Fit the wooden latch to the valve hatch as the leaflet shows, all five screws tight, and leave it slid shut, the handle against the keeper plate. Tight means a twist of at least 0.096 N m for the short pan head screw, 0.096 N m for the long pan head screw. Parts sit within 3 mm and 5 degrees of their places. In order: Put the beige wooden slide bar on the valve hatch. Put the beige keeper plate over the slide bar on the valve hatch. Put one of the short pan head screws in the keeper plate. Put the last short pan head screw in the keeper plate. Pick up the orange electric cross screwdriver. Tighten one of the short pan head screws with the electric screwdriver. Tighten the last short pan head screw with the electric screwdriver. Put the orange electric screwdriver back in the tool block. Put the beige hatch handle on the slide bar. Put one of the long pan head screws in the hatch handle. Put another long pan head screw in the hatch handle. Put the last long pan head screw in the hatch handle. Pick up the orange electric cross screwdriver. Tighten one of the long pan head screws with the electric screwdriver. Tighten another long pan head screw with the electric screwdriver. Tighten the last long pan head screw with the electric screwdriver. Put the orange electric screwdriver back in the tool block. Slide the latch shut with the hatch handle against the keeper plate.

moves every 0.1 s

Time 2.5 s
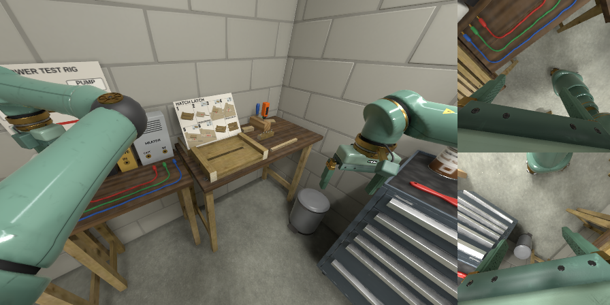C535 R580584324500600501401500515110e616528261 L375575337499600499597501475110e445530319 E515535

hold
B501500501
B502499504
R500500500 L500500500 B503499508
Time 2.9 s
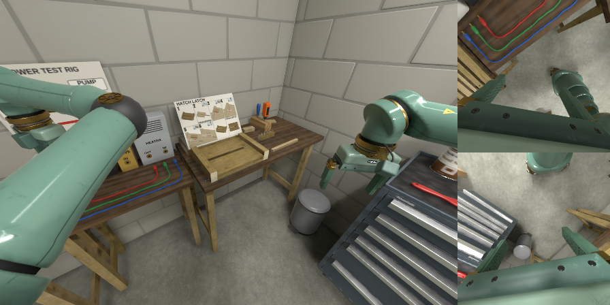C535 R580584324500600501401500515110e616528261 L375575337499600499597501475110e445530319 E515535

B506498511
B508497515
B510497520
B511497523
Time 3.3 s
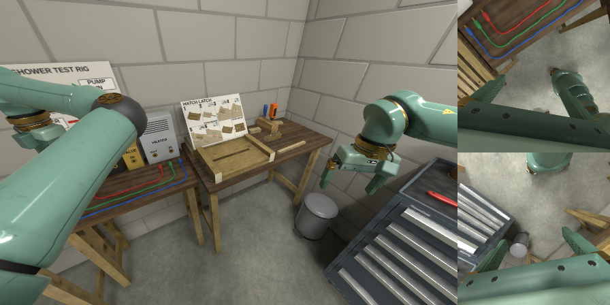C535 R580584324500600501401500515110e616528259 L375575337499600499597501475110e445530319 E515535

B513496526
B515495530
B517494534
B518494537
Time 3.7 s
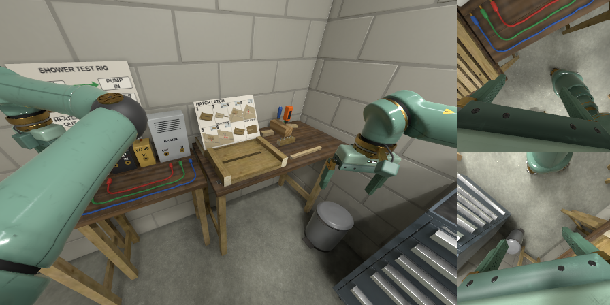C535 R580584324500600501401500515110e616528259 L375575337499600499597501475110e445530319 E515535

B520494539
B521494542
B522493544
B524493547
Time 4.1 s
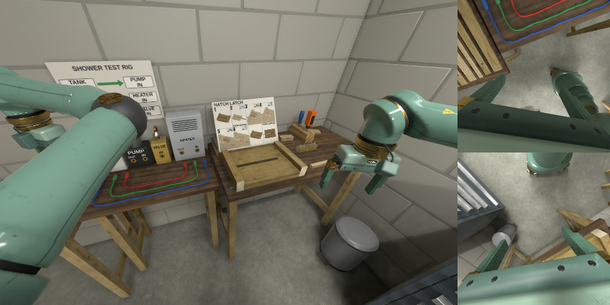C535 R580584324500600500401500515110e616528258 L375575337499600499597501475110e446530319 E515535

B525493549
B525492550
B526492552
B527492554
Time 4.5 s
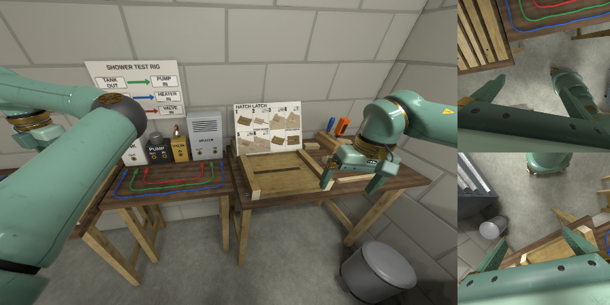C535 R580584324500600501401500515110e616528258 L375575337499600499597501475110e446530319 E515535

B527492554
B528492555
B528492555
B528492555
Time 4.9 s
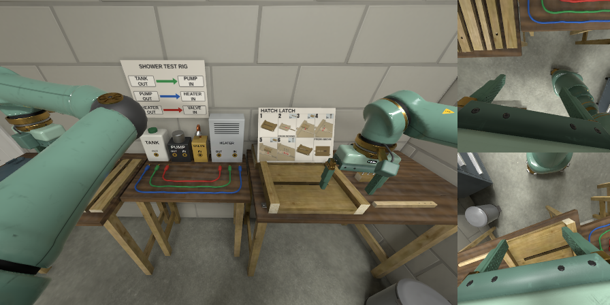C535 R580584324500600500401500515110e616528257 L375575337499600499597501475110e446530319 E515535

B528492555
B528492555
B527492554
B526492553
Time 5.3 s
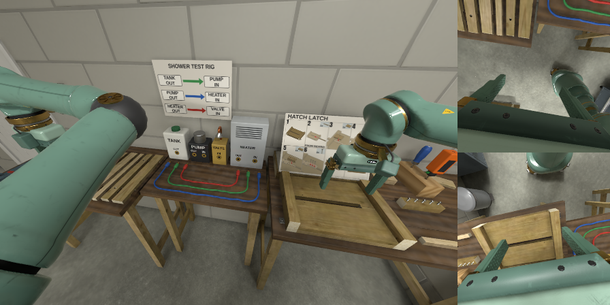C535 R580584324500600500401500515110e616528257 L375575337499600499597501475110e446530319 E515535

B526492552
B526492550
B524493548
B523493546
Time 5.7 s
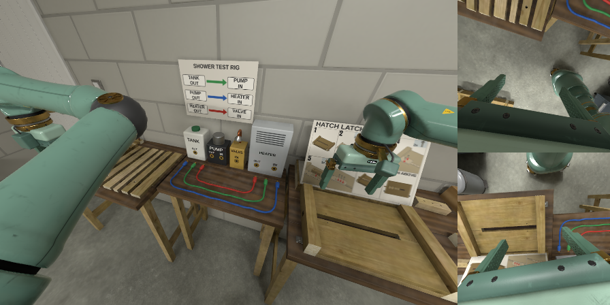C535 R579584324500600500401500515110e616528258 L375575337499600499597501475110e446530319 E515535

B522493544
B521494541
R500499499 B520494539
B518494536
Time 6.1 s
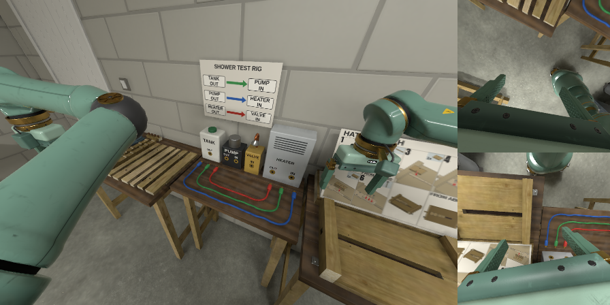C535 R580584324500600500401500515110e616528258 L375575337499600499597501475110e446530319 E515535

B516495533
B514496529
B513496525
B511496522
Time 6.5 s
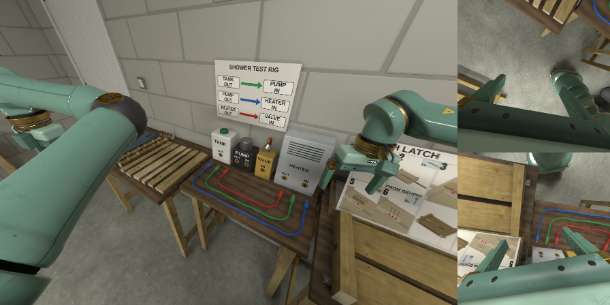C535 R580584324500600500401500515110e616528259 L375575337499600499597501475110e445530319 E515535

B509497519
B507498515
B506498511
B504499507
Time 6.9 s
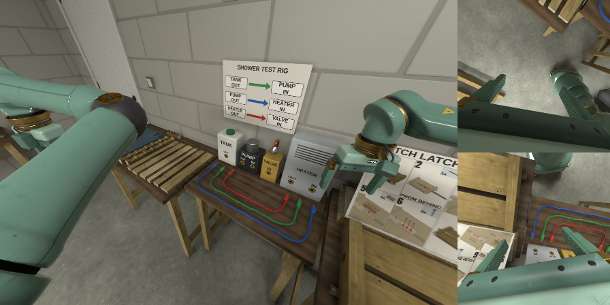C535 R580584324500600500401500515110e616528260 L375575337499600499597501475110e445530319 E515535

hold
hold
hold
hold
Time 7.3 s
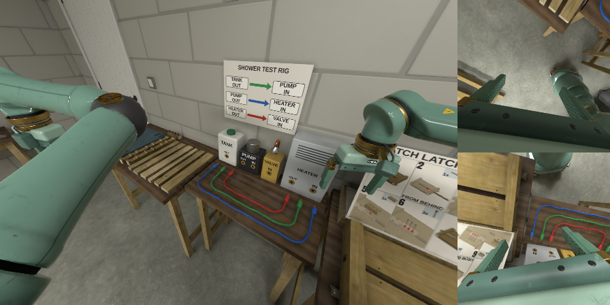C535 R580584324500600501401500515110e616528261 L375575337499600499597501475110e445530320 E515535

hold
E499500
E485502
E457505
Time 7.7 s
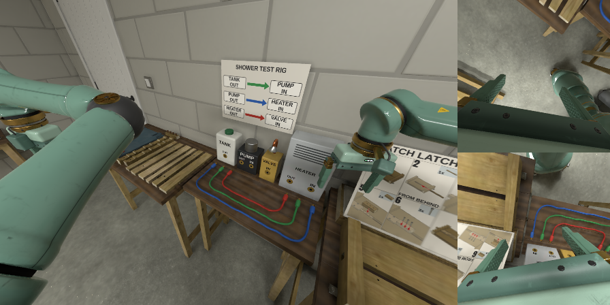C535 R577584327500600500401500512110e615528265 L372575333499600499597501477110e442530318 E514535

E422509
E392512
E374513
E373513
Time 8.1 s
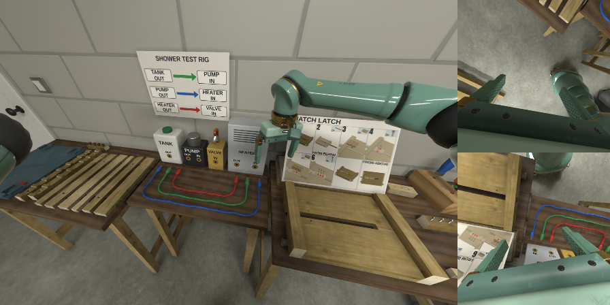C538 R526583351500600500405500468110e587527311 L338574269500600499598501522110e409529285 E488538

E389512
E420509
hold
hold
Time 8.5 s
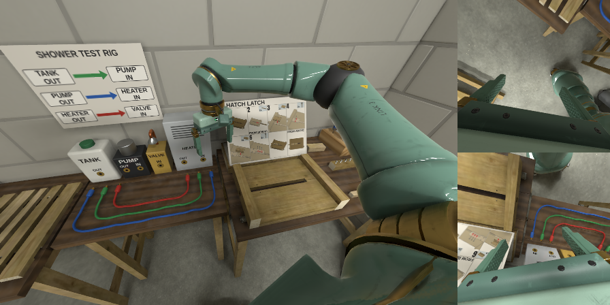C540 R484582353499600500421500438110e555526336 L334573214500600499585501553110e395528252 E469540

hold
hold
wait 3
R505499499500505500500
R511499499500511500500
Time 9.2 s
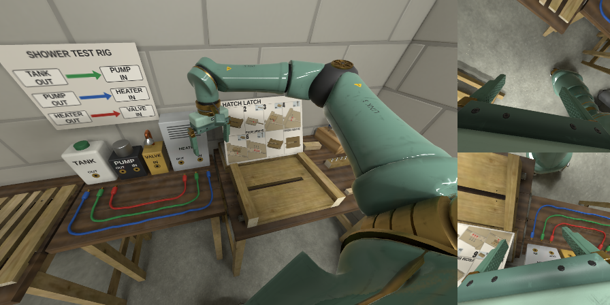C540 R483582353500600500420500440110e554526337 L334573212500600499584501554110e395528251 E468540

R521499499500519500500
R529500499500527500500
R534500499500533500500
R537500499500536500500
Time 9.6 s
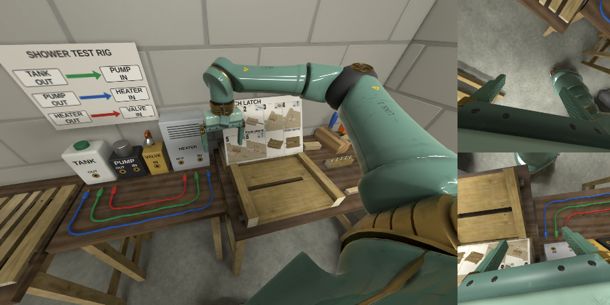C540 R494582353499600500404499473110e565528336 L334573212500600499584501554110e394528251 E468540

R538500499500537500500
R538500498500538499500
R539500498500538499500
R539500498500538500500
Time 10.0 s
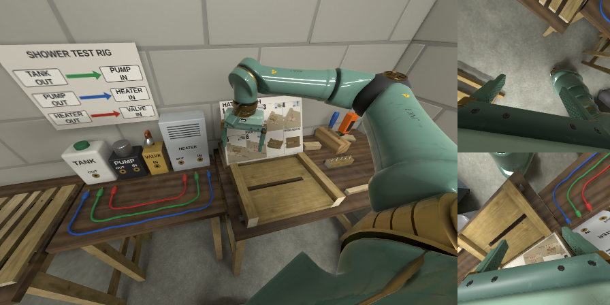C540 R511582353500600501404499528110e580531332 L334573212500600499584501554110e394528251 E468540

R538501499500538500500
R538502499500538499500
R538502499500537499500
R538502498500537500500
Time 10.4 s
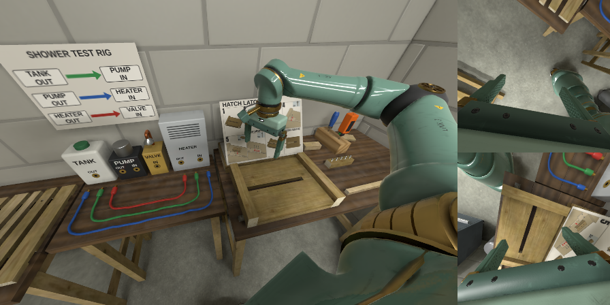C540 R527583353500600501434499575110e594535325 L334573212500600499584501554110e394528251 E468540

R538502498500538500500
R538503499500538499500
R538504499500537499500
R538505499500537500500
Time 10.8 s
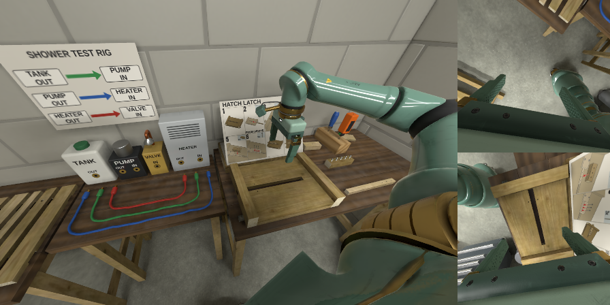C540 R543584353500600501484499599110e605539316 L334573212500600499584501554110e394528251 E468540

R538506498500537500500
R538507498500537499500
R538508499500538499500
R538509499500538500500
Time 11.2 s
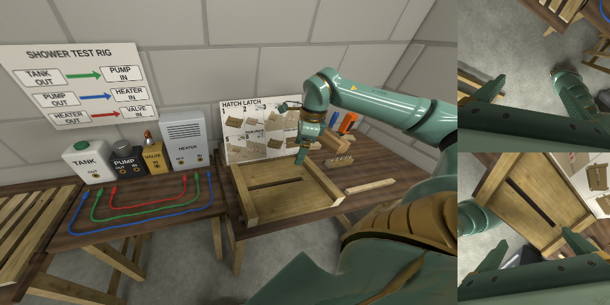C540 R560587352501600500540499592110e614542305 L334573212500600499584501554110e394528251 E468540

R538511499500537500500
R538512499500537499500e513510477 Le500500499
R538513499500537499500
R537515499500537500460
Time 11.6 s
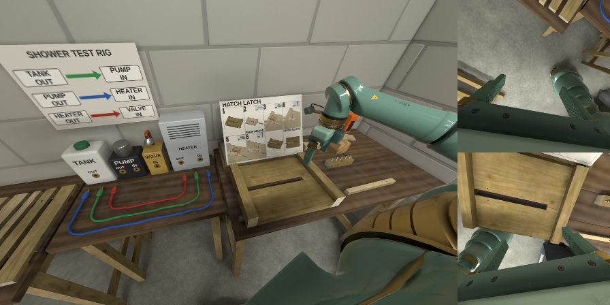C540 R576592352501600500582500557110e620546295 L334573212500600499584501554110e394528251 E468540

R538517498500538500460
R538518498500538499460e507510480
R538520499500538499479e506511481
R538522500501537499500e504514483
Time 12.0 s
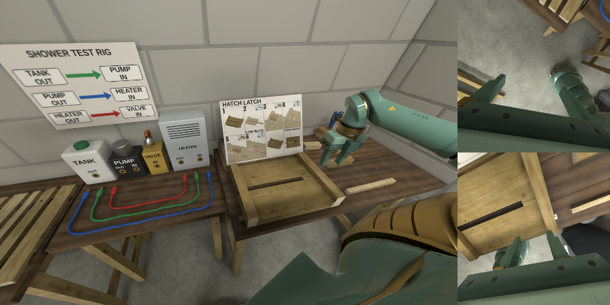C540 R592600352500600499600500504050e623550287 L334573212500600499584501554110e394528251 E468540

R538525499501537499500
R538527499500537500500
R538529499500537500500
R538531499501537499500e499518492
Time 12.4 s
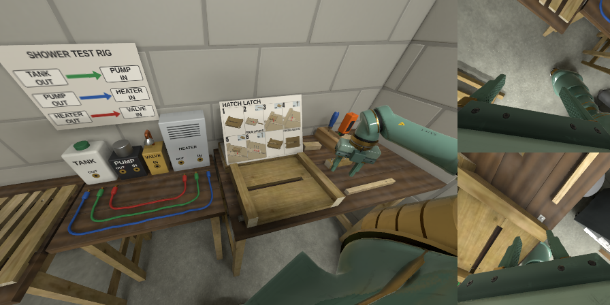C540 R609612352500600499587500450050e624555281 L334573212500600499584501554110e394528251 E468540

R538534499501538499500
R537536499501537499500
R535536499500535499500
R531534500501531500500e494520502
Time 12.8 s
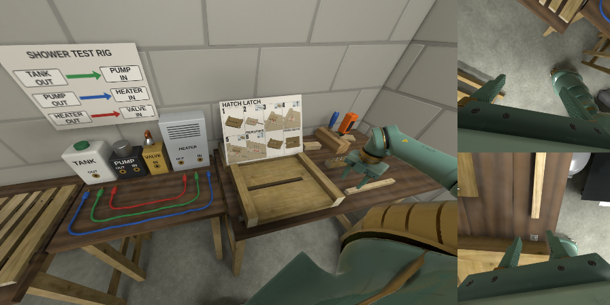C540 R624627351500600499548499412050e623563280 L334573212500600499584501554110e394528251 E468540

R523526501501523500500
R515516500501514499500
R507506500500507499500
hold
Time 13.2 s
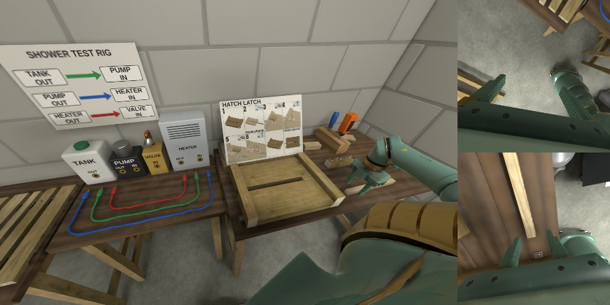C540 R632636351500600499525500403050e621567281 L334573212500600499584501554110e394528251 E468540

hold
hold
hold
R501503501
R501508503501500500500
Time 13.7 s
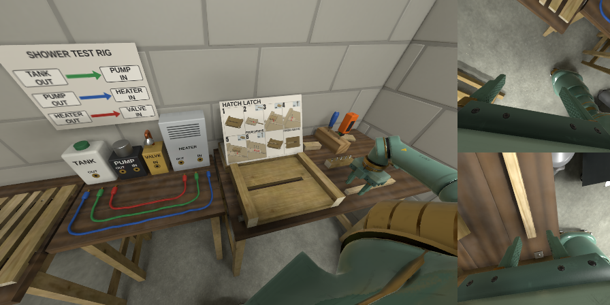C540 R632636351500600499525499403050e621567281 L334573212500600499584501554110e394528251 E468540

R500513504
R500516504
R500516503
R500515501
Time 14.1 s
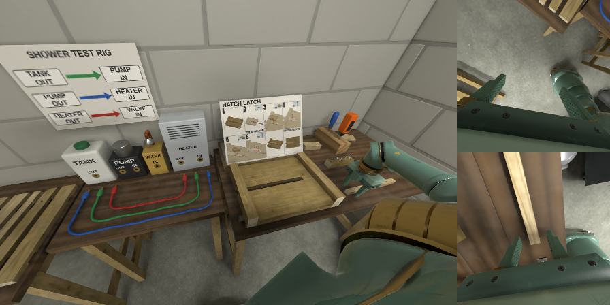C540 R632642353500600500525500403050e619570284 L334573212500600499584501554110e394528251 E468540

R500512500
R500508500
hold
hold
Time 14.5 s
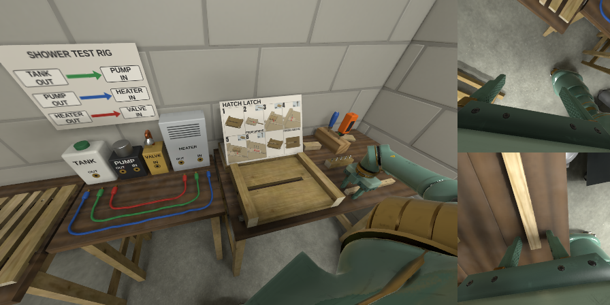C540 R632646353500600500525500403050e619571285 L334573212500600499584501554110e395528252 E468540

hold
R500502499500500500460
R500502499500500500460
R500502499500500500460
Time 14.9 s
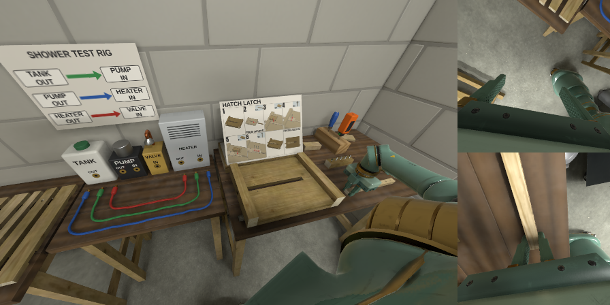C540 R632646353500600501525500403019e619571285 L334573212500600499584501554110e395528252 E468540

R500502500500500500481
hold
hold
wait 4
R500498500e499504498
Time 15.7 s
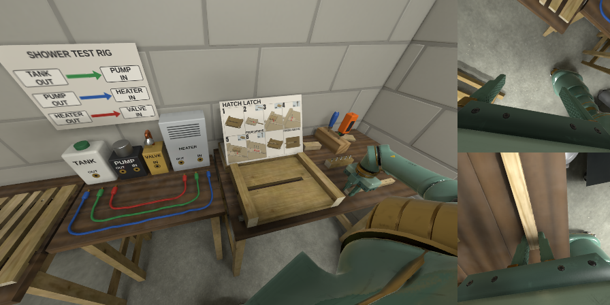C540 R632646353500600500525500403019e619571285 L334573212500600499584501554110e394528251 E468540

R499493500e501500496
R494483499e504494494
R487474498
R477469496
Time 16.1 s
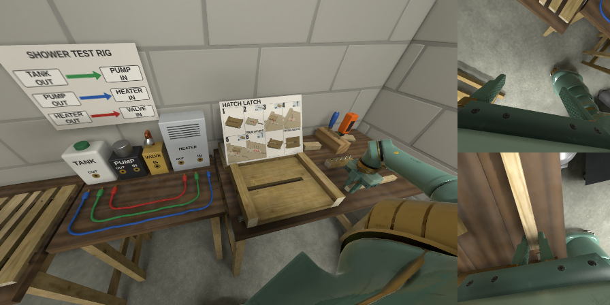C540 R628638353501600501525501403019e620569282 L334573212500600499584501554110e394528251 E468540

R467468496
R460471495
R456474495e506482498
R452477494e505481502
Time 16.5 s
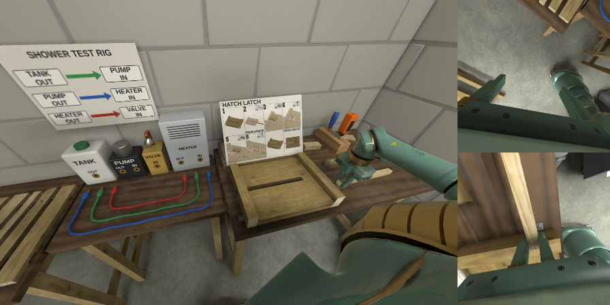C540 R611626351501600501525501403019e623564279 L334573212500600499584501554110e394528251 E468540

R449480494
R448482494e500486512
R448484494e498488516
R448486494e497488518
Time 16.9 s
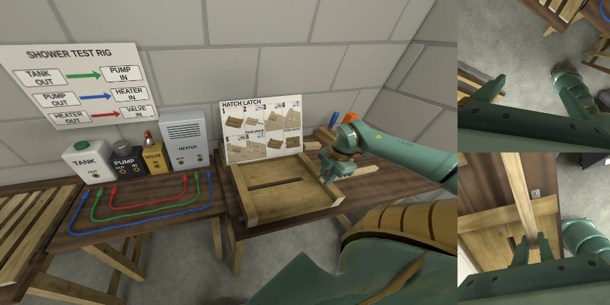C540 R589619348501600501525501403019e623558283 L334573212500600499584501554110e394528251 E468540

R448488494e496486521
R448490493e492483528
R448491494e489484531
R448492494e486482534
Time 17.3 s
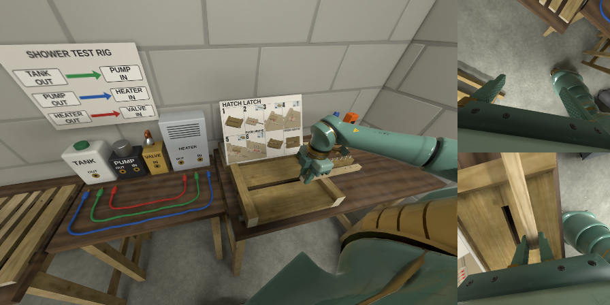C540 R567615345501600501525501403019e620551294 L334573212500600499584501554110e394528251 E468540

R448493494
R448495493
R448496493500500500500
R448497494
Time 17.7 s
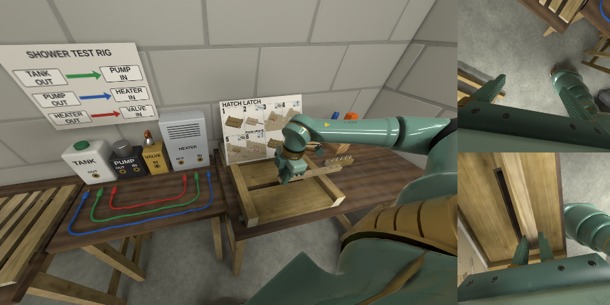C540 R545613342501600501525501403019e610543310 L334573212500600499584501554110e394528251 E468540

R448498494
R448499494
R449500494
R448501494
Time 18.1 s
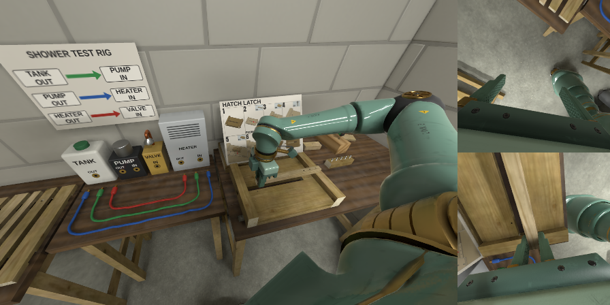C540 R523613340501600501525500403019e593538325 L334573212500600499584501554110e394528251 E468540

R448502495e451493527
R447503495e448494524
R448503495
R448504494
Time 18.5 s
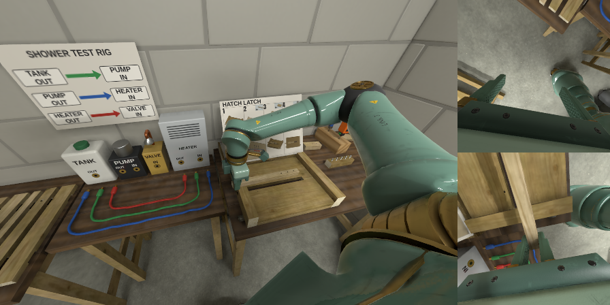C540 R501614337500600500525500403019e572536335 L334573212500600499584501554110e395528251 E468540

R448505494500501500500
R448507494
R447508495
R447509495501500501500
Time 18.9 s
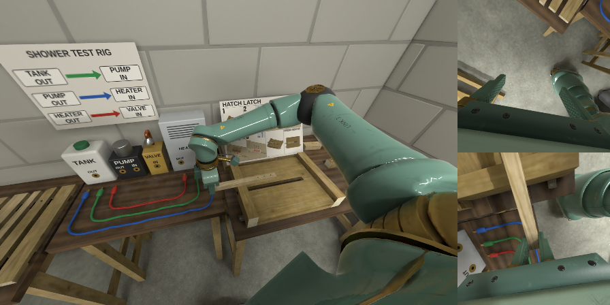C540 R479618334501600500524499403019e549539339 L334573212500600499584501554110e395528251 E468540

R448510495
R448511495
R447513494
R448516494
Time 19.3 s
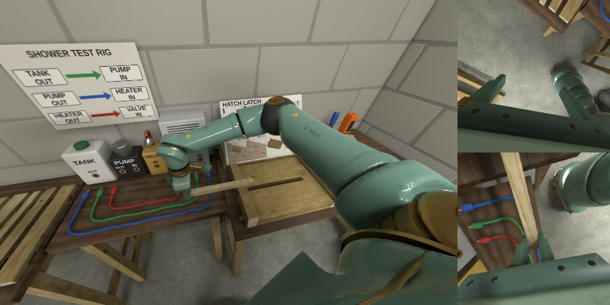C540 R457623332501600500524500403019e528544336 L334573212500600499584501554110e395528251 E468540

R449519495
R456522496
R464525496
R477525498
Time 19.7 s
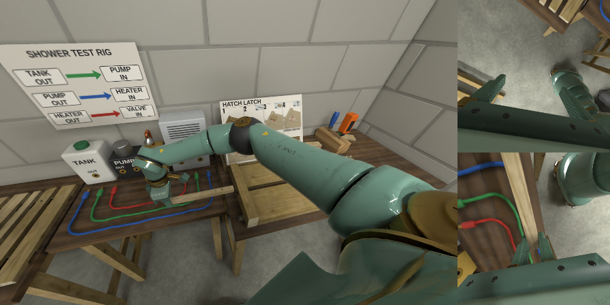C540 R440633329501600499524499403019e509553327 L334573212500600499584501554110e395528251 E468540

R487523499
R495516501
R499510501
R500504500
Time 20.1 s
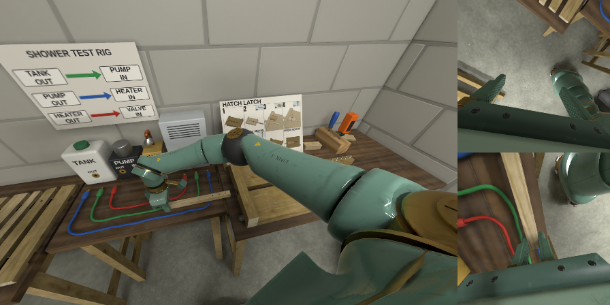C540 R438640329500600500524500403019e505558323 L334573212500600499584501554110e395528251 E468540

R500501500
hold
hold
R504500501
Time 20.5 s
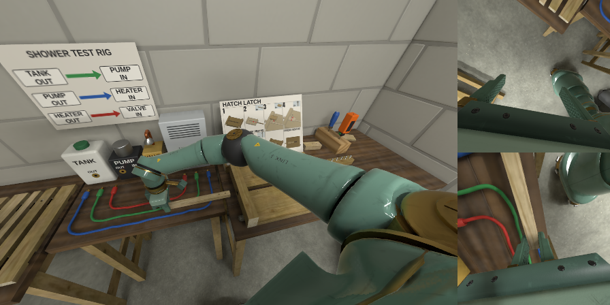C540 R438640330500600500524500403019e505559323 L334573212500600499584501554110e395528251 E468540

R509500502
R513500503
R514500503
R512500503500500500500
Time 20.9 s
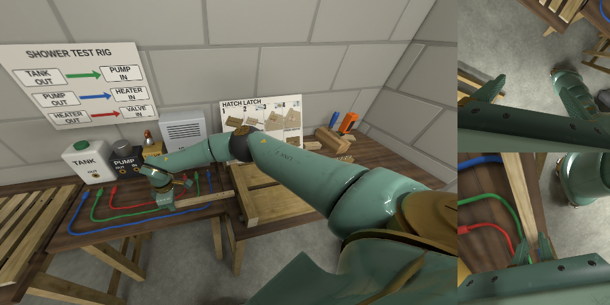C540 R443640331500600500524500403019e509558326 L334573212500600499584501554110e394528251 E468540

R509499502
hold
hold
hold
hold
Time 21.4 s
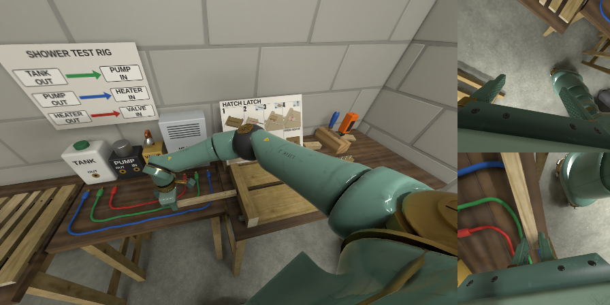C540 R444640331500600500524500403019e512558327 L334573212500600499584501554110e395528251 E468540

R502500500
R503500500e501496501
R505500501
R505499501
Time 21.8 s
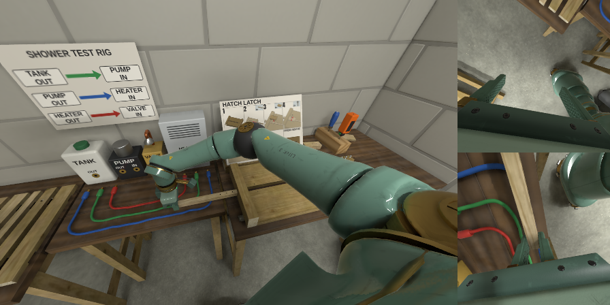C540 R445640332499600500524501403019e512557328 L334573212500600499584501554110e395528251 E468540

R506499501
R506499501
R506499501
R505500500
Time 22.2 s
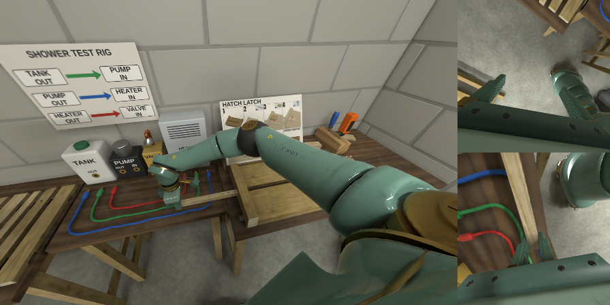C540 R448640332499600500524501403019e514557329 L334573212500600499584501554110e395528251 E468540

hold
hold
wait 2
R505499501
R510499502
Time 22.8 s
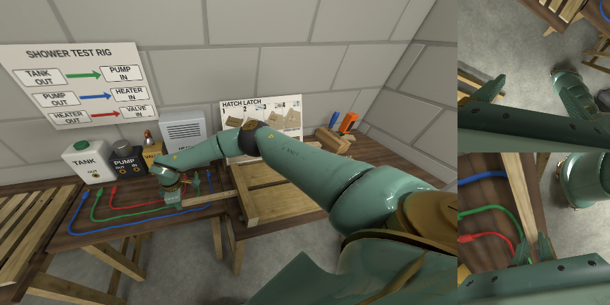C540 R449640333500600501524501403019e515556329 L334573212500600499584501554110e395528251 E468540

R518499504
R525499506
R531499507
R534499507
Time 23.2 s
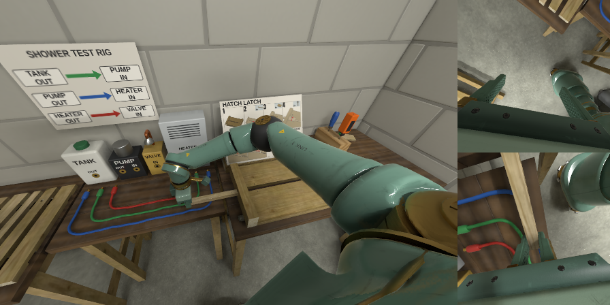C540 R458640335499600501524501403019e525555334 L334573212500600499584501554110e395528251 E468540

R534500507
R534500508
R534500508
R534499507
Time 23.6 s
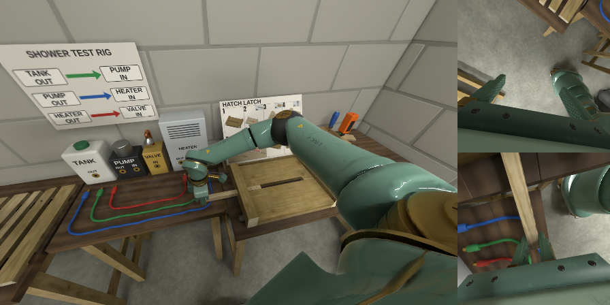C540 R473640339499600501524501403019e538553337 L334573212500600499584501554110e394528251 E468540

R534499507
R533500507
R533500507499500500500
R534500508
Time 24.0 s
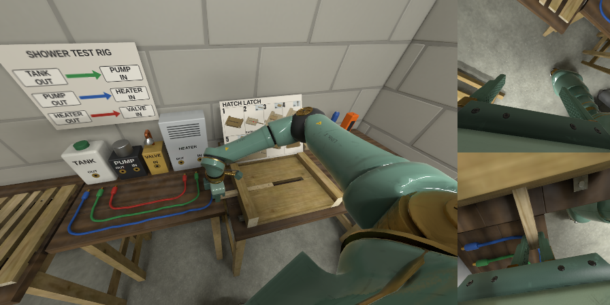C540 R487640342499600500525501403019e552552338 L334573212500600499584501554110e395528251 E468540

R533499508
R530500506e526495497
R524500505e518493498
R517500503e513496498
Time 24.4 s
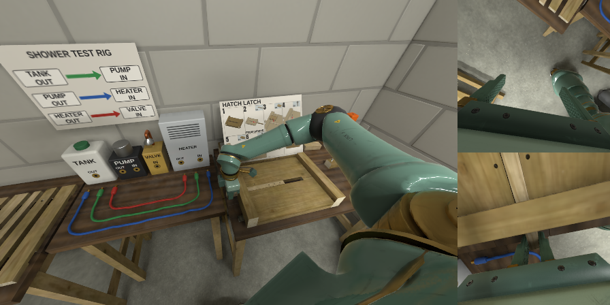C540 R499641345499600500525501403019e562550337 L334573212500600499584501554110e394528251 E468540

R509499501
R503500500500500500521
R501500500
hold
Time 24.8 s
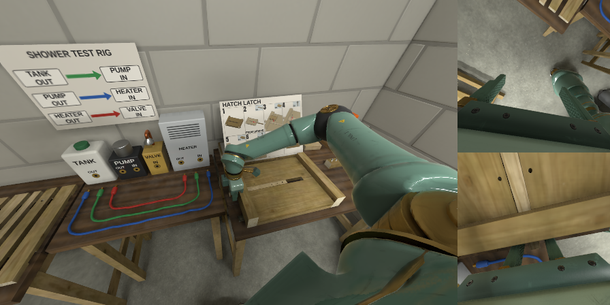C540 R501641346499600500525500403040e564550337 L334573212500600499584501554110e394528251 E468540

hold
hold
hold
R500495499
R500489499
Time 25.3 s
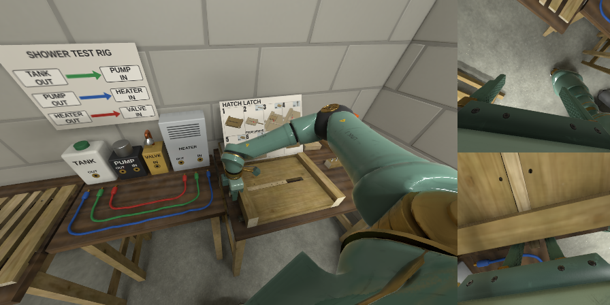C540 R501639346499600500525501403040e565550337 L334573212500600499584501554110e394528251 E468540

R501481500
R501474500
R504469501500501500500
R510467503500502500540
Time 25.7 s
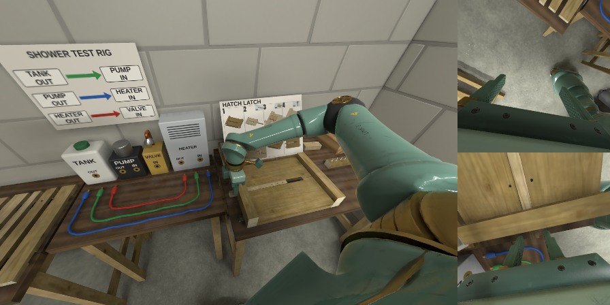C540 R503628346499600501524501403040e568544337 L334573212500600499584501554110e395528251 E468540

R521468508500504500540
R531471512499506499533
R540472515499507499500
R544473517500508500500
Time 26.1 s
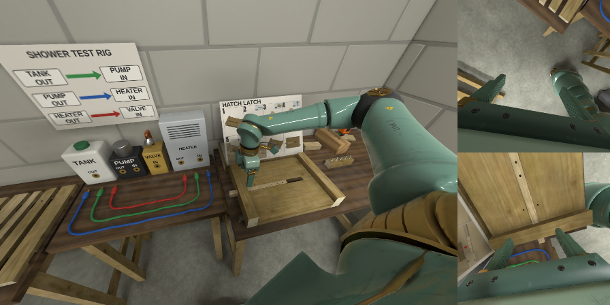C540 R517615352499600500515500401085e581539332 L334573212500600499584501554110e394528251 E468540

R546474517500509500500
R547474517499509499500e533493480
R547473518499508499500
R547473519500508499500
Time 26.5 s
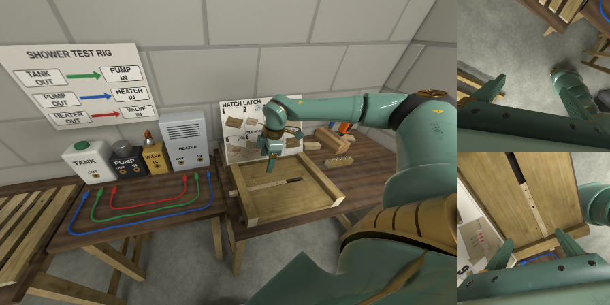C540 R536604360499600500503500400085e596537323 L334573212500600499584501554110e394528251 E468540

R547474518500509499500
R547474518500509499500
R547473519500509499500
R547473519500509499500
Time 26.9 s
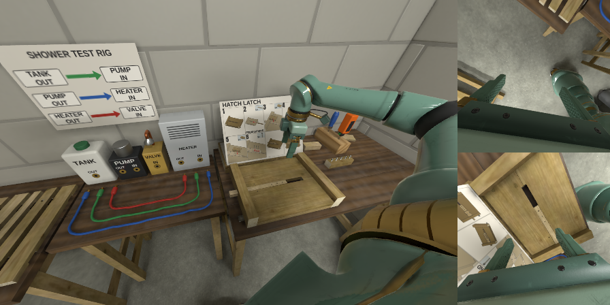C540 R556593368499600500490500401085e605538315 L334573212500600499584501554110e394528251 E468540

R547473519500508498500
R547473518500508498500
R544475517500508499500
R539478516500508499500
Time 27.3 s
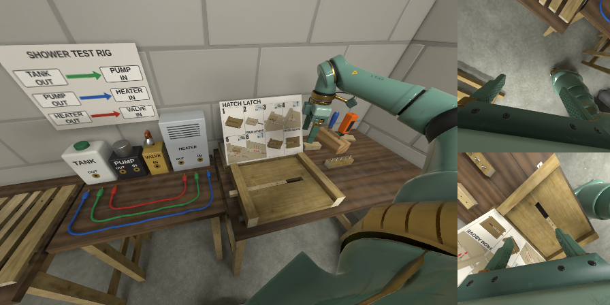C540 R575582375499600500478499402085e609539312 L334573212500600499584501554110e394528251 E468540

R530484512500506498500
R519489508
R509494504500501499500
hold
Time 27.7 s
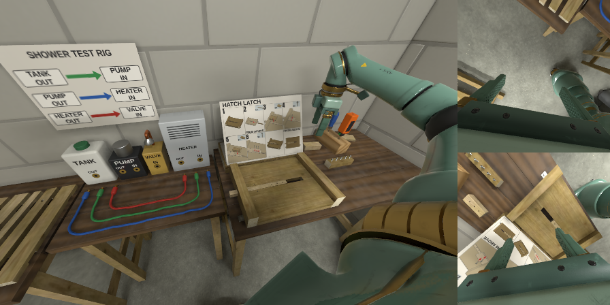C540 R582578378500600499474499403085e608538312 L334573212500600499584501554110e394528251 E468540

hold
hold
B500499500
B500495500
B500490500
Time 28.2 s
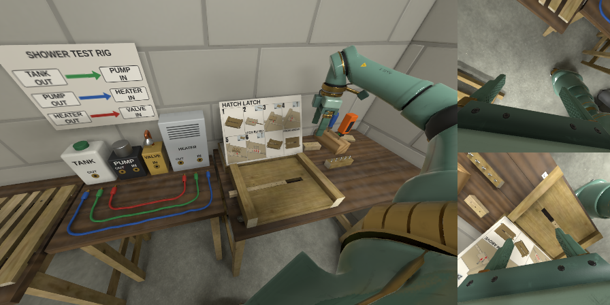C540 R582578378500600500474500403085e608538312 L334574212500600499584500554110e394528251 E468540

B500485500
B499481501
B499476501
B499471500
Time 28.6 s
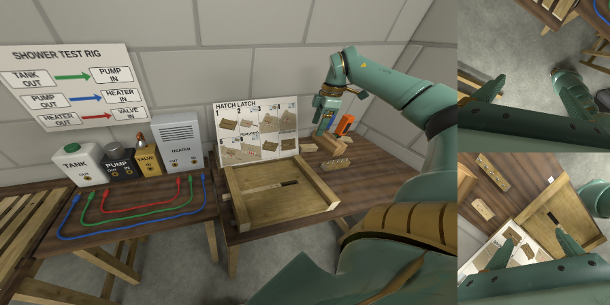C540 R582578378500600500474500403085e607538312 L334573212500600499584500554110e393528251 E468540

B499466500
B499462501
B499458501
B499455500
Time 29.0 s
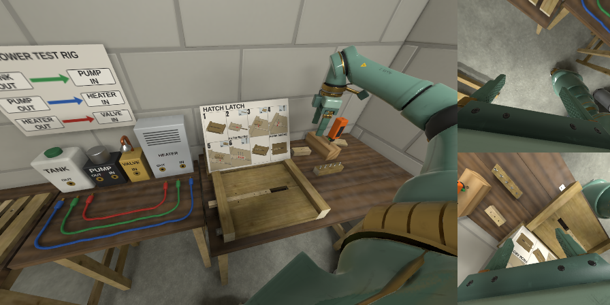C540 R582578378500600500474500403085e606538311 L334573212500600499584500554110e393528250 E468540

B499452500
B499449501
B498447501
B498445501
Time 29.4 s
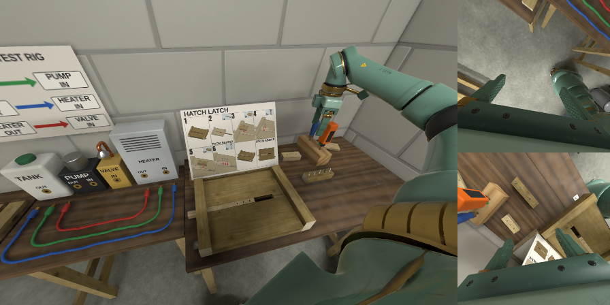C540 R582578378500600499474499403085e606538311 L334573212500600499584501554110e392528250 E468540

B499444501
B499443501
R500500500 B498443500
B498443501
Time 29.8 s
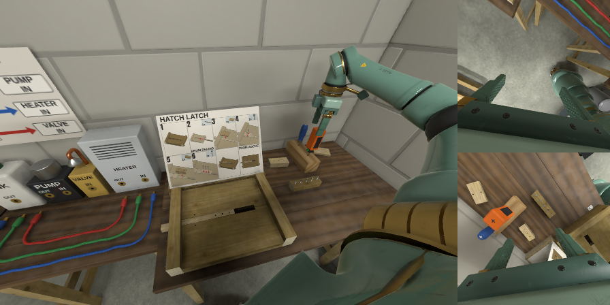C540 R582578378500600499474499403085e606538310 L334573212500600499584501554110e392528250 E468540

B498444501
B499446501
B499447500
B499449500
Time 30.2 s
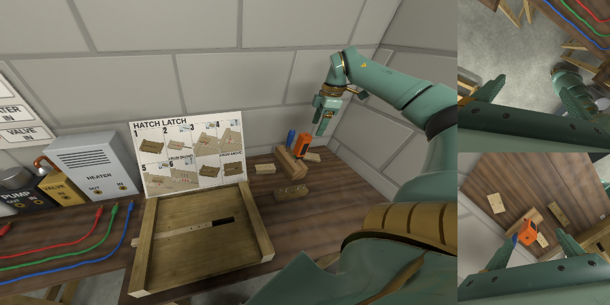C540 R582578378500600499474499403085e606538311 L334573212500600499584501554110e392528250 E468540

B498451501
B498454501
B499458501
B499461500
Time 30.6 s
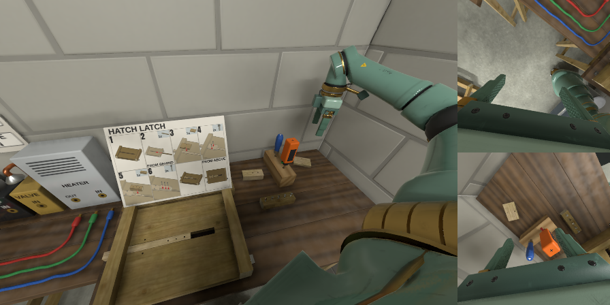C540 R582578378500600499474499403085e606538311 L334573212500600499584501554110e392528250 E468540

B499465500
B499470500
B499474501
B500479501
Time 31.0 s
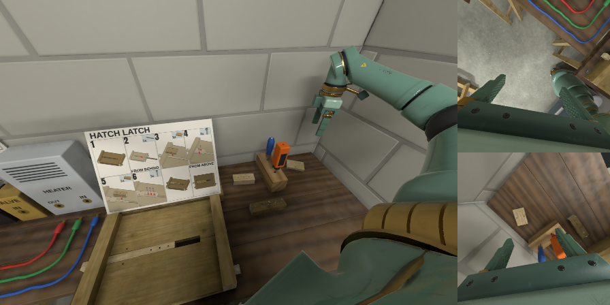C540 R582578378500600499474499403085e607538311 L334573212500600499584501554110e393528251 E468540

B500484500
B500489500
B500495500
hold
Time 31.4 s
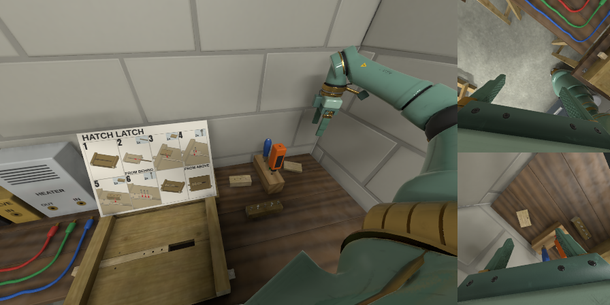C540 R582578378500600499474499403085e608538312 L334573212500600499584501554110e394528251 E468540

hold
hold
hold
hold
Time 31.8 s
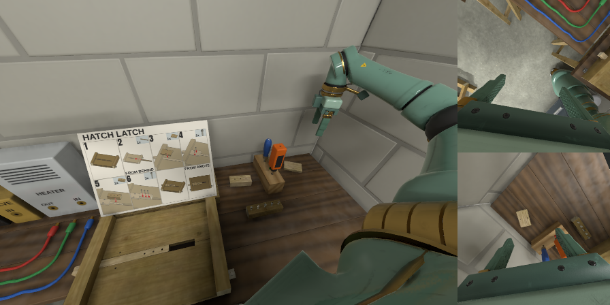C540 R582578378500600499474499403085e608538312 L334573212500600499584501554110e394528251 E468540

hold
R500500500
R500506501
R500513503
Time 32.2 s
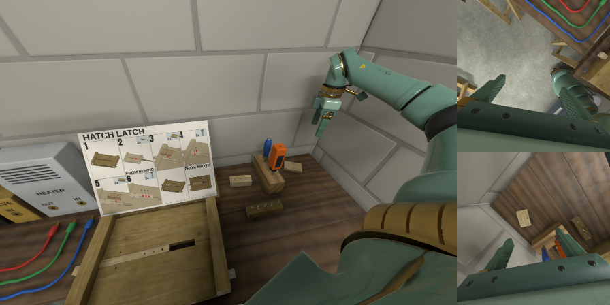C540 R582580378500600499474499403085e608538312 L334573212500600499584501554110e394528251 E468540

R500525506
R500535508
R500544510
R499548512
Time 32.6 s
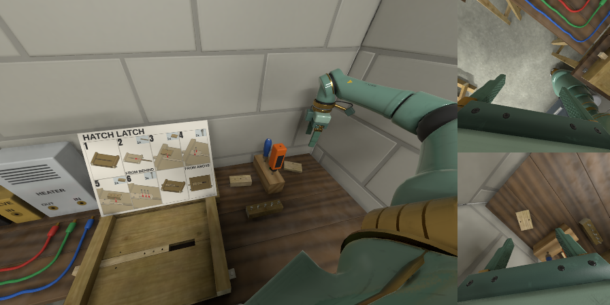C540 R582596382500600499474499403085e607539314 L334573212500600499584501554110e394528251 E468540

R499551513
R500551512
R500551512
R499549512
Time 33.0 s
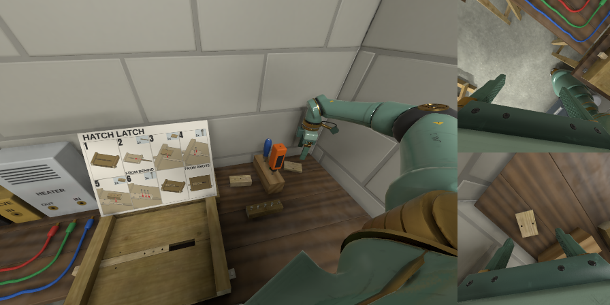C540 R581618387500600499474499403085e600542320 L334573212500600499584501554110e394528251 E468540

R499546512
R500541511e479513514
R500530508e483510510
R500518505502500500500
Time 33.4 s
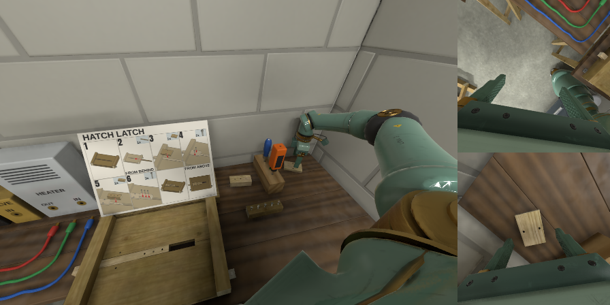C540 R581633391500600499474499403085e592548326 L334573212500600499584501554110e394528251 E468540

R500508502
hold
R500500500
hold
R500501500
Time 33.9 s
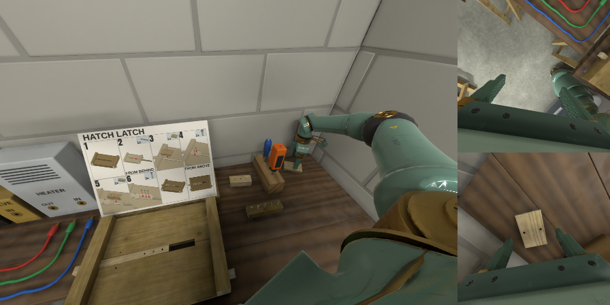C540 R581635392500600500474500403085e591549327 L334573212500600499584501554110e394528251 E468540

R500505501
R500511501
R500518501
R501521502
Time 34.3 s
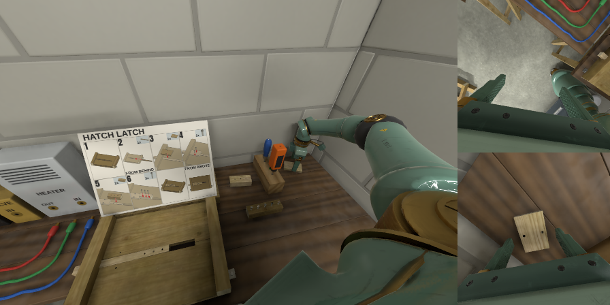C540 R581641392500600500474500403085e588552328 L334573212500600499584501554110e394528251 E468540

R501518501
R500512500500500500500
R500506500
hold
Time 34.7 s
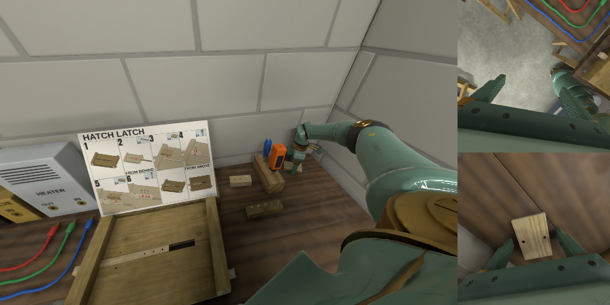C540 R581646393500600500474500403085e585556329 L334573212500600499584501554110e394528251 E468540

hold
R500499500500500500460
R500499500500500500460
R500500499500500500460
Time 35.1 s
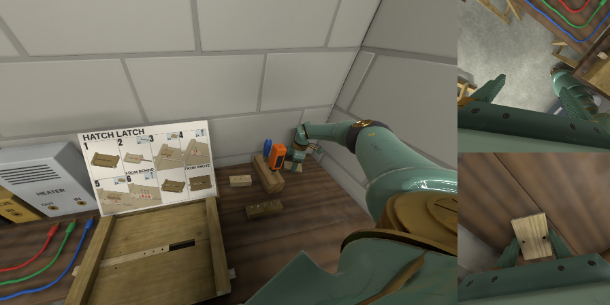C540 R581645393500600500474500403057e585556329 L334573212500600499584501554110e394528251 E468540

R500500499500500500490
R500500500500500500490
R500500500500500500490
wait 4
R500495499
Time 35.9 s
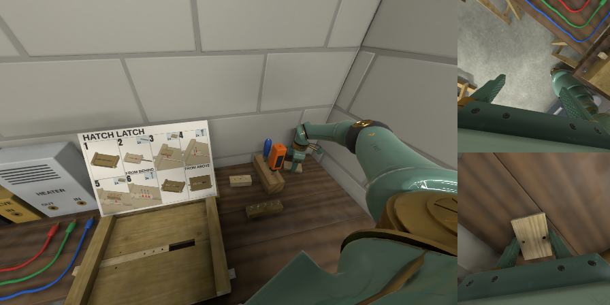C540 R581645393500600500474500403057e585556329 L334573212500600499584501554110e394528251 E468540

R500490498
R501482491
R502475482
R503470467500498501500
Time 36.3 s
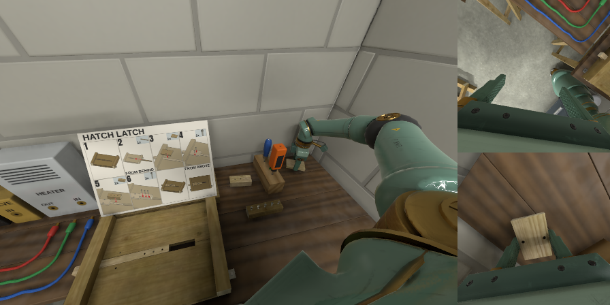C540 R581637388500600501474501403057e593550325 L334573212500600499584501554110e394528251 E468540

R502469455499494501500
R499471446499486501500
R496474442499478500500
R491477441499471500500
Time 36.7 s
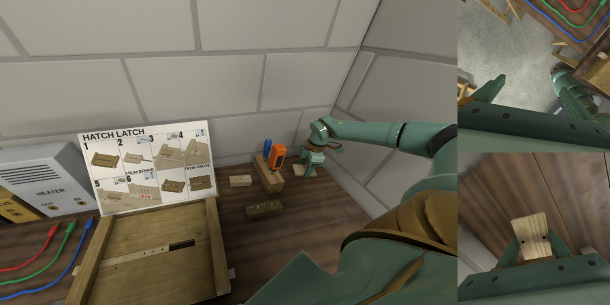C540 R581625365500600501498501400057e612545308 L334573212500600499584501554110e394528251 E468540

R487481441498466500500
R481485444498463501500e518504465
R474488447499463501500e513503474
R466491450499463500500e507500487
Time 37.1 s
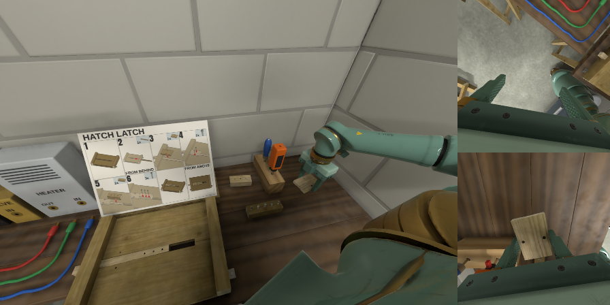C540 R572619342500600501549501413057e621547293 L334573212500600499584501554110e394528251 E468540

R460493454499463500500e500498500
R454495461499463500500
R449497468499463501500
R444499473499462501500
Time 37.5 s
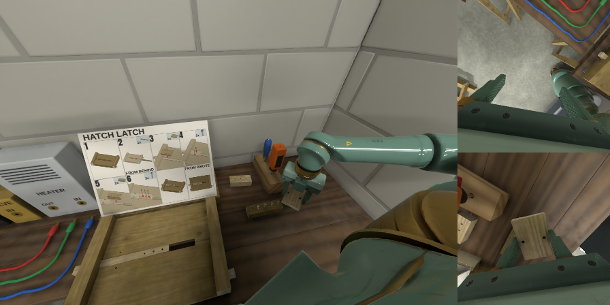C540 R551617326500600500587500451057e618545298 L334573212500600499584501554110e394528251 E468540

R442499478499462501500
R440499482499461500500
R438500483500461500500e444499557
R437500484500461501500e435496552
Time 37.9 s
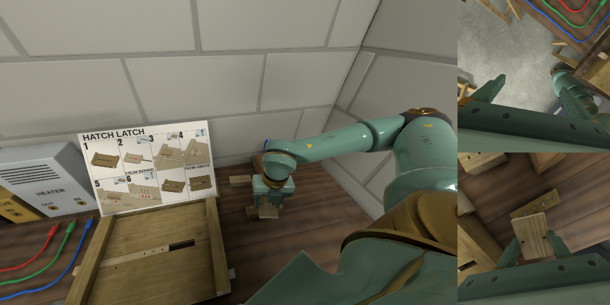C540 R526617318500600501600500505057e599545321 L334573212500600499584501554110e394529251 E468540

R436499484499461501500
R436500486499461501500
R436500487499461501500
R436501488500462501500
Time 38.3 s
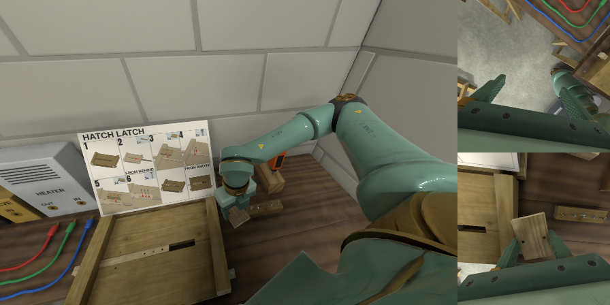C540 R499617312501600500581500559057e568543337 L334573212500600499584501554110e395528251 E468540

R436502490500462501500
R435503491500461501500
R435503493500461501500
R435503495499461501500
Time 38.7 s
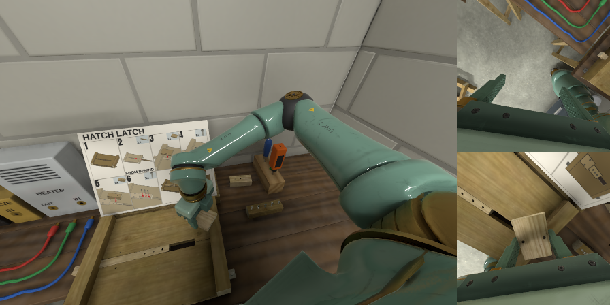C540 R472619309501600500537500593057e538542338 L334573212500600499584501554110e395528251 E468540

R435503496499462501500
R437504497500463502500
R444504498500467502500
R459503498500476501500
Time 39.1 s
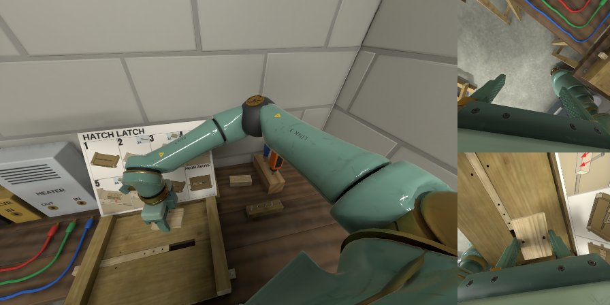C540 R448620308501600500488501599057e515542331 L334573212500600499584501554110e395528251 E468540

R473501499500484501500
R487501499500492501500
R496500499
hold
hold
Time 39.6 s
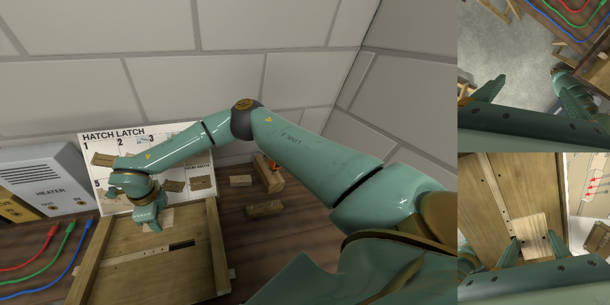C540 R443620308500600500478500597057e509543327 L334573212500600499584501554110e395528251 E468540

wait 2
B498505500
B495514500
B491524500
B488531500
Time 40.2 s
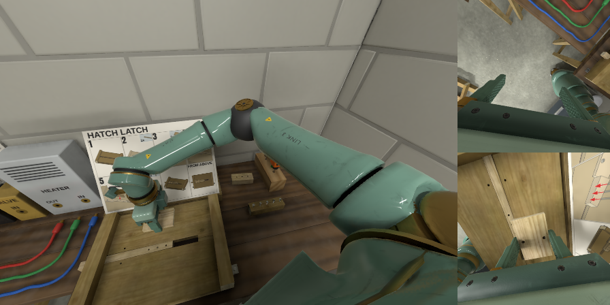C540 R442621307500600499478501597057e508543327 L334573212500600499584501554110e394528251 E468540

B487534500
B487535500
B489532500
B491526500
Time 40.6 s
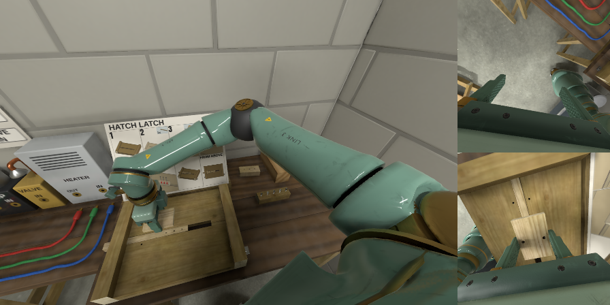C540 R443620308500600500478500597057e509543327 L334573212500600499584501554110e395528251 E468540

B493517501
hold
hold
hold
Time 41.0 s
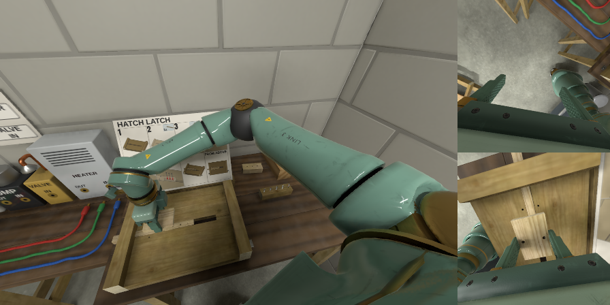C540 R442620308500600500478500597057e508543327 L334573212500600499584501554110e394528251 E468540

hold
hold
hold
hold
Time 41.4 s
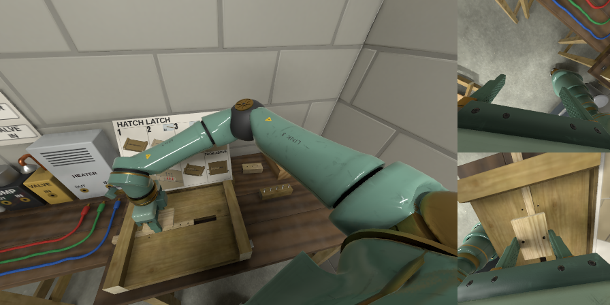C540 R443620308500600500478500597057e509543327 L334573212500600499584501554110e395528251 E468540

hold
hold
hold
hold
R501502500
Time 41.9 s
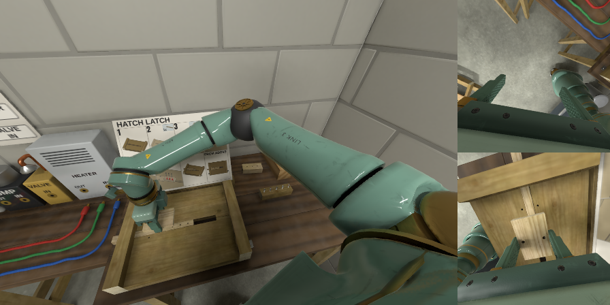C540 R443621308500600500478500597057e509543327 L334573212500600499584501554110e394528251 E468540

R500505500
R500509500
R500513500
R501516501
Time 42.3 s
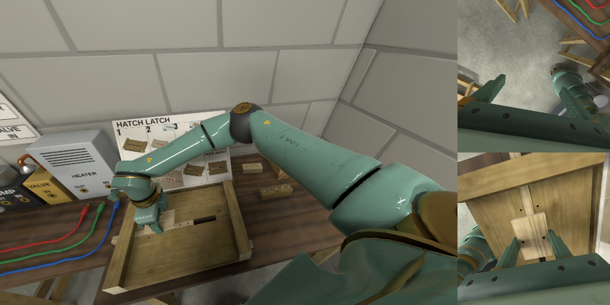C540 R442624308500600500478500597057e508545327 L334573212500600499584501554110e395528251 E468540

R501515501
R500511500
R500507499
hold
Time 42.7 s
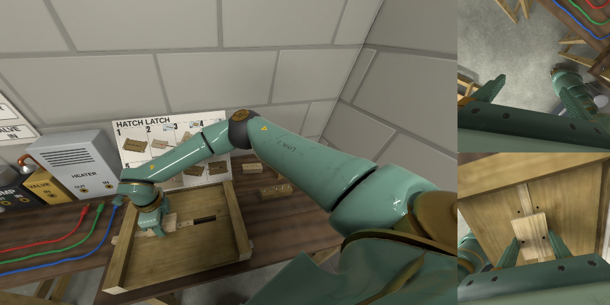C540 R443630308500600500478500597057e508548326 L334573212500600499584501554110e395528251 E468540

hold
hold
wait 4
R498500499
R494501498
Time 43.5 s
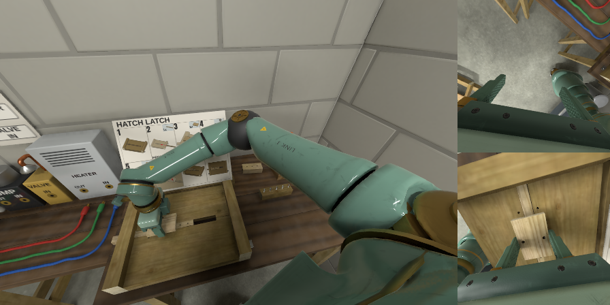C540 R442630308500600500478500597057e507549326 L334573212500600499584501554110e394528251 E468540

R489503497
R486505497
R484506496
R483505496
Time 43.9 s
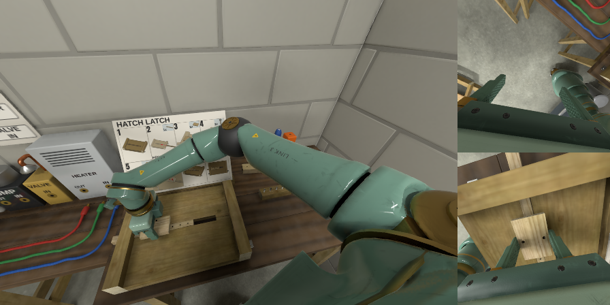C540 R436632306500600499478501597057e502551322 L334573212500600499584501554110e395528251 E468540

R484505496
R487505497
R491505498
R495504499
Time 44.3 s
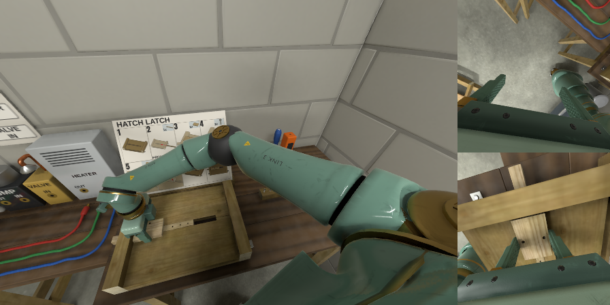C540 R431635305500600499478501598057e497553318 L334573212500600499584501554110e395528251 E468540

R498503499
hold
hold
R500500500
hold
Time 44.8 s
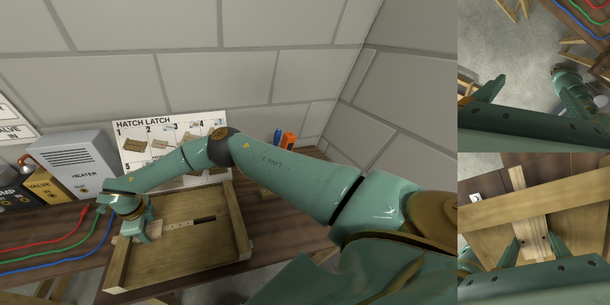C540 R430635305500600500478500597057e497554317 L334573212500600499584501554110e395528251 E468540

hold
R501499499500500500517
hold
hold
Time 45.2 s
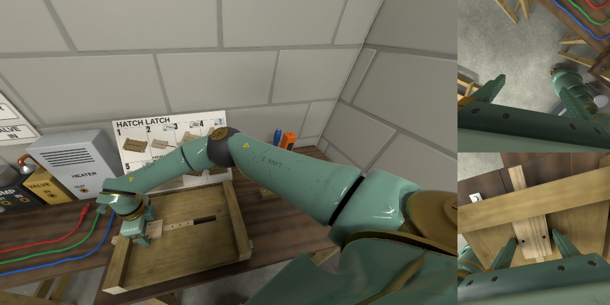C540 R430635305500600500478500597074e497554317 L334573212500600499584501554110e394528251 E468540

R500500500
hold
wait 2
R501495500
R502490500
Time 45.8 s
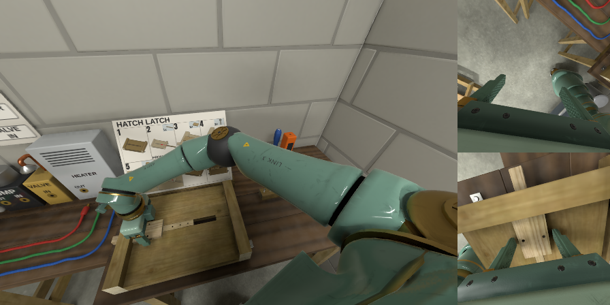C540 R430634305500600500478500597074e497554317 L334573212500600499584501554110e395528251 E468540

R505483502
R512479504
R526480510
R540484515
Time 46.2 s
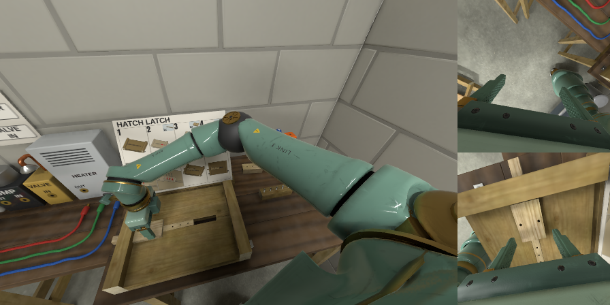C540 R438626308499600500478500597074e503548323 L334573212500600499584500554110e395528251 E468540

R552489520
R560494523
R562497523
R562498523
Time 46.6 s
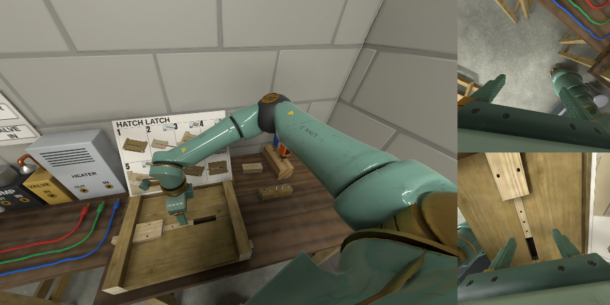C540 R462624318499600500478500597074e524542335 L334573212500600499584500554110e394528251 E468540

R562499523500500499500
R562500523
R563501523
R563502524500500499460
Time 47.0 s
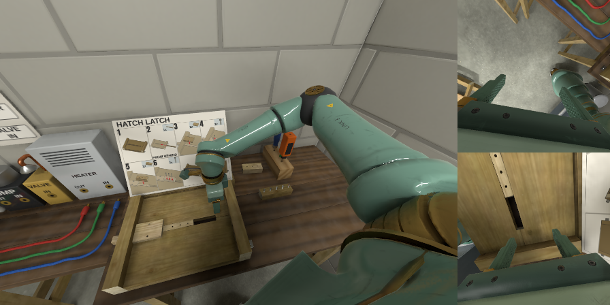C540 R488624328499600500478499597074e550539339 L334573212500600499584500554110e394528251 E468540

R563503523500500499460
R562504523500500499460
R562504523500500499488
R561505523
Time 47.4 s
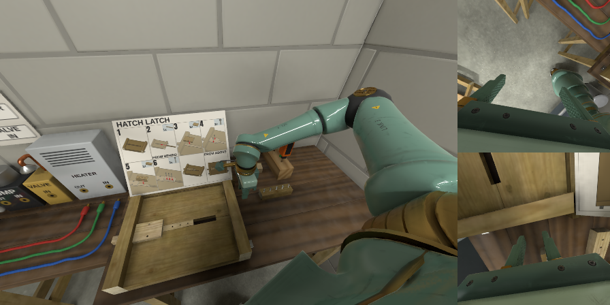C540 R514625339499600501477499597034e577539334 L334573212500600499584500554110e394528251 E468540

R558507522e550510476
R552508520
R540507515
R525504510500500500500
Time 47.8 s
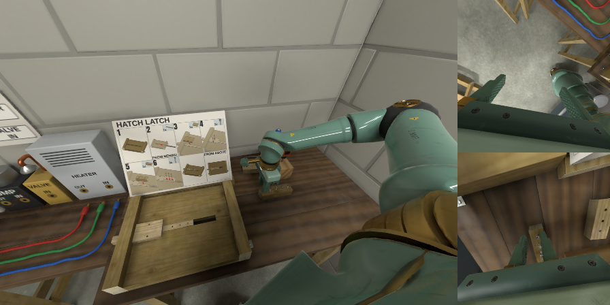C540 R533628346499600501477499597026e594542325 L334573212500600499584501554110e394528251 E468540

R512502505
hold
hold
hold
R501504500500500499500
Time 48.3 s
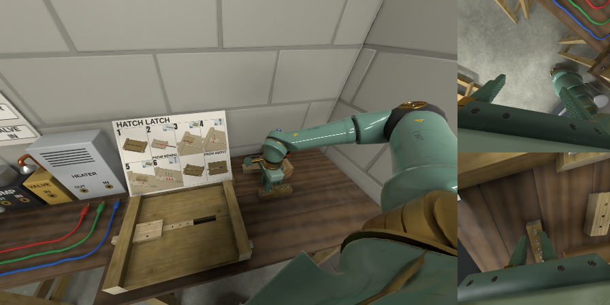C540 R535629347499600501478499597026e596543323 L334573212500600499584501554110e394528251 E468540

R501508501
R501512502
R501514502
R501511500
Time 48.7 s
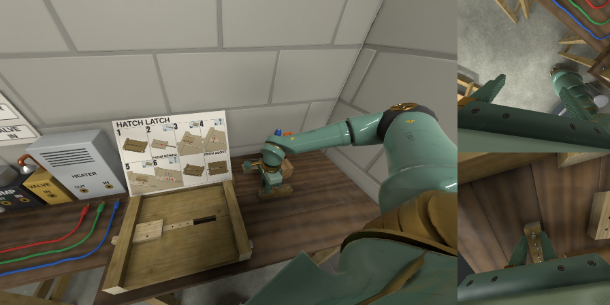C540 R535634348500600500477500597026e594544325 L334573212500600499584501554110e394528251 E468540

R501507499
R500503500500500500500
R500501500
hold
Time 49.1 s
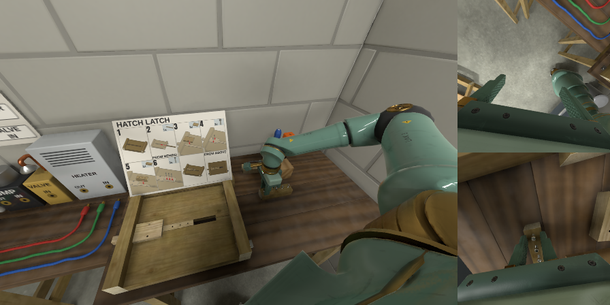C540 R535635348500600500477500597026e594545325 L334573212500600499584501554110e394528251 E468540

R501500499500500500474
hold
R500500500
hold
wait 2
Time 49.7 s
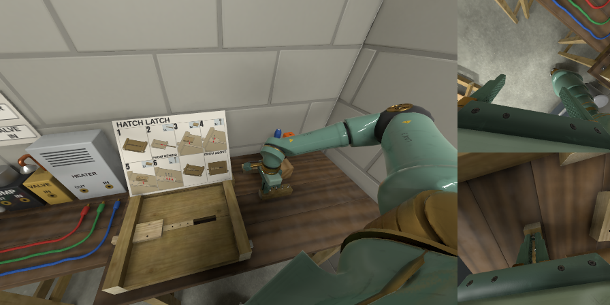C540 R535636348500600500477500597008e594545325 L334573212500600499584501554110e394528251 E468540

R500497500
R500493500
R500488499
R498483499
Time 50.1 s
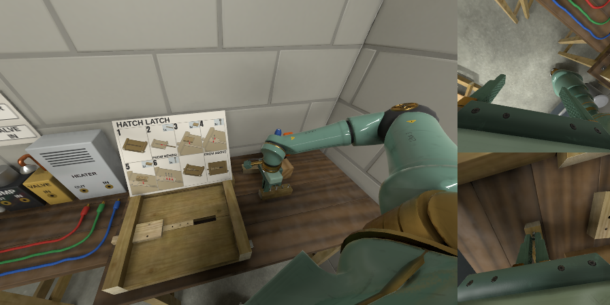C540 R535632348500600500478500597008e595544324 L334573212500600499584501554110e394528251 E468540

R491480497
R482480493
R467482488
R455485484
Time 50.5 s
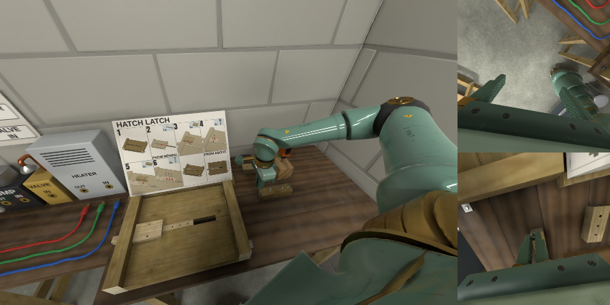C540 R525624344500600500478500597008e591541327 L334573212500600499584501554110e394528251 E468540

R446488482
R443491480
R442493479
R442494479
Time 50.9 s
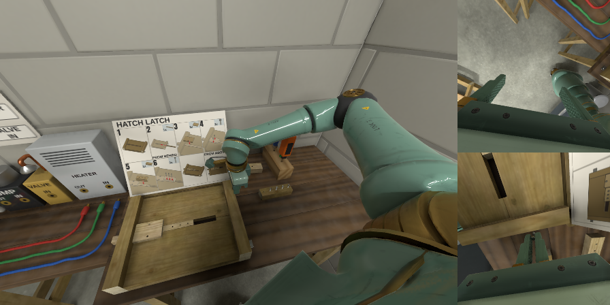C540 R500620335501600500478500597008e571540336 L334573212500600499584501554110e394528251 E468540

R442496479
R442497479e442500507
R442498480
R442499480
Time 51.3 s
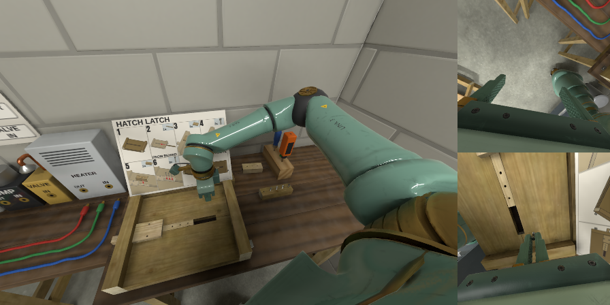C540 R476619326501600500478501597008e546540339 L334573212500600499584501554110e395528251 E468540

R441500480
R441502480
R442503480
R442504480
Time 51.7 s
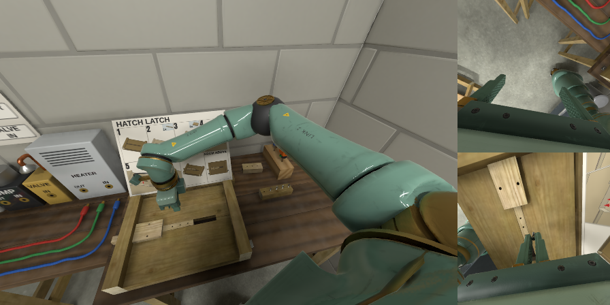C540 R451620317501600499478501597008e521543333 L334573212500600499584501554110e395528251 E468540

R446504482
R452505484
R465505488
R478503493
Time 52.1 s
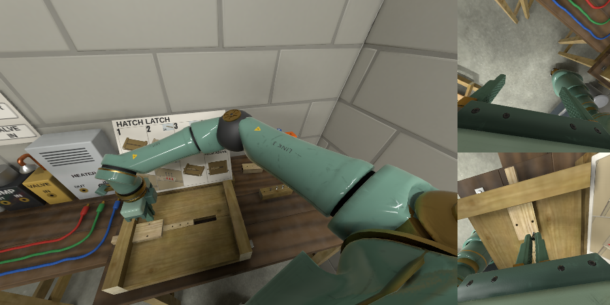C540 R433622310501600499478501597008e502547323 L334573212500600499584501554110e395528251 E468540

R490502498
hold
R500500501
hold
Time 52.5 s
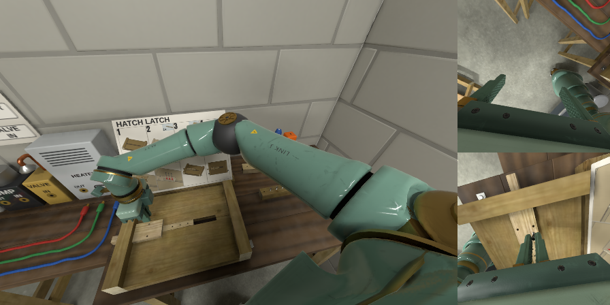C540 R431622310500600499478501597008e500548321 L334573212500600499584501554110e395528251 E468540

R500500500
R499504499
R498509499500500499500
R497511500499500499500
R497510500499500499500
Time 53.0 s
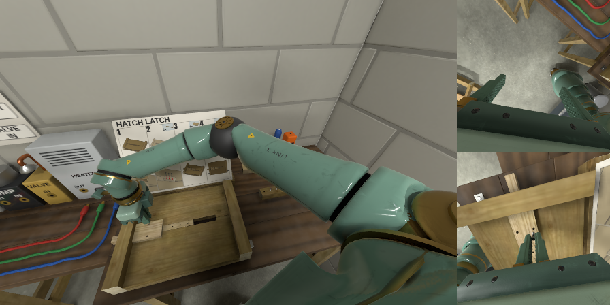C540 R430626310501600499478501597008e498550319 L334573212500600499584501554110e395528251 E468540

R498506500
R499502500
hold
hold
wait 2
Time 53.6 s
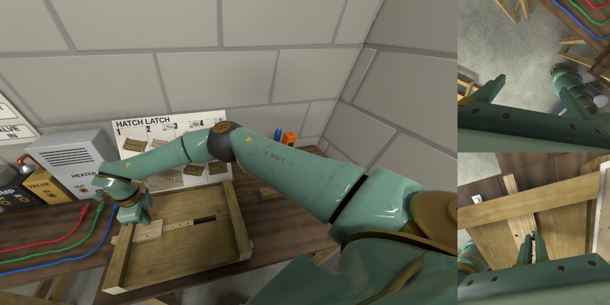C540 R429627310502600498478502597008e497551318 L334573212500600499584501554110e395528251 E468540

R501501500499500500500
R501503500
R500504500
R500504500
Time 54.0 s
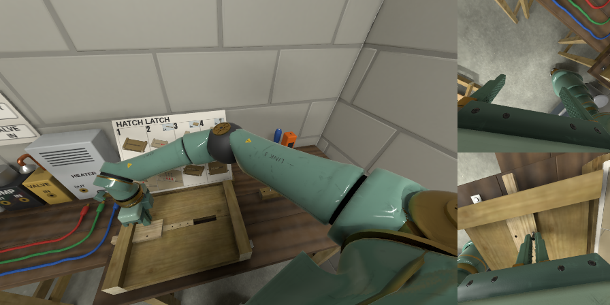C540 R429629310502600497478503597008e497552318 L334573212500600499584501554110e395528251 E468540

R500504500
R500505499
R500505499500500500518
hold
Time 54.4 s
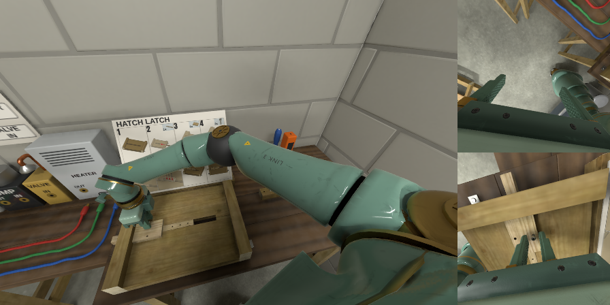C540 R429631310502600497478503597026e497553317 L334573212500600499584501554110e395528251 E468540

R501500500
hold
hold
hold
R500496499
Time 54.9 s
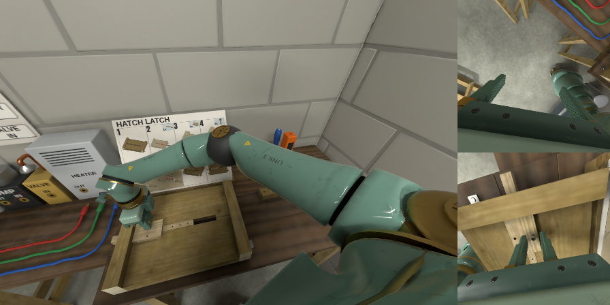C540 R429631310502600497478503597026e497553317 L334573212500600499584501554110e395528251 E468540

R502491500
R508486502
R518483506
R534487511
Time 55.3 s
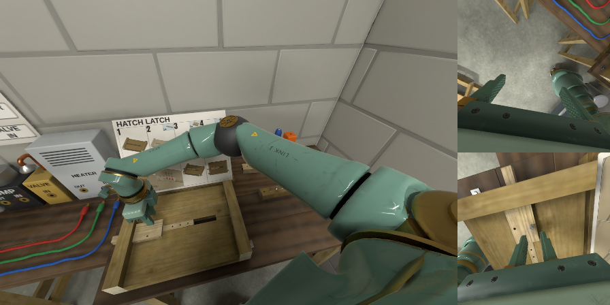C540 R435625312502600498477502597026e501550321 L334573212500600499584500554110e395528251 E468540

R548492516
R558496520500500500500
R564499521
R566500521
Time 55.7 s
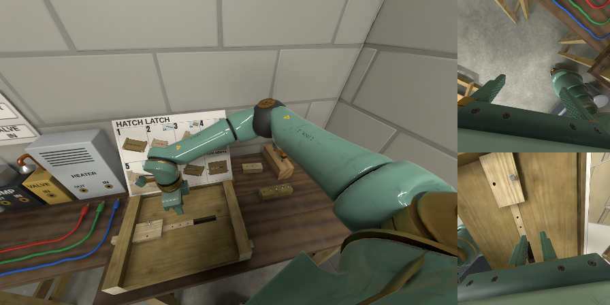C540 R459624320501600498477502597026e522545334 L334573212500600499584500554110e394528251 E468540

R566500522500500500500
R567501522
R566502522
R567502521500500499500
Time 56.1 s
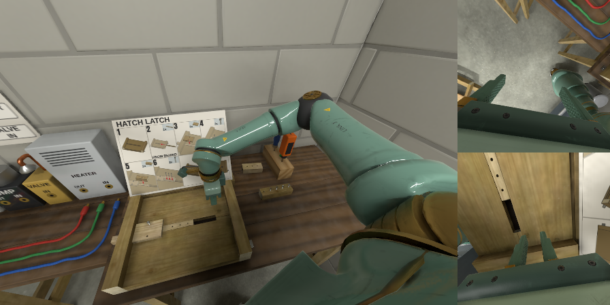C540 R486624330500600499477501597026e550542339 L334573212500600499584500554110e394528251 E468540

R566502521
R566503522
R566504522
R566504522
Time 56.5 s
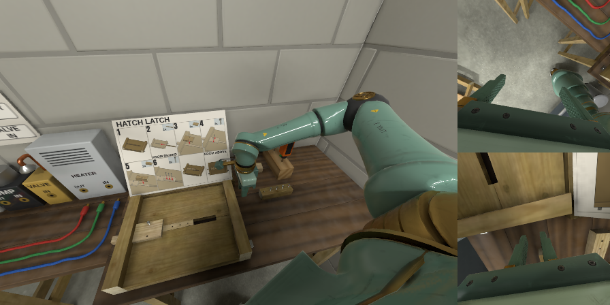C540 R514625340500600499477501597026e577541334 L334573212500600499584500554110e394528251 E468540

R565505521501500500500
R560506520
R552506517
R538504513
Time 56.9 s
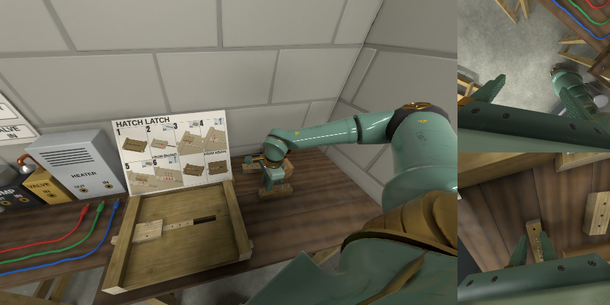C540 R537627348499600500477500597026e597543323 L334573212500600499584501554110e394528251 E468540

R524503508
R512501504
hold
hold
hold
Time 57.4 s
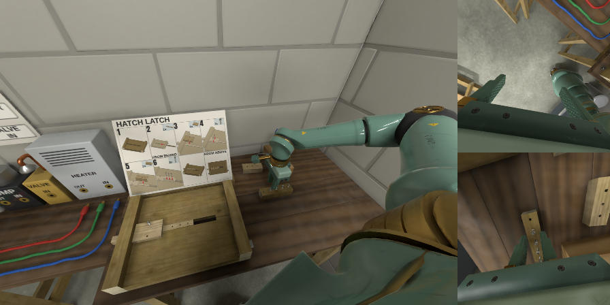C540 R542628350500600500477500597026e601543320 L334573212500600499584501554110e394528251 E468540

R500504499
R501509499
R502513499
R501514499
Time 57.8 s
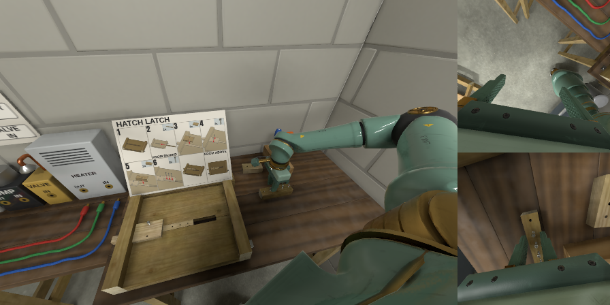C540 R542632349500600500477500597026e600544320 L334573212500600499584501554110e394528251 E468540

R500512499
R500508500
hold
hold
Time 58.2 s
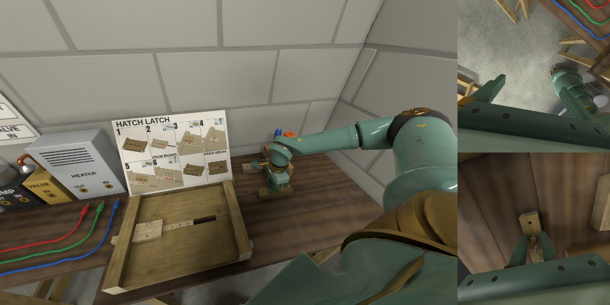C540 R542635349500600500477500597026e599545321 L334573212500600499584501554110e394528251 E468540

R500499499500500500474
hold
hold
R501500500
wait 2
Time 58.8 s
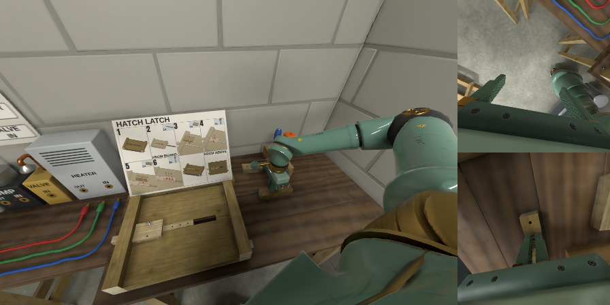C540 R542635349500600500477500597008e599545321 L334573212500600499584501554110e394528251 E468540

hold
R500497500
R500494500
R500488499
R499484499
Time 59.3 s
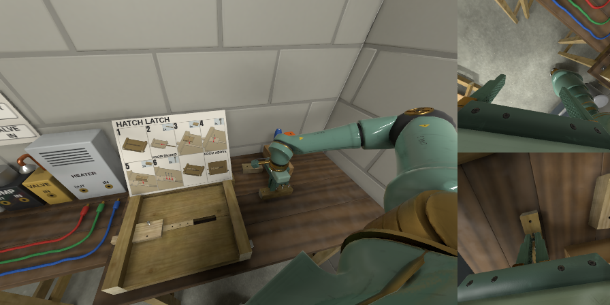C540 R542633349500600500477500597008e600545320 L334573212500600499584501554110e394528251 E468540

R493481497e500493500
R485481493e495493504
R473482488e487491511
R463486483e478493517
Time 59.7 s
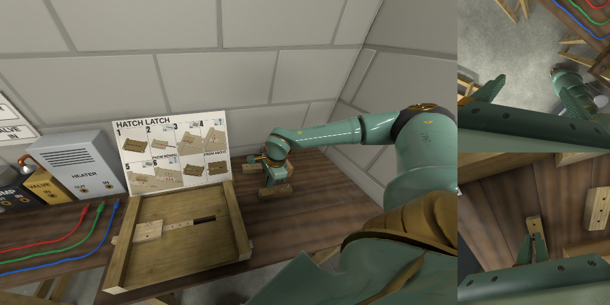C540 R535625347500600500477500597008e598542322 L334573212500600499584501554110e394528251 E468540

R456489481
R452491479
R449492478
R448494477
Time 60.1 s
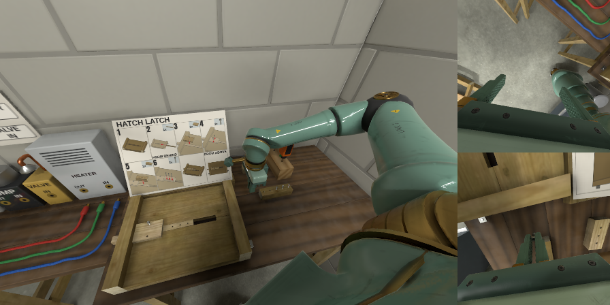C540 R516621338501600500477500597008e583540331 L334573212500600499584501554110e394528251 E468540

R446495476
R443496475
R441497475
R441498474
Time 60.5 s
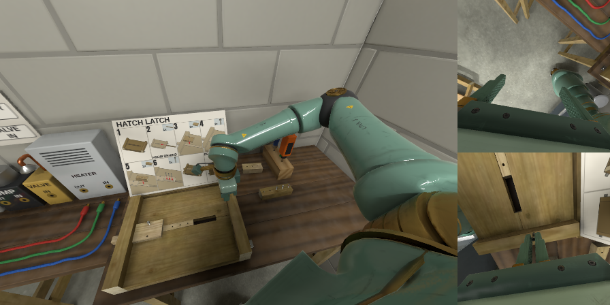C540 R492619327501600500477500597008e559540338 L334573212500600499584501554110e395528251 E468540

R440498474
R440499474
R440501474
R439502474
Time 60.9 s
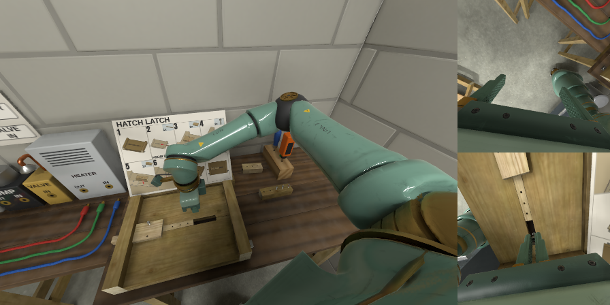C540 R466619315501600499477501597008e532543337 L334573212500600499584501554110e395528251 E468540

R441503475
R443503476501500501500
R449505479
R456505482
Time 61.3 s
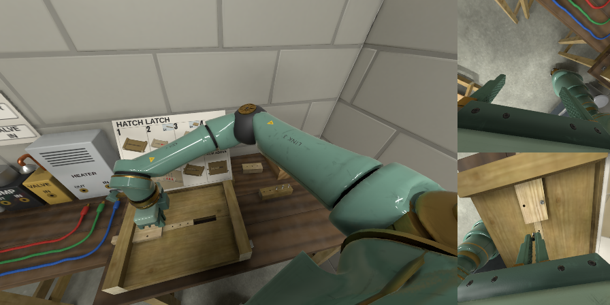C540 R442621305501600500477500597008e508546327 L334573212500600499584501554110e395528251 E468540

R469504488
R481502493
R491501498
hold
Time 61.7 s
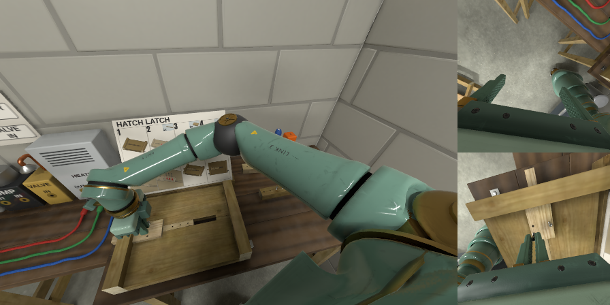C540 R433622301500600500477500597008e500548321 L334573212500600499584501554110e395528251 E468540

hold
hold
hold
R499504499
R498509499499500499500
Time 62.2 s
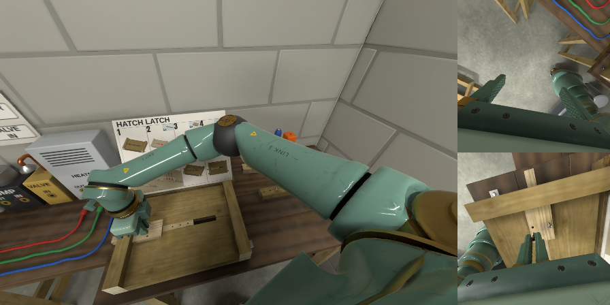C540 R432624301500600500477500597008e500549320 L334573212500600499584501554110e394528251 E468540

R497512498
R497511499499500499500
R498507499
hold
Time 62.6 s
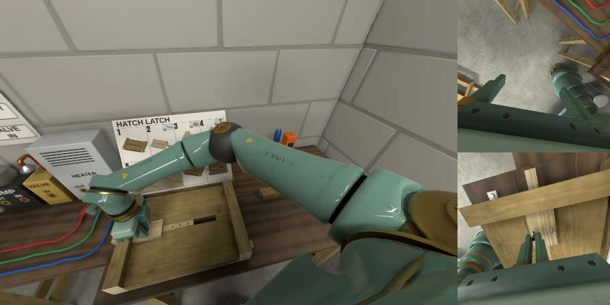C540 R431628300502600498477502597008e498552318 L334573212500600499584501554110e395528251 E468540

hold
hold
hold
R500500500500501500500
R500501500
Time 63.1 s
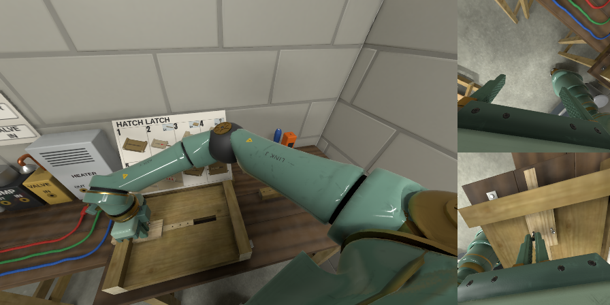C540 R431628300502600498478502598008e498552318 L334573212500600499584501554110e395528251 E468540

R500503500
R500504500
R500504500
R501504500
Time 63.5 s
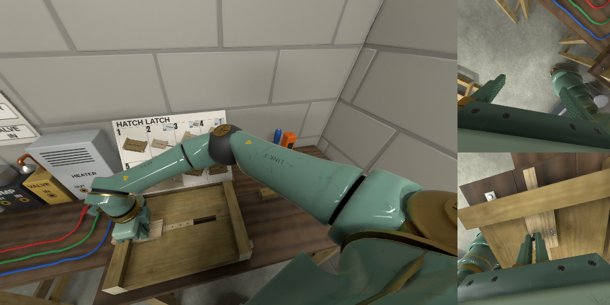C540 R431630300502600498478502598008e497553318 L334573212500600499584501554110e395528251 E468540

R501505500
R501504500499500500518
R500502499
hold
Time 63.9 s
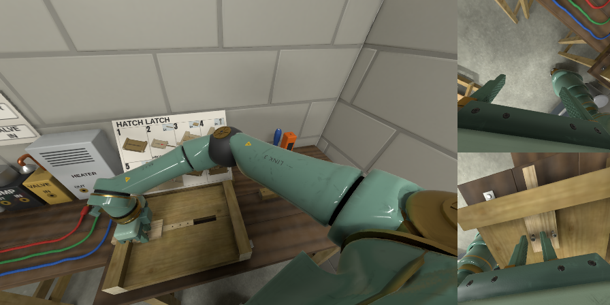C540 R431631300502600497478503598026e497554318 L334573212500600499584501554110e395528251 E468540

hold
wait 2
R500495500
R501490500
R505482503
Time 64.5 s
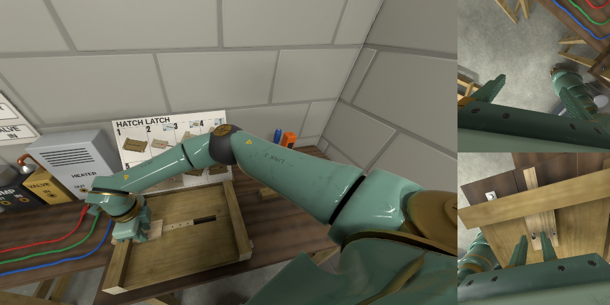C540 R431628300502600498478503598026e498553318 L334573212500600499584501554110e395528251 E468540

R511474506500500500539
R522467513
R531464519
R539463525500500500500
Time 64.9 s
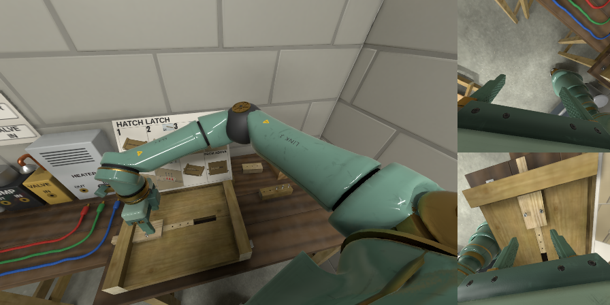C540 R441615307501600498478502598065e507544326 L334573212500600499584501554110e394528251 E468540

R544464527
R547466529
R548469529
R549472530500500499500
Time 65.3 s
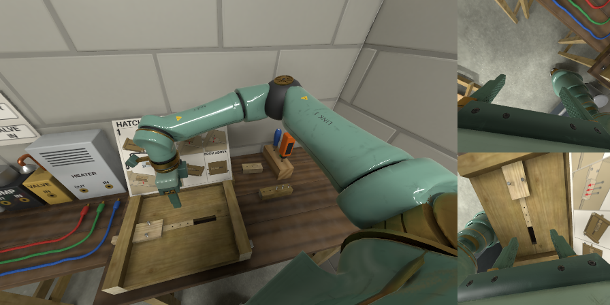C540 R461601319500600498478502598065e527533335 L334573212500600499584500554110e394528251 E468540

R550475531
R551478532
R553480533500499499500
R554483533
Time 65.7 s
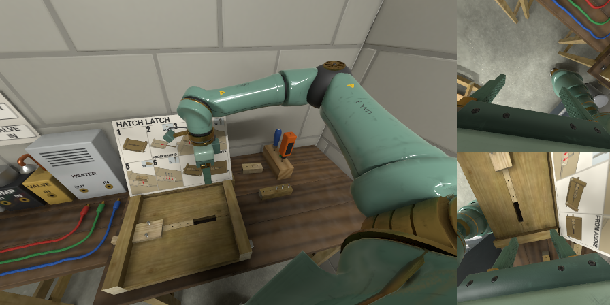C540 R482591334500600499477501597065e551527337 L334573212500600499584500554110e394528251 E468540

R554485533500500500500
R554488534
R554490534
R553493534
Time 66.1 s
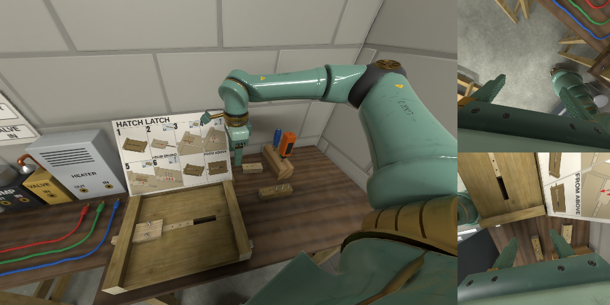C540 R505587348499600499477501597065e573526333 L334573212500600499584501554110e394528251 E468540

R553494534501500499500
R553495534
R554496534
R554498534
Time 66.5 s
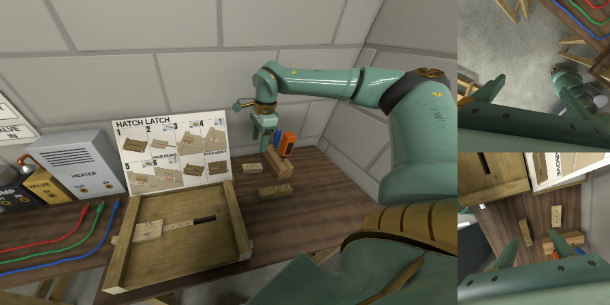C540 R527585363499600500477500597065e588528327 L334573212500600499584501554110e394528251 E468540

R554498534
R553499534501499500500
R553500534
R550500532e507501495
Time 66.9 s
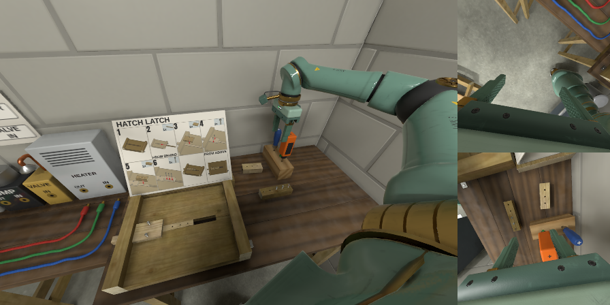C540 R549584377499600500476500597065e596531322 L334573212500600499584501554110e394528251 E468540

R545500529e503498497
R534500521
R521500513
R511499507
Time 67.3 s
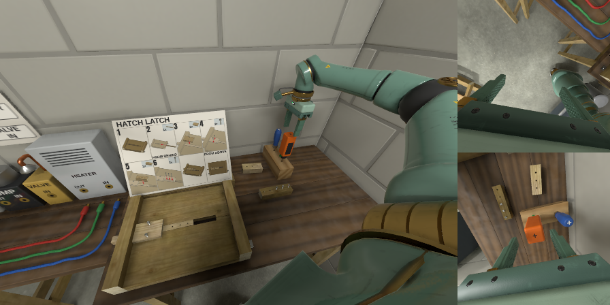C540 R561585385499600500476500597065e597531322 L334573212500600499584501554110e394528251 E468540

hold
hold
hold
R501503500
R501508499
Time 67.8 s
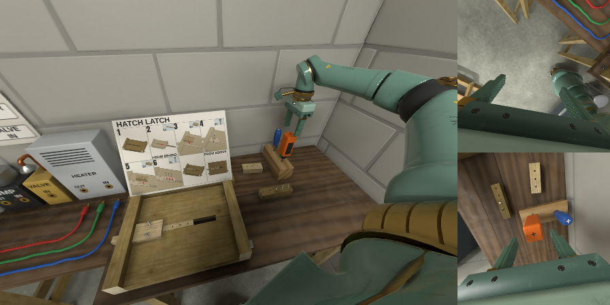C540 R562585385500600500476500597065e597531322 L334573212500600499584501554110e394528251 E468540

R502516499500499500500
R502522500
R501527500
R500529500
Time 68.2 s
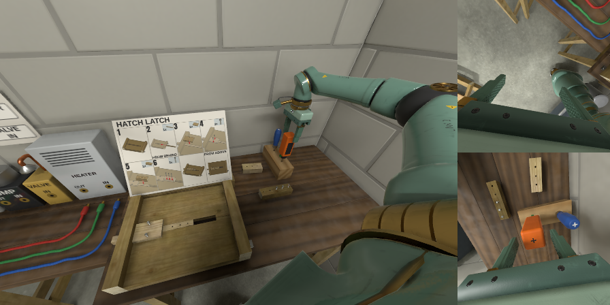C540 R562594385500600500476500597065e597534322 L334573212500600499584501554110e394528251 E468540

R500530499
R501529499
R501522500
R500515500
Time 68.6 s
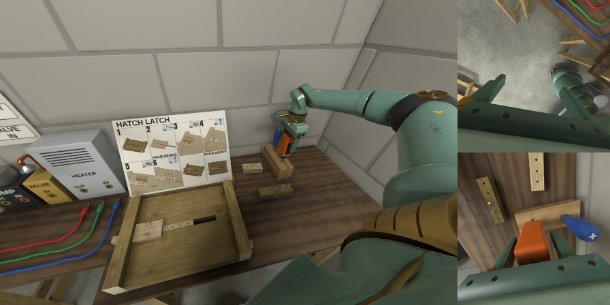C540 R562606385500600500476500597065e596537323 L334573212500600499584501554110e394528251 E468540

hold
R500501499
hold
R500500500500500500460
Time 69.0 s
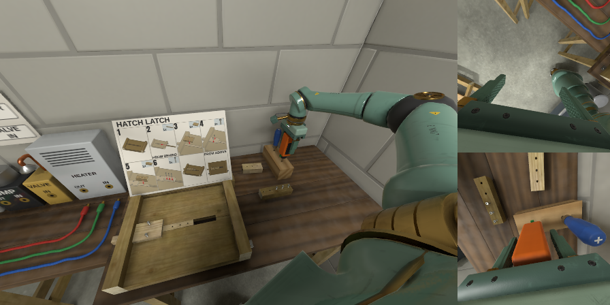C540 R562608385500600500476500597065e597538323 L334573212500600499584501554110e394528251 E468540

R500500500500500500460
R500500500500500500460
R501499499500500500490
R500499499500500500490
R500499499500500500490
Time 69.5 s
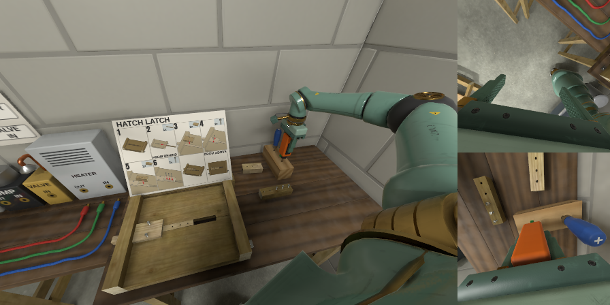C540 R562608385500600500476500597042e596538323 L334573212500600499584501554110e394528251 E468540

hold
hold
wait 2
R500493500
R500484500
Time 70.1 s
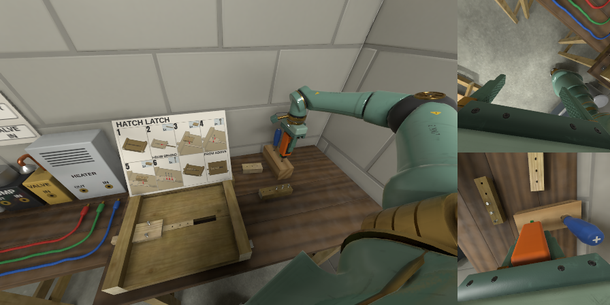C540 R562606385500600500476500597042e597537323 L334573212500600499584501554110e394528251 E468540

R500473500
R500465499
R500460499
R500461500
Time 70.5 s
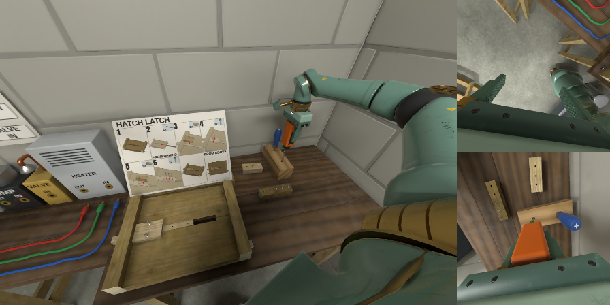C540 R562592385499600500476499597042e598534322 L334573212500600499584501554110e394528251 E468540

R500470500
R500479500
R500489500
hold
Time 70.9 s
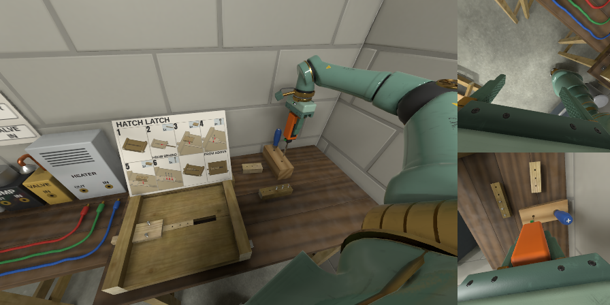C540 R562585385500600500476500597042e597532322 L334573212500600499584501554110e394528251 E468540

hold
R500498499
hold
R496498497
R490499493
R478499487e499496500
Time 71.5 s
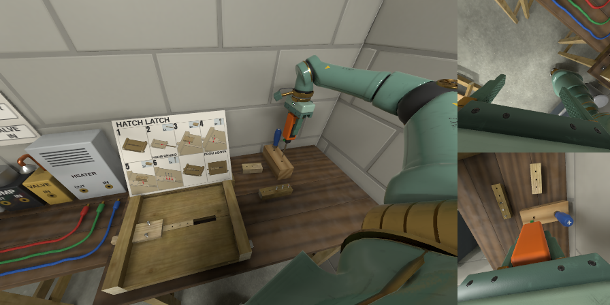C540 R560585384500600500476500597042e597532322 L334573212500600499584501554110e394528251 E468540

R465499480
R454498474
R449499470
R446499468500500500500
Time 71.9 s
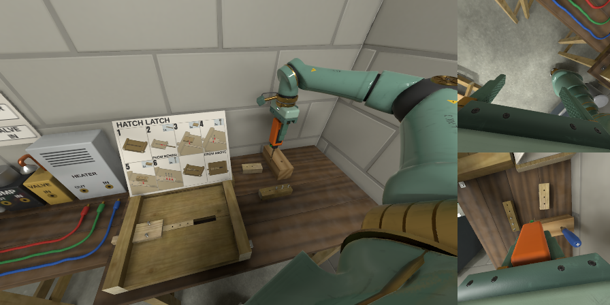C540 R542585374500600501476499597042e594530324 L334573212500600499584501554110e394528251 E468540

R446500468
R445499468
R445499468e471490514
R445499468500500500500
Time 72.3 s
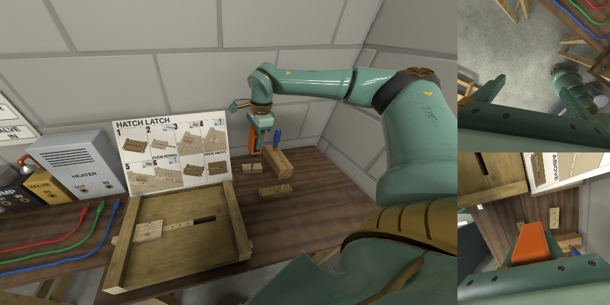C540 R519586361500600500476500597042e584527329 L334573212500600499584501554110e394528251 E468540

R445499468
R445499468
R445499468
R445499469
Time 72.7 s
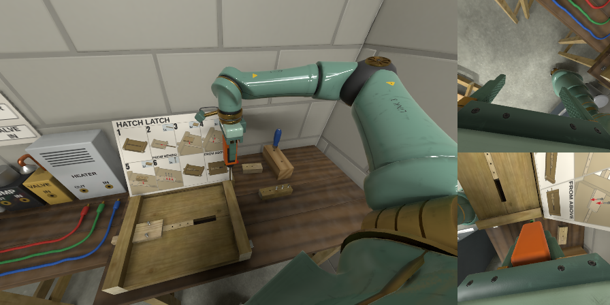C540 R496586347501600501476500597042e566524335 L334573212500600499584501554110e394528251 E468540

R445499469
R444499469
R444499468
R444499468500500500500
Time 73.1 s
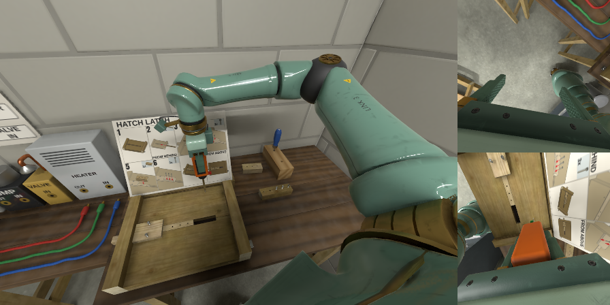C540 R472586334501600500476500597042e544524336 L334573212500600499584501554110e395528251 E468540

R444499468
R444499468
R445499469
R446499470
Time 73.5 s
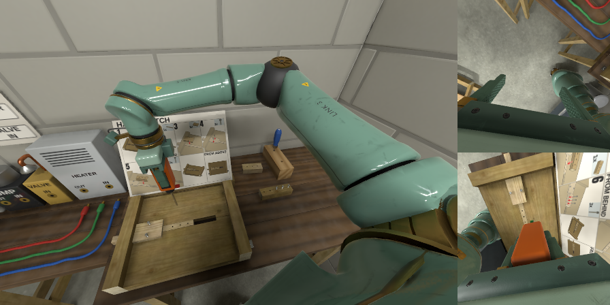C540 R449586320502600500476501597042e519524330 L334573212500600499584501554110e395528251 E468540

R450499472
R459499476
R471498483
R484498491
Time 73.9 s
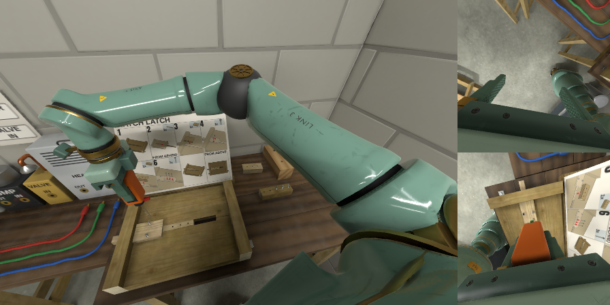C540 R432587310502600500476501597042e503526321 L334573212500600499584501554110e395528251 E468540

hold
hold
hold
hold
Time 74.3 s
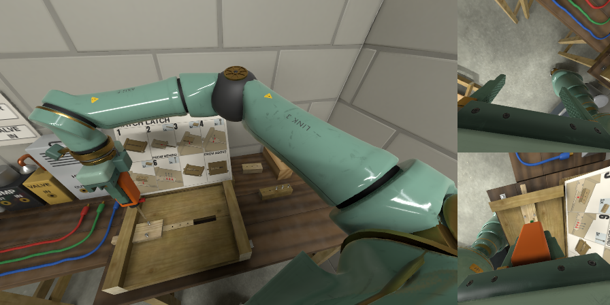C540 R430587309501600500476500597042e501526320 L334573212500600499584501554110e395528251 E468540

R499504500
R498509501
R498511501501500500500
R499510502
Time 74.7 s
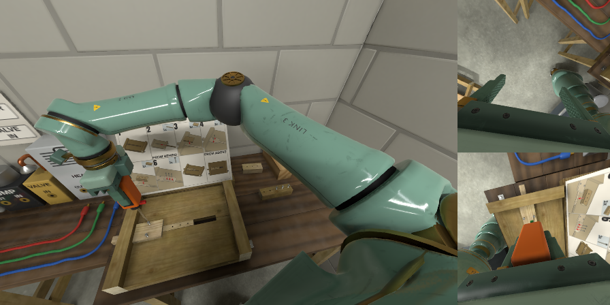C540 R429591310501600501475500597042e500528319 L334573212500600499584501554110e395528251 E468540

R500506501
hold
hold
R500498499
hold
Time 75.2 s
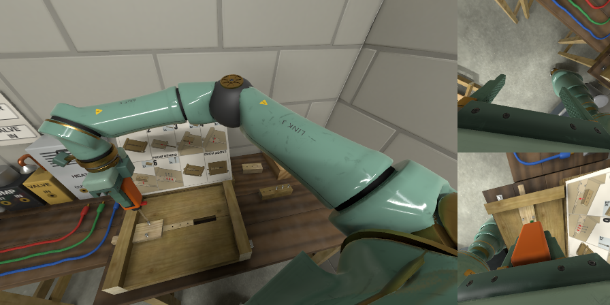C540 R429592310501600501476500597042e500529319 L334573212500600499584501554110e395528251 E468540

R500501499
R501504498
R501506498
R501505500
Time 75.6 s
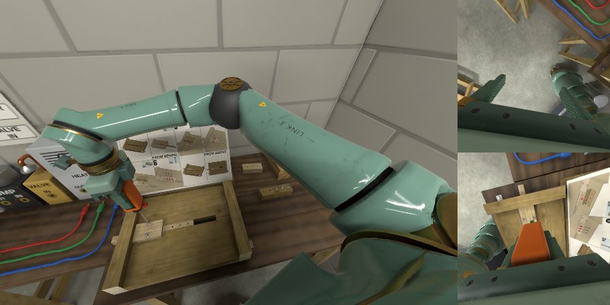C540 R429594310501600501476499597042e500530319 L334573212500600499584501554110e395528251 E468540

R501505500
R501507500
R500508500
R500508500
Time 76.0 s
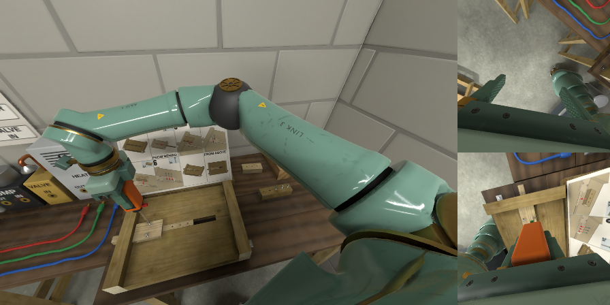C540 R429594310501600501476499597042e499531320 L334573212500600499584501554110e394528252 E468540

R500509500
hold
hold
hold
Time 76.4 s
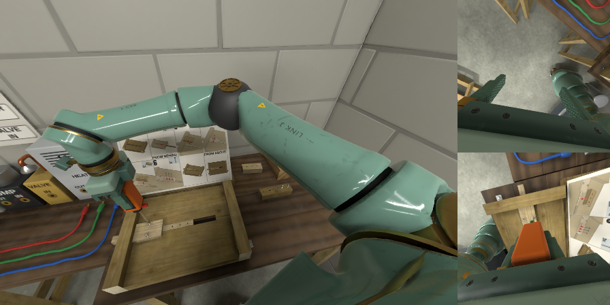C540 R429595310501600501476499597042e499531320 L334573212500600499584501554110e394528252 E468540

R501508500
hold
hold
hold
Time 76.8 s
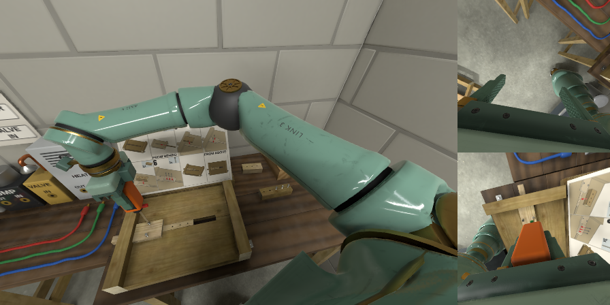C540 R429595310501600501476499597042e499531320 L334573212500600499584501554110e394528251 E468540

hold
R500507500
R501508500
R501508499
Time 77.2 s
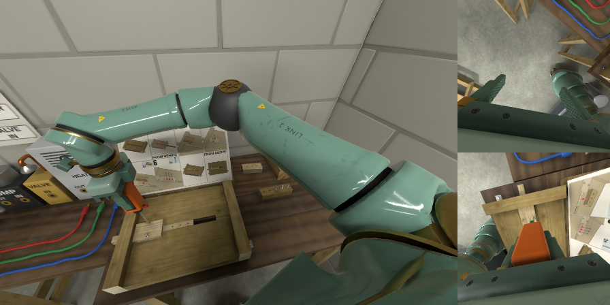C540 R429596310501600501476499597042e499531320 L334573212500600499584501554110e394528252 E468540

R501509500
hold
R500509500
hold
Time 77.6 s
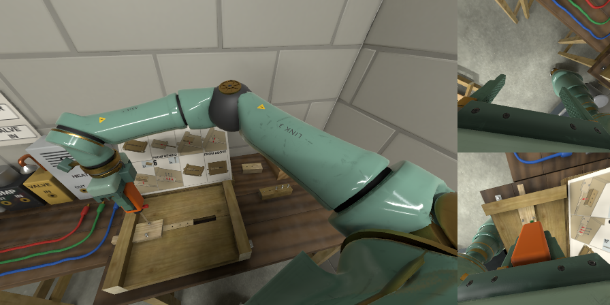C540 R429596310501600501476499597042e499532320 L334573212500600499584501554110e394528252 E468540

R501509500
hold
R501509500
hold
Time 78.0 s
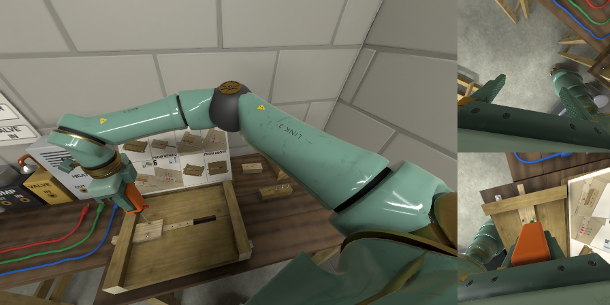C540 R429597310501600501476499597042e499532320 L334573212500600499584501554110e394528251 E468540

R500509500
hold
R501509500
hold
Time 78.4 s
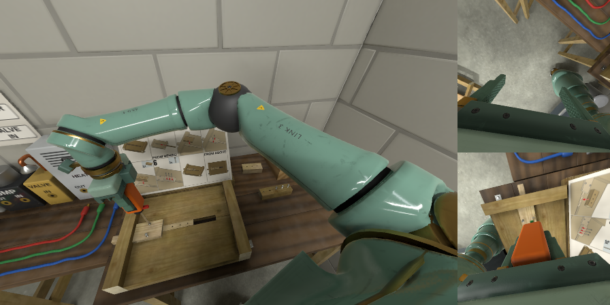C540 R429597310501600501475499597042e499532320 L334573212500600499584501554110e394528252 E468540

R501510500
hold
R500510500499501500500
hold
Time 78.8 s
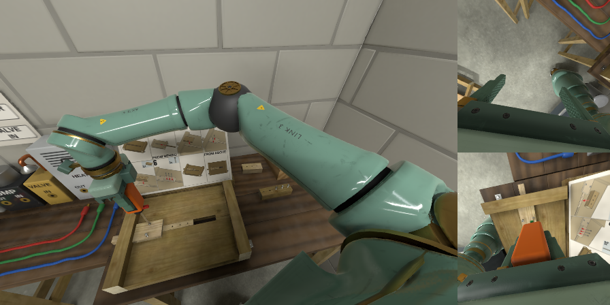C540 R429597310501600502473499596042e499532320 L334573212500600499584501554110e394528252 E468540

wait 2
R501505500499500500500
R501500500499499500500
R500496500499499500500
R500493499
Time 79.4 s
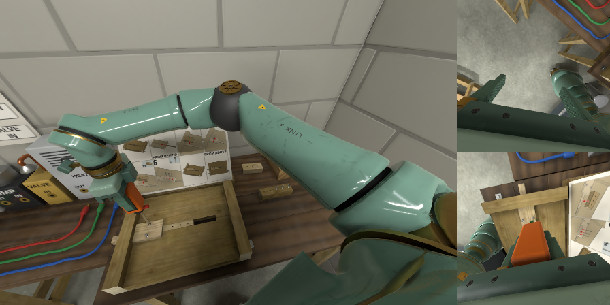C540 R429597310501600501472500596042e500532320 L334573212500600499584501554110e395528251 E468540

R501490499
R501490499
R501488497500501500500
R502486494
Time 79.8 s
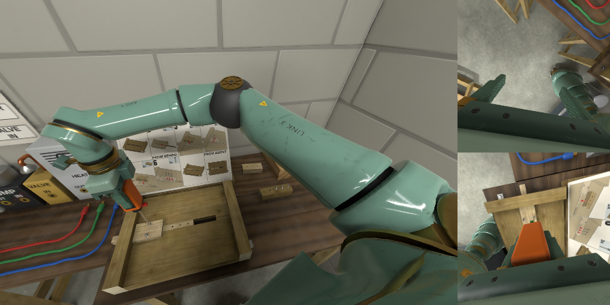C540 R429593309501600501473500596042e500529319 L334573212500600499584501554110e395528251 E468540

R504485490500501500500
R506486486499502500500
R506489484499502500500
R505492484
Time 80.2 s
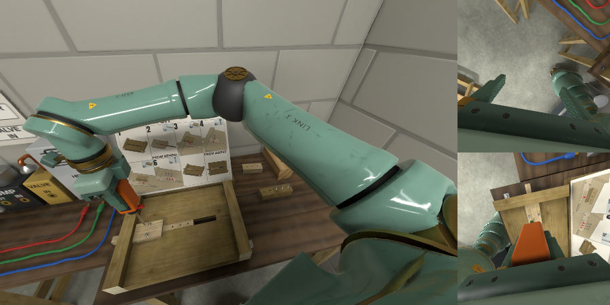C540 R431588304501600500475500597042e501526320 L334573212500600499584501554110e394528251 E468540

R504495488
R503496492500501500500
hold
hold
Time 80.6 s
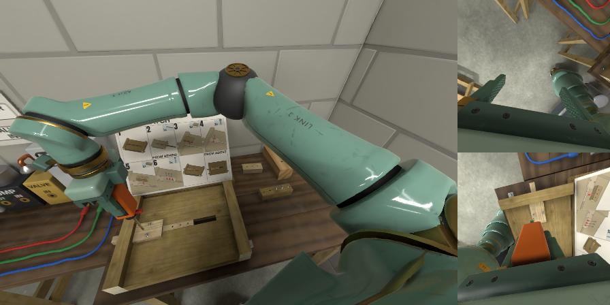C540 R432586300501600500476500597042e501525320 L334573212500600499584501554110e394528251 E468540

hold
hold
R500505499
R499510498
R499513498
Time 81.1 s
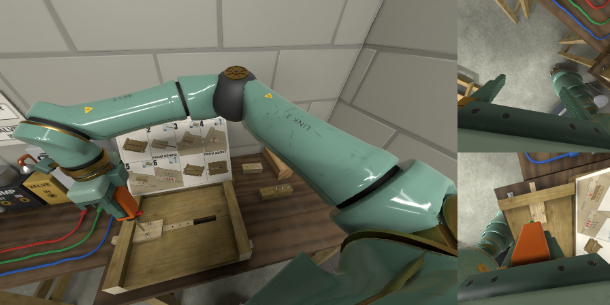C540 R432589300501600500476500597042e501526320 L334573212500600499584501554110e394528251 E468540

R499512498500499500500
hold
R500501499
hold
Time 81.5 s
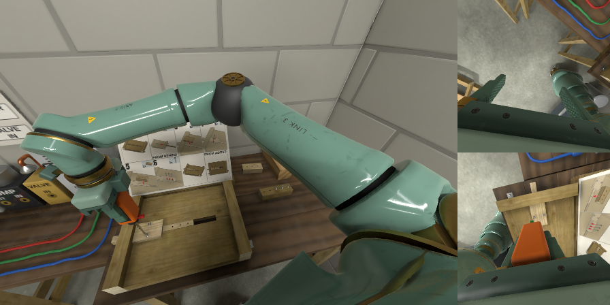C540 R431592300501600500475500597042e500529320 L334573212500600499584501554110e395528251 E468540

hold
hold
R501501500
R501504501
R501506501
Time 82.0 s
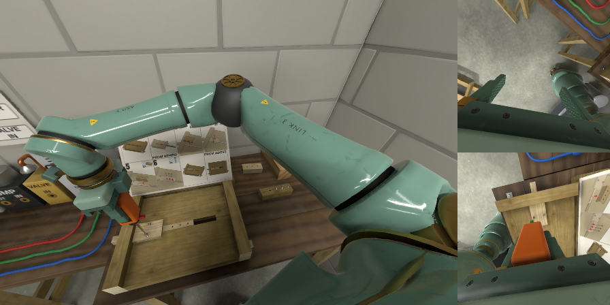C540 R431594300501600500475500597042e500529320 L334573212500600499584501554110e395528251 E468540

R501506500
R501507499
R501508499
R501509500
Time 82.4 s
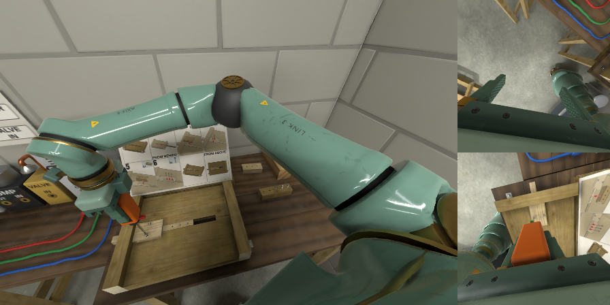C540 R431594300500600500475500597042e500530320 L334573212500600499584501554110e394528252 E468540

R501509500
hold
hold
hold
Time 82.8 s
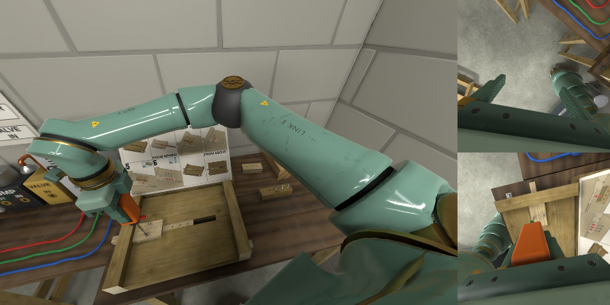C540 R431594300500600500475500597042e500530320 L334573212500600499584501554110e394528252 E468540

hold
hold
hold
hold
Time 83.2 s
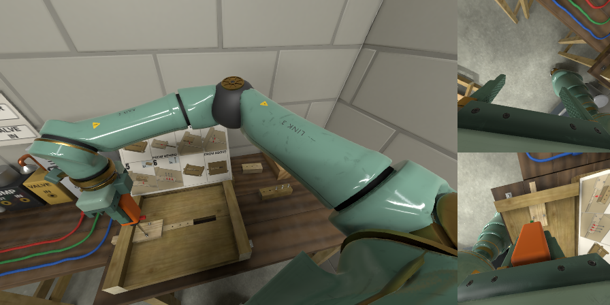C540 R431595300500600500475500597042e500530320 L334573212500600499584501554110e394528251 E468540

hold
R501506499
R501507499
R501508500
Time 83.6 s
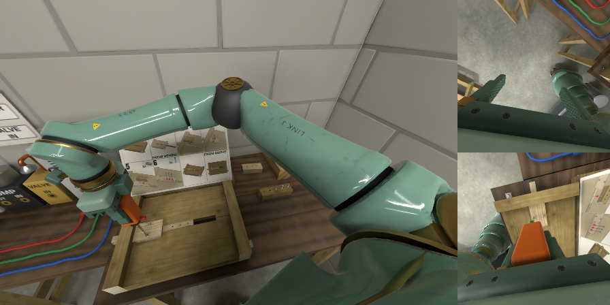C540 R431595300500600500475500597042e500530320 L334573212500600499584501554110e394528251 E468540

R501508500
R501508500
R501509499
hold
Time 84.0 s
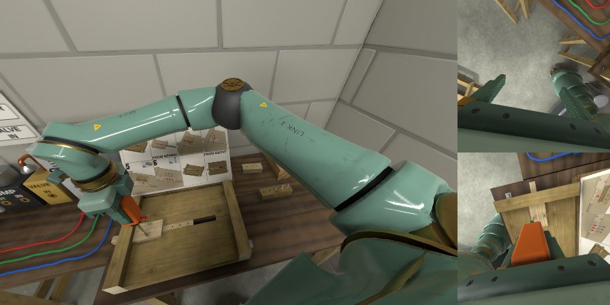C540 R431596300500600500475500597042e500531320 L334573212500600499584501554110e394528251 E468540

hold
R501508500
R501509500
hold
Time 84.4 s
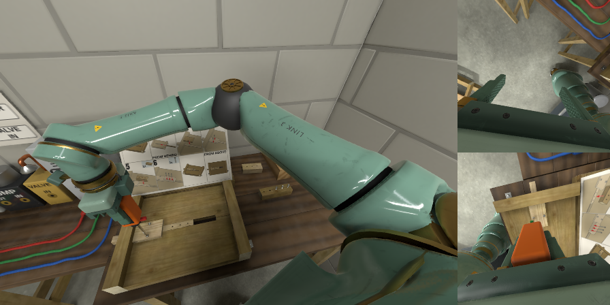C540 R431596300500600500475500597042e500531320 L334573212500600499584501554110e394528251 E468540

hold
R501509499
hold
R501508500
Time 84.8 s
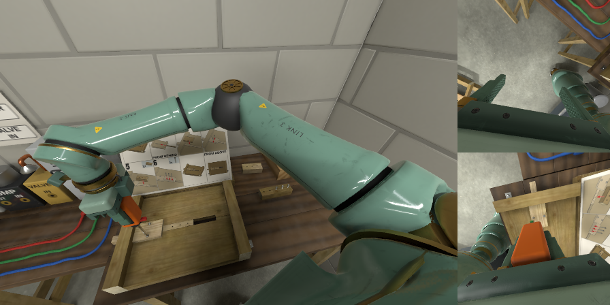C540 R431597300500600500474500597041e500531320 L334573212500600499584501554110e394528252 E468540

R501509500
hold
hold
hold
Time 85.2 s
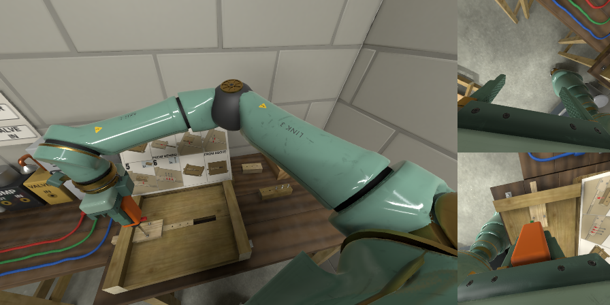C540 R431597300500600500473500596042e500531320 L334573212500600499584501554110e394528252 E468540

hold
hold
R501510500
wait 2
R501505500499501499500
R501500500499499499500
R501496500
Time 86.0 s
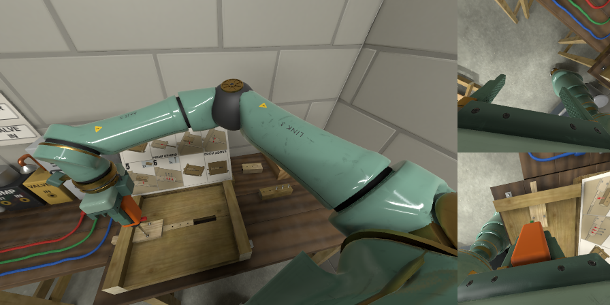C540 R431597300500600500472500596042e500531320 L334573212500600499584501554110e395528251 E468540

R501492499
R502489499
R503488500
R510486506501501500500
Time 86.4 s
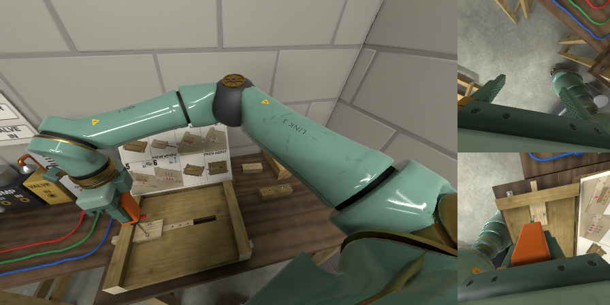C540 R432593301501600500473501596042e501529320 L334573212500600499584501554110e395528251 E468540

R519484512
R533486521500501500500
R544489527
R552492532
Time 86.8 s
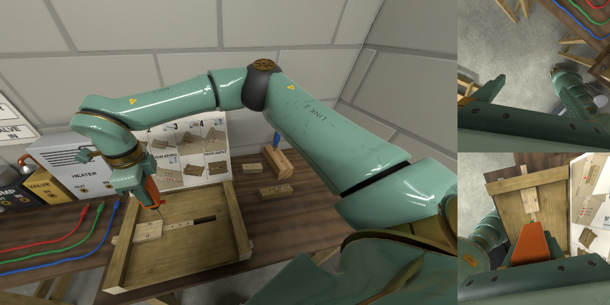C540 R447588310500600500474500596042e514525328 L334573212500600499584500554110e394528251 E468540

R554494533499501499500
R555495533
R555495533
R555496533
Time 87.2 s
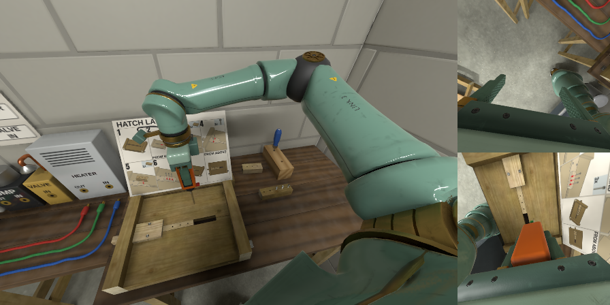C540 R470586325501600500474500597042e538523335 L334573212500600499584500554110e394528251 E468540

R555497534
R554497534
R554497534500501499500
R555497534
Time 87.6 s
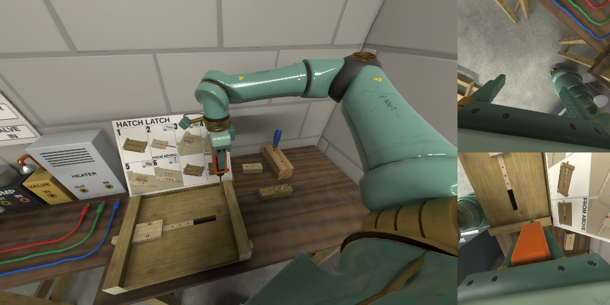C540 R493585340501600500475501597042e562523335 L334573212500600499584501554110e394528251 E468540

R554497534
R554498534
R555498534
R555498534
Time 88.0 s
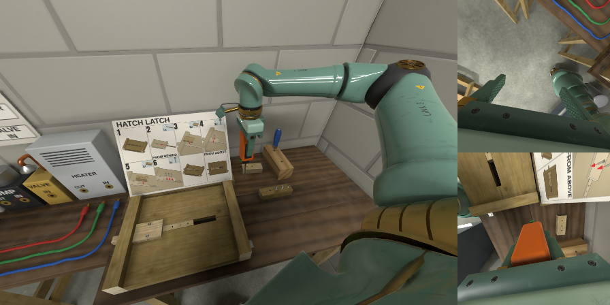C540 R516585354501600500475501597042e581525330 L334573212500600499584501554110e394528251 E468540

R555498534500501500500
R555498535
R554498535
R554499535
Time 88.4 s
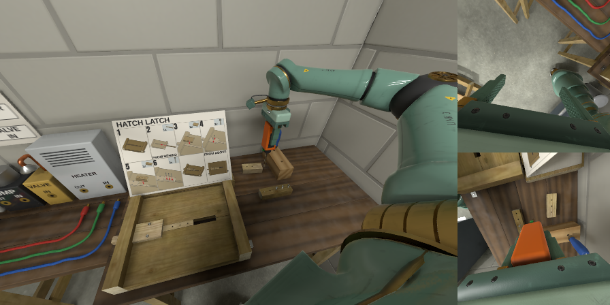C540 R538585369500600499476501597042e593529324 L334573212500600499584501554110e394528251 E468540

R554499534
R552499532
R546498529
R534498522
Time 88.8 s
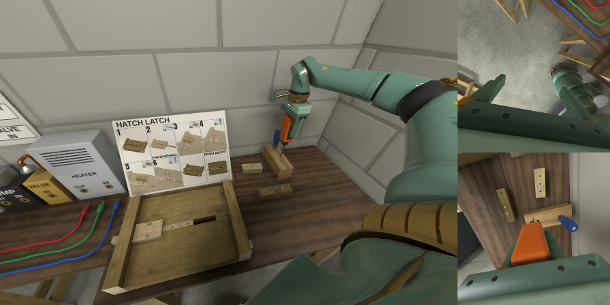C540 R559585382501600499476501597042e597531321 L334573212500600499584501554110e394528251 E468540

R522498514
R511498506
R504498502500501499500
hold
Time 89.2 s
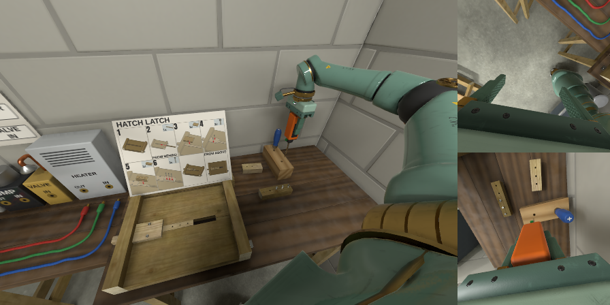C540 R563585385502600499477501597042e597531322 L334573212500600499584501554110e394528251 E468540

hold
R499503500
R498507500501499501500
R498511500
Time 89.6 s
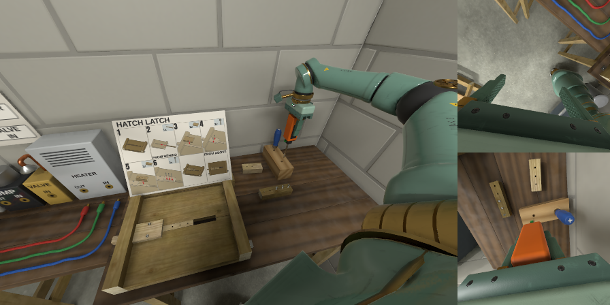C540 R562587385501600500476500597042e597532322 L334573212500600499584501554110e394528251 E468540

R498514500
R498514499
R499512499
R500514499
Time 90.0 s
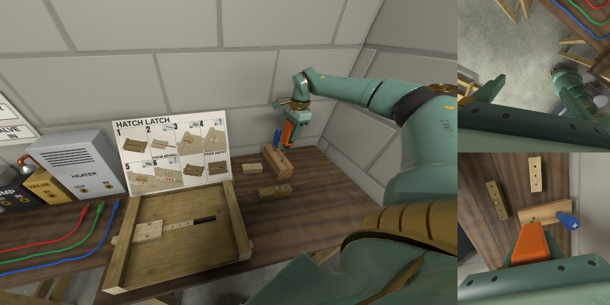C540 R562594385501600500476500597042e597534322 L334573212500600499584501554110e394528251 E468540

R500518500
R501523500
R500524499
R500521499e500503501
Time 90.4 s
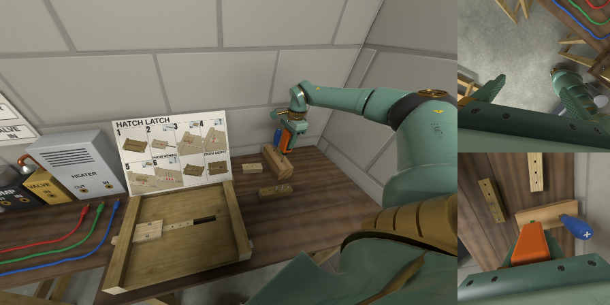C540 R562604385501600500476500597042e596536323 L334573212500600499584501554110e394528251 E468540

R500515499e498500502
R500507499
R500503499500500500521
hold
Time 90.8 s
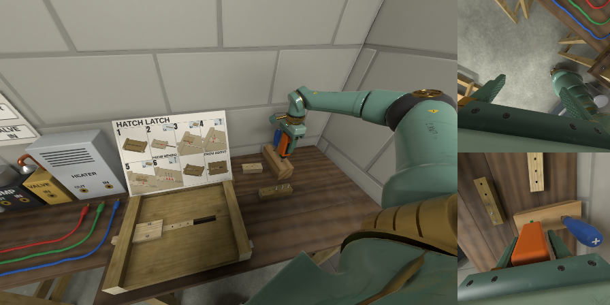C540 R561607385501600500476500597063e596537323 L334573212500600499584501554110e394528251 E468540

hold
R501499500
hold
hold
hold
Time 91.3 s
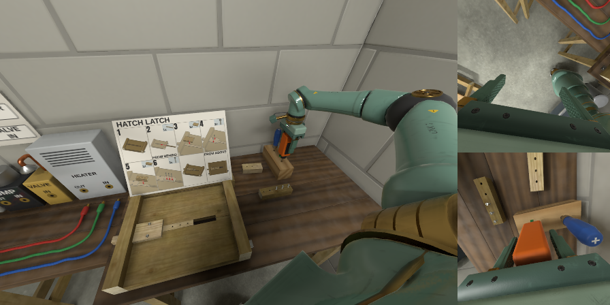C540 R562607386501600500476500597063e596537324 L334573212500600499584501554110e394528251 E468540

R500496499
R500491499
R500483500
R500476500
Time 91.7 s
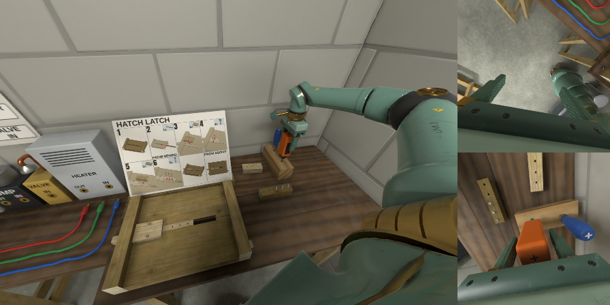C540 R562602386501600500476500597063e596536323 L334573212500600499584501554110e394528251 E468540

R500471500
R500469499
R499468499
R496470500500500500503
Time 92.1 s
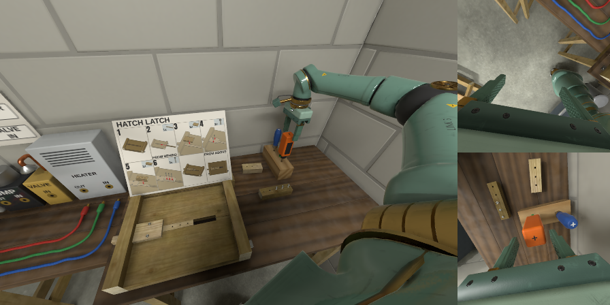C540 R561589385501600501476500597063e597532322 L334573212500600499584501554110e394528251 E468540

R488475500500501500500
R479484500500503500500
R468497501500504500500
R461510501500505500500
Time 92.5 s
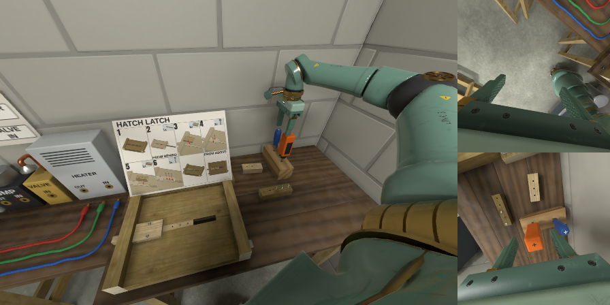C540 R551585386501600501481500598066e592529325 L334573212500600499584501554110e394528251 E468540

R460522501500505500500
R463532500500504501500
R469541500500503501500
R474547500500503501500
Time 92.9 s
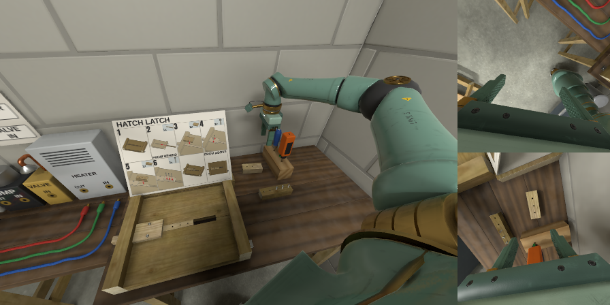C540 R536599386501600500486500599066e583532331 L334573212500600499584501554110e394528251 E468540

R478552500500503501500
R481555500501503501500
R485553500
R488547500501501501500
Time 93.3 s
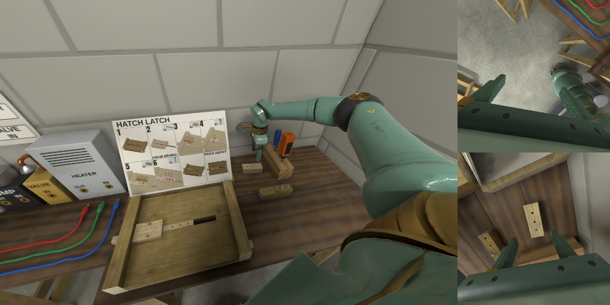C540 R528622386500600500490500599066e575542335 L334573212500600499584501554110e394528251 E468540

R492535500
R495523500
R498510500501501500500
hold
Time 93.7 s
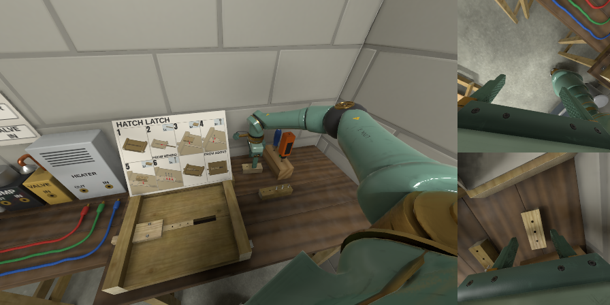C540 R526630386500600500491500600066e570548336 L334573212500600499584501554110e394528251 E468540

R501500500500500500500
hold
hold
R501503500
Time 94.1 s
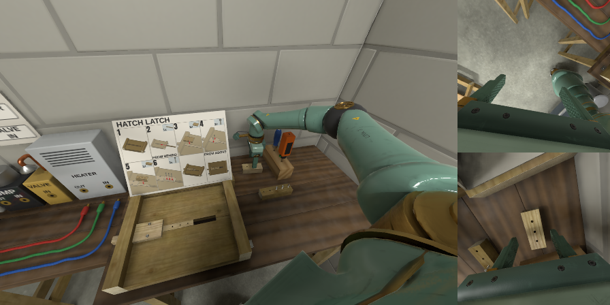C540 R526630386500600500491500600066e570548336 L334573212500600499584501554110e394528251 E468540

R501508500
R501515501
R502520501e493508501
R502520501
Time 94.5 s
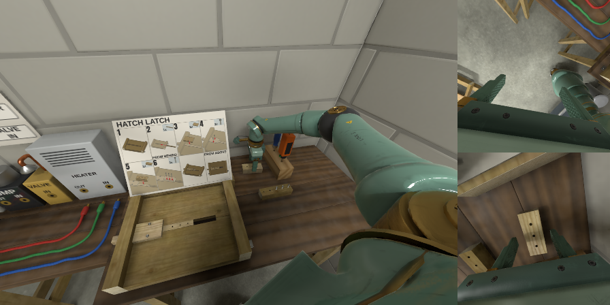C540 R527638387500600500491500600066e568551336 L334573212500600499584501554110e394528251 E468540

R501518500
R500514499
R500509499
R500504500
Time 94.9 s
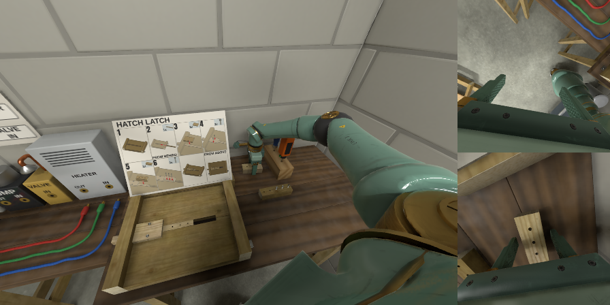C540 R527643387500600500491500600066e566554336 L334573212500600499584501554110e394528251 E468540

hold
hold
R500499500500500500460
R500499500500500500460
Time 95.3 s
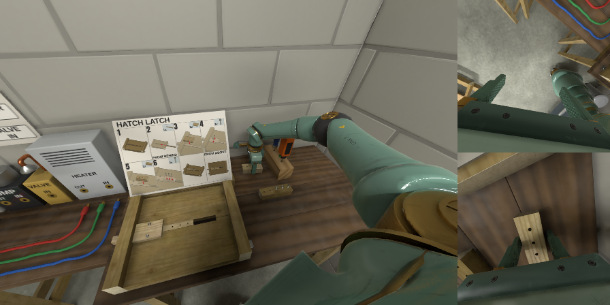C540 R527643387500600500491500600039e566554336 L334573212500600499584501554110e394528251 E468540

R500499500500500500460
R500500499500500500490
R500500499500500501490
R500499499500500501490
R501500500500500500500
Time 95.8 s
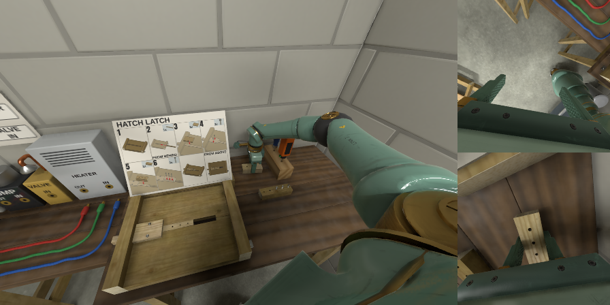C540 R527643387499600500490500600039e566554336 L334573212500600499584501554110e394528251 E468540

R501500500
hold
hold
hold
R500496500
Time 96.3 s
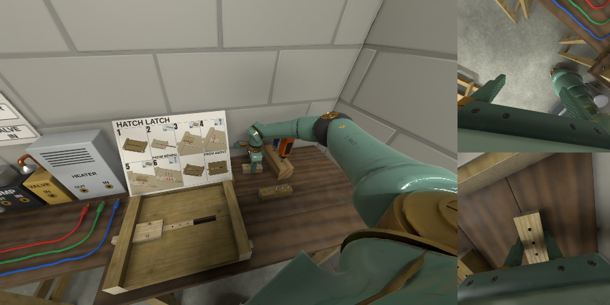C540 R527643387500600500490500600039e566554336 L334573212500600499584501554110e394528251 E468540

R500491499
R501482494
R502474486
R503469474
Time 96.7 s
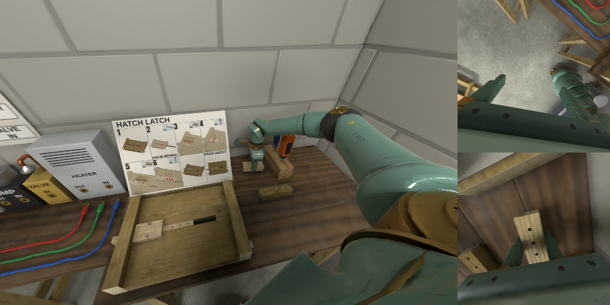C540 R527636384500600500491500600039e571550335 L334573212500600499584501554110e394528251 E468540

R503467463
R499469454
R493474448
R484480447499499500500
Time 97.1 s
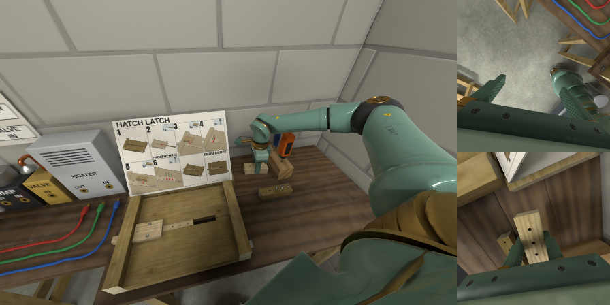C540 R526624366499600501491499600039e584542331 L334573212500600499584501554110e394528251 E468540

R476485448
R468490451499498499500
R462493455499497499500e477496511
R458496459499497500500e468496514
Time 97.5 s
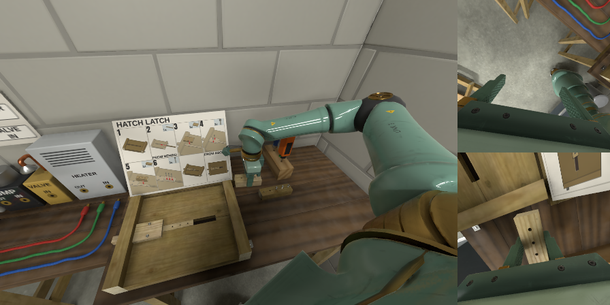C540 R514619345500600501488499599039e581541332 L334573212500600499584501554110e394528251 E468540

R456498463
R456499464500497500500
R456500466500497500500
R457502467500497501500
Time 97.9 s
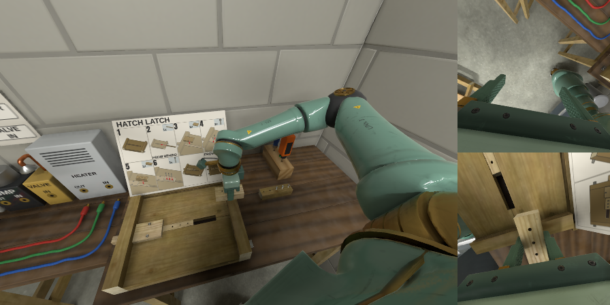C540 R495618330501600501484499599039e563540337 L334573212500600499584501554110e395528251 E468540

R456504467500497501500
R456506468
R456507468500498500500
R456509469500497501500
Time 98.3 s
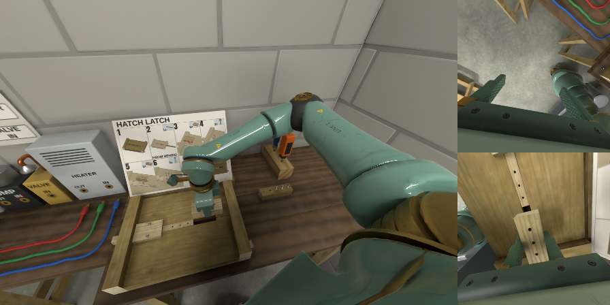C540 R477621316501600501481500598039e542544338 L334573212500600499584501554110e395528251 E468540

R457511471500497501500
R463512475500498501500
R470511481500498501500
R481509488
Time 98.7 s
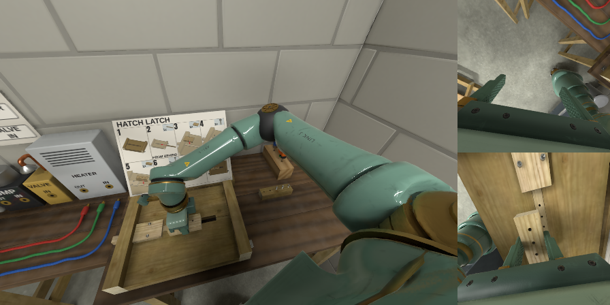C540 R461626305500600500477500597039e524549334 L334573212500600499584501554110e395528251 E468540

R491507494
hold
hold
R500499500
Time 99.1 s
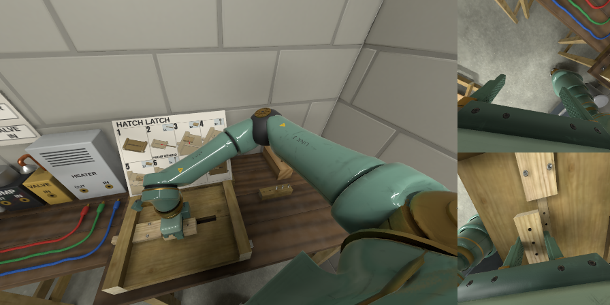C540 R459628304500600500477500597039e521550333 L334573212500600499584501554110e394528251 E468540

hold
R500500500
R499501502
R498502505
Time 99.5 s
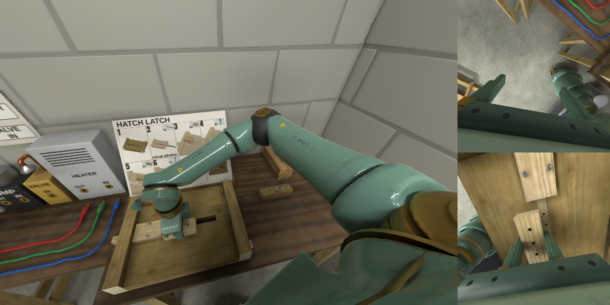C540 R458628304500600500477500597039e521551333 L334573212500600499584501554110e394528251 E468540

R495505509
R493507512
R493507512
R494507511500500500500
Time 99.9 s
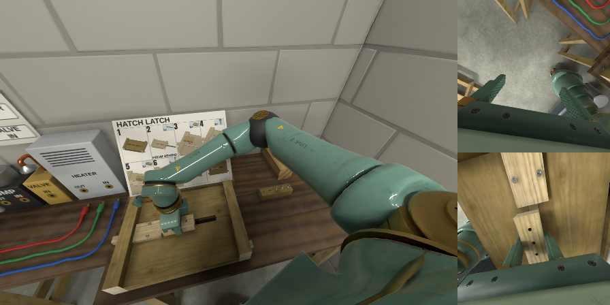C540 R456631309500600500477500597039e520552332 L334573212500600499584501554110e395528251 E468540

R496506508
R498505504
R500503502500500500500
R501502500
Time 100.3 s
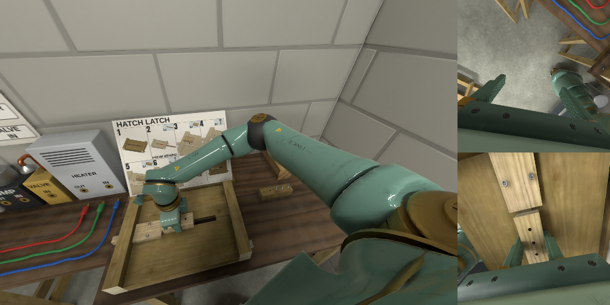C540 R454633311500600500477500597039e519554332 L334573212500600499584501554110e395528251 E468540

hold
hold
R500501499500500500517
hold
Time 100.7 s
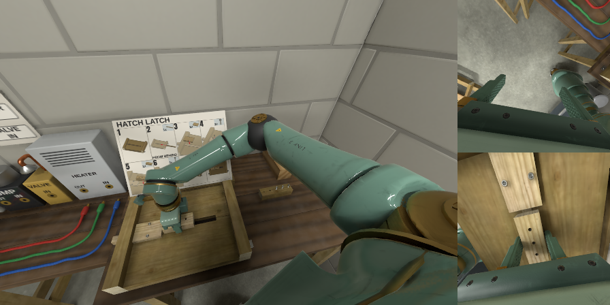C540 R454634311500600500477500597056e519554332 L334573212500600499584501554110e394528251 E468540

hold
R501499500
R501499500
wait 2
R500496500
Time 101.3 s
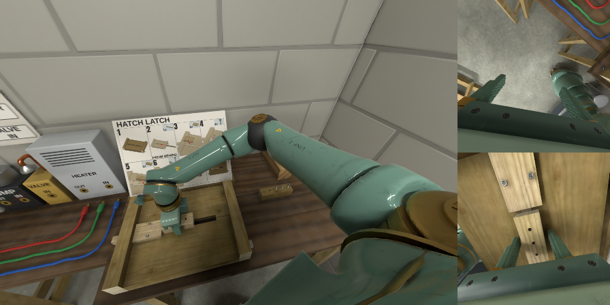C540 R454634311500600500477500597056e519554332 L334573212500600499584501554110e394528251 E468540

R500490500
R501483500
R503478501
R511478504
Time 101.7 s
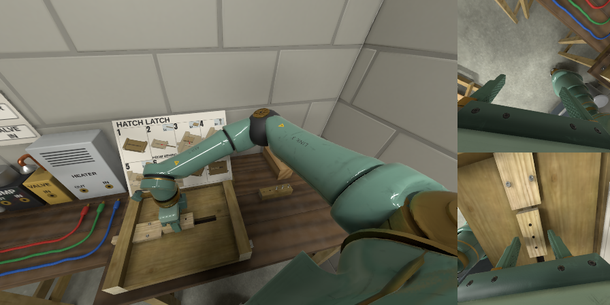C540 R455627311500600500477500597056e520550333 L334573212500600499584501554110e395528251 E468540

R521482508
R534490513
R544497518
R550502520
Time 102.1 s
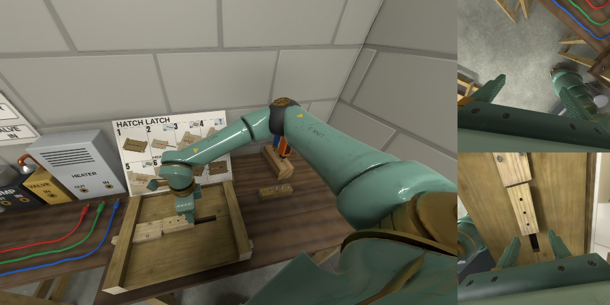C540 R468623317499600500477500597056e534545337 L334573212500600499584500554110e395528251 E468540

R552504521
R552504521
R552504521
R553503521
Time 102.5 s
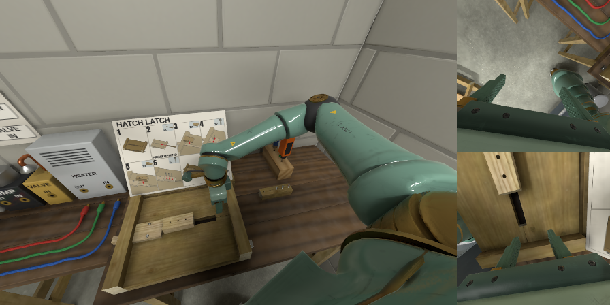C540 R490624326499600500477500597056e557544338 L334573212500600499584500554110e394528251 E468540

R553503521
R552504521
R552504521499500499470
R552504520
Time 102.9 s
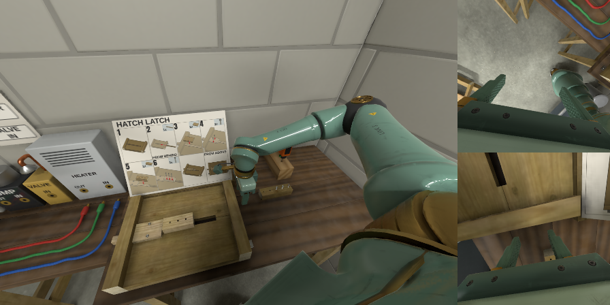C540 R512626336499600500477500597056e579543333 L334573212500600499584501554110e394528251 E468540

R552503521
R553504521
R551504521
R548503520
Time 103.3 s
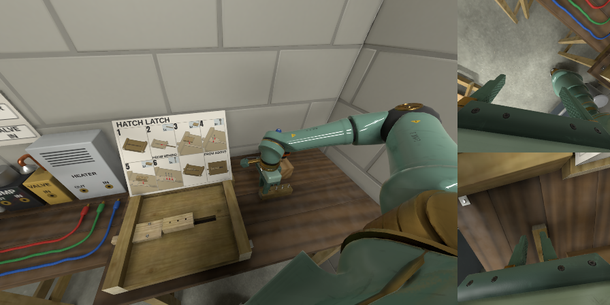C540 R534628345500600499477501597026e597544323 L334573212500600499584501554110e394528251 E468540

R542502518
R531502513
R520501508
R509500504
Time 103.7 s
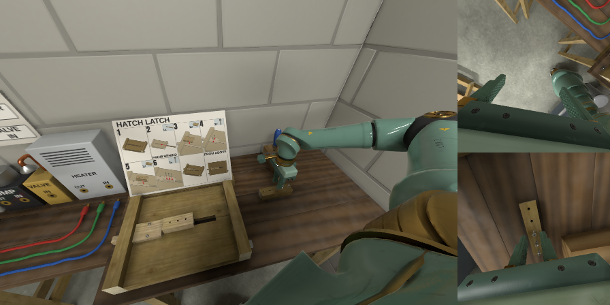C540 R548628351500600499477501597026e605545316 L334573212500600499584501554110e394528251 E468540

R503500501
hold
hold
R500503499500501500500
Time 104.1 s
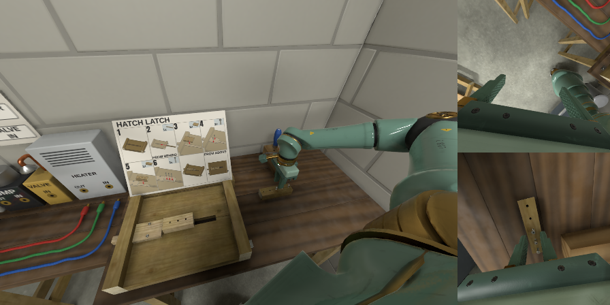C540 R549629351500600500477501597026e605545316 L334573212500600499584501554110e394528251 E468540

R500508499
R500512499
R500514499501500500500
R500511500e496499504
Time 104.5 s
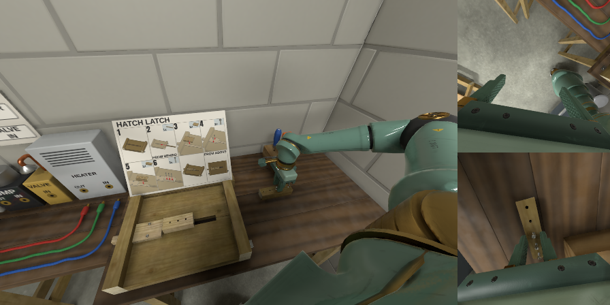C540 R549634351500600500478500597026e604546317 L334573212500600499584501554110e394528251 E468540

R500508500
hold
hold
hold
R500499499500500501474
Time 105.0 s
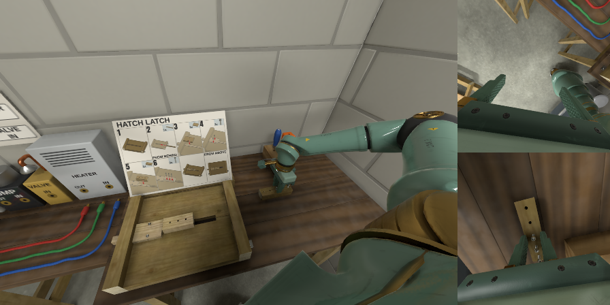C540 R549636351500600500478500597026e603545318 L334573212500600499584501554110e394528251 E468540

hold
hold
R500500500
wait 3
R500497500
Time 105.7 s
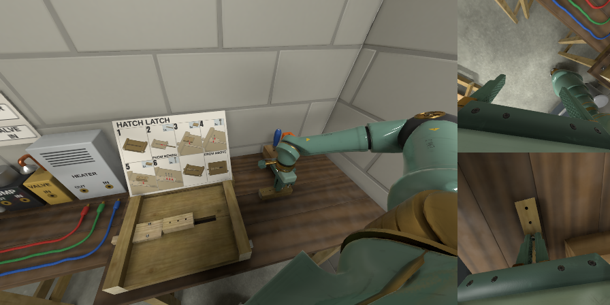C540 R549636351500600500478500597008e603545318 L334573212500600499584501554110e394528251 E468540

R500494500
R500488500
R500483499
R500480499
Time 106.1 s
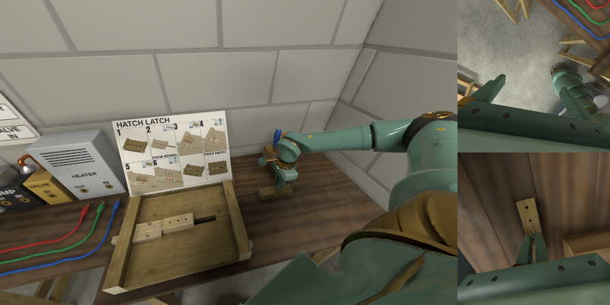C540 R549631351499600500478500597008e605545316 L334573212500600499584501554110e394528251 E468540

R498479499
R491479497
R481480492
R468483487500500499500
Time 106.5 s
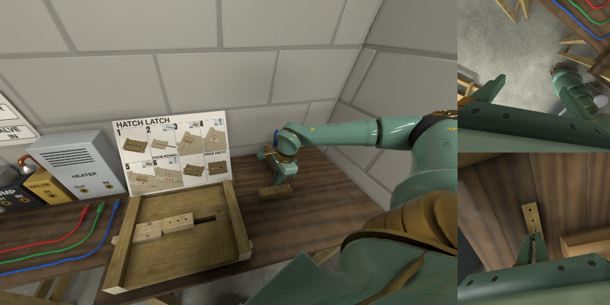C540 R545622349499600501478499597008e605543316 L334573212500600499584501554110e394528251 E468540

R457486482
R449488480e468490527
R446490478e459490529
R445492478e455491528
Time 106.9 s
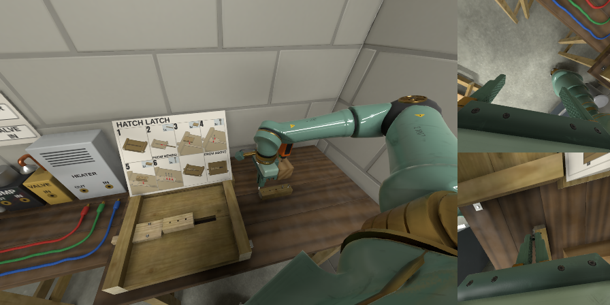C540 R524617341501600501478500597008e591540327 L334573212500600499584501554110e394528251 E468540

R445494477e452495525
R445495478
R446496478
R445497477
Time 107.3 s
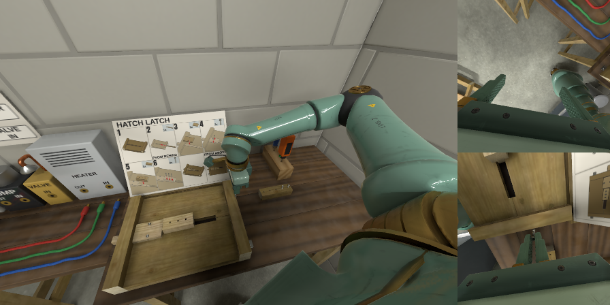C540 R501615331501600500478500597008e569538336 L334573212500600499584501554110e394528251 E468540

R445498478
R444498478500500500500
R444499478
R444499478
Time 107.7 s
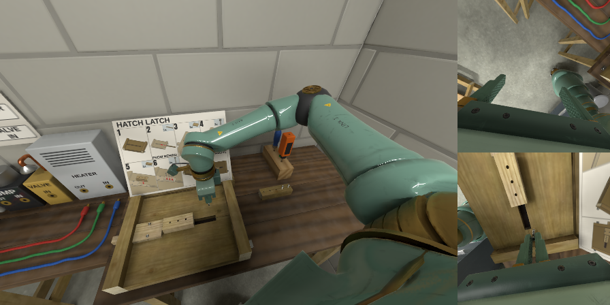C540 R477614321501600500478500597008e544540339 L334573212500600499584501554110e395528251 E468540

R445500478
R448500479
R455500482
R467499487
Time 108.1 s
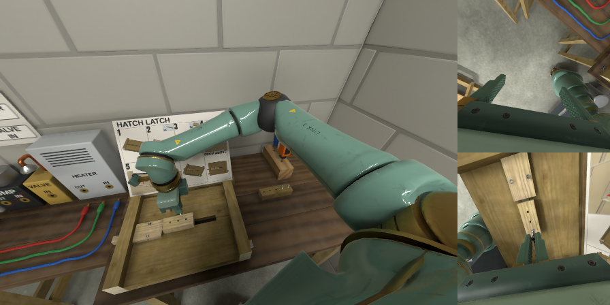C540 R456614312501600500478500597008e522541334 L334573212500600499584501554110e395528251 E468540

R479499492
R490500497
R497500500
hold
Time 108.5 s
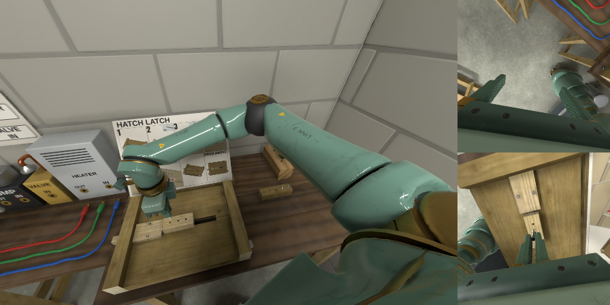C540 R450614310501600500478500597008e516542331 L334573212500600499584501554110e394528251 E468540

hold
R499504500
R498509499
R497511498
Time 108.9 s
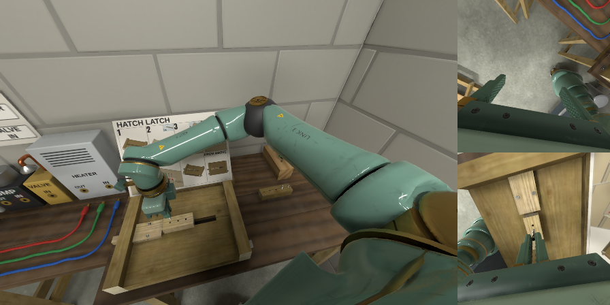C540 R449616310501600500478500597008e516543331 L334573212500600499584501554110e394528251 E468540

R497510499499499500500
R498506499
hold
R500499500
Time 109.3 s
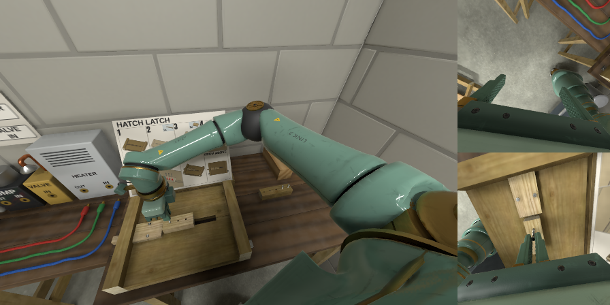C540 R448619310501600499477501597008e515545331 L334573212500600499584501554110e394528251 E468540

hold
hold
R500500500500501501500
hold
R501502500
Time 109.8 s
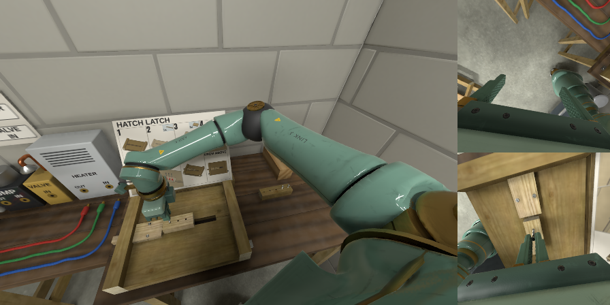C540 R448619310500600499478501597008e515545331 L334573212500600499584501554110e394528251 E468540

R501503500
R500504500
R500505499
R500505499
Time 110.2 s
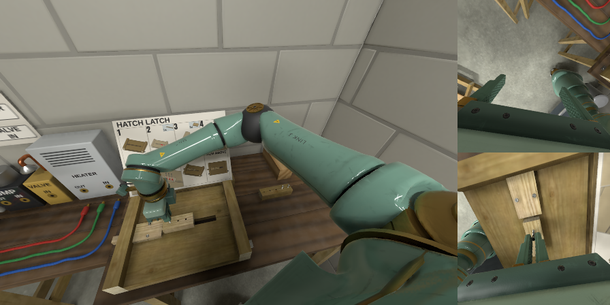C540 R448621310500600499478501597008e515547331 L334573212500600499584501554110e394528251 E468540

R500505500
R501505500
R501505500
R500504500
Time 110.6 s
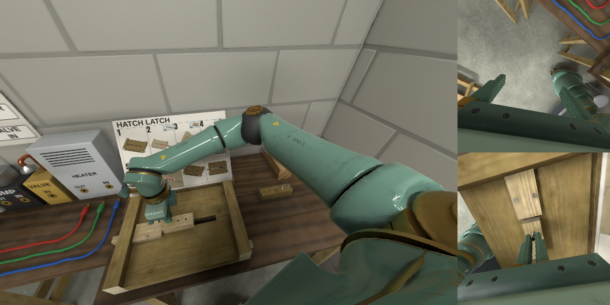C540 R448624310500600499478501597008e515548330 L334573212500600499584501554110e394528251 E468540

R500504500
R500505499
R500505499
R501505500
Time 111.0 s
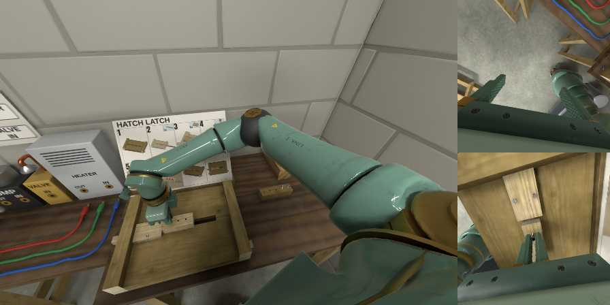C540 R448626310500600499478501597008e514549330 L334573212500600499584501554110e394528251 E468540

R501504500500500500518
hold
hold
R500500499
hold
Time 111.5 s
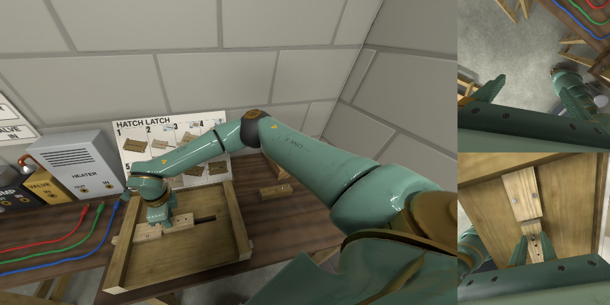C540 R448627310500600499478501597026e514550330 L334573212500600499584501554110e394528251 E468540

hold
hold
R500495500
R502491501
R508487503
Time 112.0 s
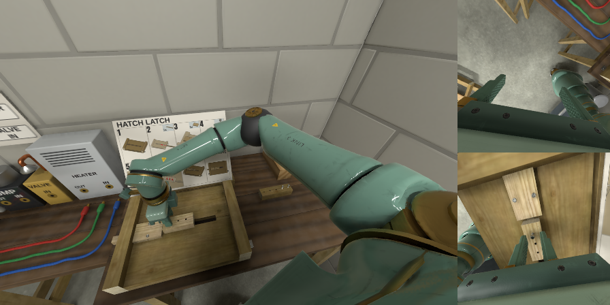C540 R449624310500600499478501597026e515549330 L334573212500600499584501554110e395528251 E468540

R516485505
R531489511
R545495517
R555501521
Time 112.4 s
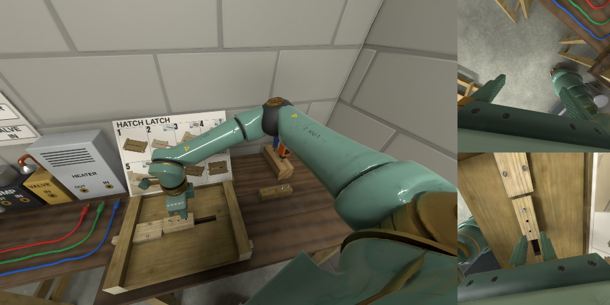C540 R463621316499600499478501597026e527545335 L334573212500600499584500554110e394528251 E468540

R560504522
R562505523
R563505523
R562505523
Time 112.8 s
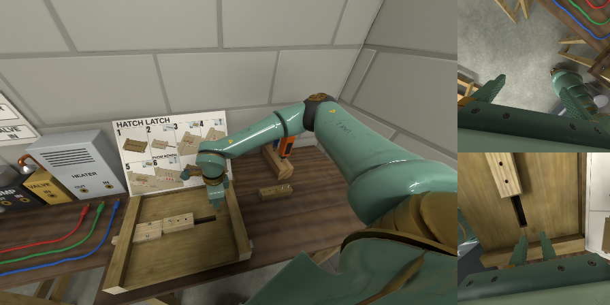C540 R489623326499600499478501597026e553544339 L334573212500600499584500554110e394528251 E468540

R563505523
R562505523
R562505523
R563505523
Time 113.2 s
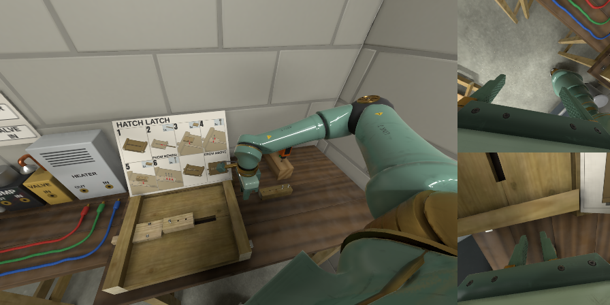C540 R515625336499600499478501597026e580543333 L334573212500600499584500554110e394528251 E468540

R563506523
R562506524
R561505524
R558505522
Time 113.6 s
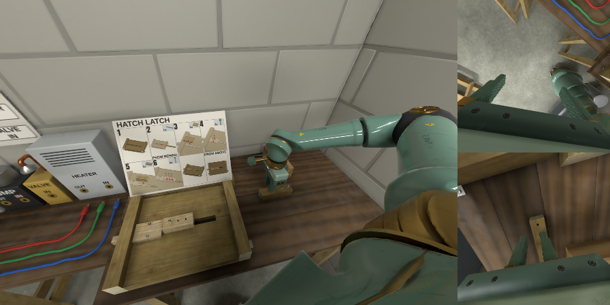C540 R541627347500600499478501597026e600544320 L334573212500600499584501554110e394528251 E468540

R552504520
R539503515501500500500
R525502509
R512501504
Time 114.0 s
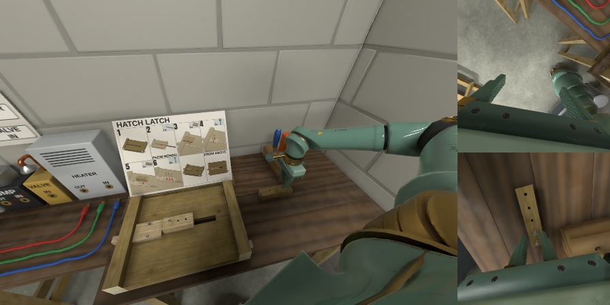C540 R555628352499600500478500597026e608545312 L334573212500600499584501554110e394528251 E468540

R504500502500500499500
hold
R500500500
hold
hold
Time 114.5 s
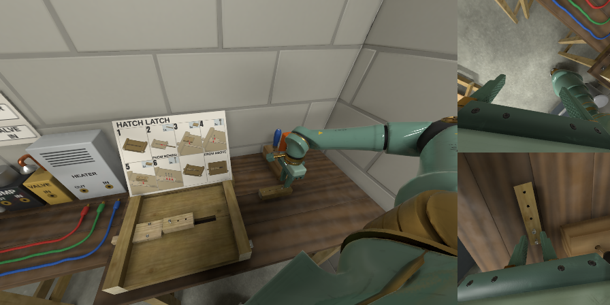C540 R556628352500600500478500597026e609545312 L334573212500600499584501554110e394528251 E468540

R500504500
R500508500
R501512500
R501514499
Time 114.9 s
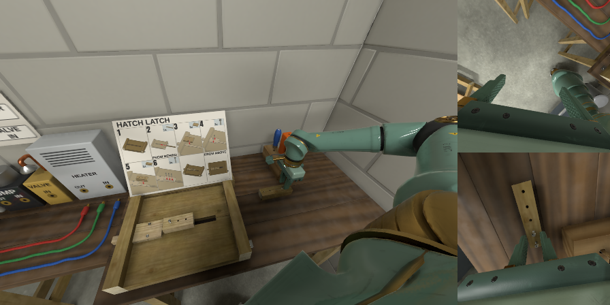C540 R556633353500600500477500597026e608545313 L334573212500600499584501554110e394528251 E468540

R500512499
R500508500
R500504500
hold
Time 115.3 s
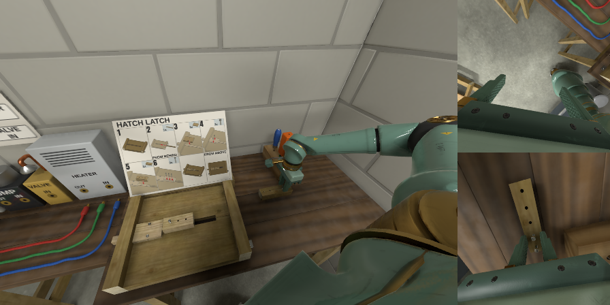C540 R556636353500600500477500597026e606546314 L334573212500600499584501554110e394528251 E468540

hold
R500499500500500500474
hold
hold
R500500499
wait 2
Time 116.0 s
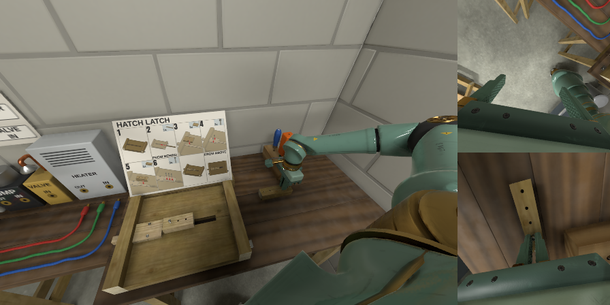C540 R556636353500600500477500597008e606546314 L334573212500600499584501554110e394528251 E468540

hold
R501497500
R501493500
R500488500
R499483500
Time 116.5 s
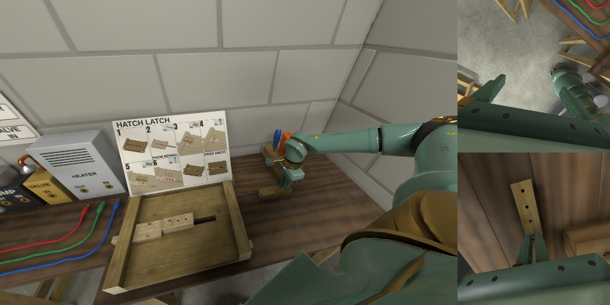C540 R556633353500600500477500597008e607546313 L334573212500600499584501554110e394528251 E468540

R500480499
R498479499
R491479496
R481480492
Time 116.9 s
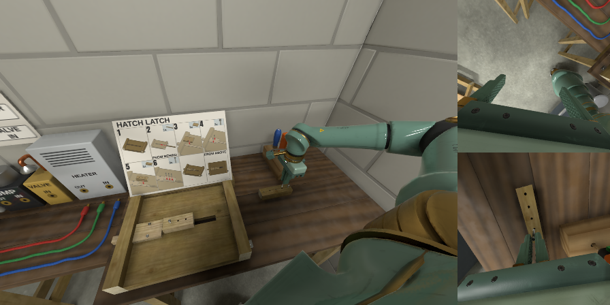C540 R554624352500600500478500597008e609545311 L334573212500600499584501554110e394528251 E468540

R468483487
R456486482
R449488480500500500500
R446490478e468492529
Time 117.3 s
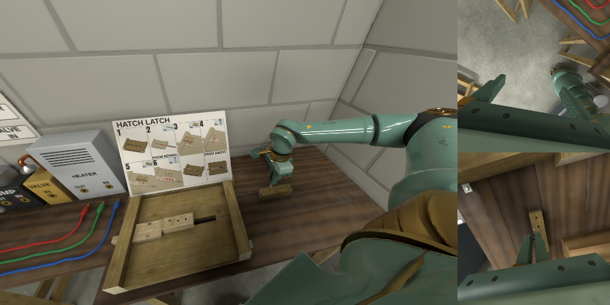C540 R537618345500600500478500597008e602543319 L334573212500600499584501554110e394528251 E468540

R445492477
R445493478
R445494478
R445496477
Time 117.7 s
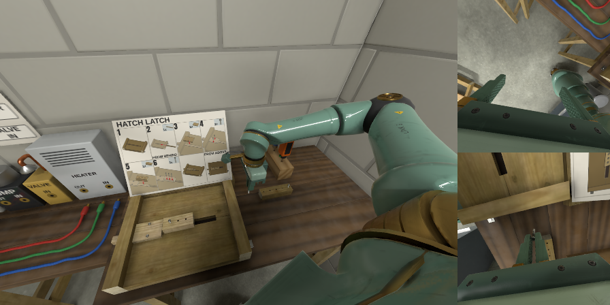C540 R514615335501600500478500597008e583541331 L334573212500600499584501554110e394528251 E468540

R444497477
R444498478
R444498479
R444498478501500500500
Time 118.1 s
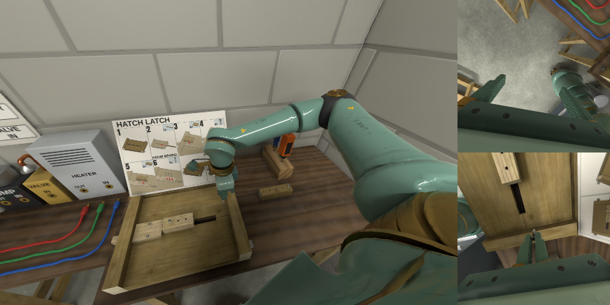C540 R490614325500600500478500597008e559541338 L334573212500600499584501554110e395528251 E468540

R444499478
R444499478
R448500479
R454500482
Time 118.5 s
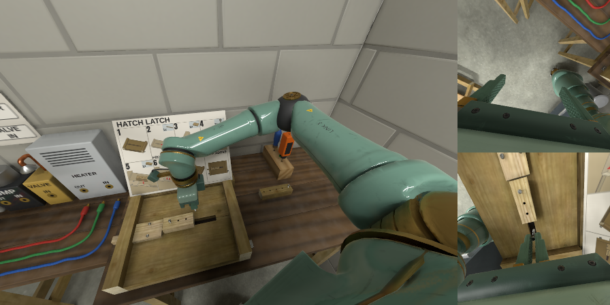C540 R467614316501600500478500597008e533543337 L334573212500600499584501554110e395528251 E468540

R466500487
R479499492
R490499497
hold
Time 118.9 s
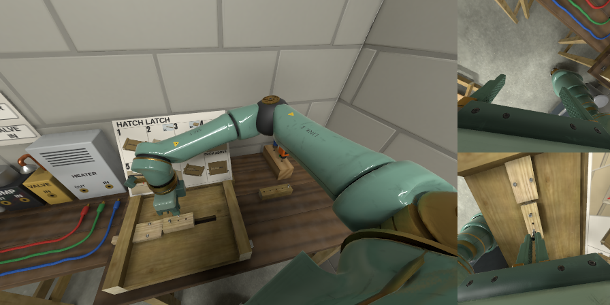C540 R456613311501600500478500597008e523544334 L334573212500600499584501554110e395528251 E468540

R500500500500500501500
hold
hold
R499505500499500500500
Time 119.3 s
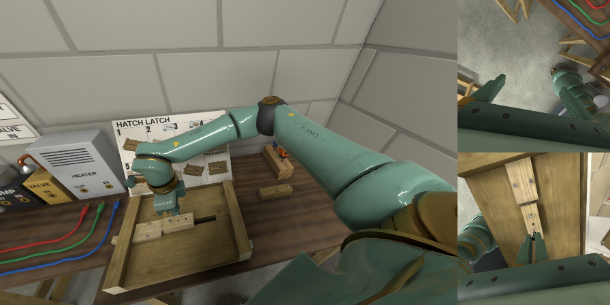C540 R456613311500600500478500597008e523544334 L334573212500600499584501554110e394528251 E468540

R498510500
R497512499499499499500
R497510499499499499500
R498506499
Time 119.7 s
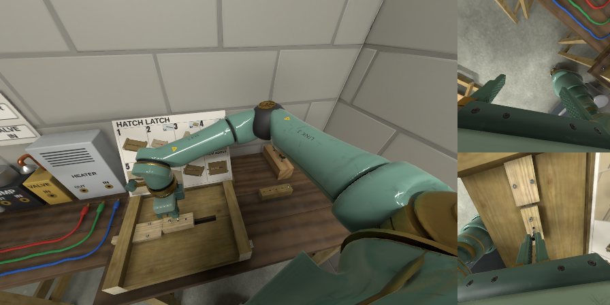C540 R455618311501600499477502597008e522547333 L334573212500600499584501554110e395528251 E468540

R500502500
hold
hold
hold
R500500499
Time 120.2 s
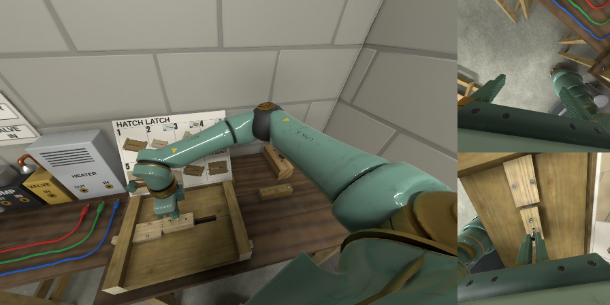C540 R455619311501600498477502597008e521547333 L334573212500600499584501554110e395528251 E468540

R500500499499501500500
R500502499
R500504500
R500505500
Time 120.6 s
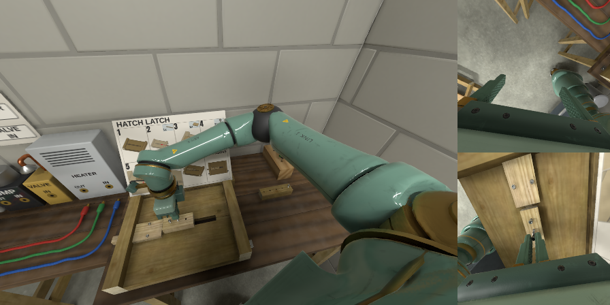C540 R454620311501600498478503597008e521548333 L334573212500600499584501554110e394528251 E468540

R501504500
R501505499
R501505499
R500505500
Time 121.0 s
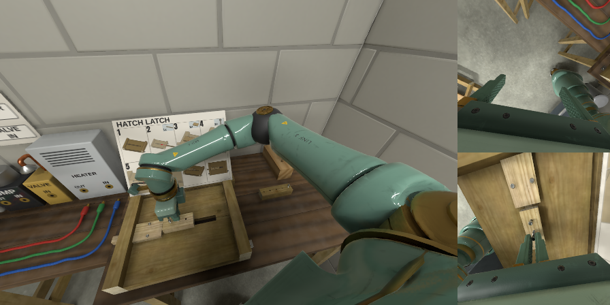C540 R455622311501600498478503597008e521549333 L334573212500600499584501554110e394528251 E468540

R500504500
R500504499
R500505499
R500505500
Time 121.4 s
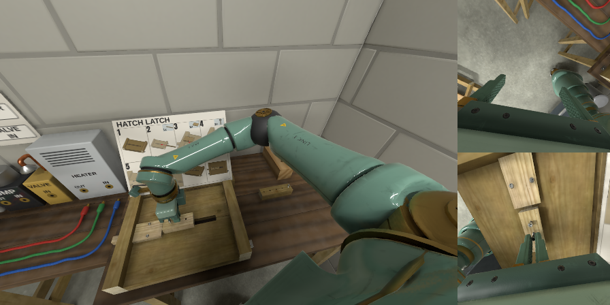C540 R455625311501600498478503597008e521551333 L334573212500600499584501554110e394528251 E468540

R501505500
R501505500
R500504500500500500518
R500502499
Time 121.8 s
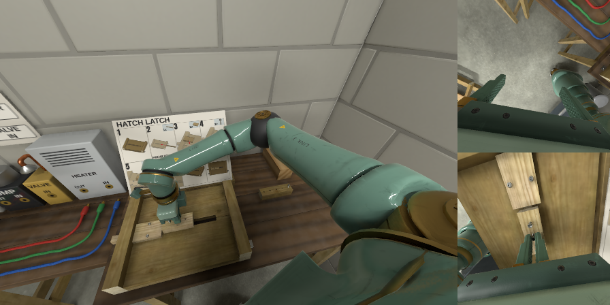C540 R454627311501600497478503597022e521552333 L334573212500600499584501554110e394528251 E468540

hold
hold
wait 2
R500495500
R502491501
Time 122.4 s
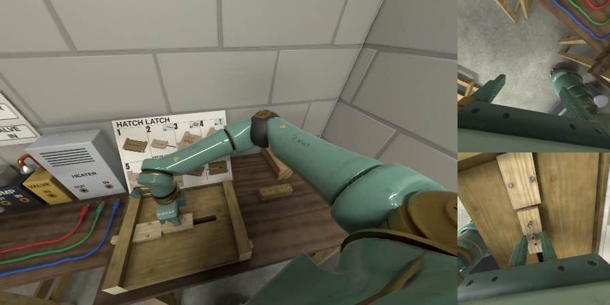C540 R455625311501600498478503597026e521552333 L334573212500600499584501554110e395528251 E468540

R508487503
R516486505
R531489511
R545495517
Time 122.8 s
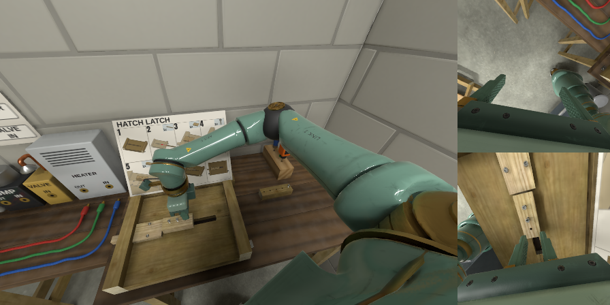C540 R464621315501600498478502597026e529548336 L334573212500600499584500554110e395528251 E468540

R555501521500500500500
R560504523
R562505523
R563505524501500500500
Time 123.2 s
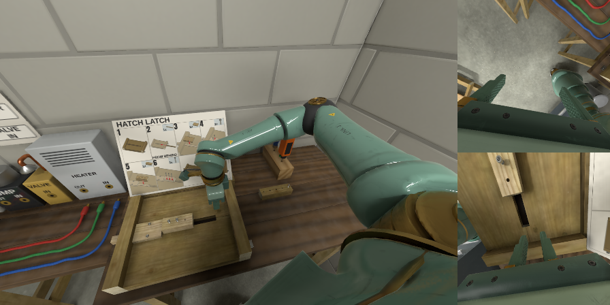C540 R489622325500600498478502597026e554546339 L334573212500600499584500554110e394528251 E468540

R563505524
R563505523
R563505523
R563506524
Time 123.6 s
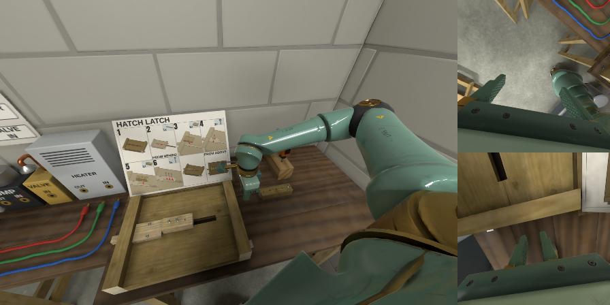C540 R515624335500600499478501597026e581545332 L334573212500600499584501554110e394528251 E468540

R562506524
R563505524
R562505524501500500500
R561505524
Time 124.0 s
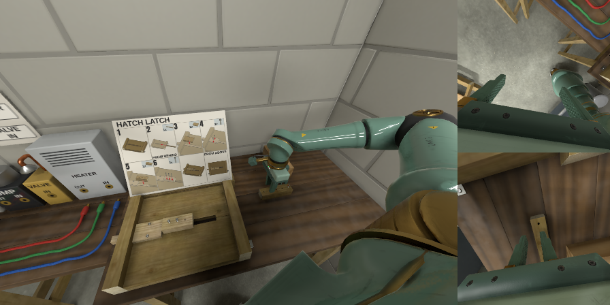C540 R542627346499600500478500597026e601545319 L334573212500600499584501554110e394528251 E468540

R558505522
R551504520
R538503515
R525502509
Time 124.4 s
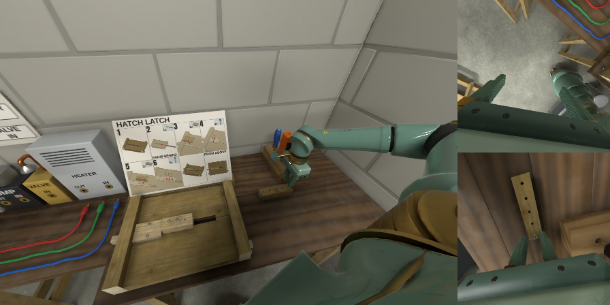C540 R561628354500600500478500597026e610545309 L334573212500600499584501554110e394528251 E468540

R512501504
hold
hold
hold
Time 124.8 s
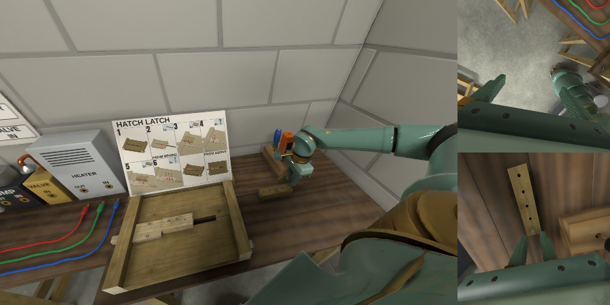C540 R563629354500600500478500597026e611545308 L334573212500600499584501554110e394528251 E468540

hold
R500504499
R500508499500499500500
R500512499
R500513499
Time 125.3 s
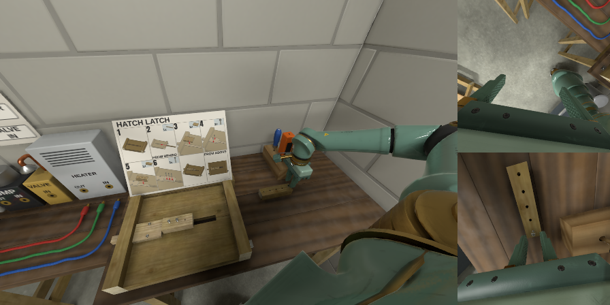C540 R563632354500600500477500597026e611546309 L334573212500600499584501554110e394528251 E468540

R500511499
R500507500
R500504500
hold
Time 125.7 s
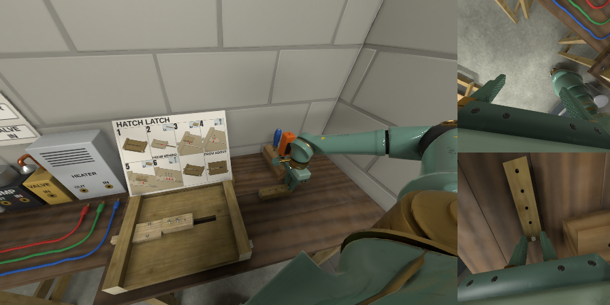C540 R563635354500600500477500597026e609546311 L334573212500600499584501554110e394528251 E468540

hold
R500499499500500500474
hold
hold
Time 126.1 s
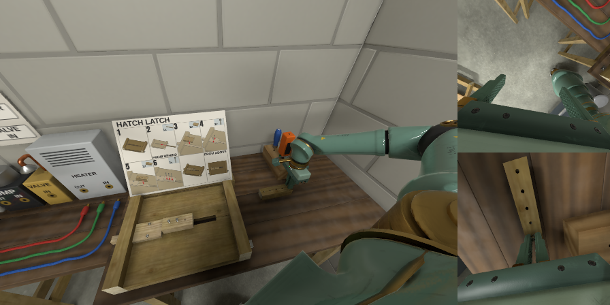C540 R563635354500600500477500597008e609546311 L334573212500600499584501554110e394528251 E468540

hold
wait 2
R500497500
R500494500
R500488500
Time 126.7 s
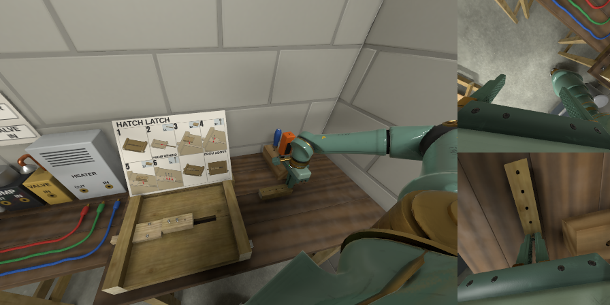C540 R562634354500600500477500597008e610546310 L334573212500600499584501554110e394528251 E468540

R501483500
R500480500
R498478499
R491479496
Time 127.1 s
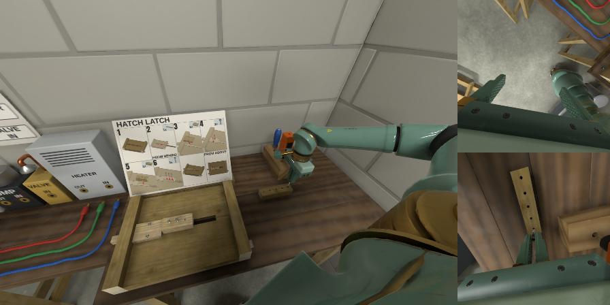C540 R562625354500600500477500597008e612545308 L334573212500600499584501554110e394528251 E468540

R481481492
R467483487
R456485482
R449488479e480494525
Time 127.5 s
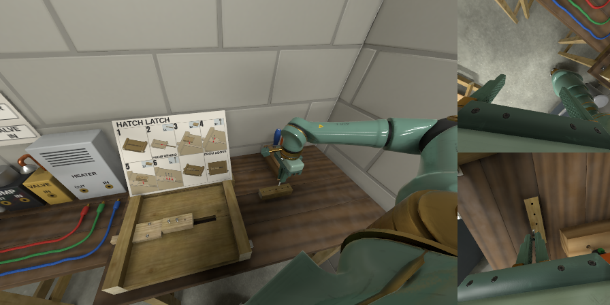C540 R547618348500600500477500597008e609545312 L334573212500600499584501554110e394528251 E468540

R446490478e472492529
R444491478e467492531
R445494477
R444495478
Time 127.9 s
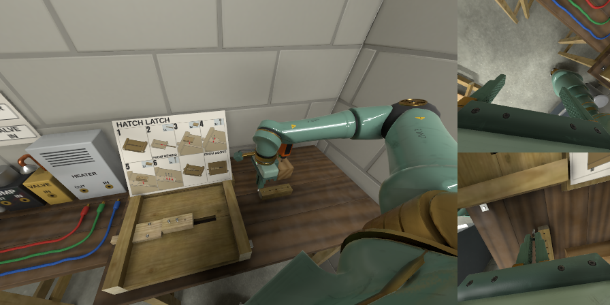C540 R523615338501600500477500597008e594542325 L334573212500600499584501554110e394528251 E468540

R444495478
R444496477
R444497477500501501500
R444498478
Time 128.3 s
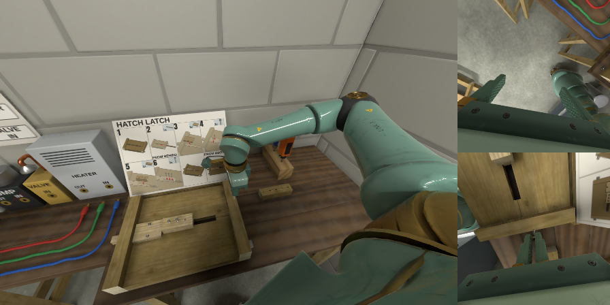C540 R499614328500600500478500597008e572542335 L334573212500600499584501554110e394528251 E468540

R444499478500500501500e439501512
R443499478
R444499478
R448500479
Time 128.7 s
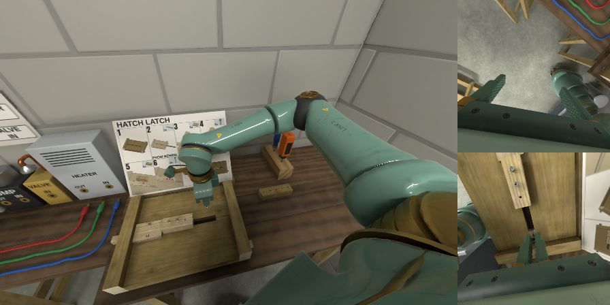C540 R476614319501600500477500597008e547543339 L334573212500600499584501554110e395528251 E468540

R453500481
R465500486
R478500492
R490500497
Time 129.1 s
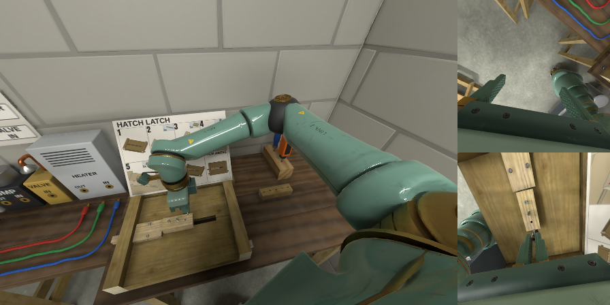C540 R463614314500600500478500597008e531544337 L334573212500600499584501554110e395528251 E468540

hold
hold
hold
R498504498
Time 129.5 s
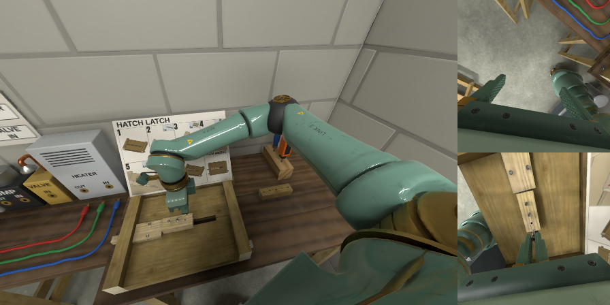C540 R463614314500600500478500597008e530544336 L334573212500600499584501554110e394528251 E468540

R495509497500500499500
R494512497
R495511497499500499500
R497507498
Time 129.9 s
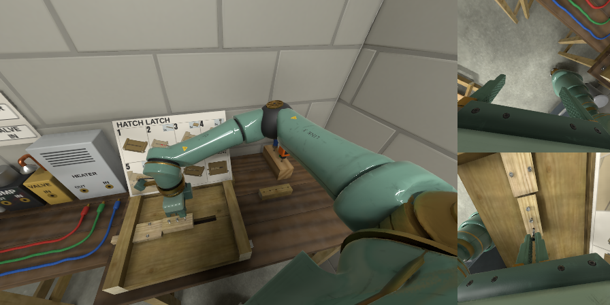C540 R460619312501600499478502597008e527547335 L334573212500600499584501554110e395528251 E468540

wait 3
R501500500
hold
R501502500
R501503499
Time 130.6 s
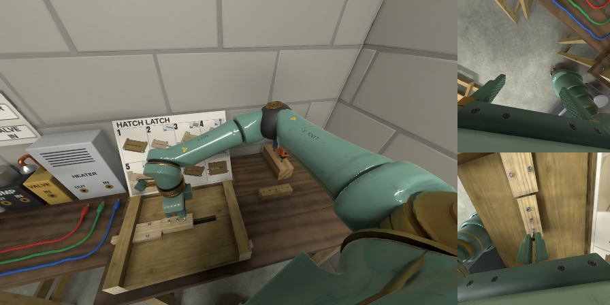C540 R460619312501600499478502597008e527548335 L334573212500600499584501554110e394528251 E468540

R501504499
R501505500
R500505500
R500505499
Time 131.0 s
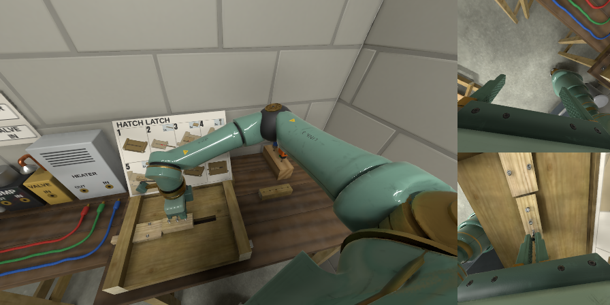C540 R460621312501600499478502597008e526549335 L334573212500600499584501554110e394528251 E468540

R500505499
R501505500
R501504500
R500504500
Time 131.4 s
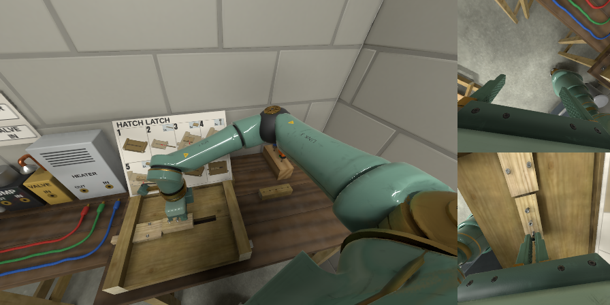C540 R460624312501600499478502597008e526550335 L334573212500600499584501554110e394528251 E468540

R500505500
R500505499
R500505499
R500505500
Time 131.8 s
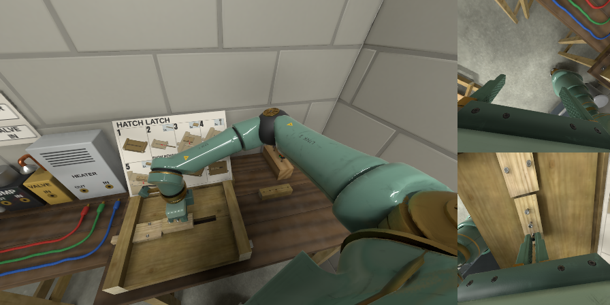C540 R460626312501600499478502597008e526552335 L334573212500600499584501554110e394528251 E468540

R501504500500500500518
hold
hold
hold
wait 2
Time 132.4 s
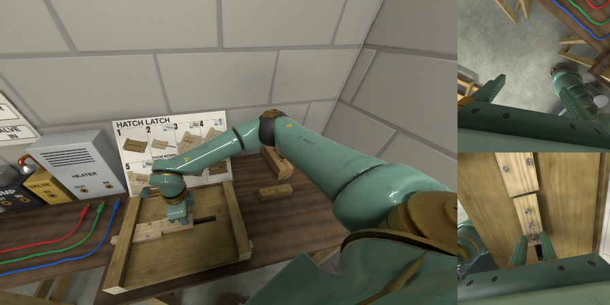C540 R460627312501600499478502597026e526552335 L334573212500600499584501554110e394528251 E468540

R500495500
R501490500500500500539
R505481503
R510474507
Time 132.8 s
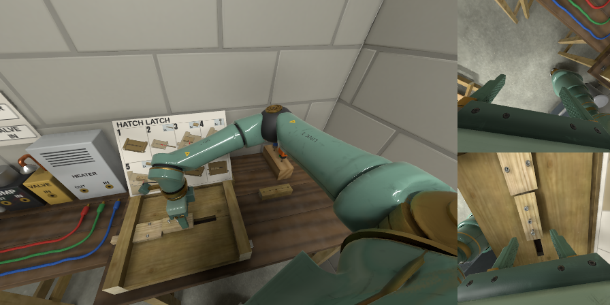C540 R462621313501600499477501597065e527550335 L334573212500600499584501554110e395528251 E468540

R519467513
R529464519
R537463525
R541464529
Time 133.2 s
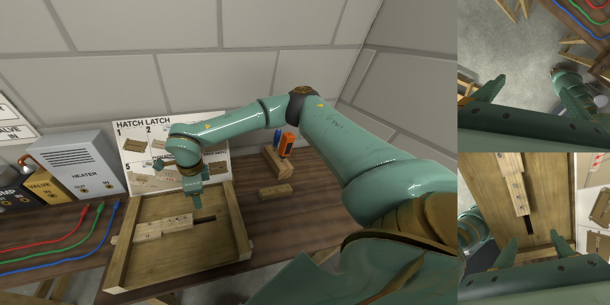C540 R474606322501600499477501597065e541540338 L334573212500600499584501554110e394528251 E468540

R544467531
R547470532500499500500
R548474533
R549477534
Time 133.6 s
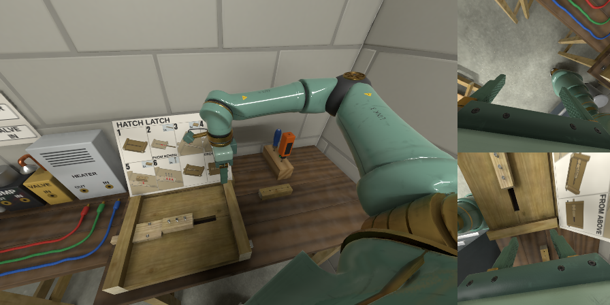C540 R494594337500600499477501597065e563532337 L334573212500600499584501554110e394528251 E468540

R549481534
R550484534
R550488535
R549490535
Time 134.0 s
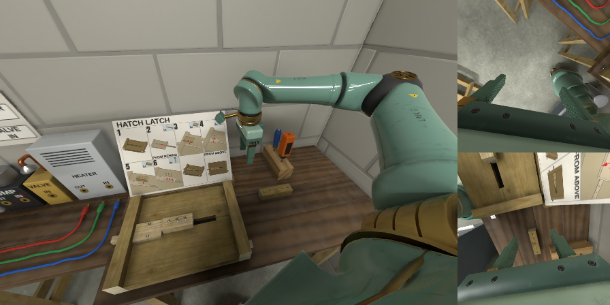C540 R514588352500600499477501597065e582530331 L334573212500600499584501554110e394528251 E468540

R549493535500500500500
R550495535
R550496535
R550497535
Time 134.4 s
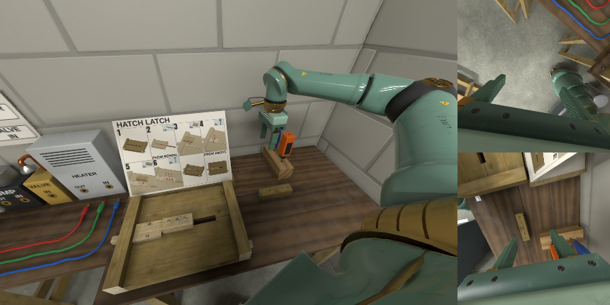C540 R535585366499600499476501597065e593532325 L334573212500600499584501554110e394528251 E468540

R550499536501500499500
R549500535
R547500533
R542500529
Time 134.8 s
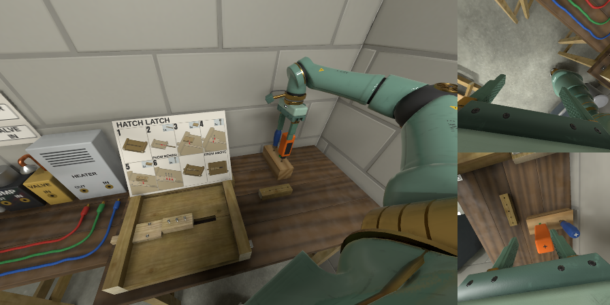C540 R555585381499600499476501597065e597533322 L334573212500600499584501554110e394528251 E468540

R531500522
R520500514
R510500507
hold
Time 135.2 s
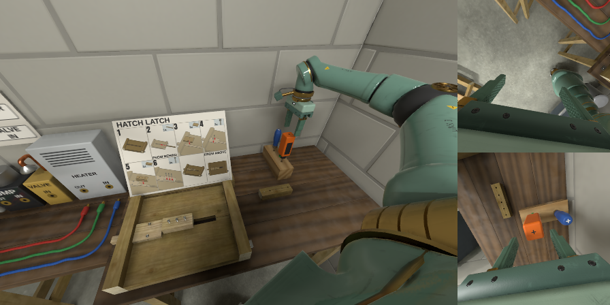C540 R562585386500600499476501597065e596533322 L334573212500600499584501554110e394528251 E468540

hold
hold
R500503500500501500500
R499507500501502500500
R498515499501503500500
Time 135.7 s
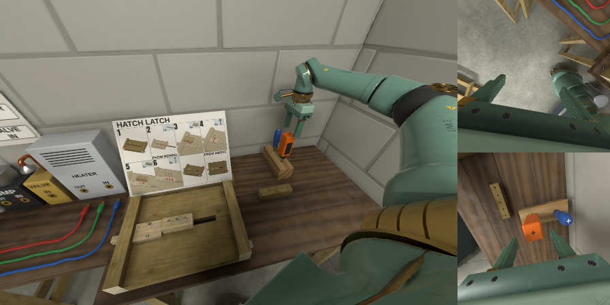C540 R562587386500600500478500597065e597534322 L334573212500600499584501554110e394528251 E468540

R498522499500504500500
R499527499
R500529500
R500530499
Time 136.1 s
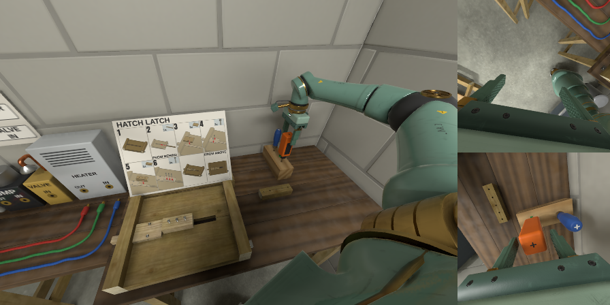C540 R561598386500600500481500598065e596537323 L334573212500600499584501554110e394528251 E468540

R500528499
R500521499
R501514500
R500506500
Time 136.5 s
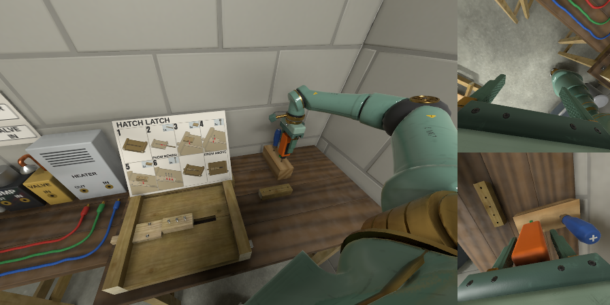C540 R561607386500600500481500598065e596540324 L334573212500600499584501554110e394528251 E468540

hold
R500499499
R500500499500500500460
R500500500500500500460
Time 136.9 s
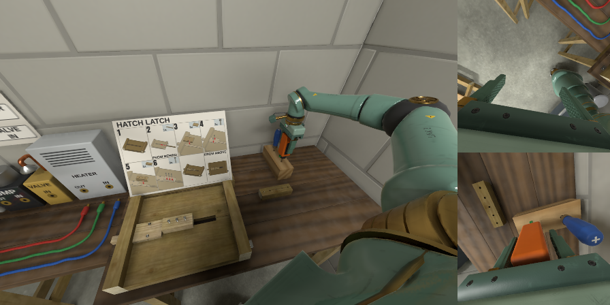C540 R561608386500600500481500598047e596540324 L334573212500600499584501554110e394528251 E468540

R500499500500500500460
R501499500501500500490
R501499500501500500490
R500499500501500500490
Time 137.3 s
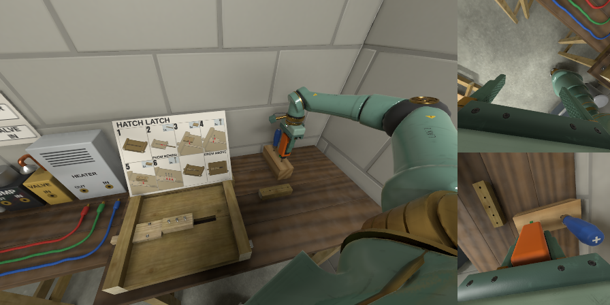C540 R561608386500600500481500598043e596540323 L334573212500600499584501554110e394528251 E468540

hold
hold
hold
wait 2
R500493501
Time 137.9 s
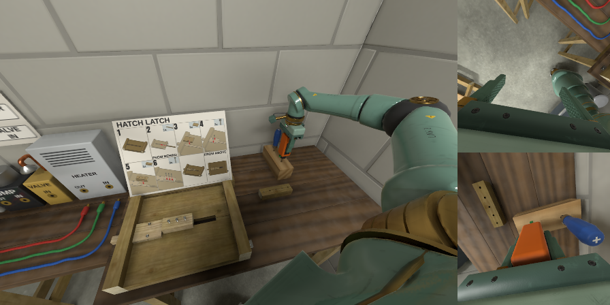C540 R561608386500600500481500598042e596540323 L334573212500600499584501554110e394528251 E468540

R500485501
R500473500
R500464500e503487497 Le499500500
R500460500
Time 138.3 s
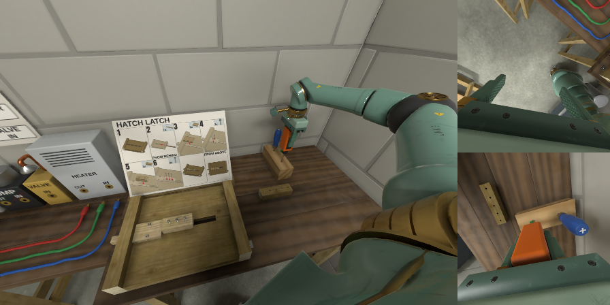C540 R561598386500600500481500598042e597537323 L334573212500600499584501554110e394528251 E468540

R500462500
R500470500
R500478500
R500487500
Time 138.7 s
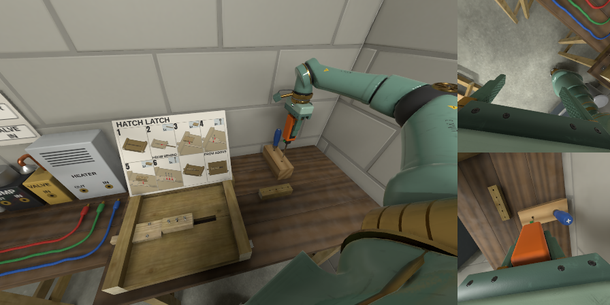C540 R561586386500600501481499598042e597533322 L334573212500600499584501554110e394528251 E468540

hold
hold
hold
R495499495
R488498490
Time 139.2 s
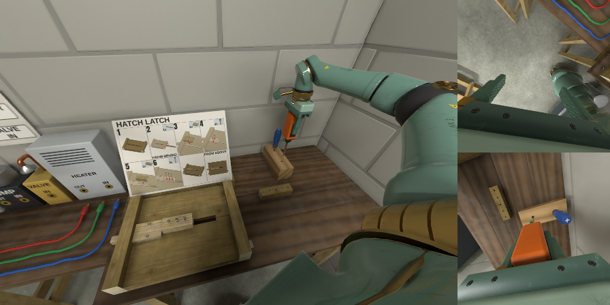C540 R560585385500600501481499598042e597533322 L334573212500600499584501554110e394528251 E468540

R477497482
R467497475
R459497470
R455497467
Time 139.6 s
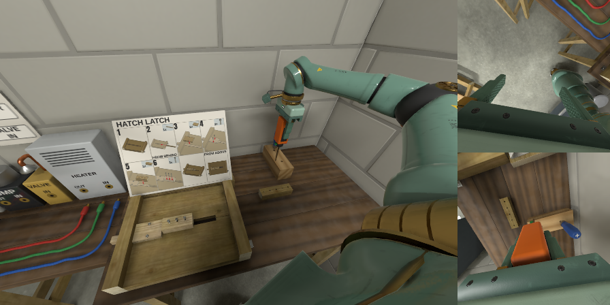C540 R548584376500600501481499598042e597533322 L334573212500600499584501554110e394528251 E468540

R454497466
R454497466
R453497466499500501500
R453497466e478490512
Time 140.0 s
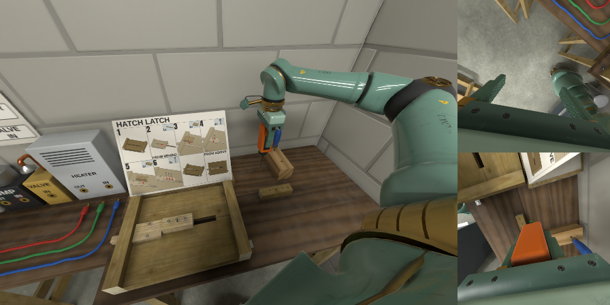C540 R528584361500600501481499598042e591531326 L334573212500600499584501554110e394528251 E468540

R454497466
R454496466
R453497466
R453497466
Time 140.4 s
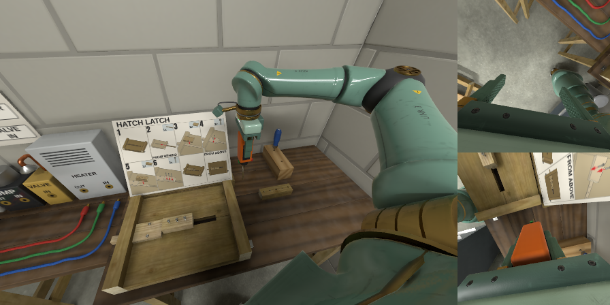C540 R508583347500600501481499598042e579528331 L334573212500600499584501554110e394528251 E468540

R453497466
R453497465
R453497466
R453497466
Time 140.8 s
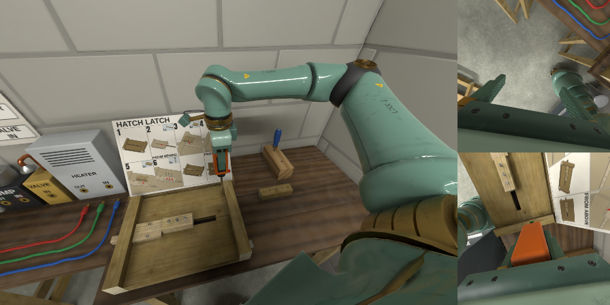C540 R488582333500600500481500598042e561526336 L334573212500600499584501554110e394528251 E468540

R453497466
R454497467
R456497469
R461497472
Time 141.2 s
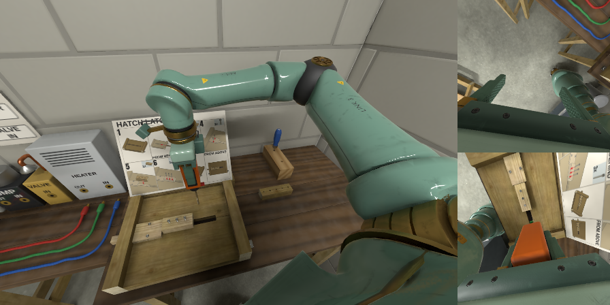C540 R469582319500600500481500598042e540525336 L334573212500600499584501554110e395528251 E468540

R472497479
R483498487
R492498494
hold
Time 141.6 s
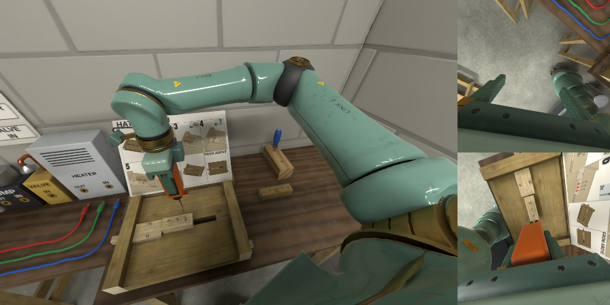C540 R461581312500600500481500598042e530525334 L334573212500600499584501554110e395528251 E468540

hold
hold
R500505500
R499510500
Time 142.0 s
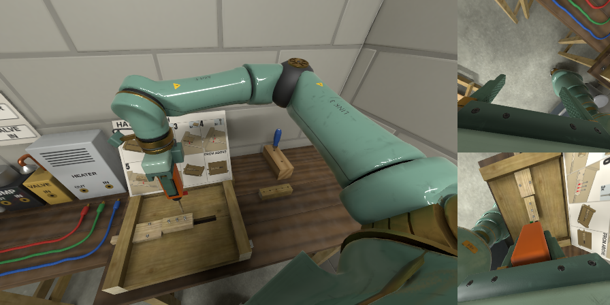C540 R460583312499600500481500598042e530525334 L334573212500600499584501554110e394528251 E468540

R499513500
R499511499
R500507499
hold
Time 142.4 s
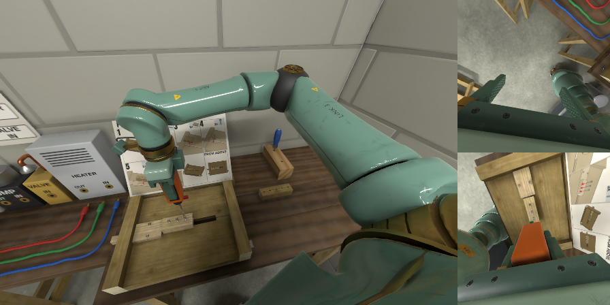C540 R460587312499600500481500598042e529528335 L334573212500600499584501554110e395528251 E468540

hold
hold
R501500499
R501502499
R501505499
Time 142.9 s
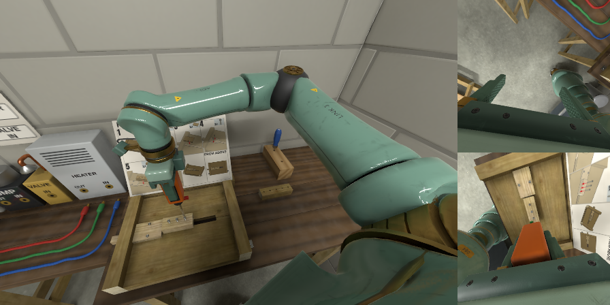C540 R460588312499600500481500598042e529529335 L334573212500600499584501554110e395528251 E468540

R501506500
R501506500
R501507499
R501508500500500499500
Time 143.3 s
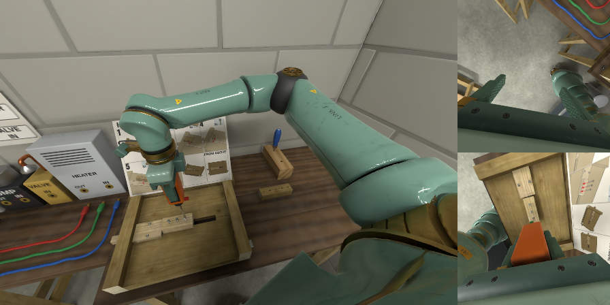C540 R460589313499600500481500598042e529529335 L334573212500600499584501554110e394528252 E468540

hold
R501509500
hold
hold
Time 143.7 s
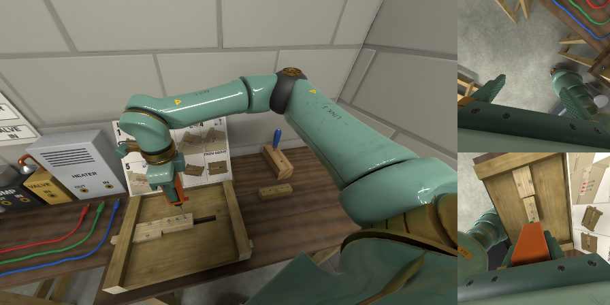C540 R460589313499600500481500598042e529530335 L334573212500600499584501554110e394528252 E468540

hold
hold
R501507500
hold
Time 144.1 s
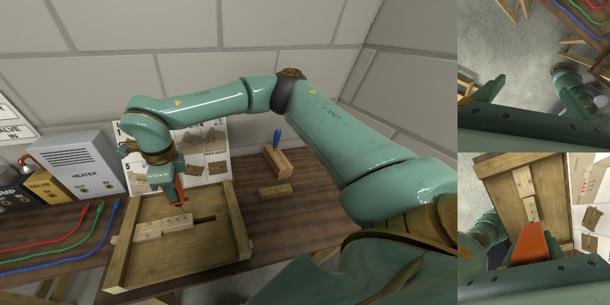C540 R460590313499600500481500598042e529530335 L334573212500600499584501554110e394528251 E468540

hold
hold
R501507500
R501507500
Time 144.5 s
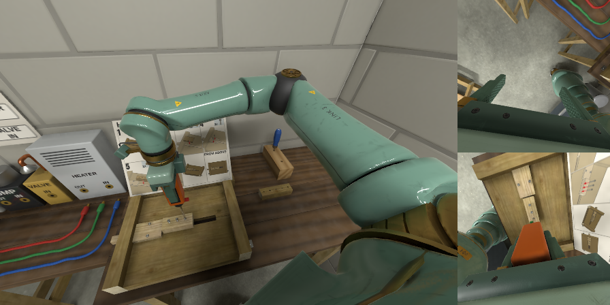C540 R460590313499600500481500598042e529530335 L334573212500600499584501554110e394528251 E468540

R501508500
R501508500
R501508500
R501508500
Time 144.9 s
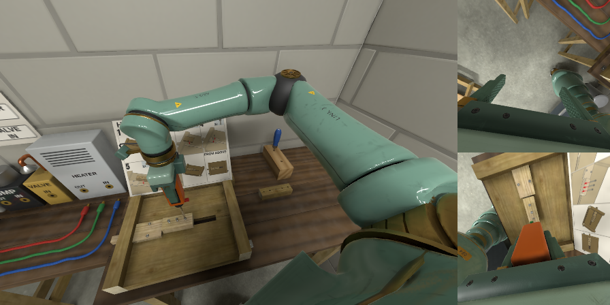C540 R460591313499600500481500598042e529530335 L334573212500600499584501554110e394528252 E468540

R501508500
R501508500
R501508500
R501508500
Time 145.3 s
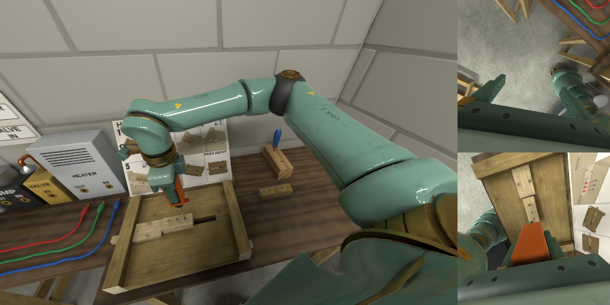C540 R460591313500600500481500598042e529531335 L334573212500600499584501554110e394528252 E468540

R501508500
R501509500
hold
hold
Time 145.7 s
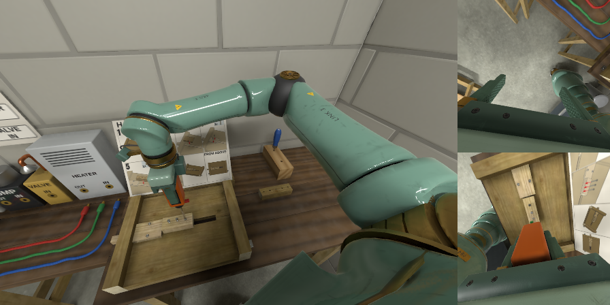C540 R460592313500600500480500598042e529531335 L334573212500600499584501554110e394528252 E468540

R501508500
R501509500
R501509500500502500500
hold
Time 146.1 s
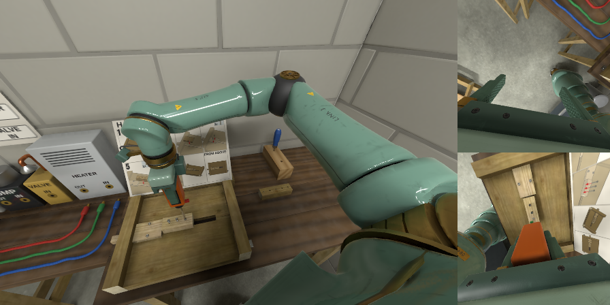C540 R460592313499600500479500598042e528531335 L334573212500600499584501554110e394528252 E468540

hold
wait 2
R501504500500501500500
R501500500500499500500
R501496500
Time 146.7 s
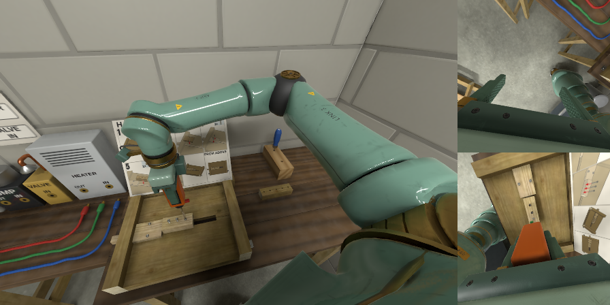C540 R460592312499600500478500598042e529531335 L334573212500600499584501554110e395528251 E468540

R501493500
R501490500
R500490499
R499488499
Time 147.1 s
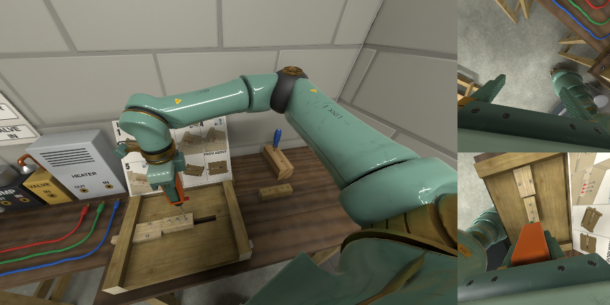C540 R460589312500600500479500598042e529529335 L334573212500600499584501554110e394528251 E468540

R497486499500501499500
R494485499
R491486498500501500500
R490489497
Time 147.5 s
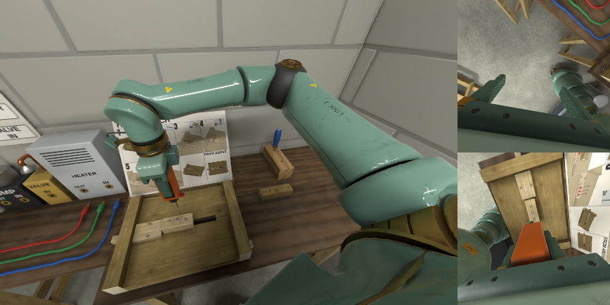C540 R457583312500600500480500598042e527526333 L334573212500600499584501554110e395528251 E468540

R491492498
R493495498500501500500
R496496499
hold
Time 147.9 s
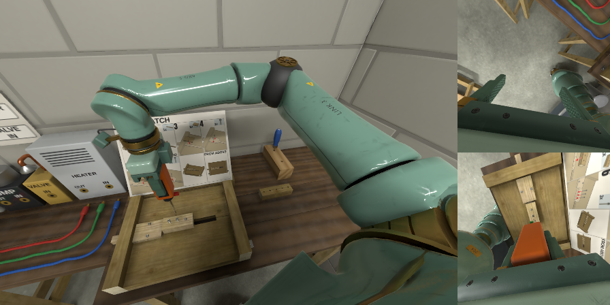C540 R454581311500600500481500598042e524524332 L334573212500600499584501554110e395528251 E468540

R500498499
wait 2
R500505499
R500511499
R500513499501500501500
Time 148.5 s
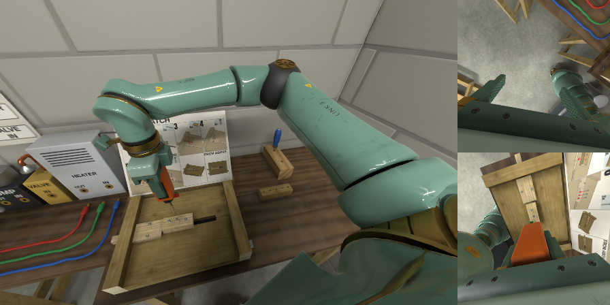C540 R454584311500600500481500598042e523526332 L334573212500600499584501554110e395528251 E468540

R499512499
R500507499
hold
hold
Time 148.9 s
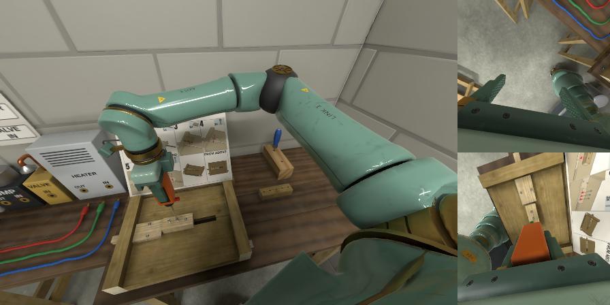C540 R454588311499600500481499598042e523528333 L334573212500600499584501554110e395528251 E468540

R501499499
R500501498
R500504498
R500506499
R501506499
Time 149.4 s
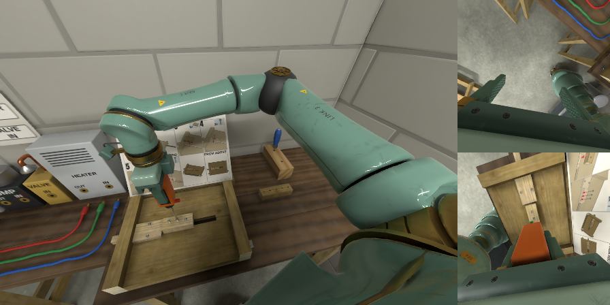C540 R454589311500600501481499598042e523529333 L334573212500600499584501554110e394528251 E468540

R501507499
R500508500
hold
R500509500
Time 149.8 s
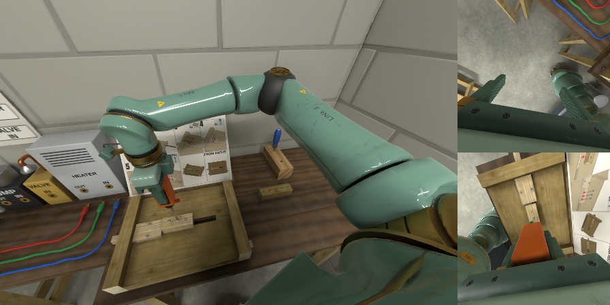C540 R454589311500600501481499598042e522529333 L334573212500600499584501554110e394528252 E468540

R501509500
hold
hold
hold
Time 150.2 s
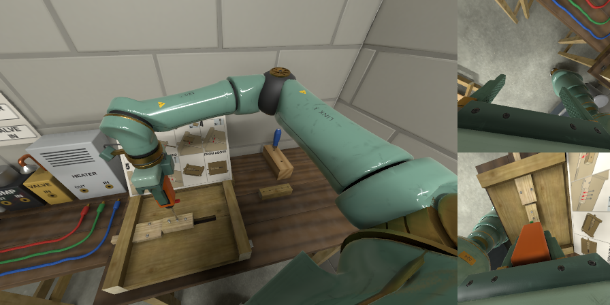C540 R454590311500600501481499598042e522529333 L334573212500600499584501554110e394528252 E468540

hold
hold
hold
hold
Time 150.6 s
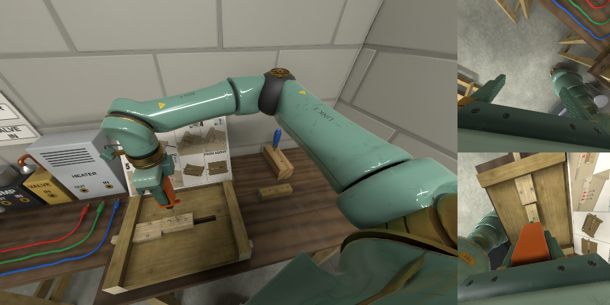C540 R454590311500600501481499598042e522529333 L334573212500600499584501554110e394528251 E468540

R500506500
R500507500
R501508500
R501508500
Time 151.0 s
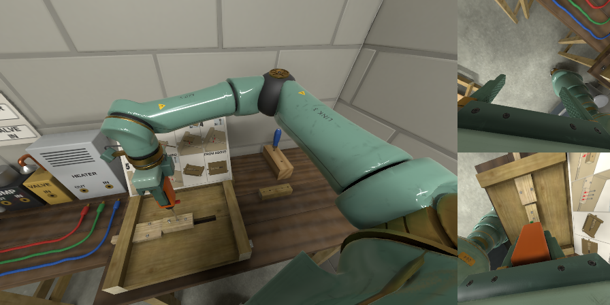C540 R454591311500600501481499598042e522530333 L334573212500600499584501554110e394528251 E468540

R501508500
R500508500
R500508500
R500508500
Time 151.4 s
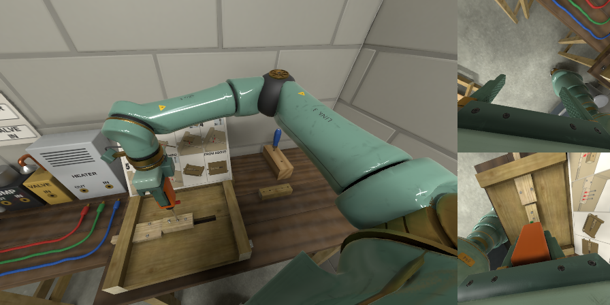C540 R454591311500600501481499598042e522530333 L334573212500600499584501554110e394528251 E468540

R501508500
R501509500
hold
hold
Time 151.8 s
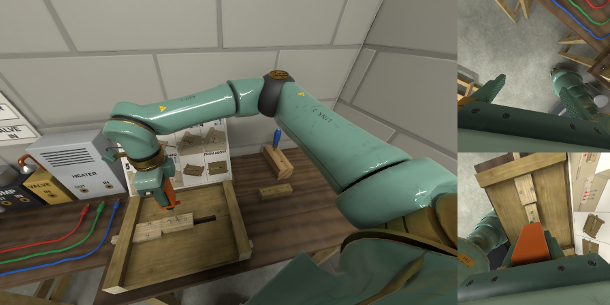C540 R454592311499600501481499598042e522530333 L334573212500600499584501554110e394528252 E468540

R500508500
R500509500
hold
hold
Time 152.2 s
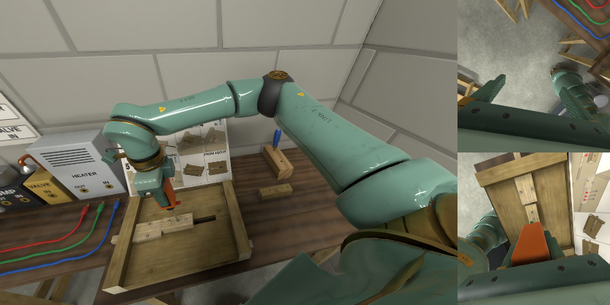C540 R454592311500600501480499598042e522531333 L334573212500600499584501554110e394528252 E468540

hold
R500509500
hold
hold
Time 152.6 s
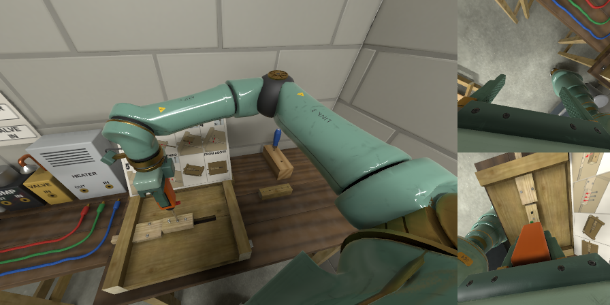C540 R454592311500600501479499598042e522530333 L334573212500600499584501554110e394528252 E468540

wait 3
R501509501499502501500
hold
hold
R500505500499500501500
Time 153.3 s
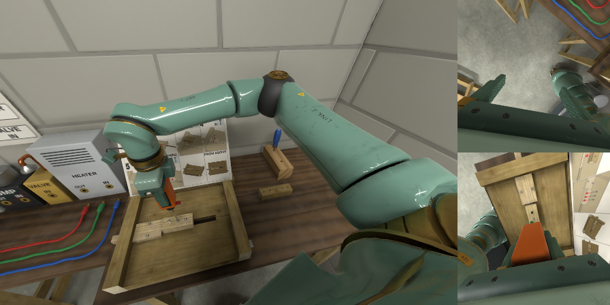C540 R454592311500600501479499598042e522531333 L334573212500600499584501554110e394528252 E468540

R500500500499499500500
R500496500
R500493500
R501490499
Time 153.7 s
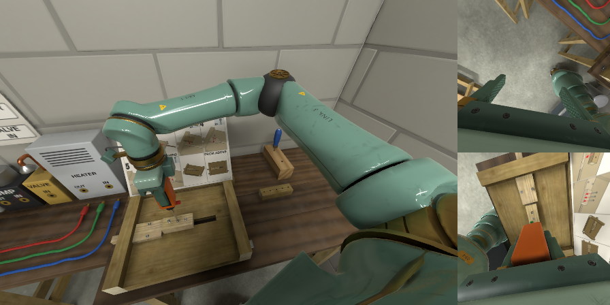C540 R454591310500600500478500598042e523530333 L334573212500600499584501554110e395528251 E468540

R501490499
R499489500
R497486500500501500500
R494485499
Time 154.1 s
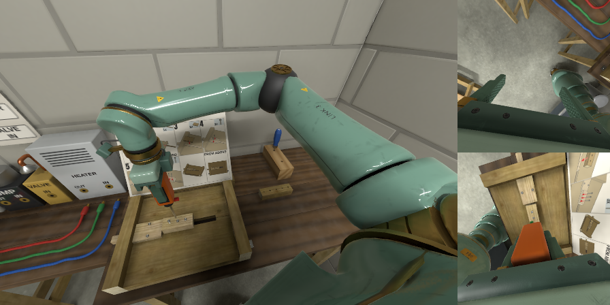C540 R453587311500600500479500598042e523527332 L334573212500600499584501554110e395528251 E468540

R491485498500501501500
R490489498
R491492498500501500500
R494495499
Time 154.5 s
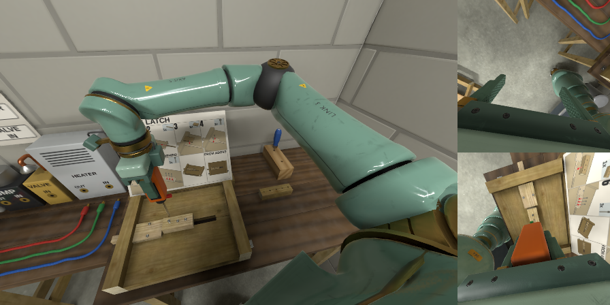C540 R449582310499600500480500598042e519525330 L334573212500600499584501554110e395528251 E468540

R496496499500501500500
hold
hold
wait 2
R500505499
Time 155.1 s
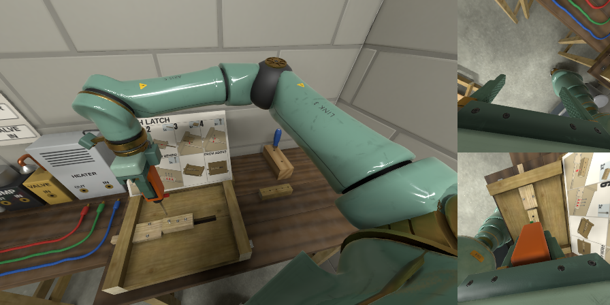C540 R448581310499600500481500598042e518524330 L334573212500600499584501554110e395528251 E468540

R499511498
R499513498
R499512498
R500507498
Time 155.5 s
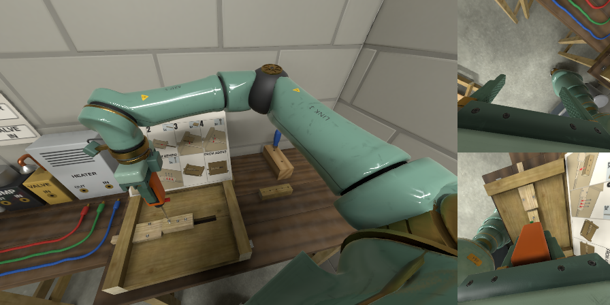C540 R448587309499600500481500598042e517528330 L334573212500600499584501554110e395528251 E468540

hold
hold
hold
R501500500
R501503500
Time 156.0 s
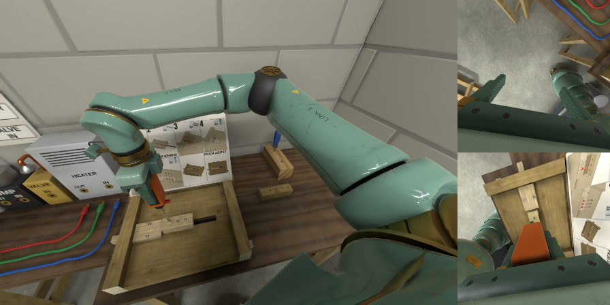C540 R448588309499600500481500598042e517528330 L334573212500600499584501554110e395528251 E468540

R501505500
R500506500
R500506500
R500508500
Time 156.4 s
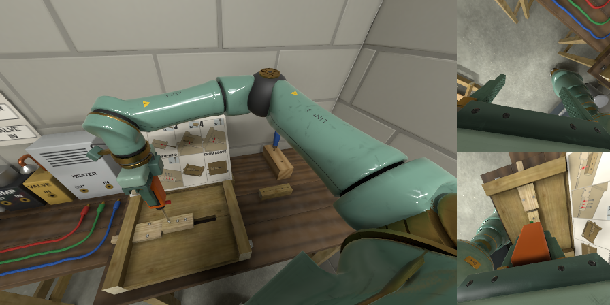C540 R447589310499600500481500598042e517529331 L334573212500600499584501554110e394528252 E468540

hold
R500509500
hold
R501509500
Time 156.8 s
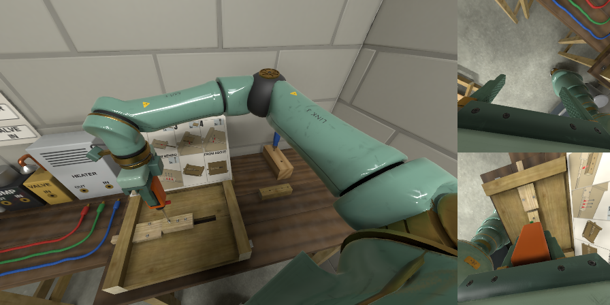C540 R447589310499600500481500598042e517529331 L334573212500600499584501554110e394528252 E468540

hold
hold
hold
hold
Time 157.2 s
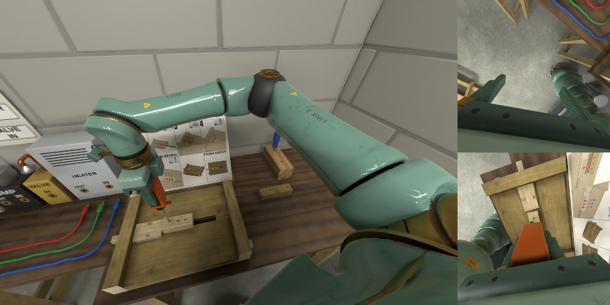C540 R448590309499600500481500598042e517529331 L334573212500600499584501554110e394528251 E468540

hold
hold
hold
R500507500
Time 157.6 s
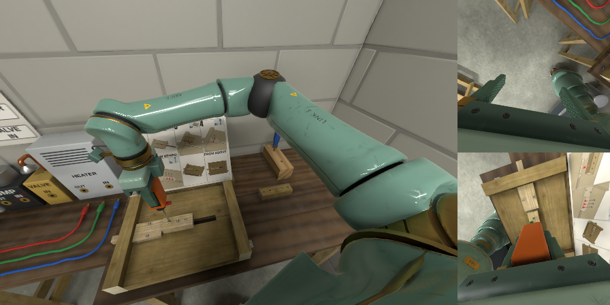C540 R448590309499600500481500598042e517530331 L334573212500600499584501554110e394528251 E468540

R500508500
R500508500
R500508500
R500509500
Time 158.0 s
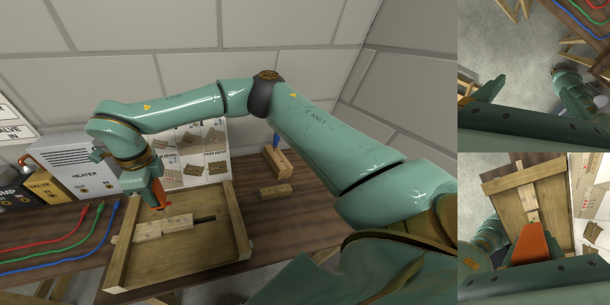C540 R447591309499600500481500598042e517530331 L334573212500600499584501554110e394528251 E468540

hold
hold
R501508500
R501509500
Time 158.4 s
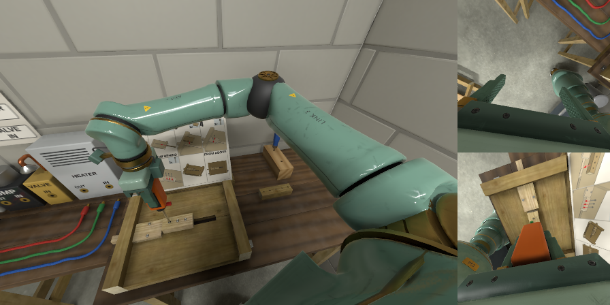C540 R447591309499600500481500598042e517530331 L334573212500600499584501554110e394528251 E468540

hold
hold
R500508501
R500509500
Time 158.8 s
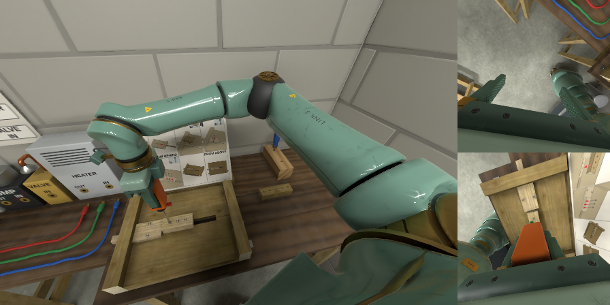C540 R447592310499600500481500598042e517531331 L334573212500600499584501554110e394528251 E468540

hold
R501508500
R500509501
hold
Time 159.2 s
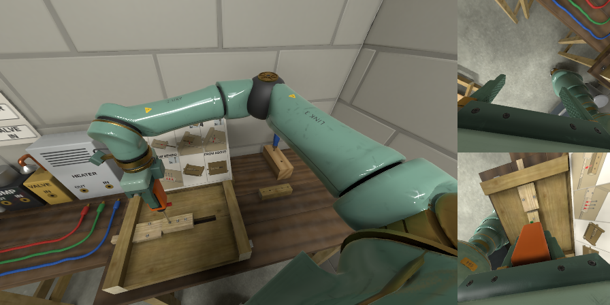C540 R447592310499600500479500598042e517531331 L334573212500600499584501554110e394528252 E468540

hold
hold
R501510500
hold
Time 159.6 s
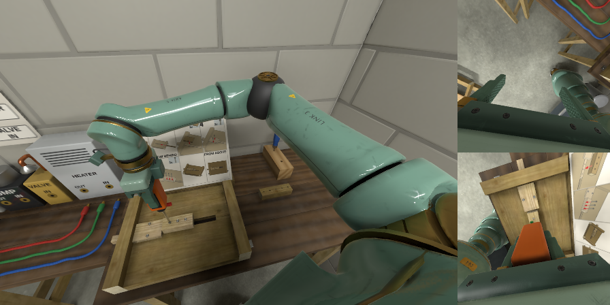C540 R447592310499600500479500598042e517531331 L334573212500600499584501554110e394528252 E468540

R500509500
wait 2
R501505500499500500500
R501500501499498500500
R501496500
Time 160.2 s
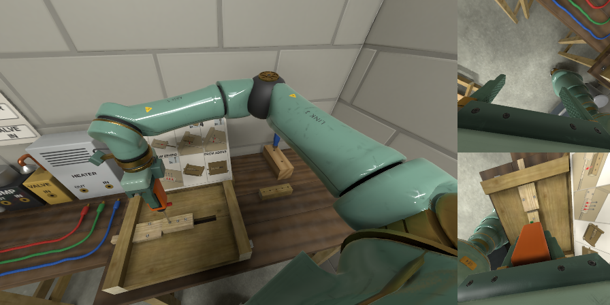C540 R448592309499600499478501598042e517530331 L334573212500600499584501554110e395528251 E468540

R501493500
R501490499
R502488500
R508487505501501500500
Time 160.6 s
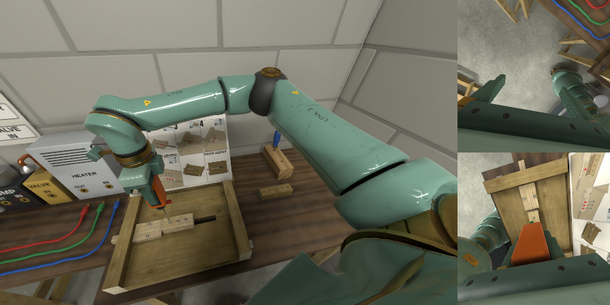C540 R448588310499600499478501598042e518529331 L334573212500600499584501554110e395528251 E468540

R516487511
R529490519
R541493526
R548496531
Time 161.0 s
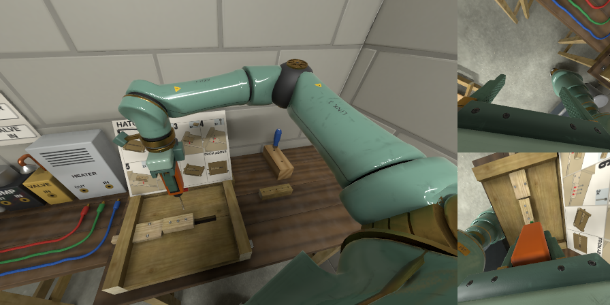C540 R462585319499600500479500598042e530526334 L334573212500600499584500554110e394528251 E468540

R551498533499500499500
R552499533
R552500533
R552499534500499500500
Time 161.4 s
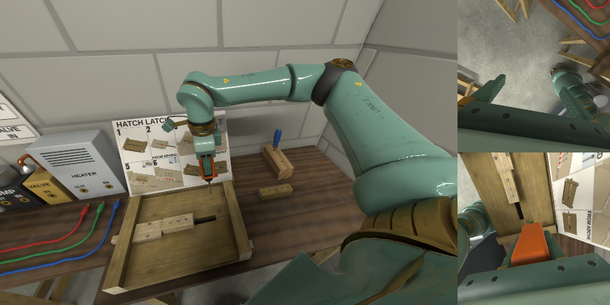C540 R483585334499600499478500598042e553526337 L334573212500600499584500554110e394528251 E468540

R553499534
R552499534
R552499534
R552499535
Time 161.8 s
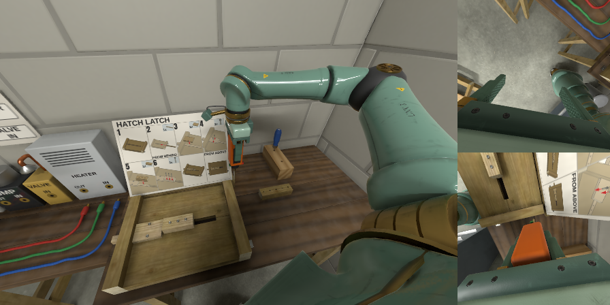C540 R505585349499600499478500597042e574527333 L334573212500600499584501554110e394528251 E468540

R552499534500499499500
R552499534
R552499535
R552499535
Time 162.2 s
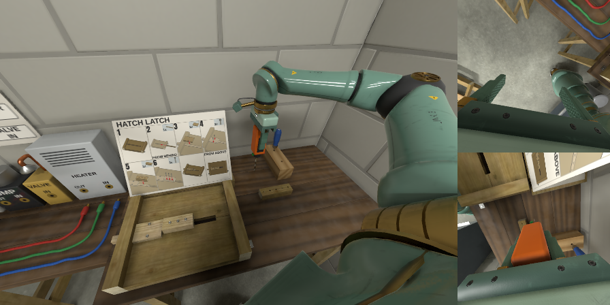C540 R527585364499600499477501597042e588530327 L334573212500600499584501554110e394528251 E468540

R553499535
R552499535
R551499535
R548499532500499500500
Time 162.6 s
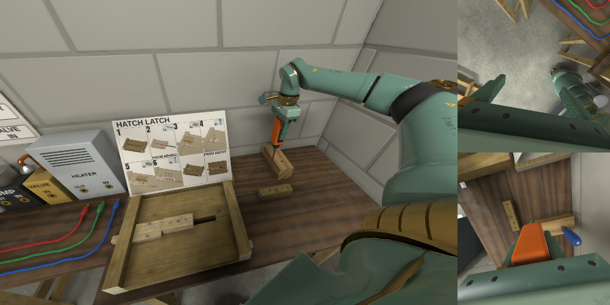C540 R549585378499600499477501597042e595532323 L334573212500600499584501554110e394528251 E468540

R543499528
R532499521
R520498513501500499500
R509498506
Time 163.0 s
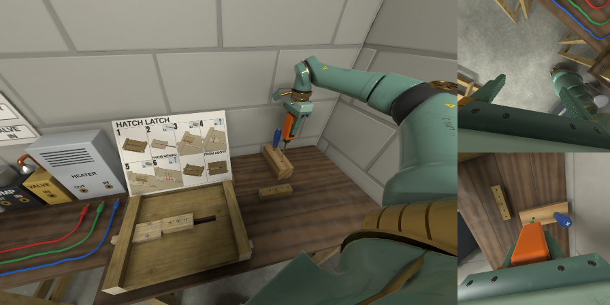C540 R561585386499600499476501597042e595533323 L334573212500600499584501554110e394528251 E468540

hold
hold
hold
hold
R501502499
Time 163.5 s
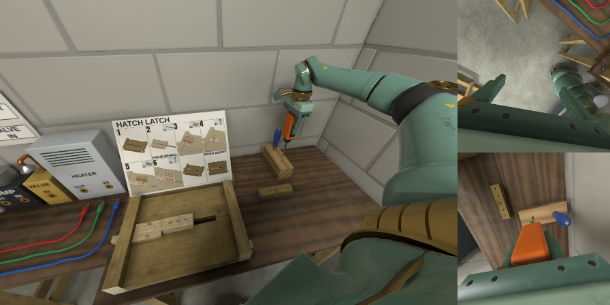C540 R561585387500600499476501597042e595533323 L334573212500600499584501554110e394528251 E468540

R501506498
R501510497501500500500
R501512497
R501512497
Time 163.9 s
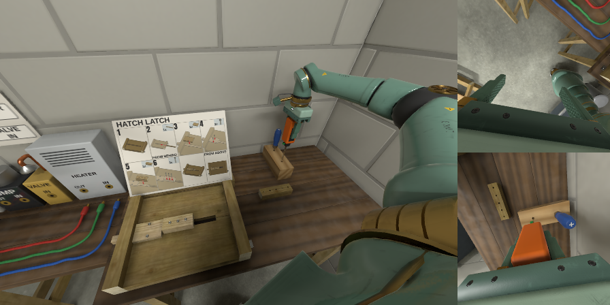C540 R561591386500600500476500597042e597534322 L334573212500600499584501554110e394528251 E468540

R501512498
R500514499
R500518499
R500522500
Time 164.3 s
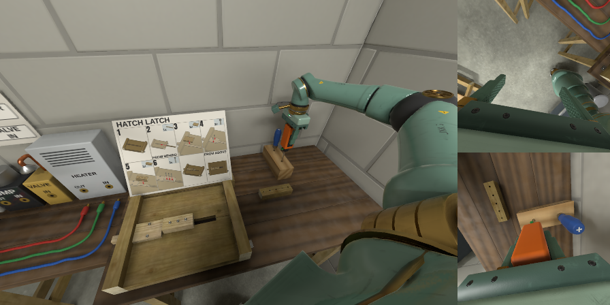C540 R561598385500600500476500597042e597537322 L334573212500600499584501554110e394528251 E468540

R500523500
R500520499
R501514499
R501507500
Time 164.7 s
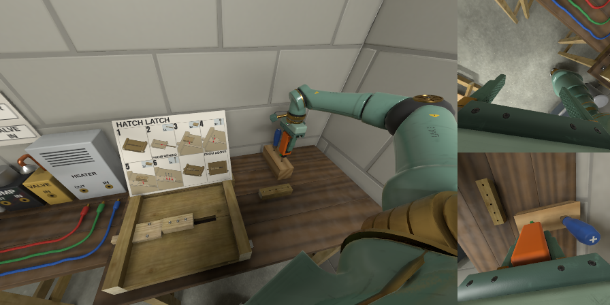C540 R561607385499600500476500597042e596539323 L334573212500600499584501554110e394528251 E468540

R500502500500500500521
hold
hold
hold
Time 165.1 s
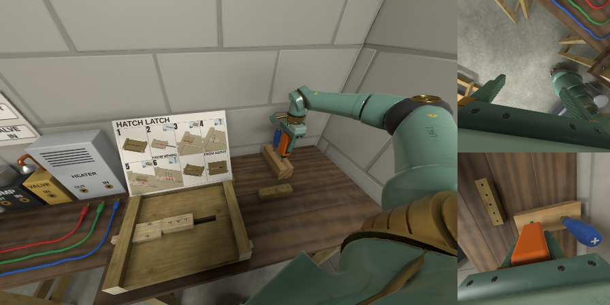C540 R561607386500600500476500597042e596539323 L334573212500600499584501554110e394528251 E468540

hold
hold
hold
hold
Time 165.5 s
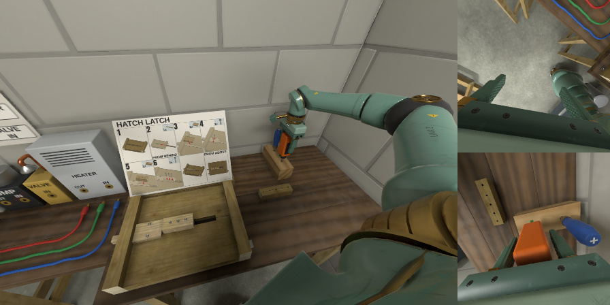C540 R561607386500600500476500597063e596539323 L334573212500600499584501554110e394528251 E468540

R501496499
R501490499
R500481500e502492498
R500474500e502490498
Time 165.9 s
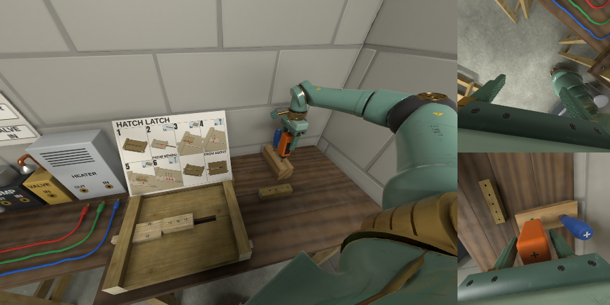C540 R561601386499600500476500597063e597538323 L334573212500600499584501554110e394528251 E468540

R500469500e500491498
R500467499e499490499
R498468498
R494472495
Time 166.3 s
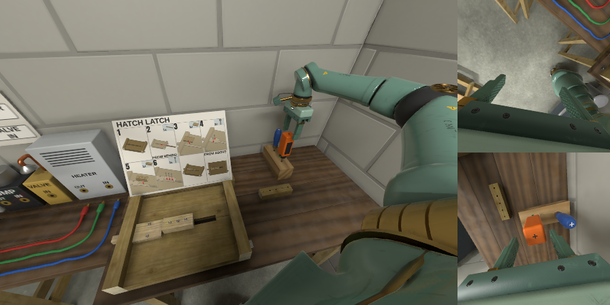C540 R561588385499600500476500597063e597534322 L334573212500600499584501554110e394528251 E468540

R486483489
R476495482
R467507474
R460514468
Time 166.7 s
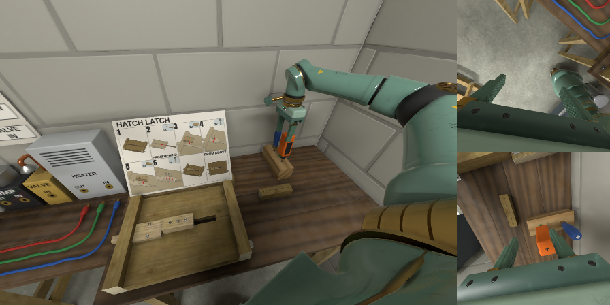C540 R550587376500600500476500597063e597533322 L334573212500600499584501554110e394528251 E468540

R458518466
R457519466500501500500
R456519466
R456519466
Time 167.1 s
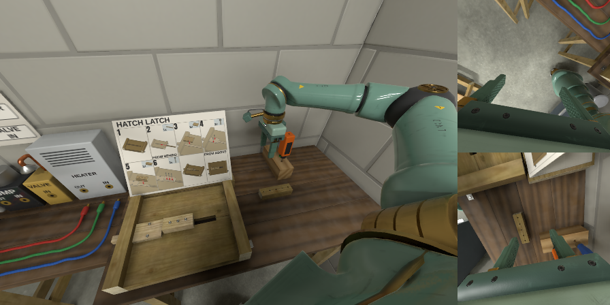C540 R531595362501600501477500597063e594534324 L334573212500600499584501554110e394528251 E468540

R456519466e479500514
R457519466e477499514
R457519466
R456519466
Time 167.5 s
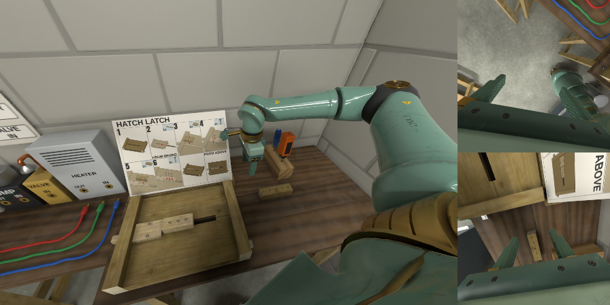C540 R513603348501600501477500597063e584535331 L334573212500600499584501554110e394528251 E468540

R456518466
R456519466500500501460
R456519466500500501460
R456519466500500501460
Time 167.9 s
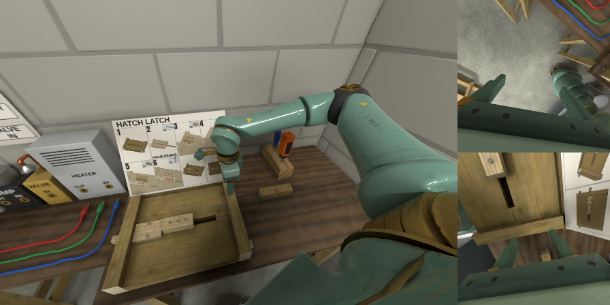C540 R494611333500600501477500597063e567538337 L334573212500600499584501554110e394528251 E468540

R456519466
R457519467
R458518468500501501460
R462516472500501501484
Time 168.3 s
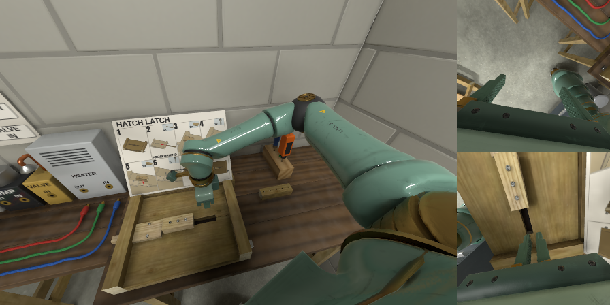C540 R477619319500600500478500598004e546544339 L334573212500600499584501554110e395528251 E468540

R473512479
R483507487
R492503494
hold
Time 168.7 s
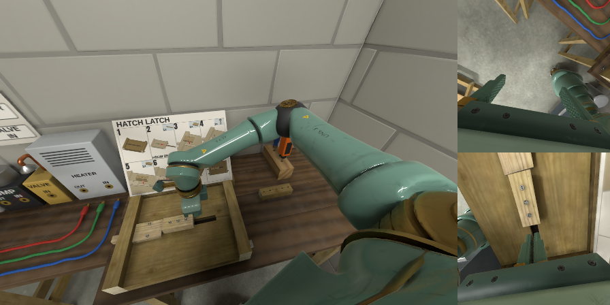C540 R470622314500600500478500598004e536547337 L334573212500600499584501554110e395528251 E468540

hold
hold
R500503500
R501508499
R501513499500499500500
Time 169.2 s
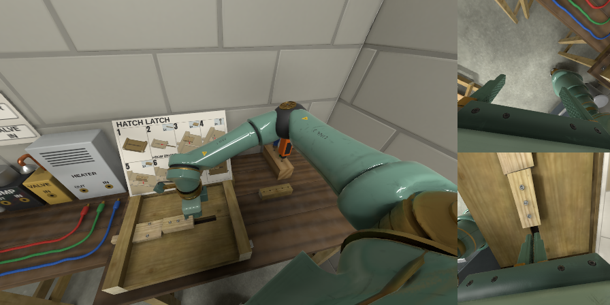C540 R470624314500600500478500598004e536548337 L334573212500600499584501554110e394528251 E468540

R501517500
R501519500
R501518500
R501513499
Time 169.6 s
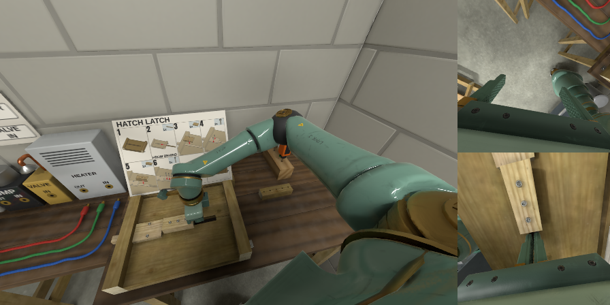C540 R471632314500600500477500597004e535553337 L334573212500600499584501554110e394528251 E468540

R500508500
R500504500
hold
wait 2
R499499499
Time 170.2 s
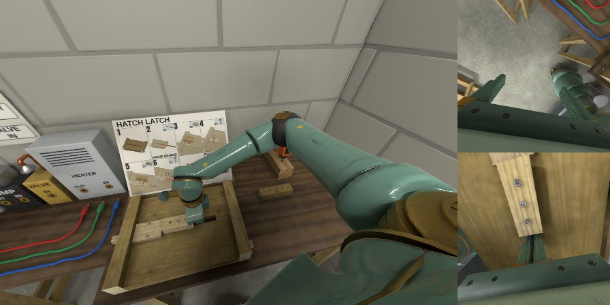C540 R471634314500600500477500597004e535554337 L334573212500600499584501554110e394528251 E468540

R497499498
R496499498
R496500499
R497500499
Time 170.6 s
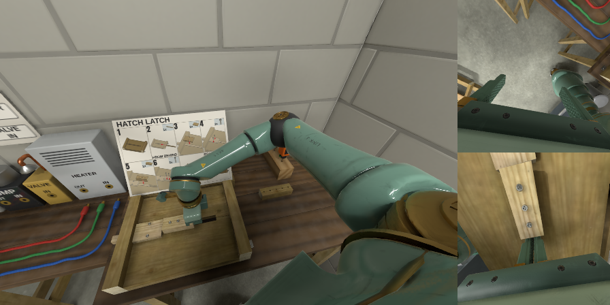C540 R469633314500600500477500597004e534554336 L334573212500600499584501554110e395528251 E468540

R497500499
R497499499
R497499499
R497499499
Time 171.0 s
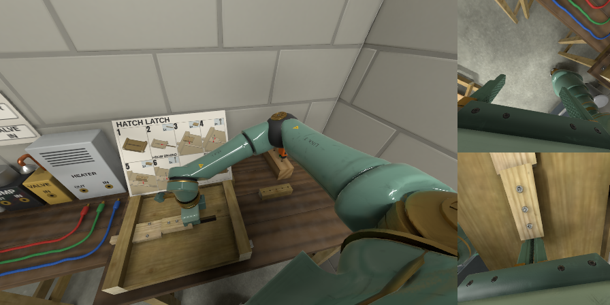C540 R468633314500600500477500597004e532555336 L334573212500600499584501554110e394528251 E468540

R497499499
R497500499
R496500499
R500500500
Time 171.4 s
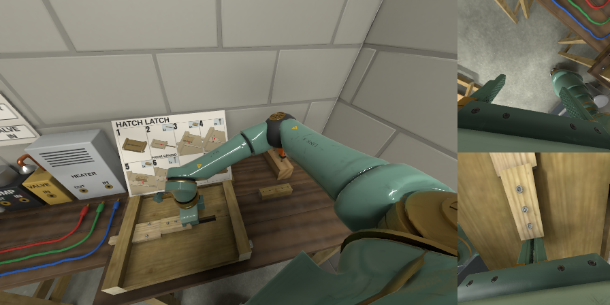C540 R467633313500600500477500597004e531555336 L334573212500600499584501554110e394528251 E468540

hold
hold
hold
hold
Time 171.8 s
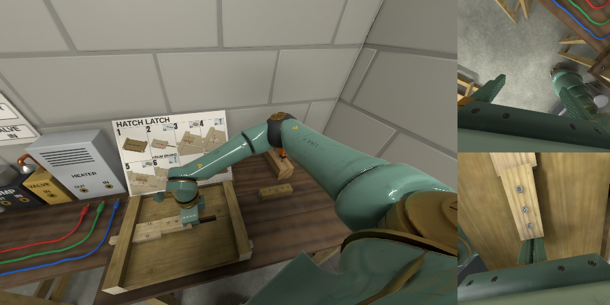C540 R467634314500600500477500597004e532555336 L334573212500600499584501554110e394528251 E468540

hold
R501499500
R502497500500500500540
R505493500500500500540
R507487501500500500540
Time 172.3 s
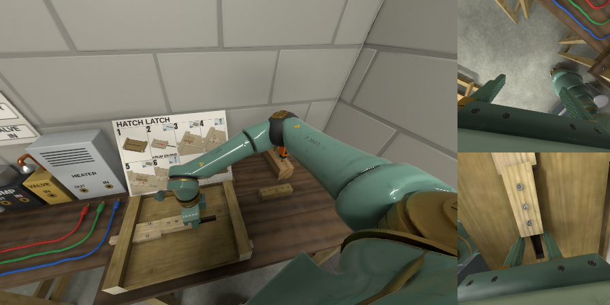C540 R469632314500600500477500597045e533554336 L334573212500600499584501554110e395528251 E468540

R507478501500500500522
R507470501
R507465501
R507463501
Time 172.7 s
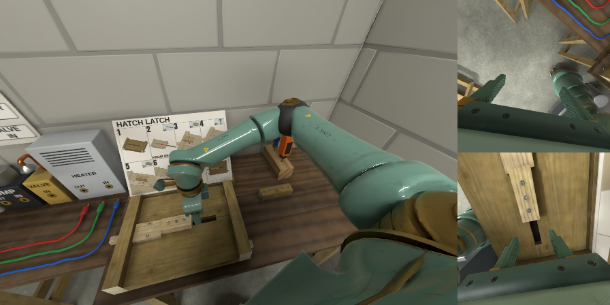C540 R472619314499600500477500597059e537546338 L334573212500600499584501554110e394528251 E468540

R506464501
R505469501
R503478501
R502486500
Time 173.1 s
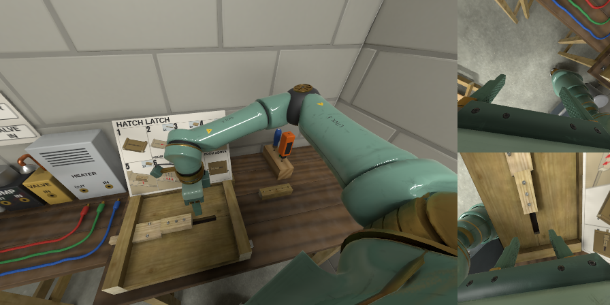C540 R473607315499600500477500597059e541539338 L334573212500600499584501554110e394528251 E468540

R501494500
R501498500
hold
hold
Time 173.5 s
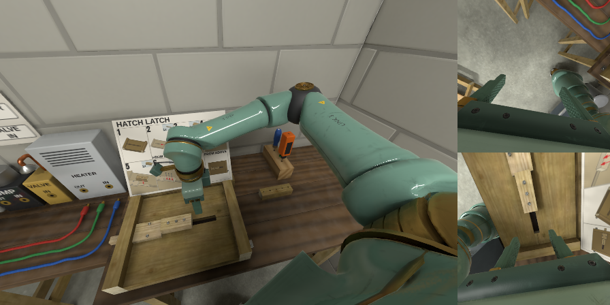C540 R473606315500600500477500597059e541538338 L334573212500600499584501554110e394528251 E468540

hold
hold
hold
hold
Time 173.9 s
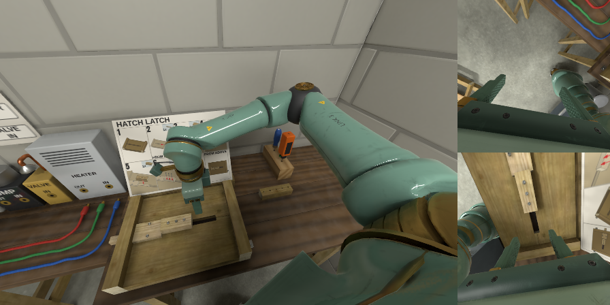C540 R473606315500600500477500597059e541538338 L334573212500600499584501554110e394528251 E468540

done
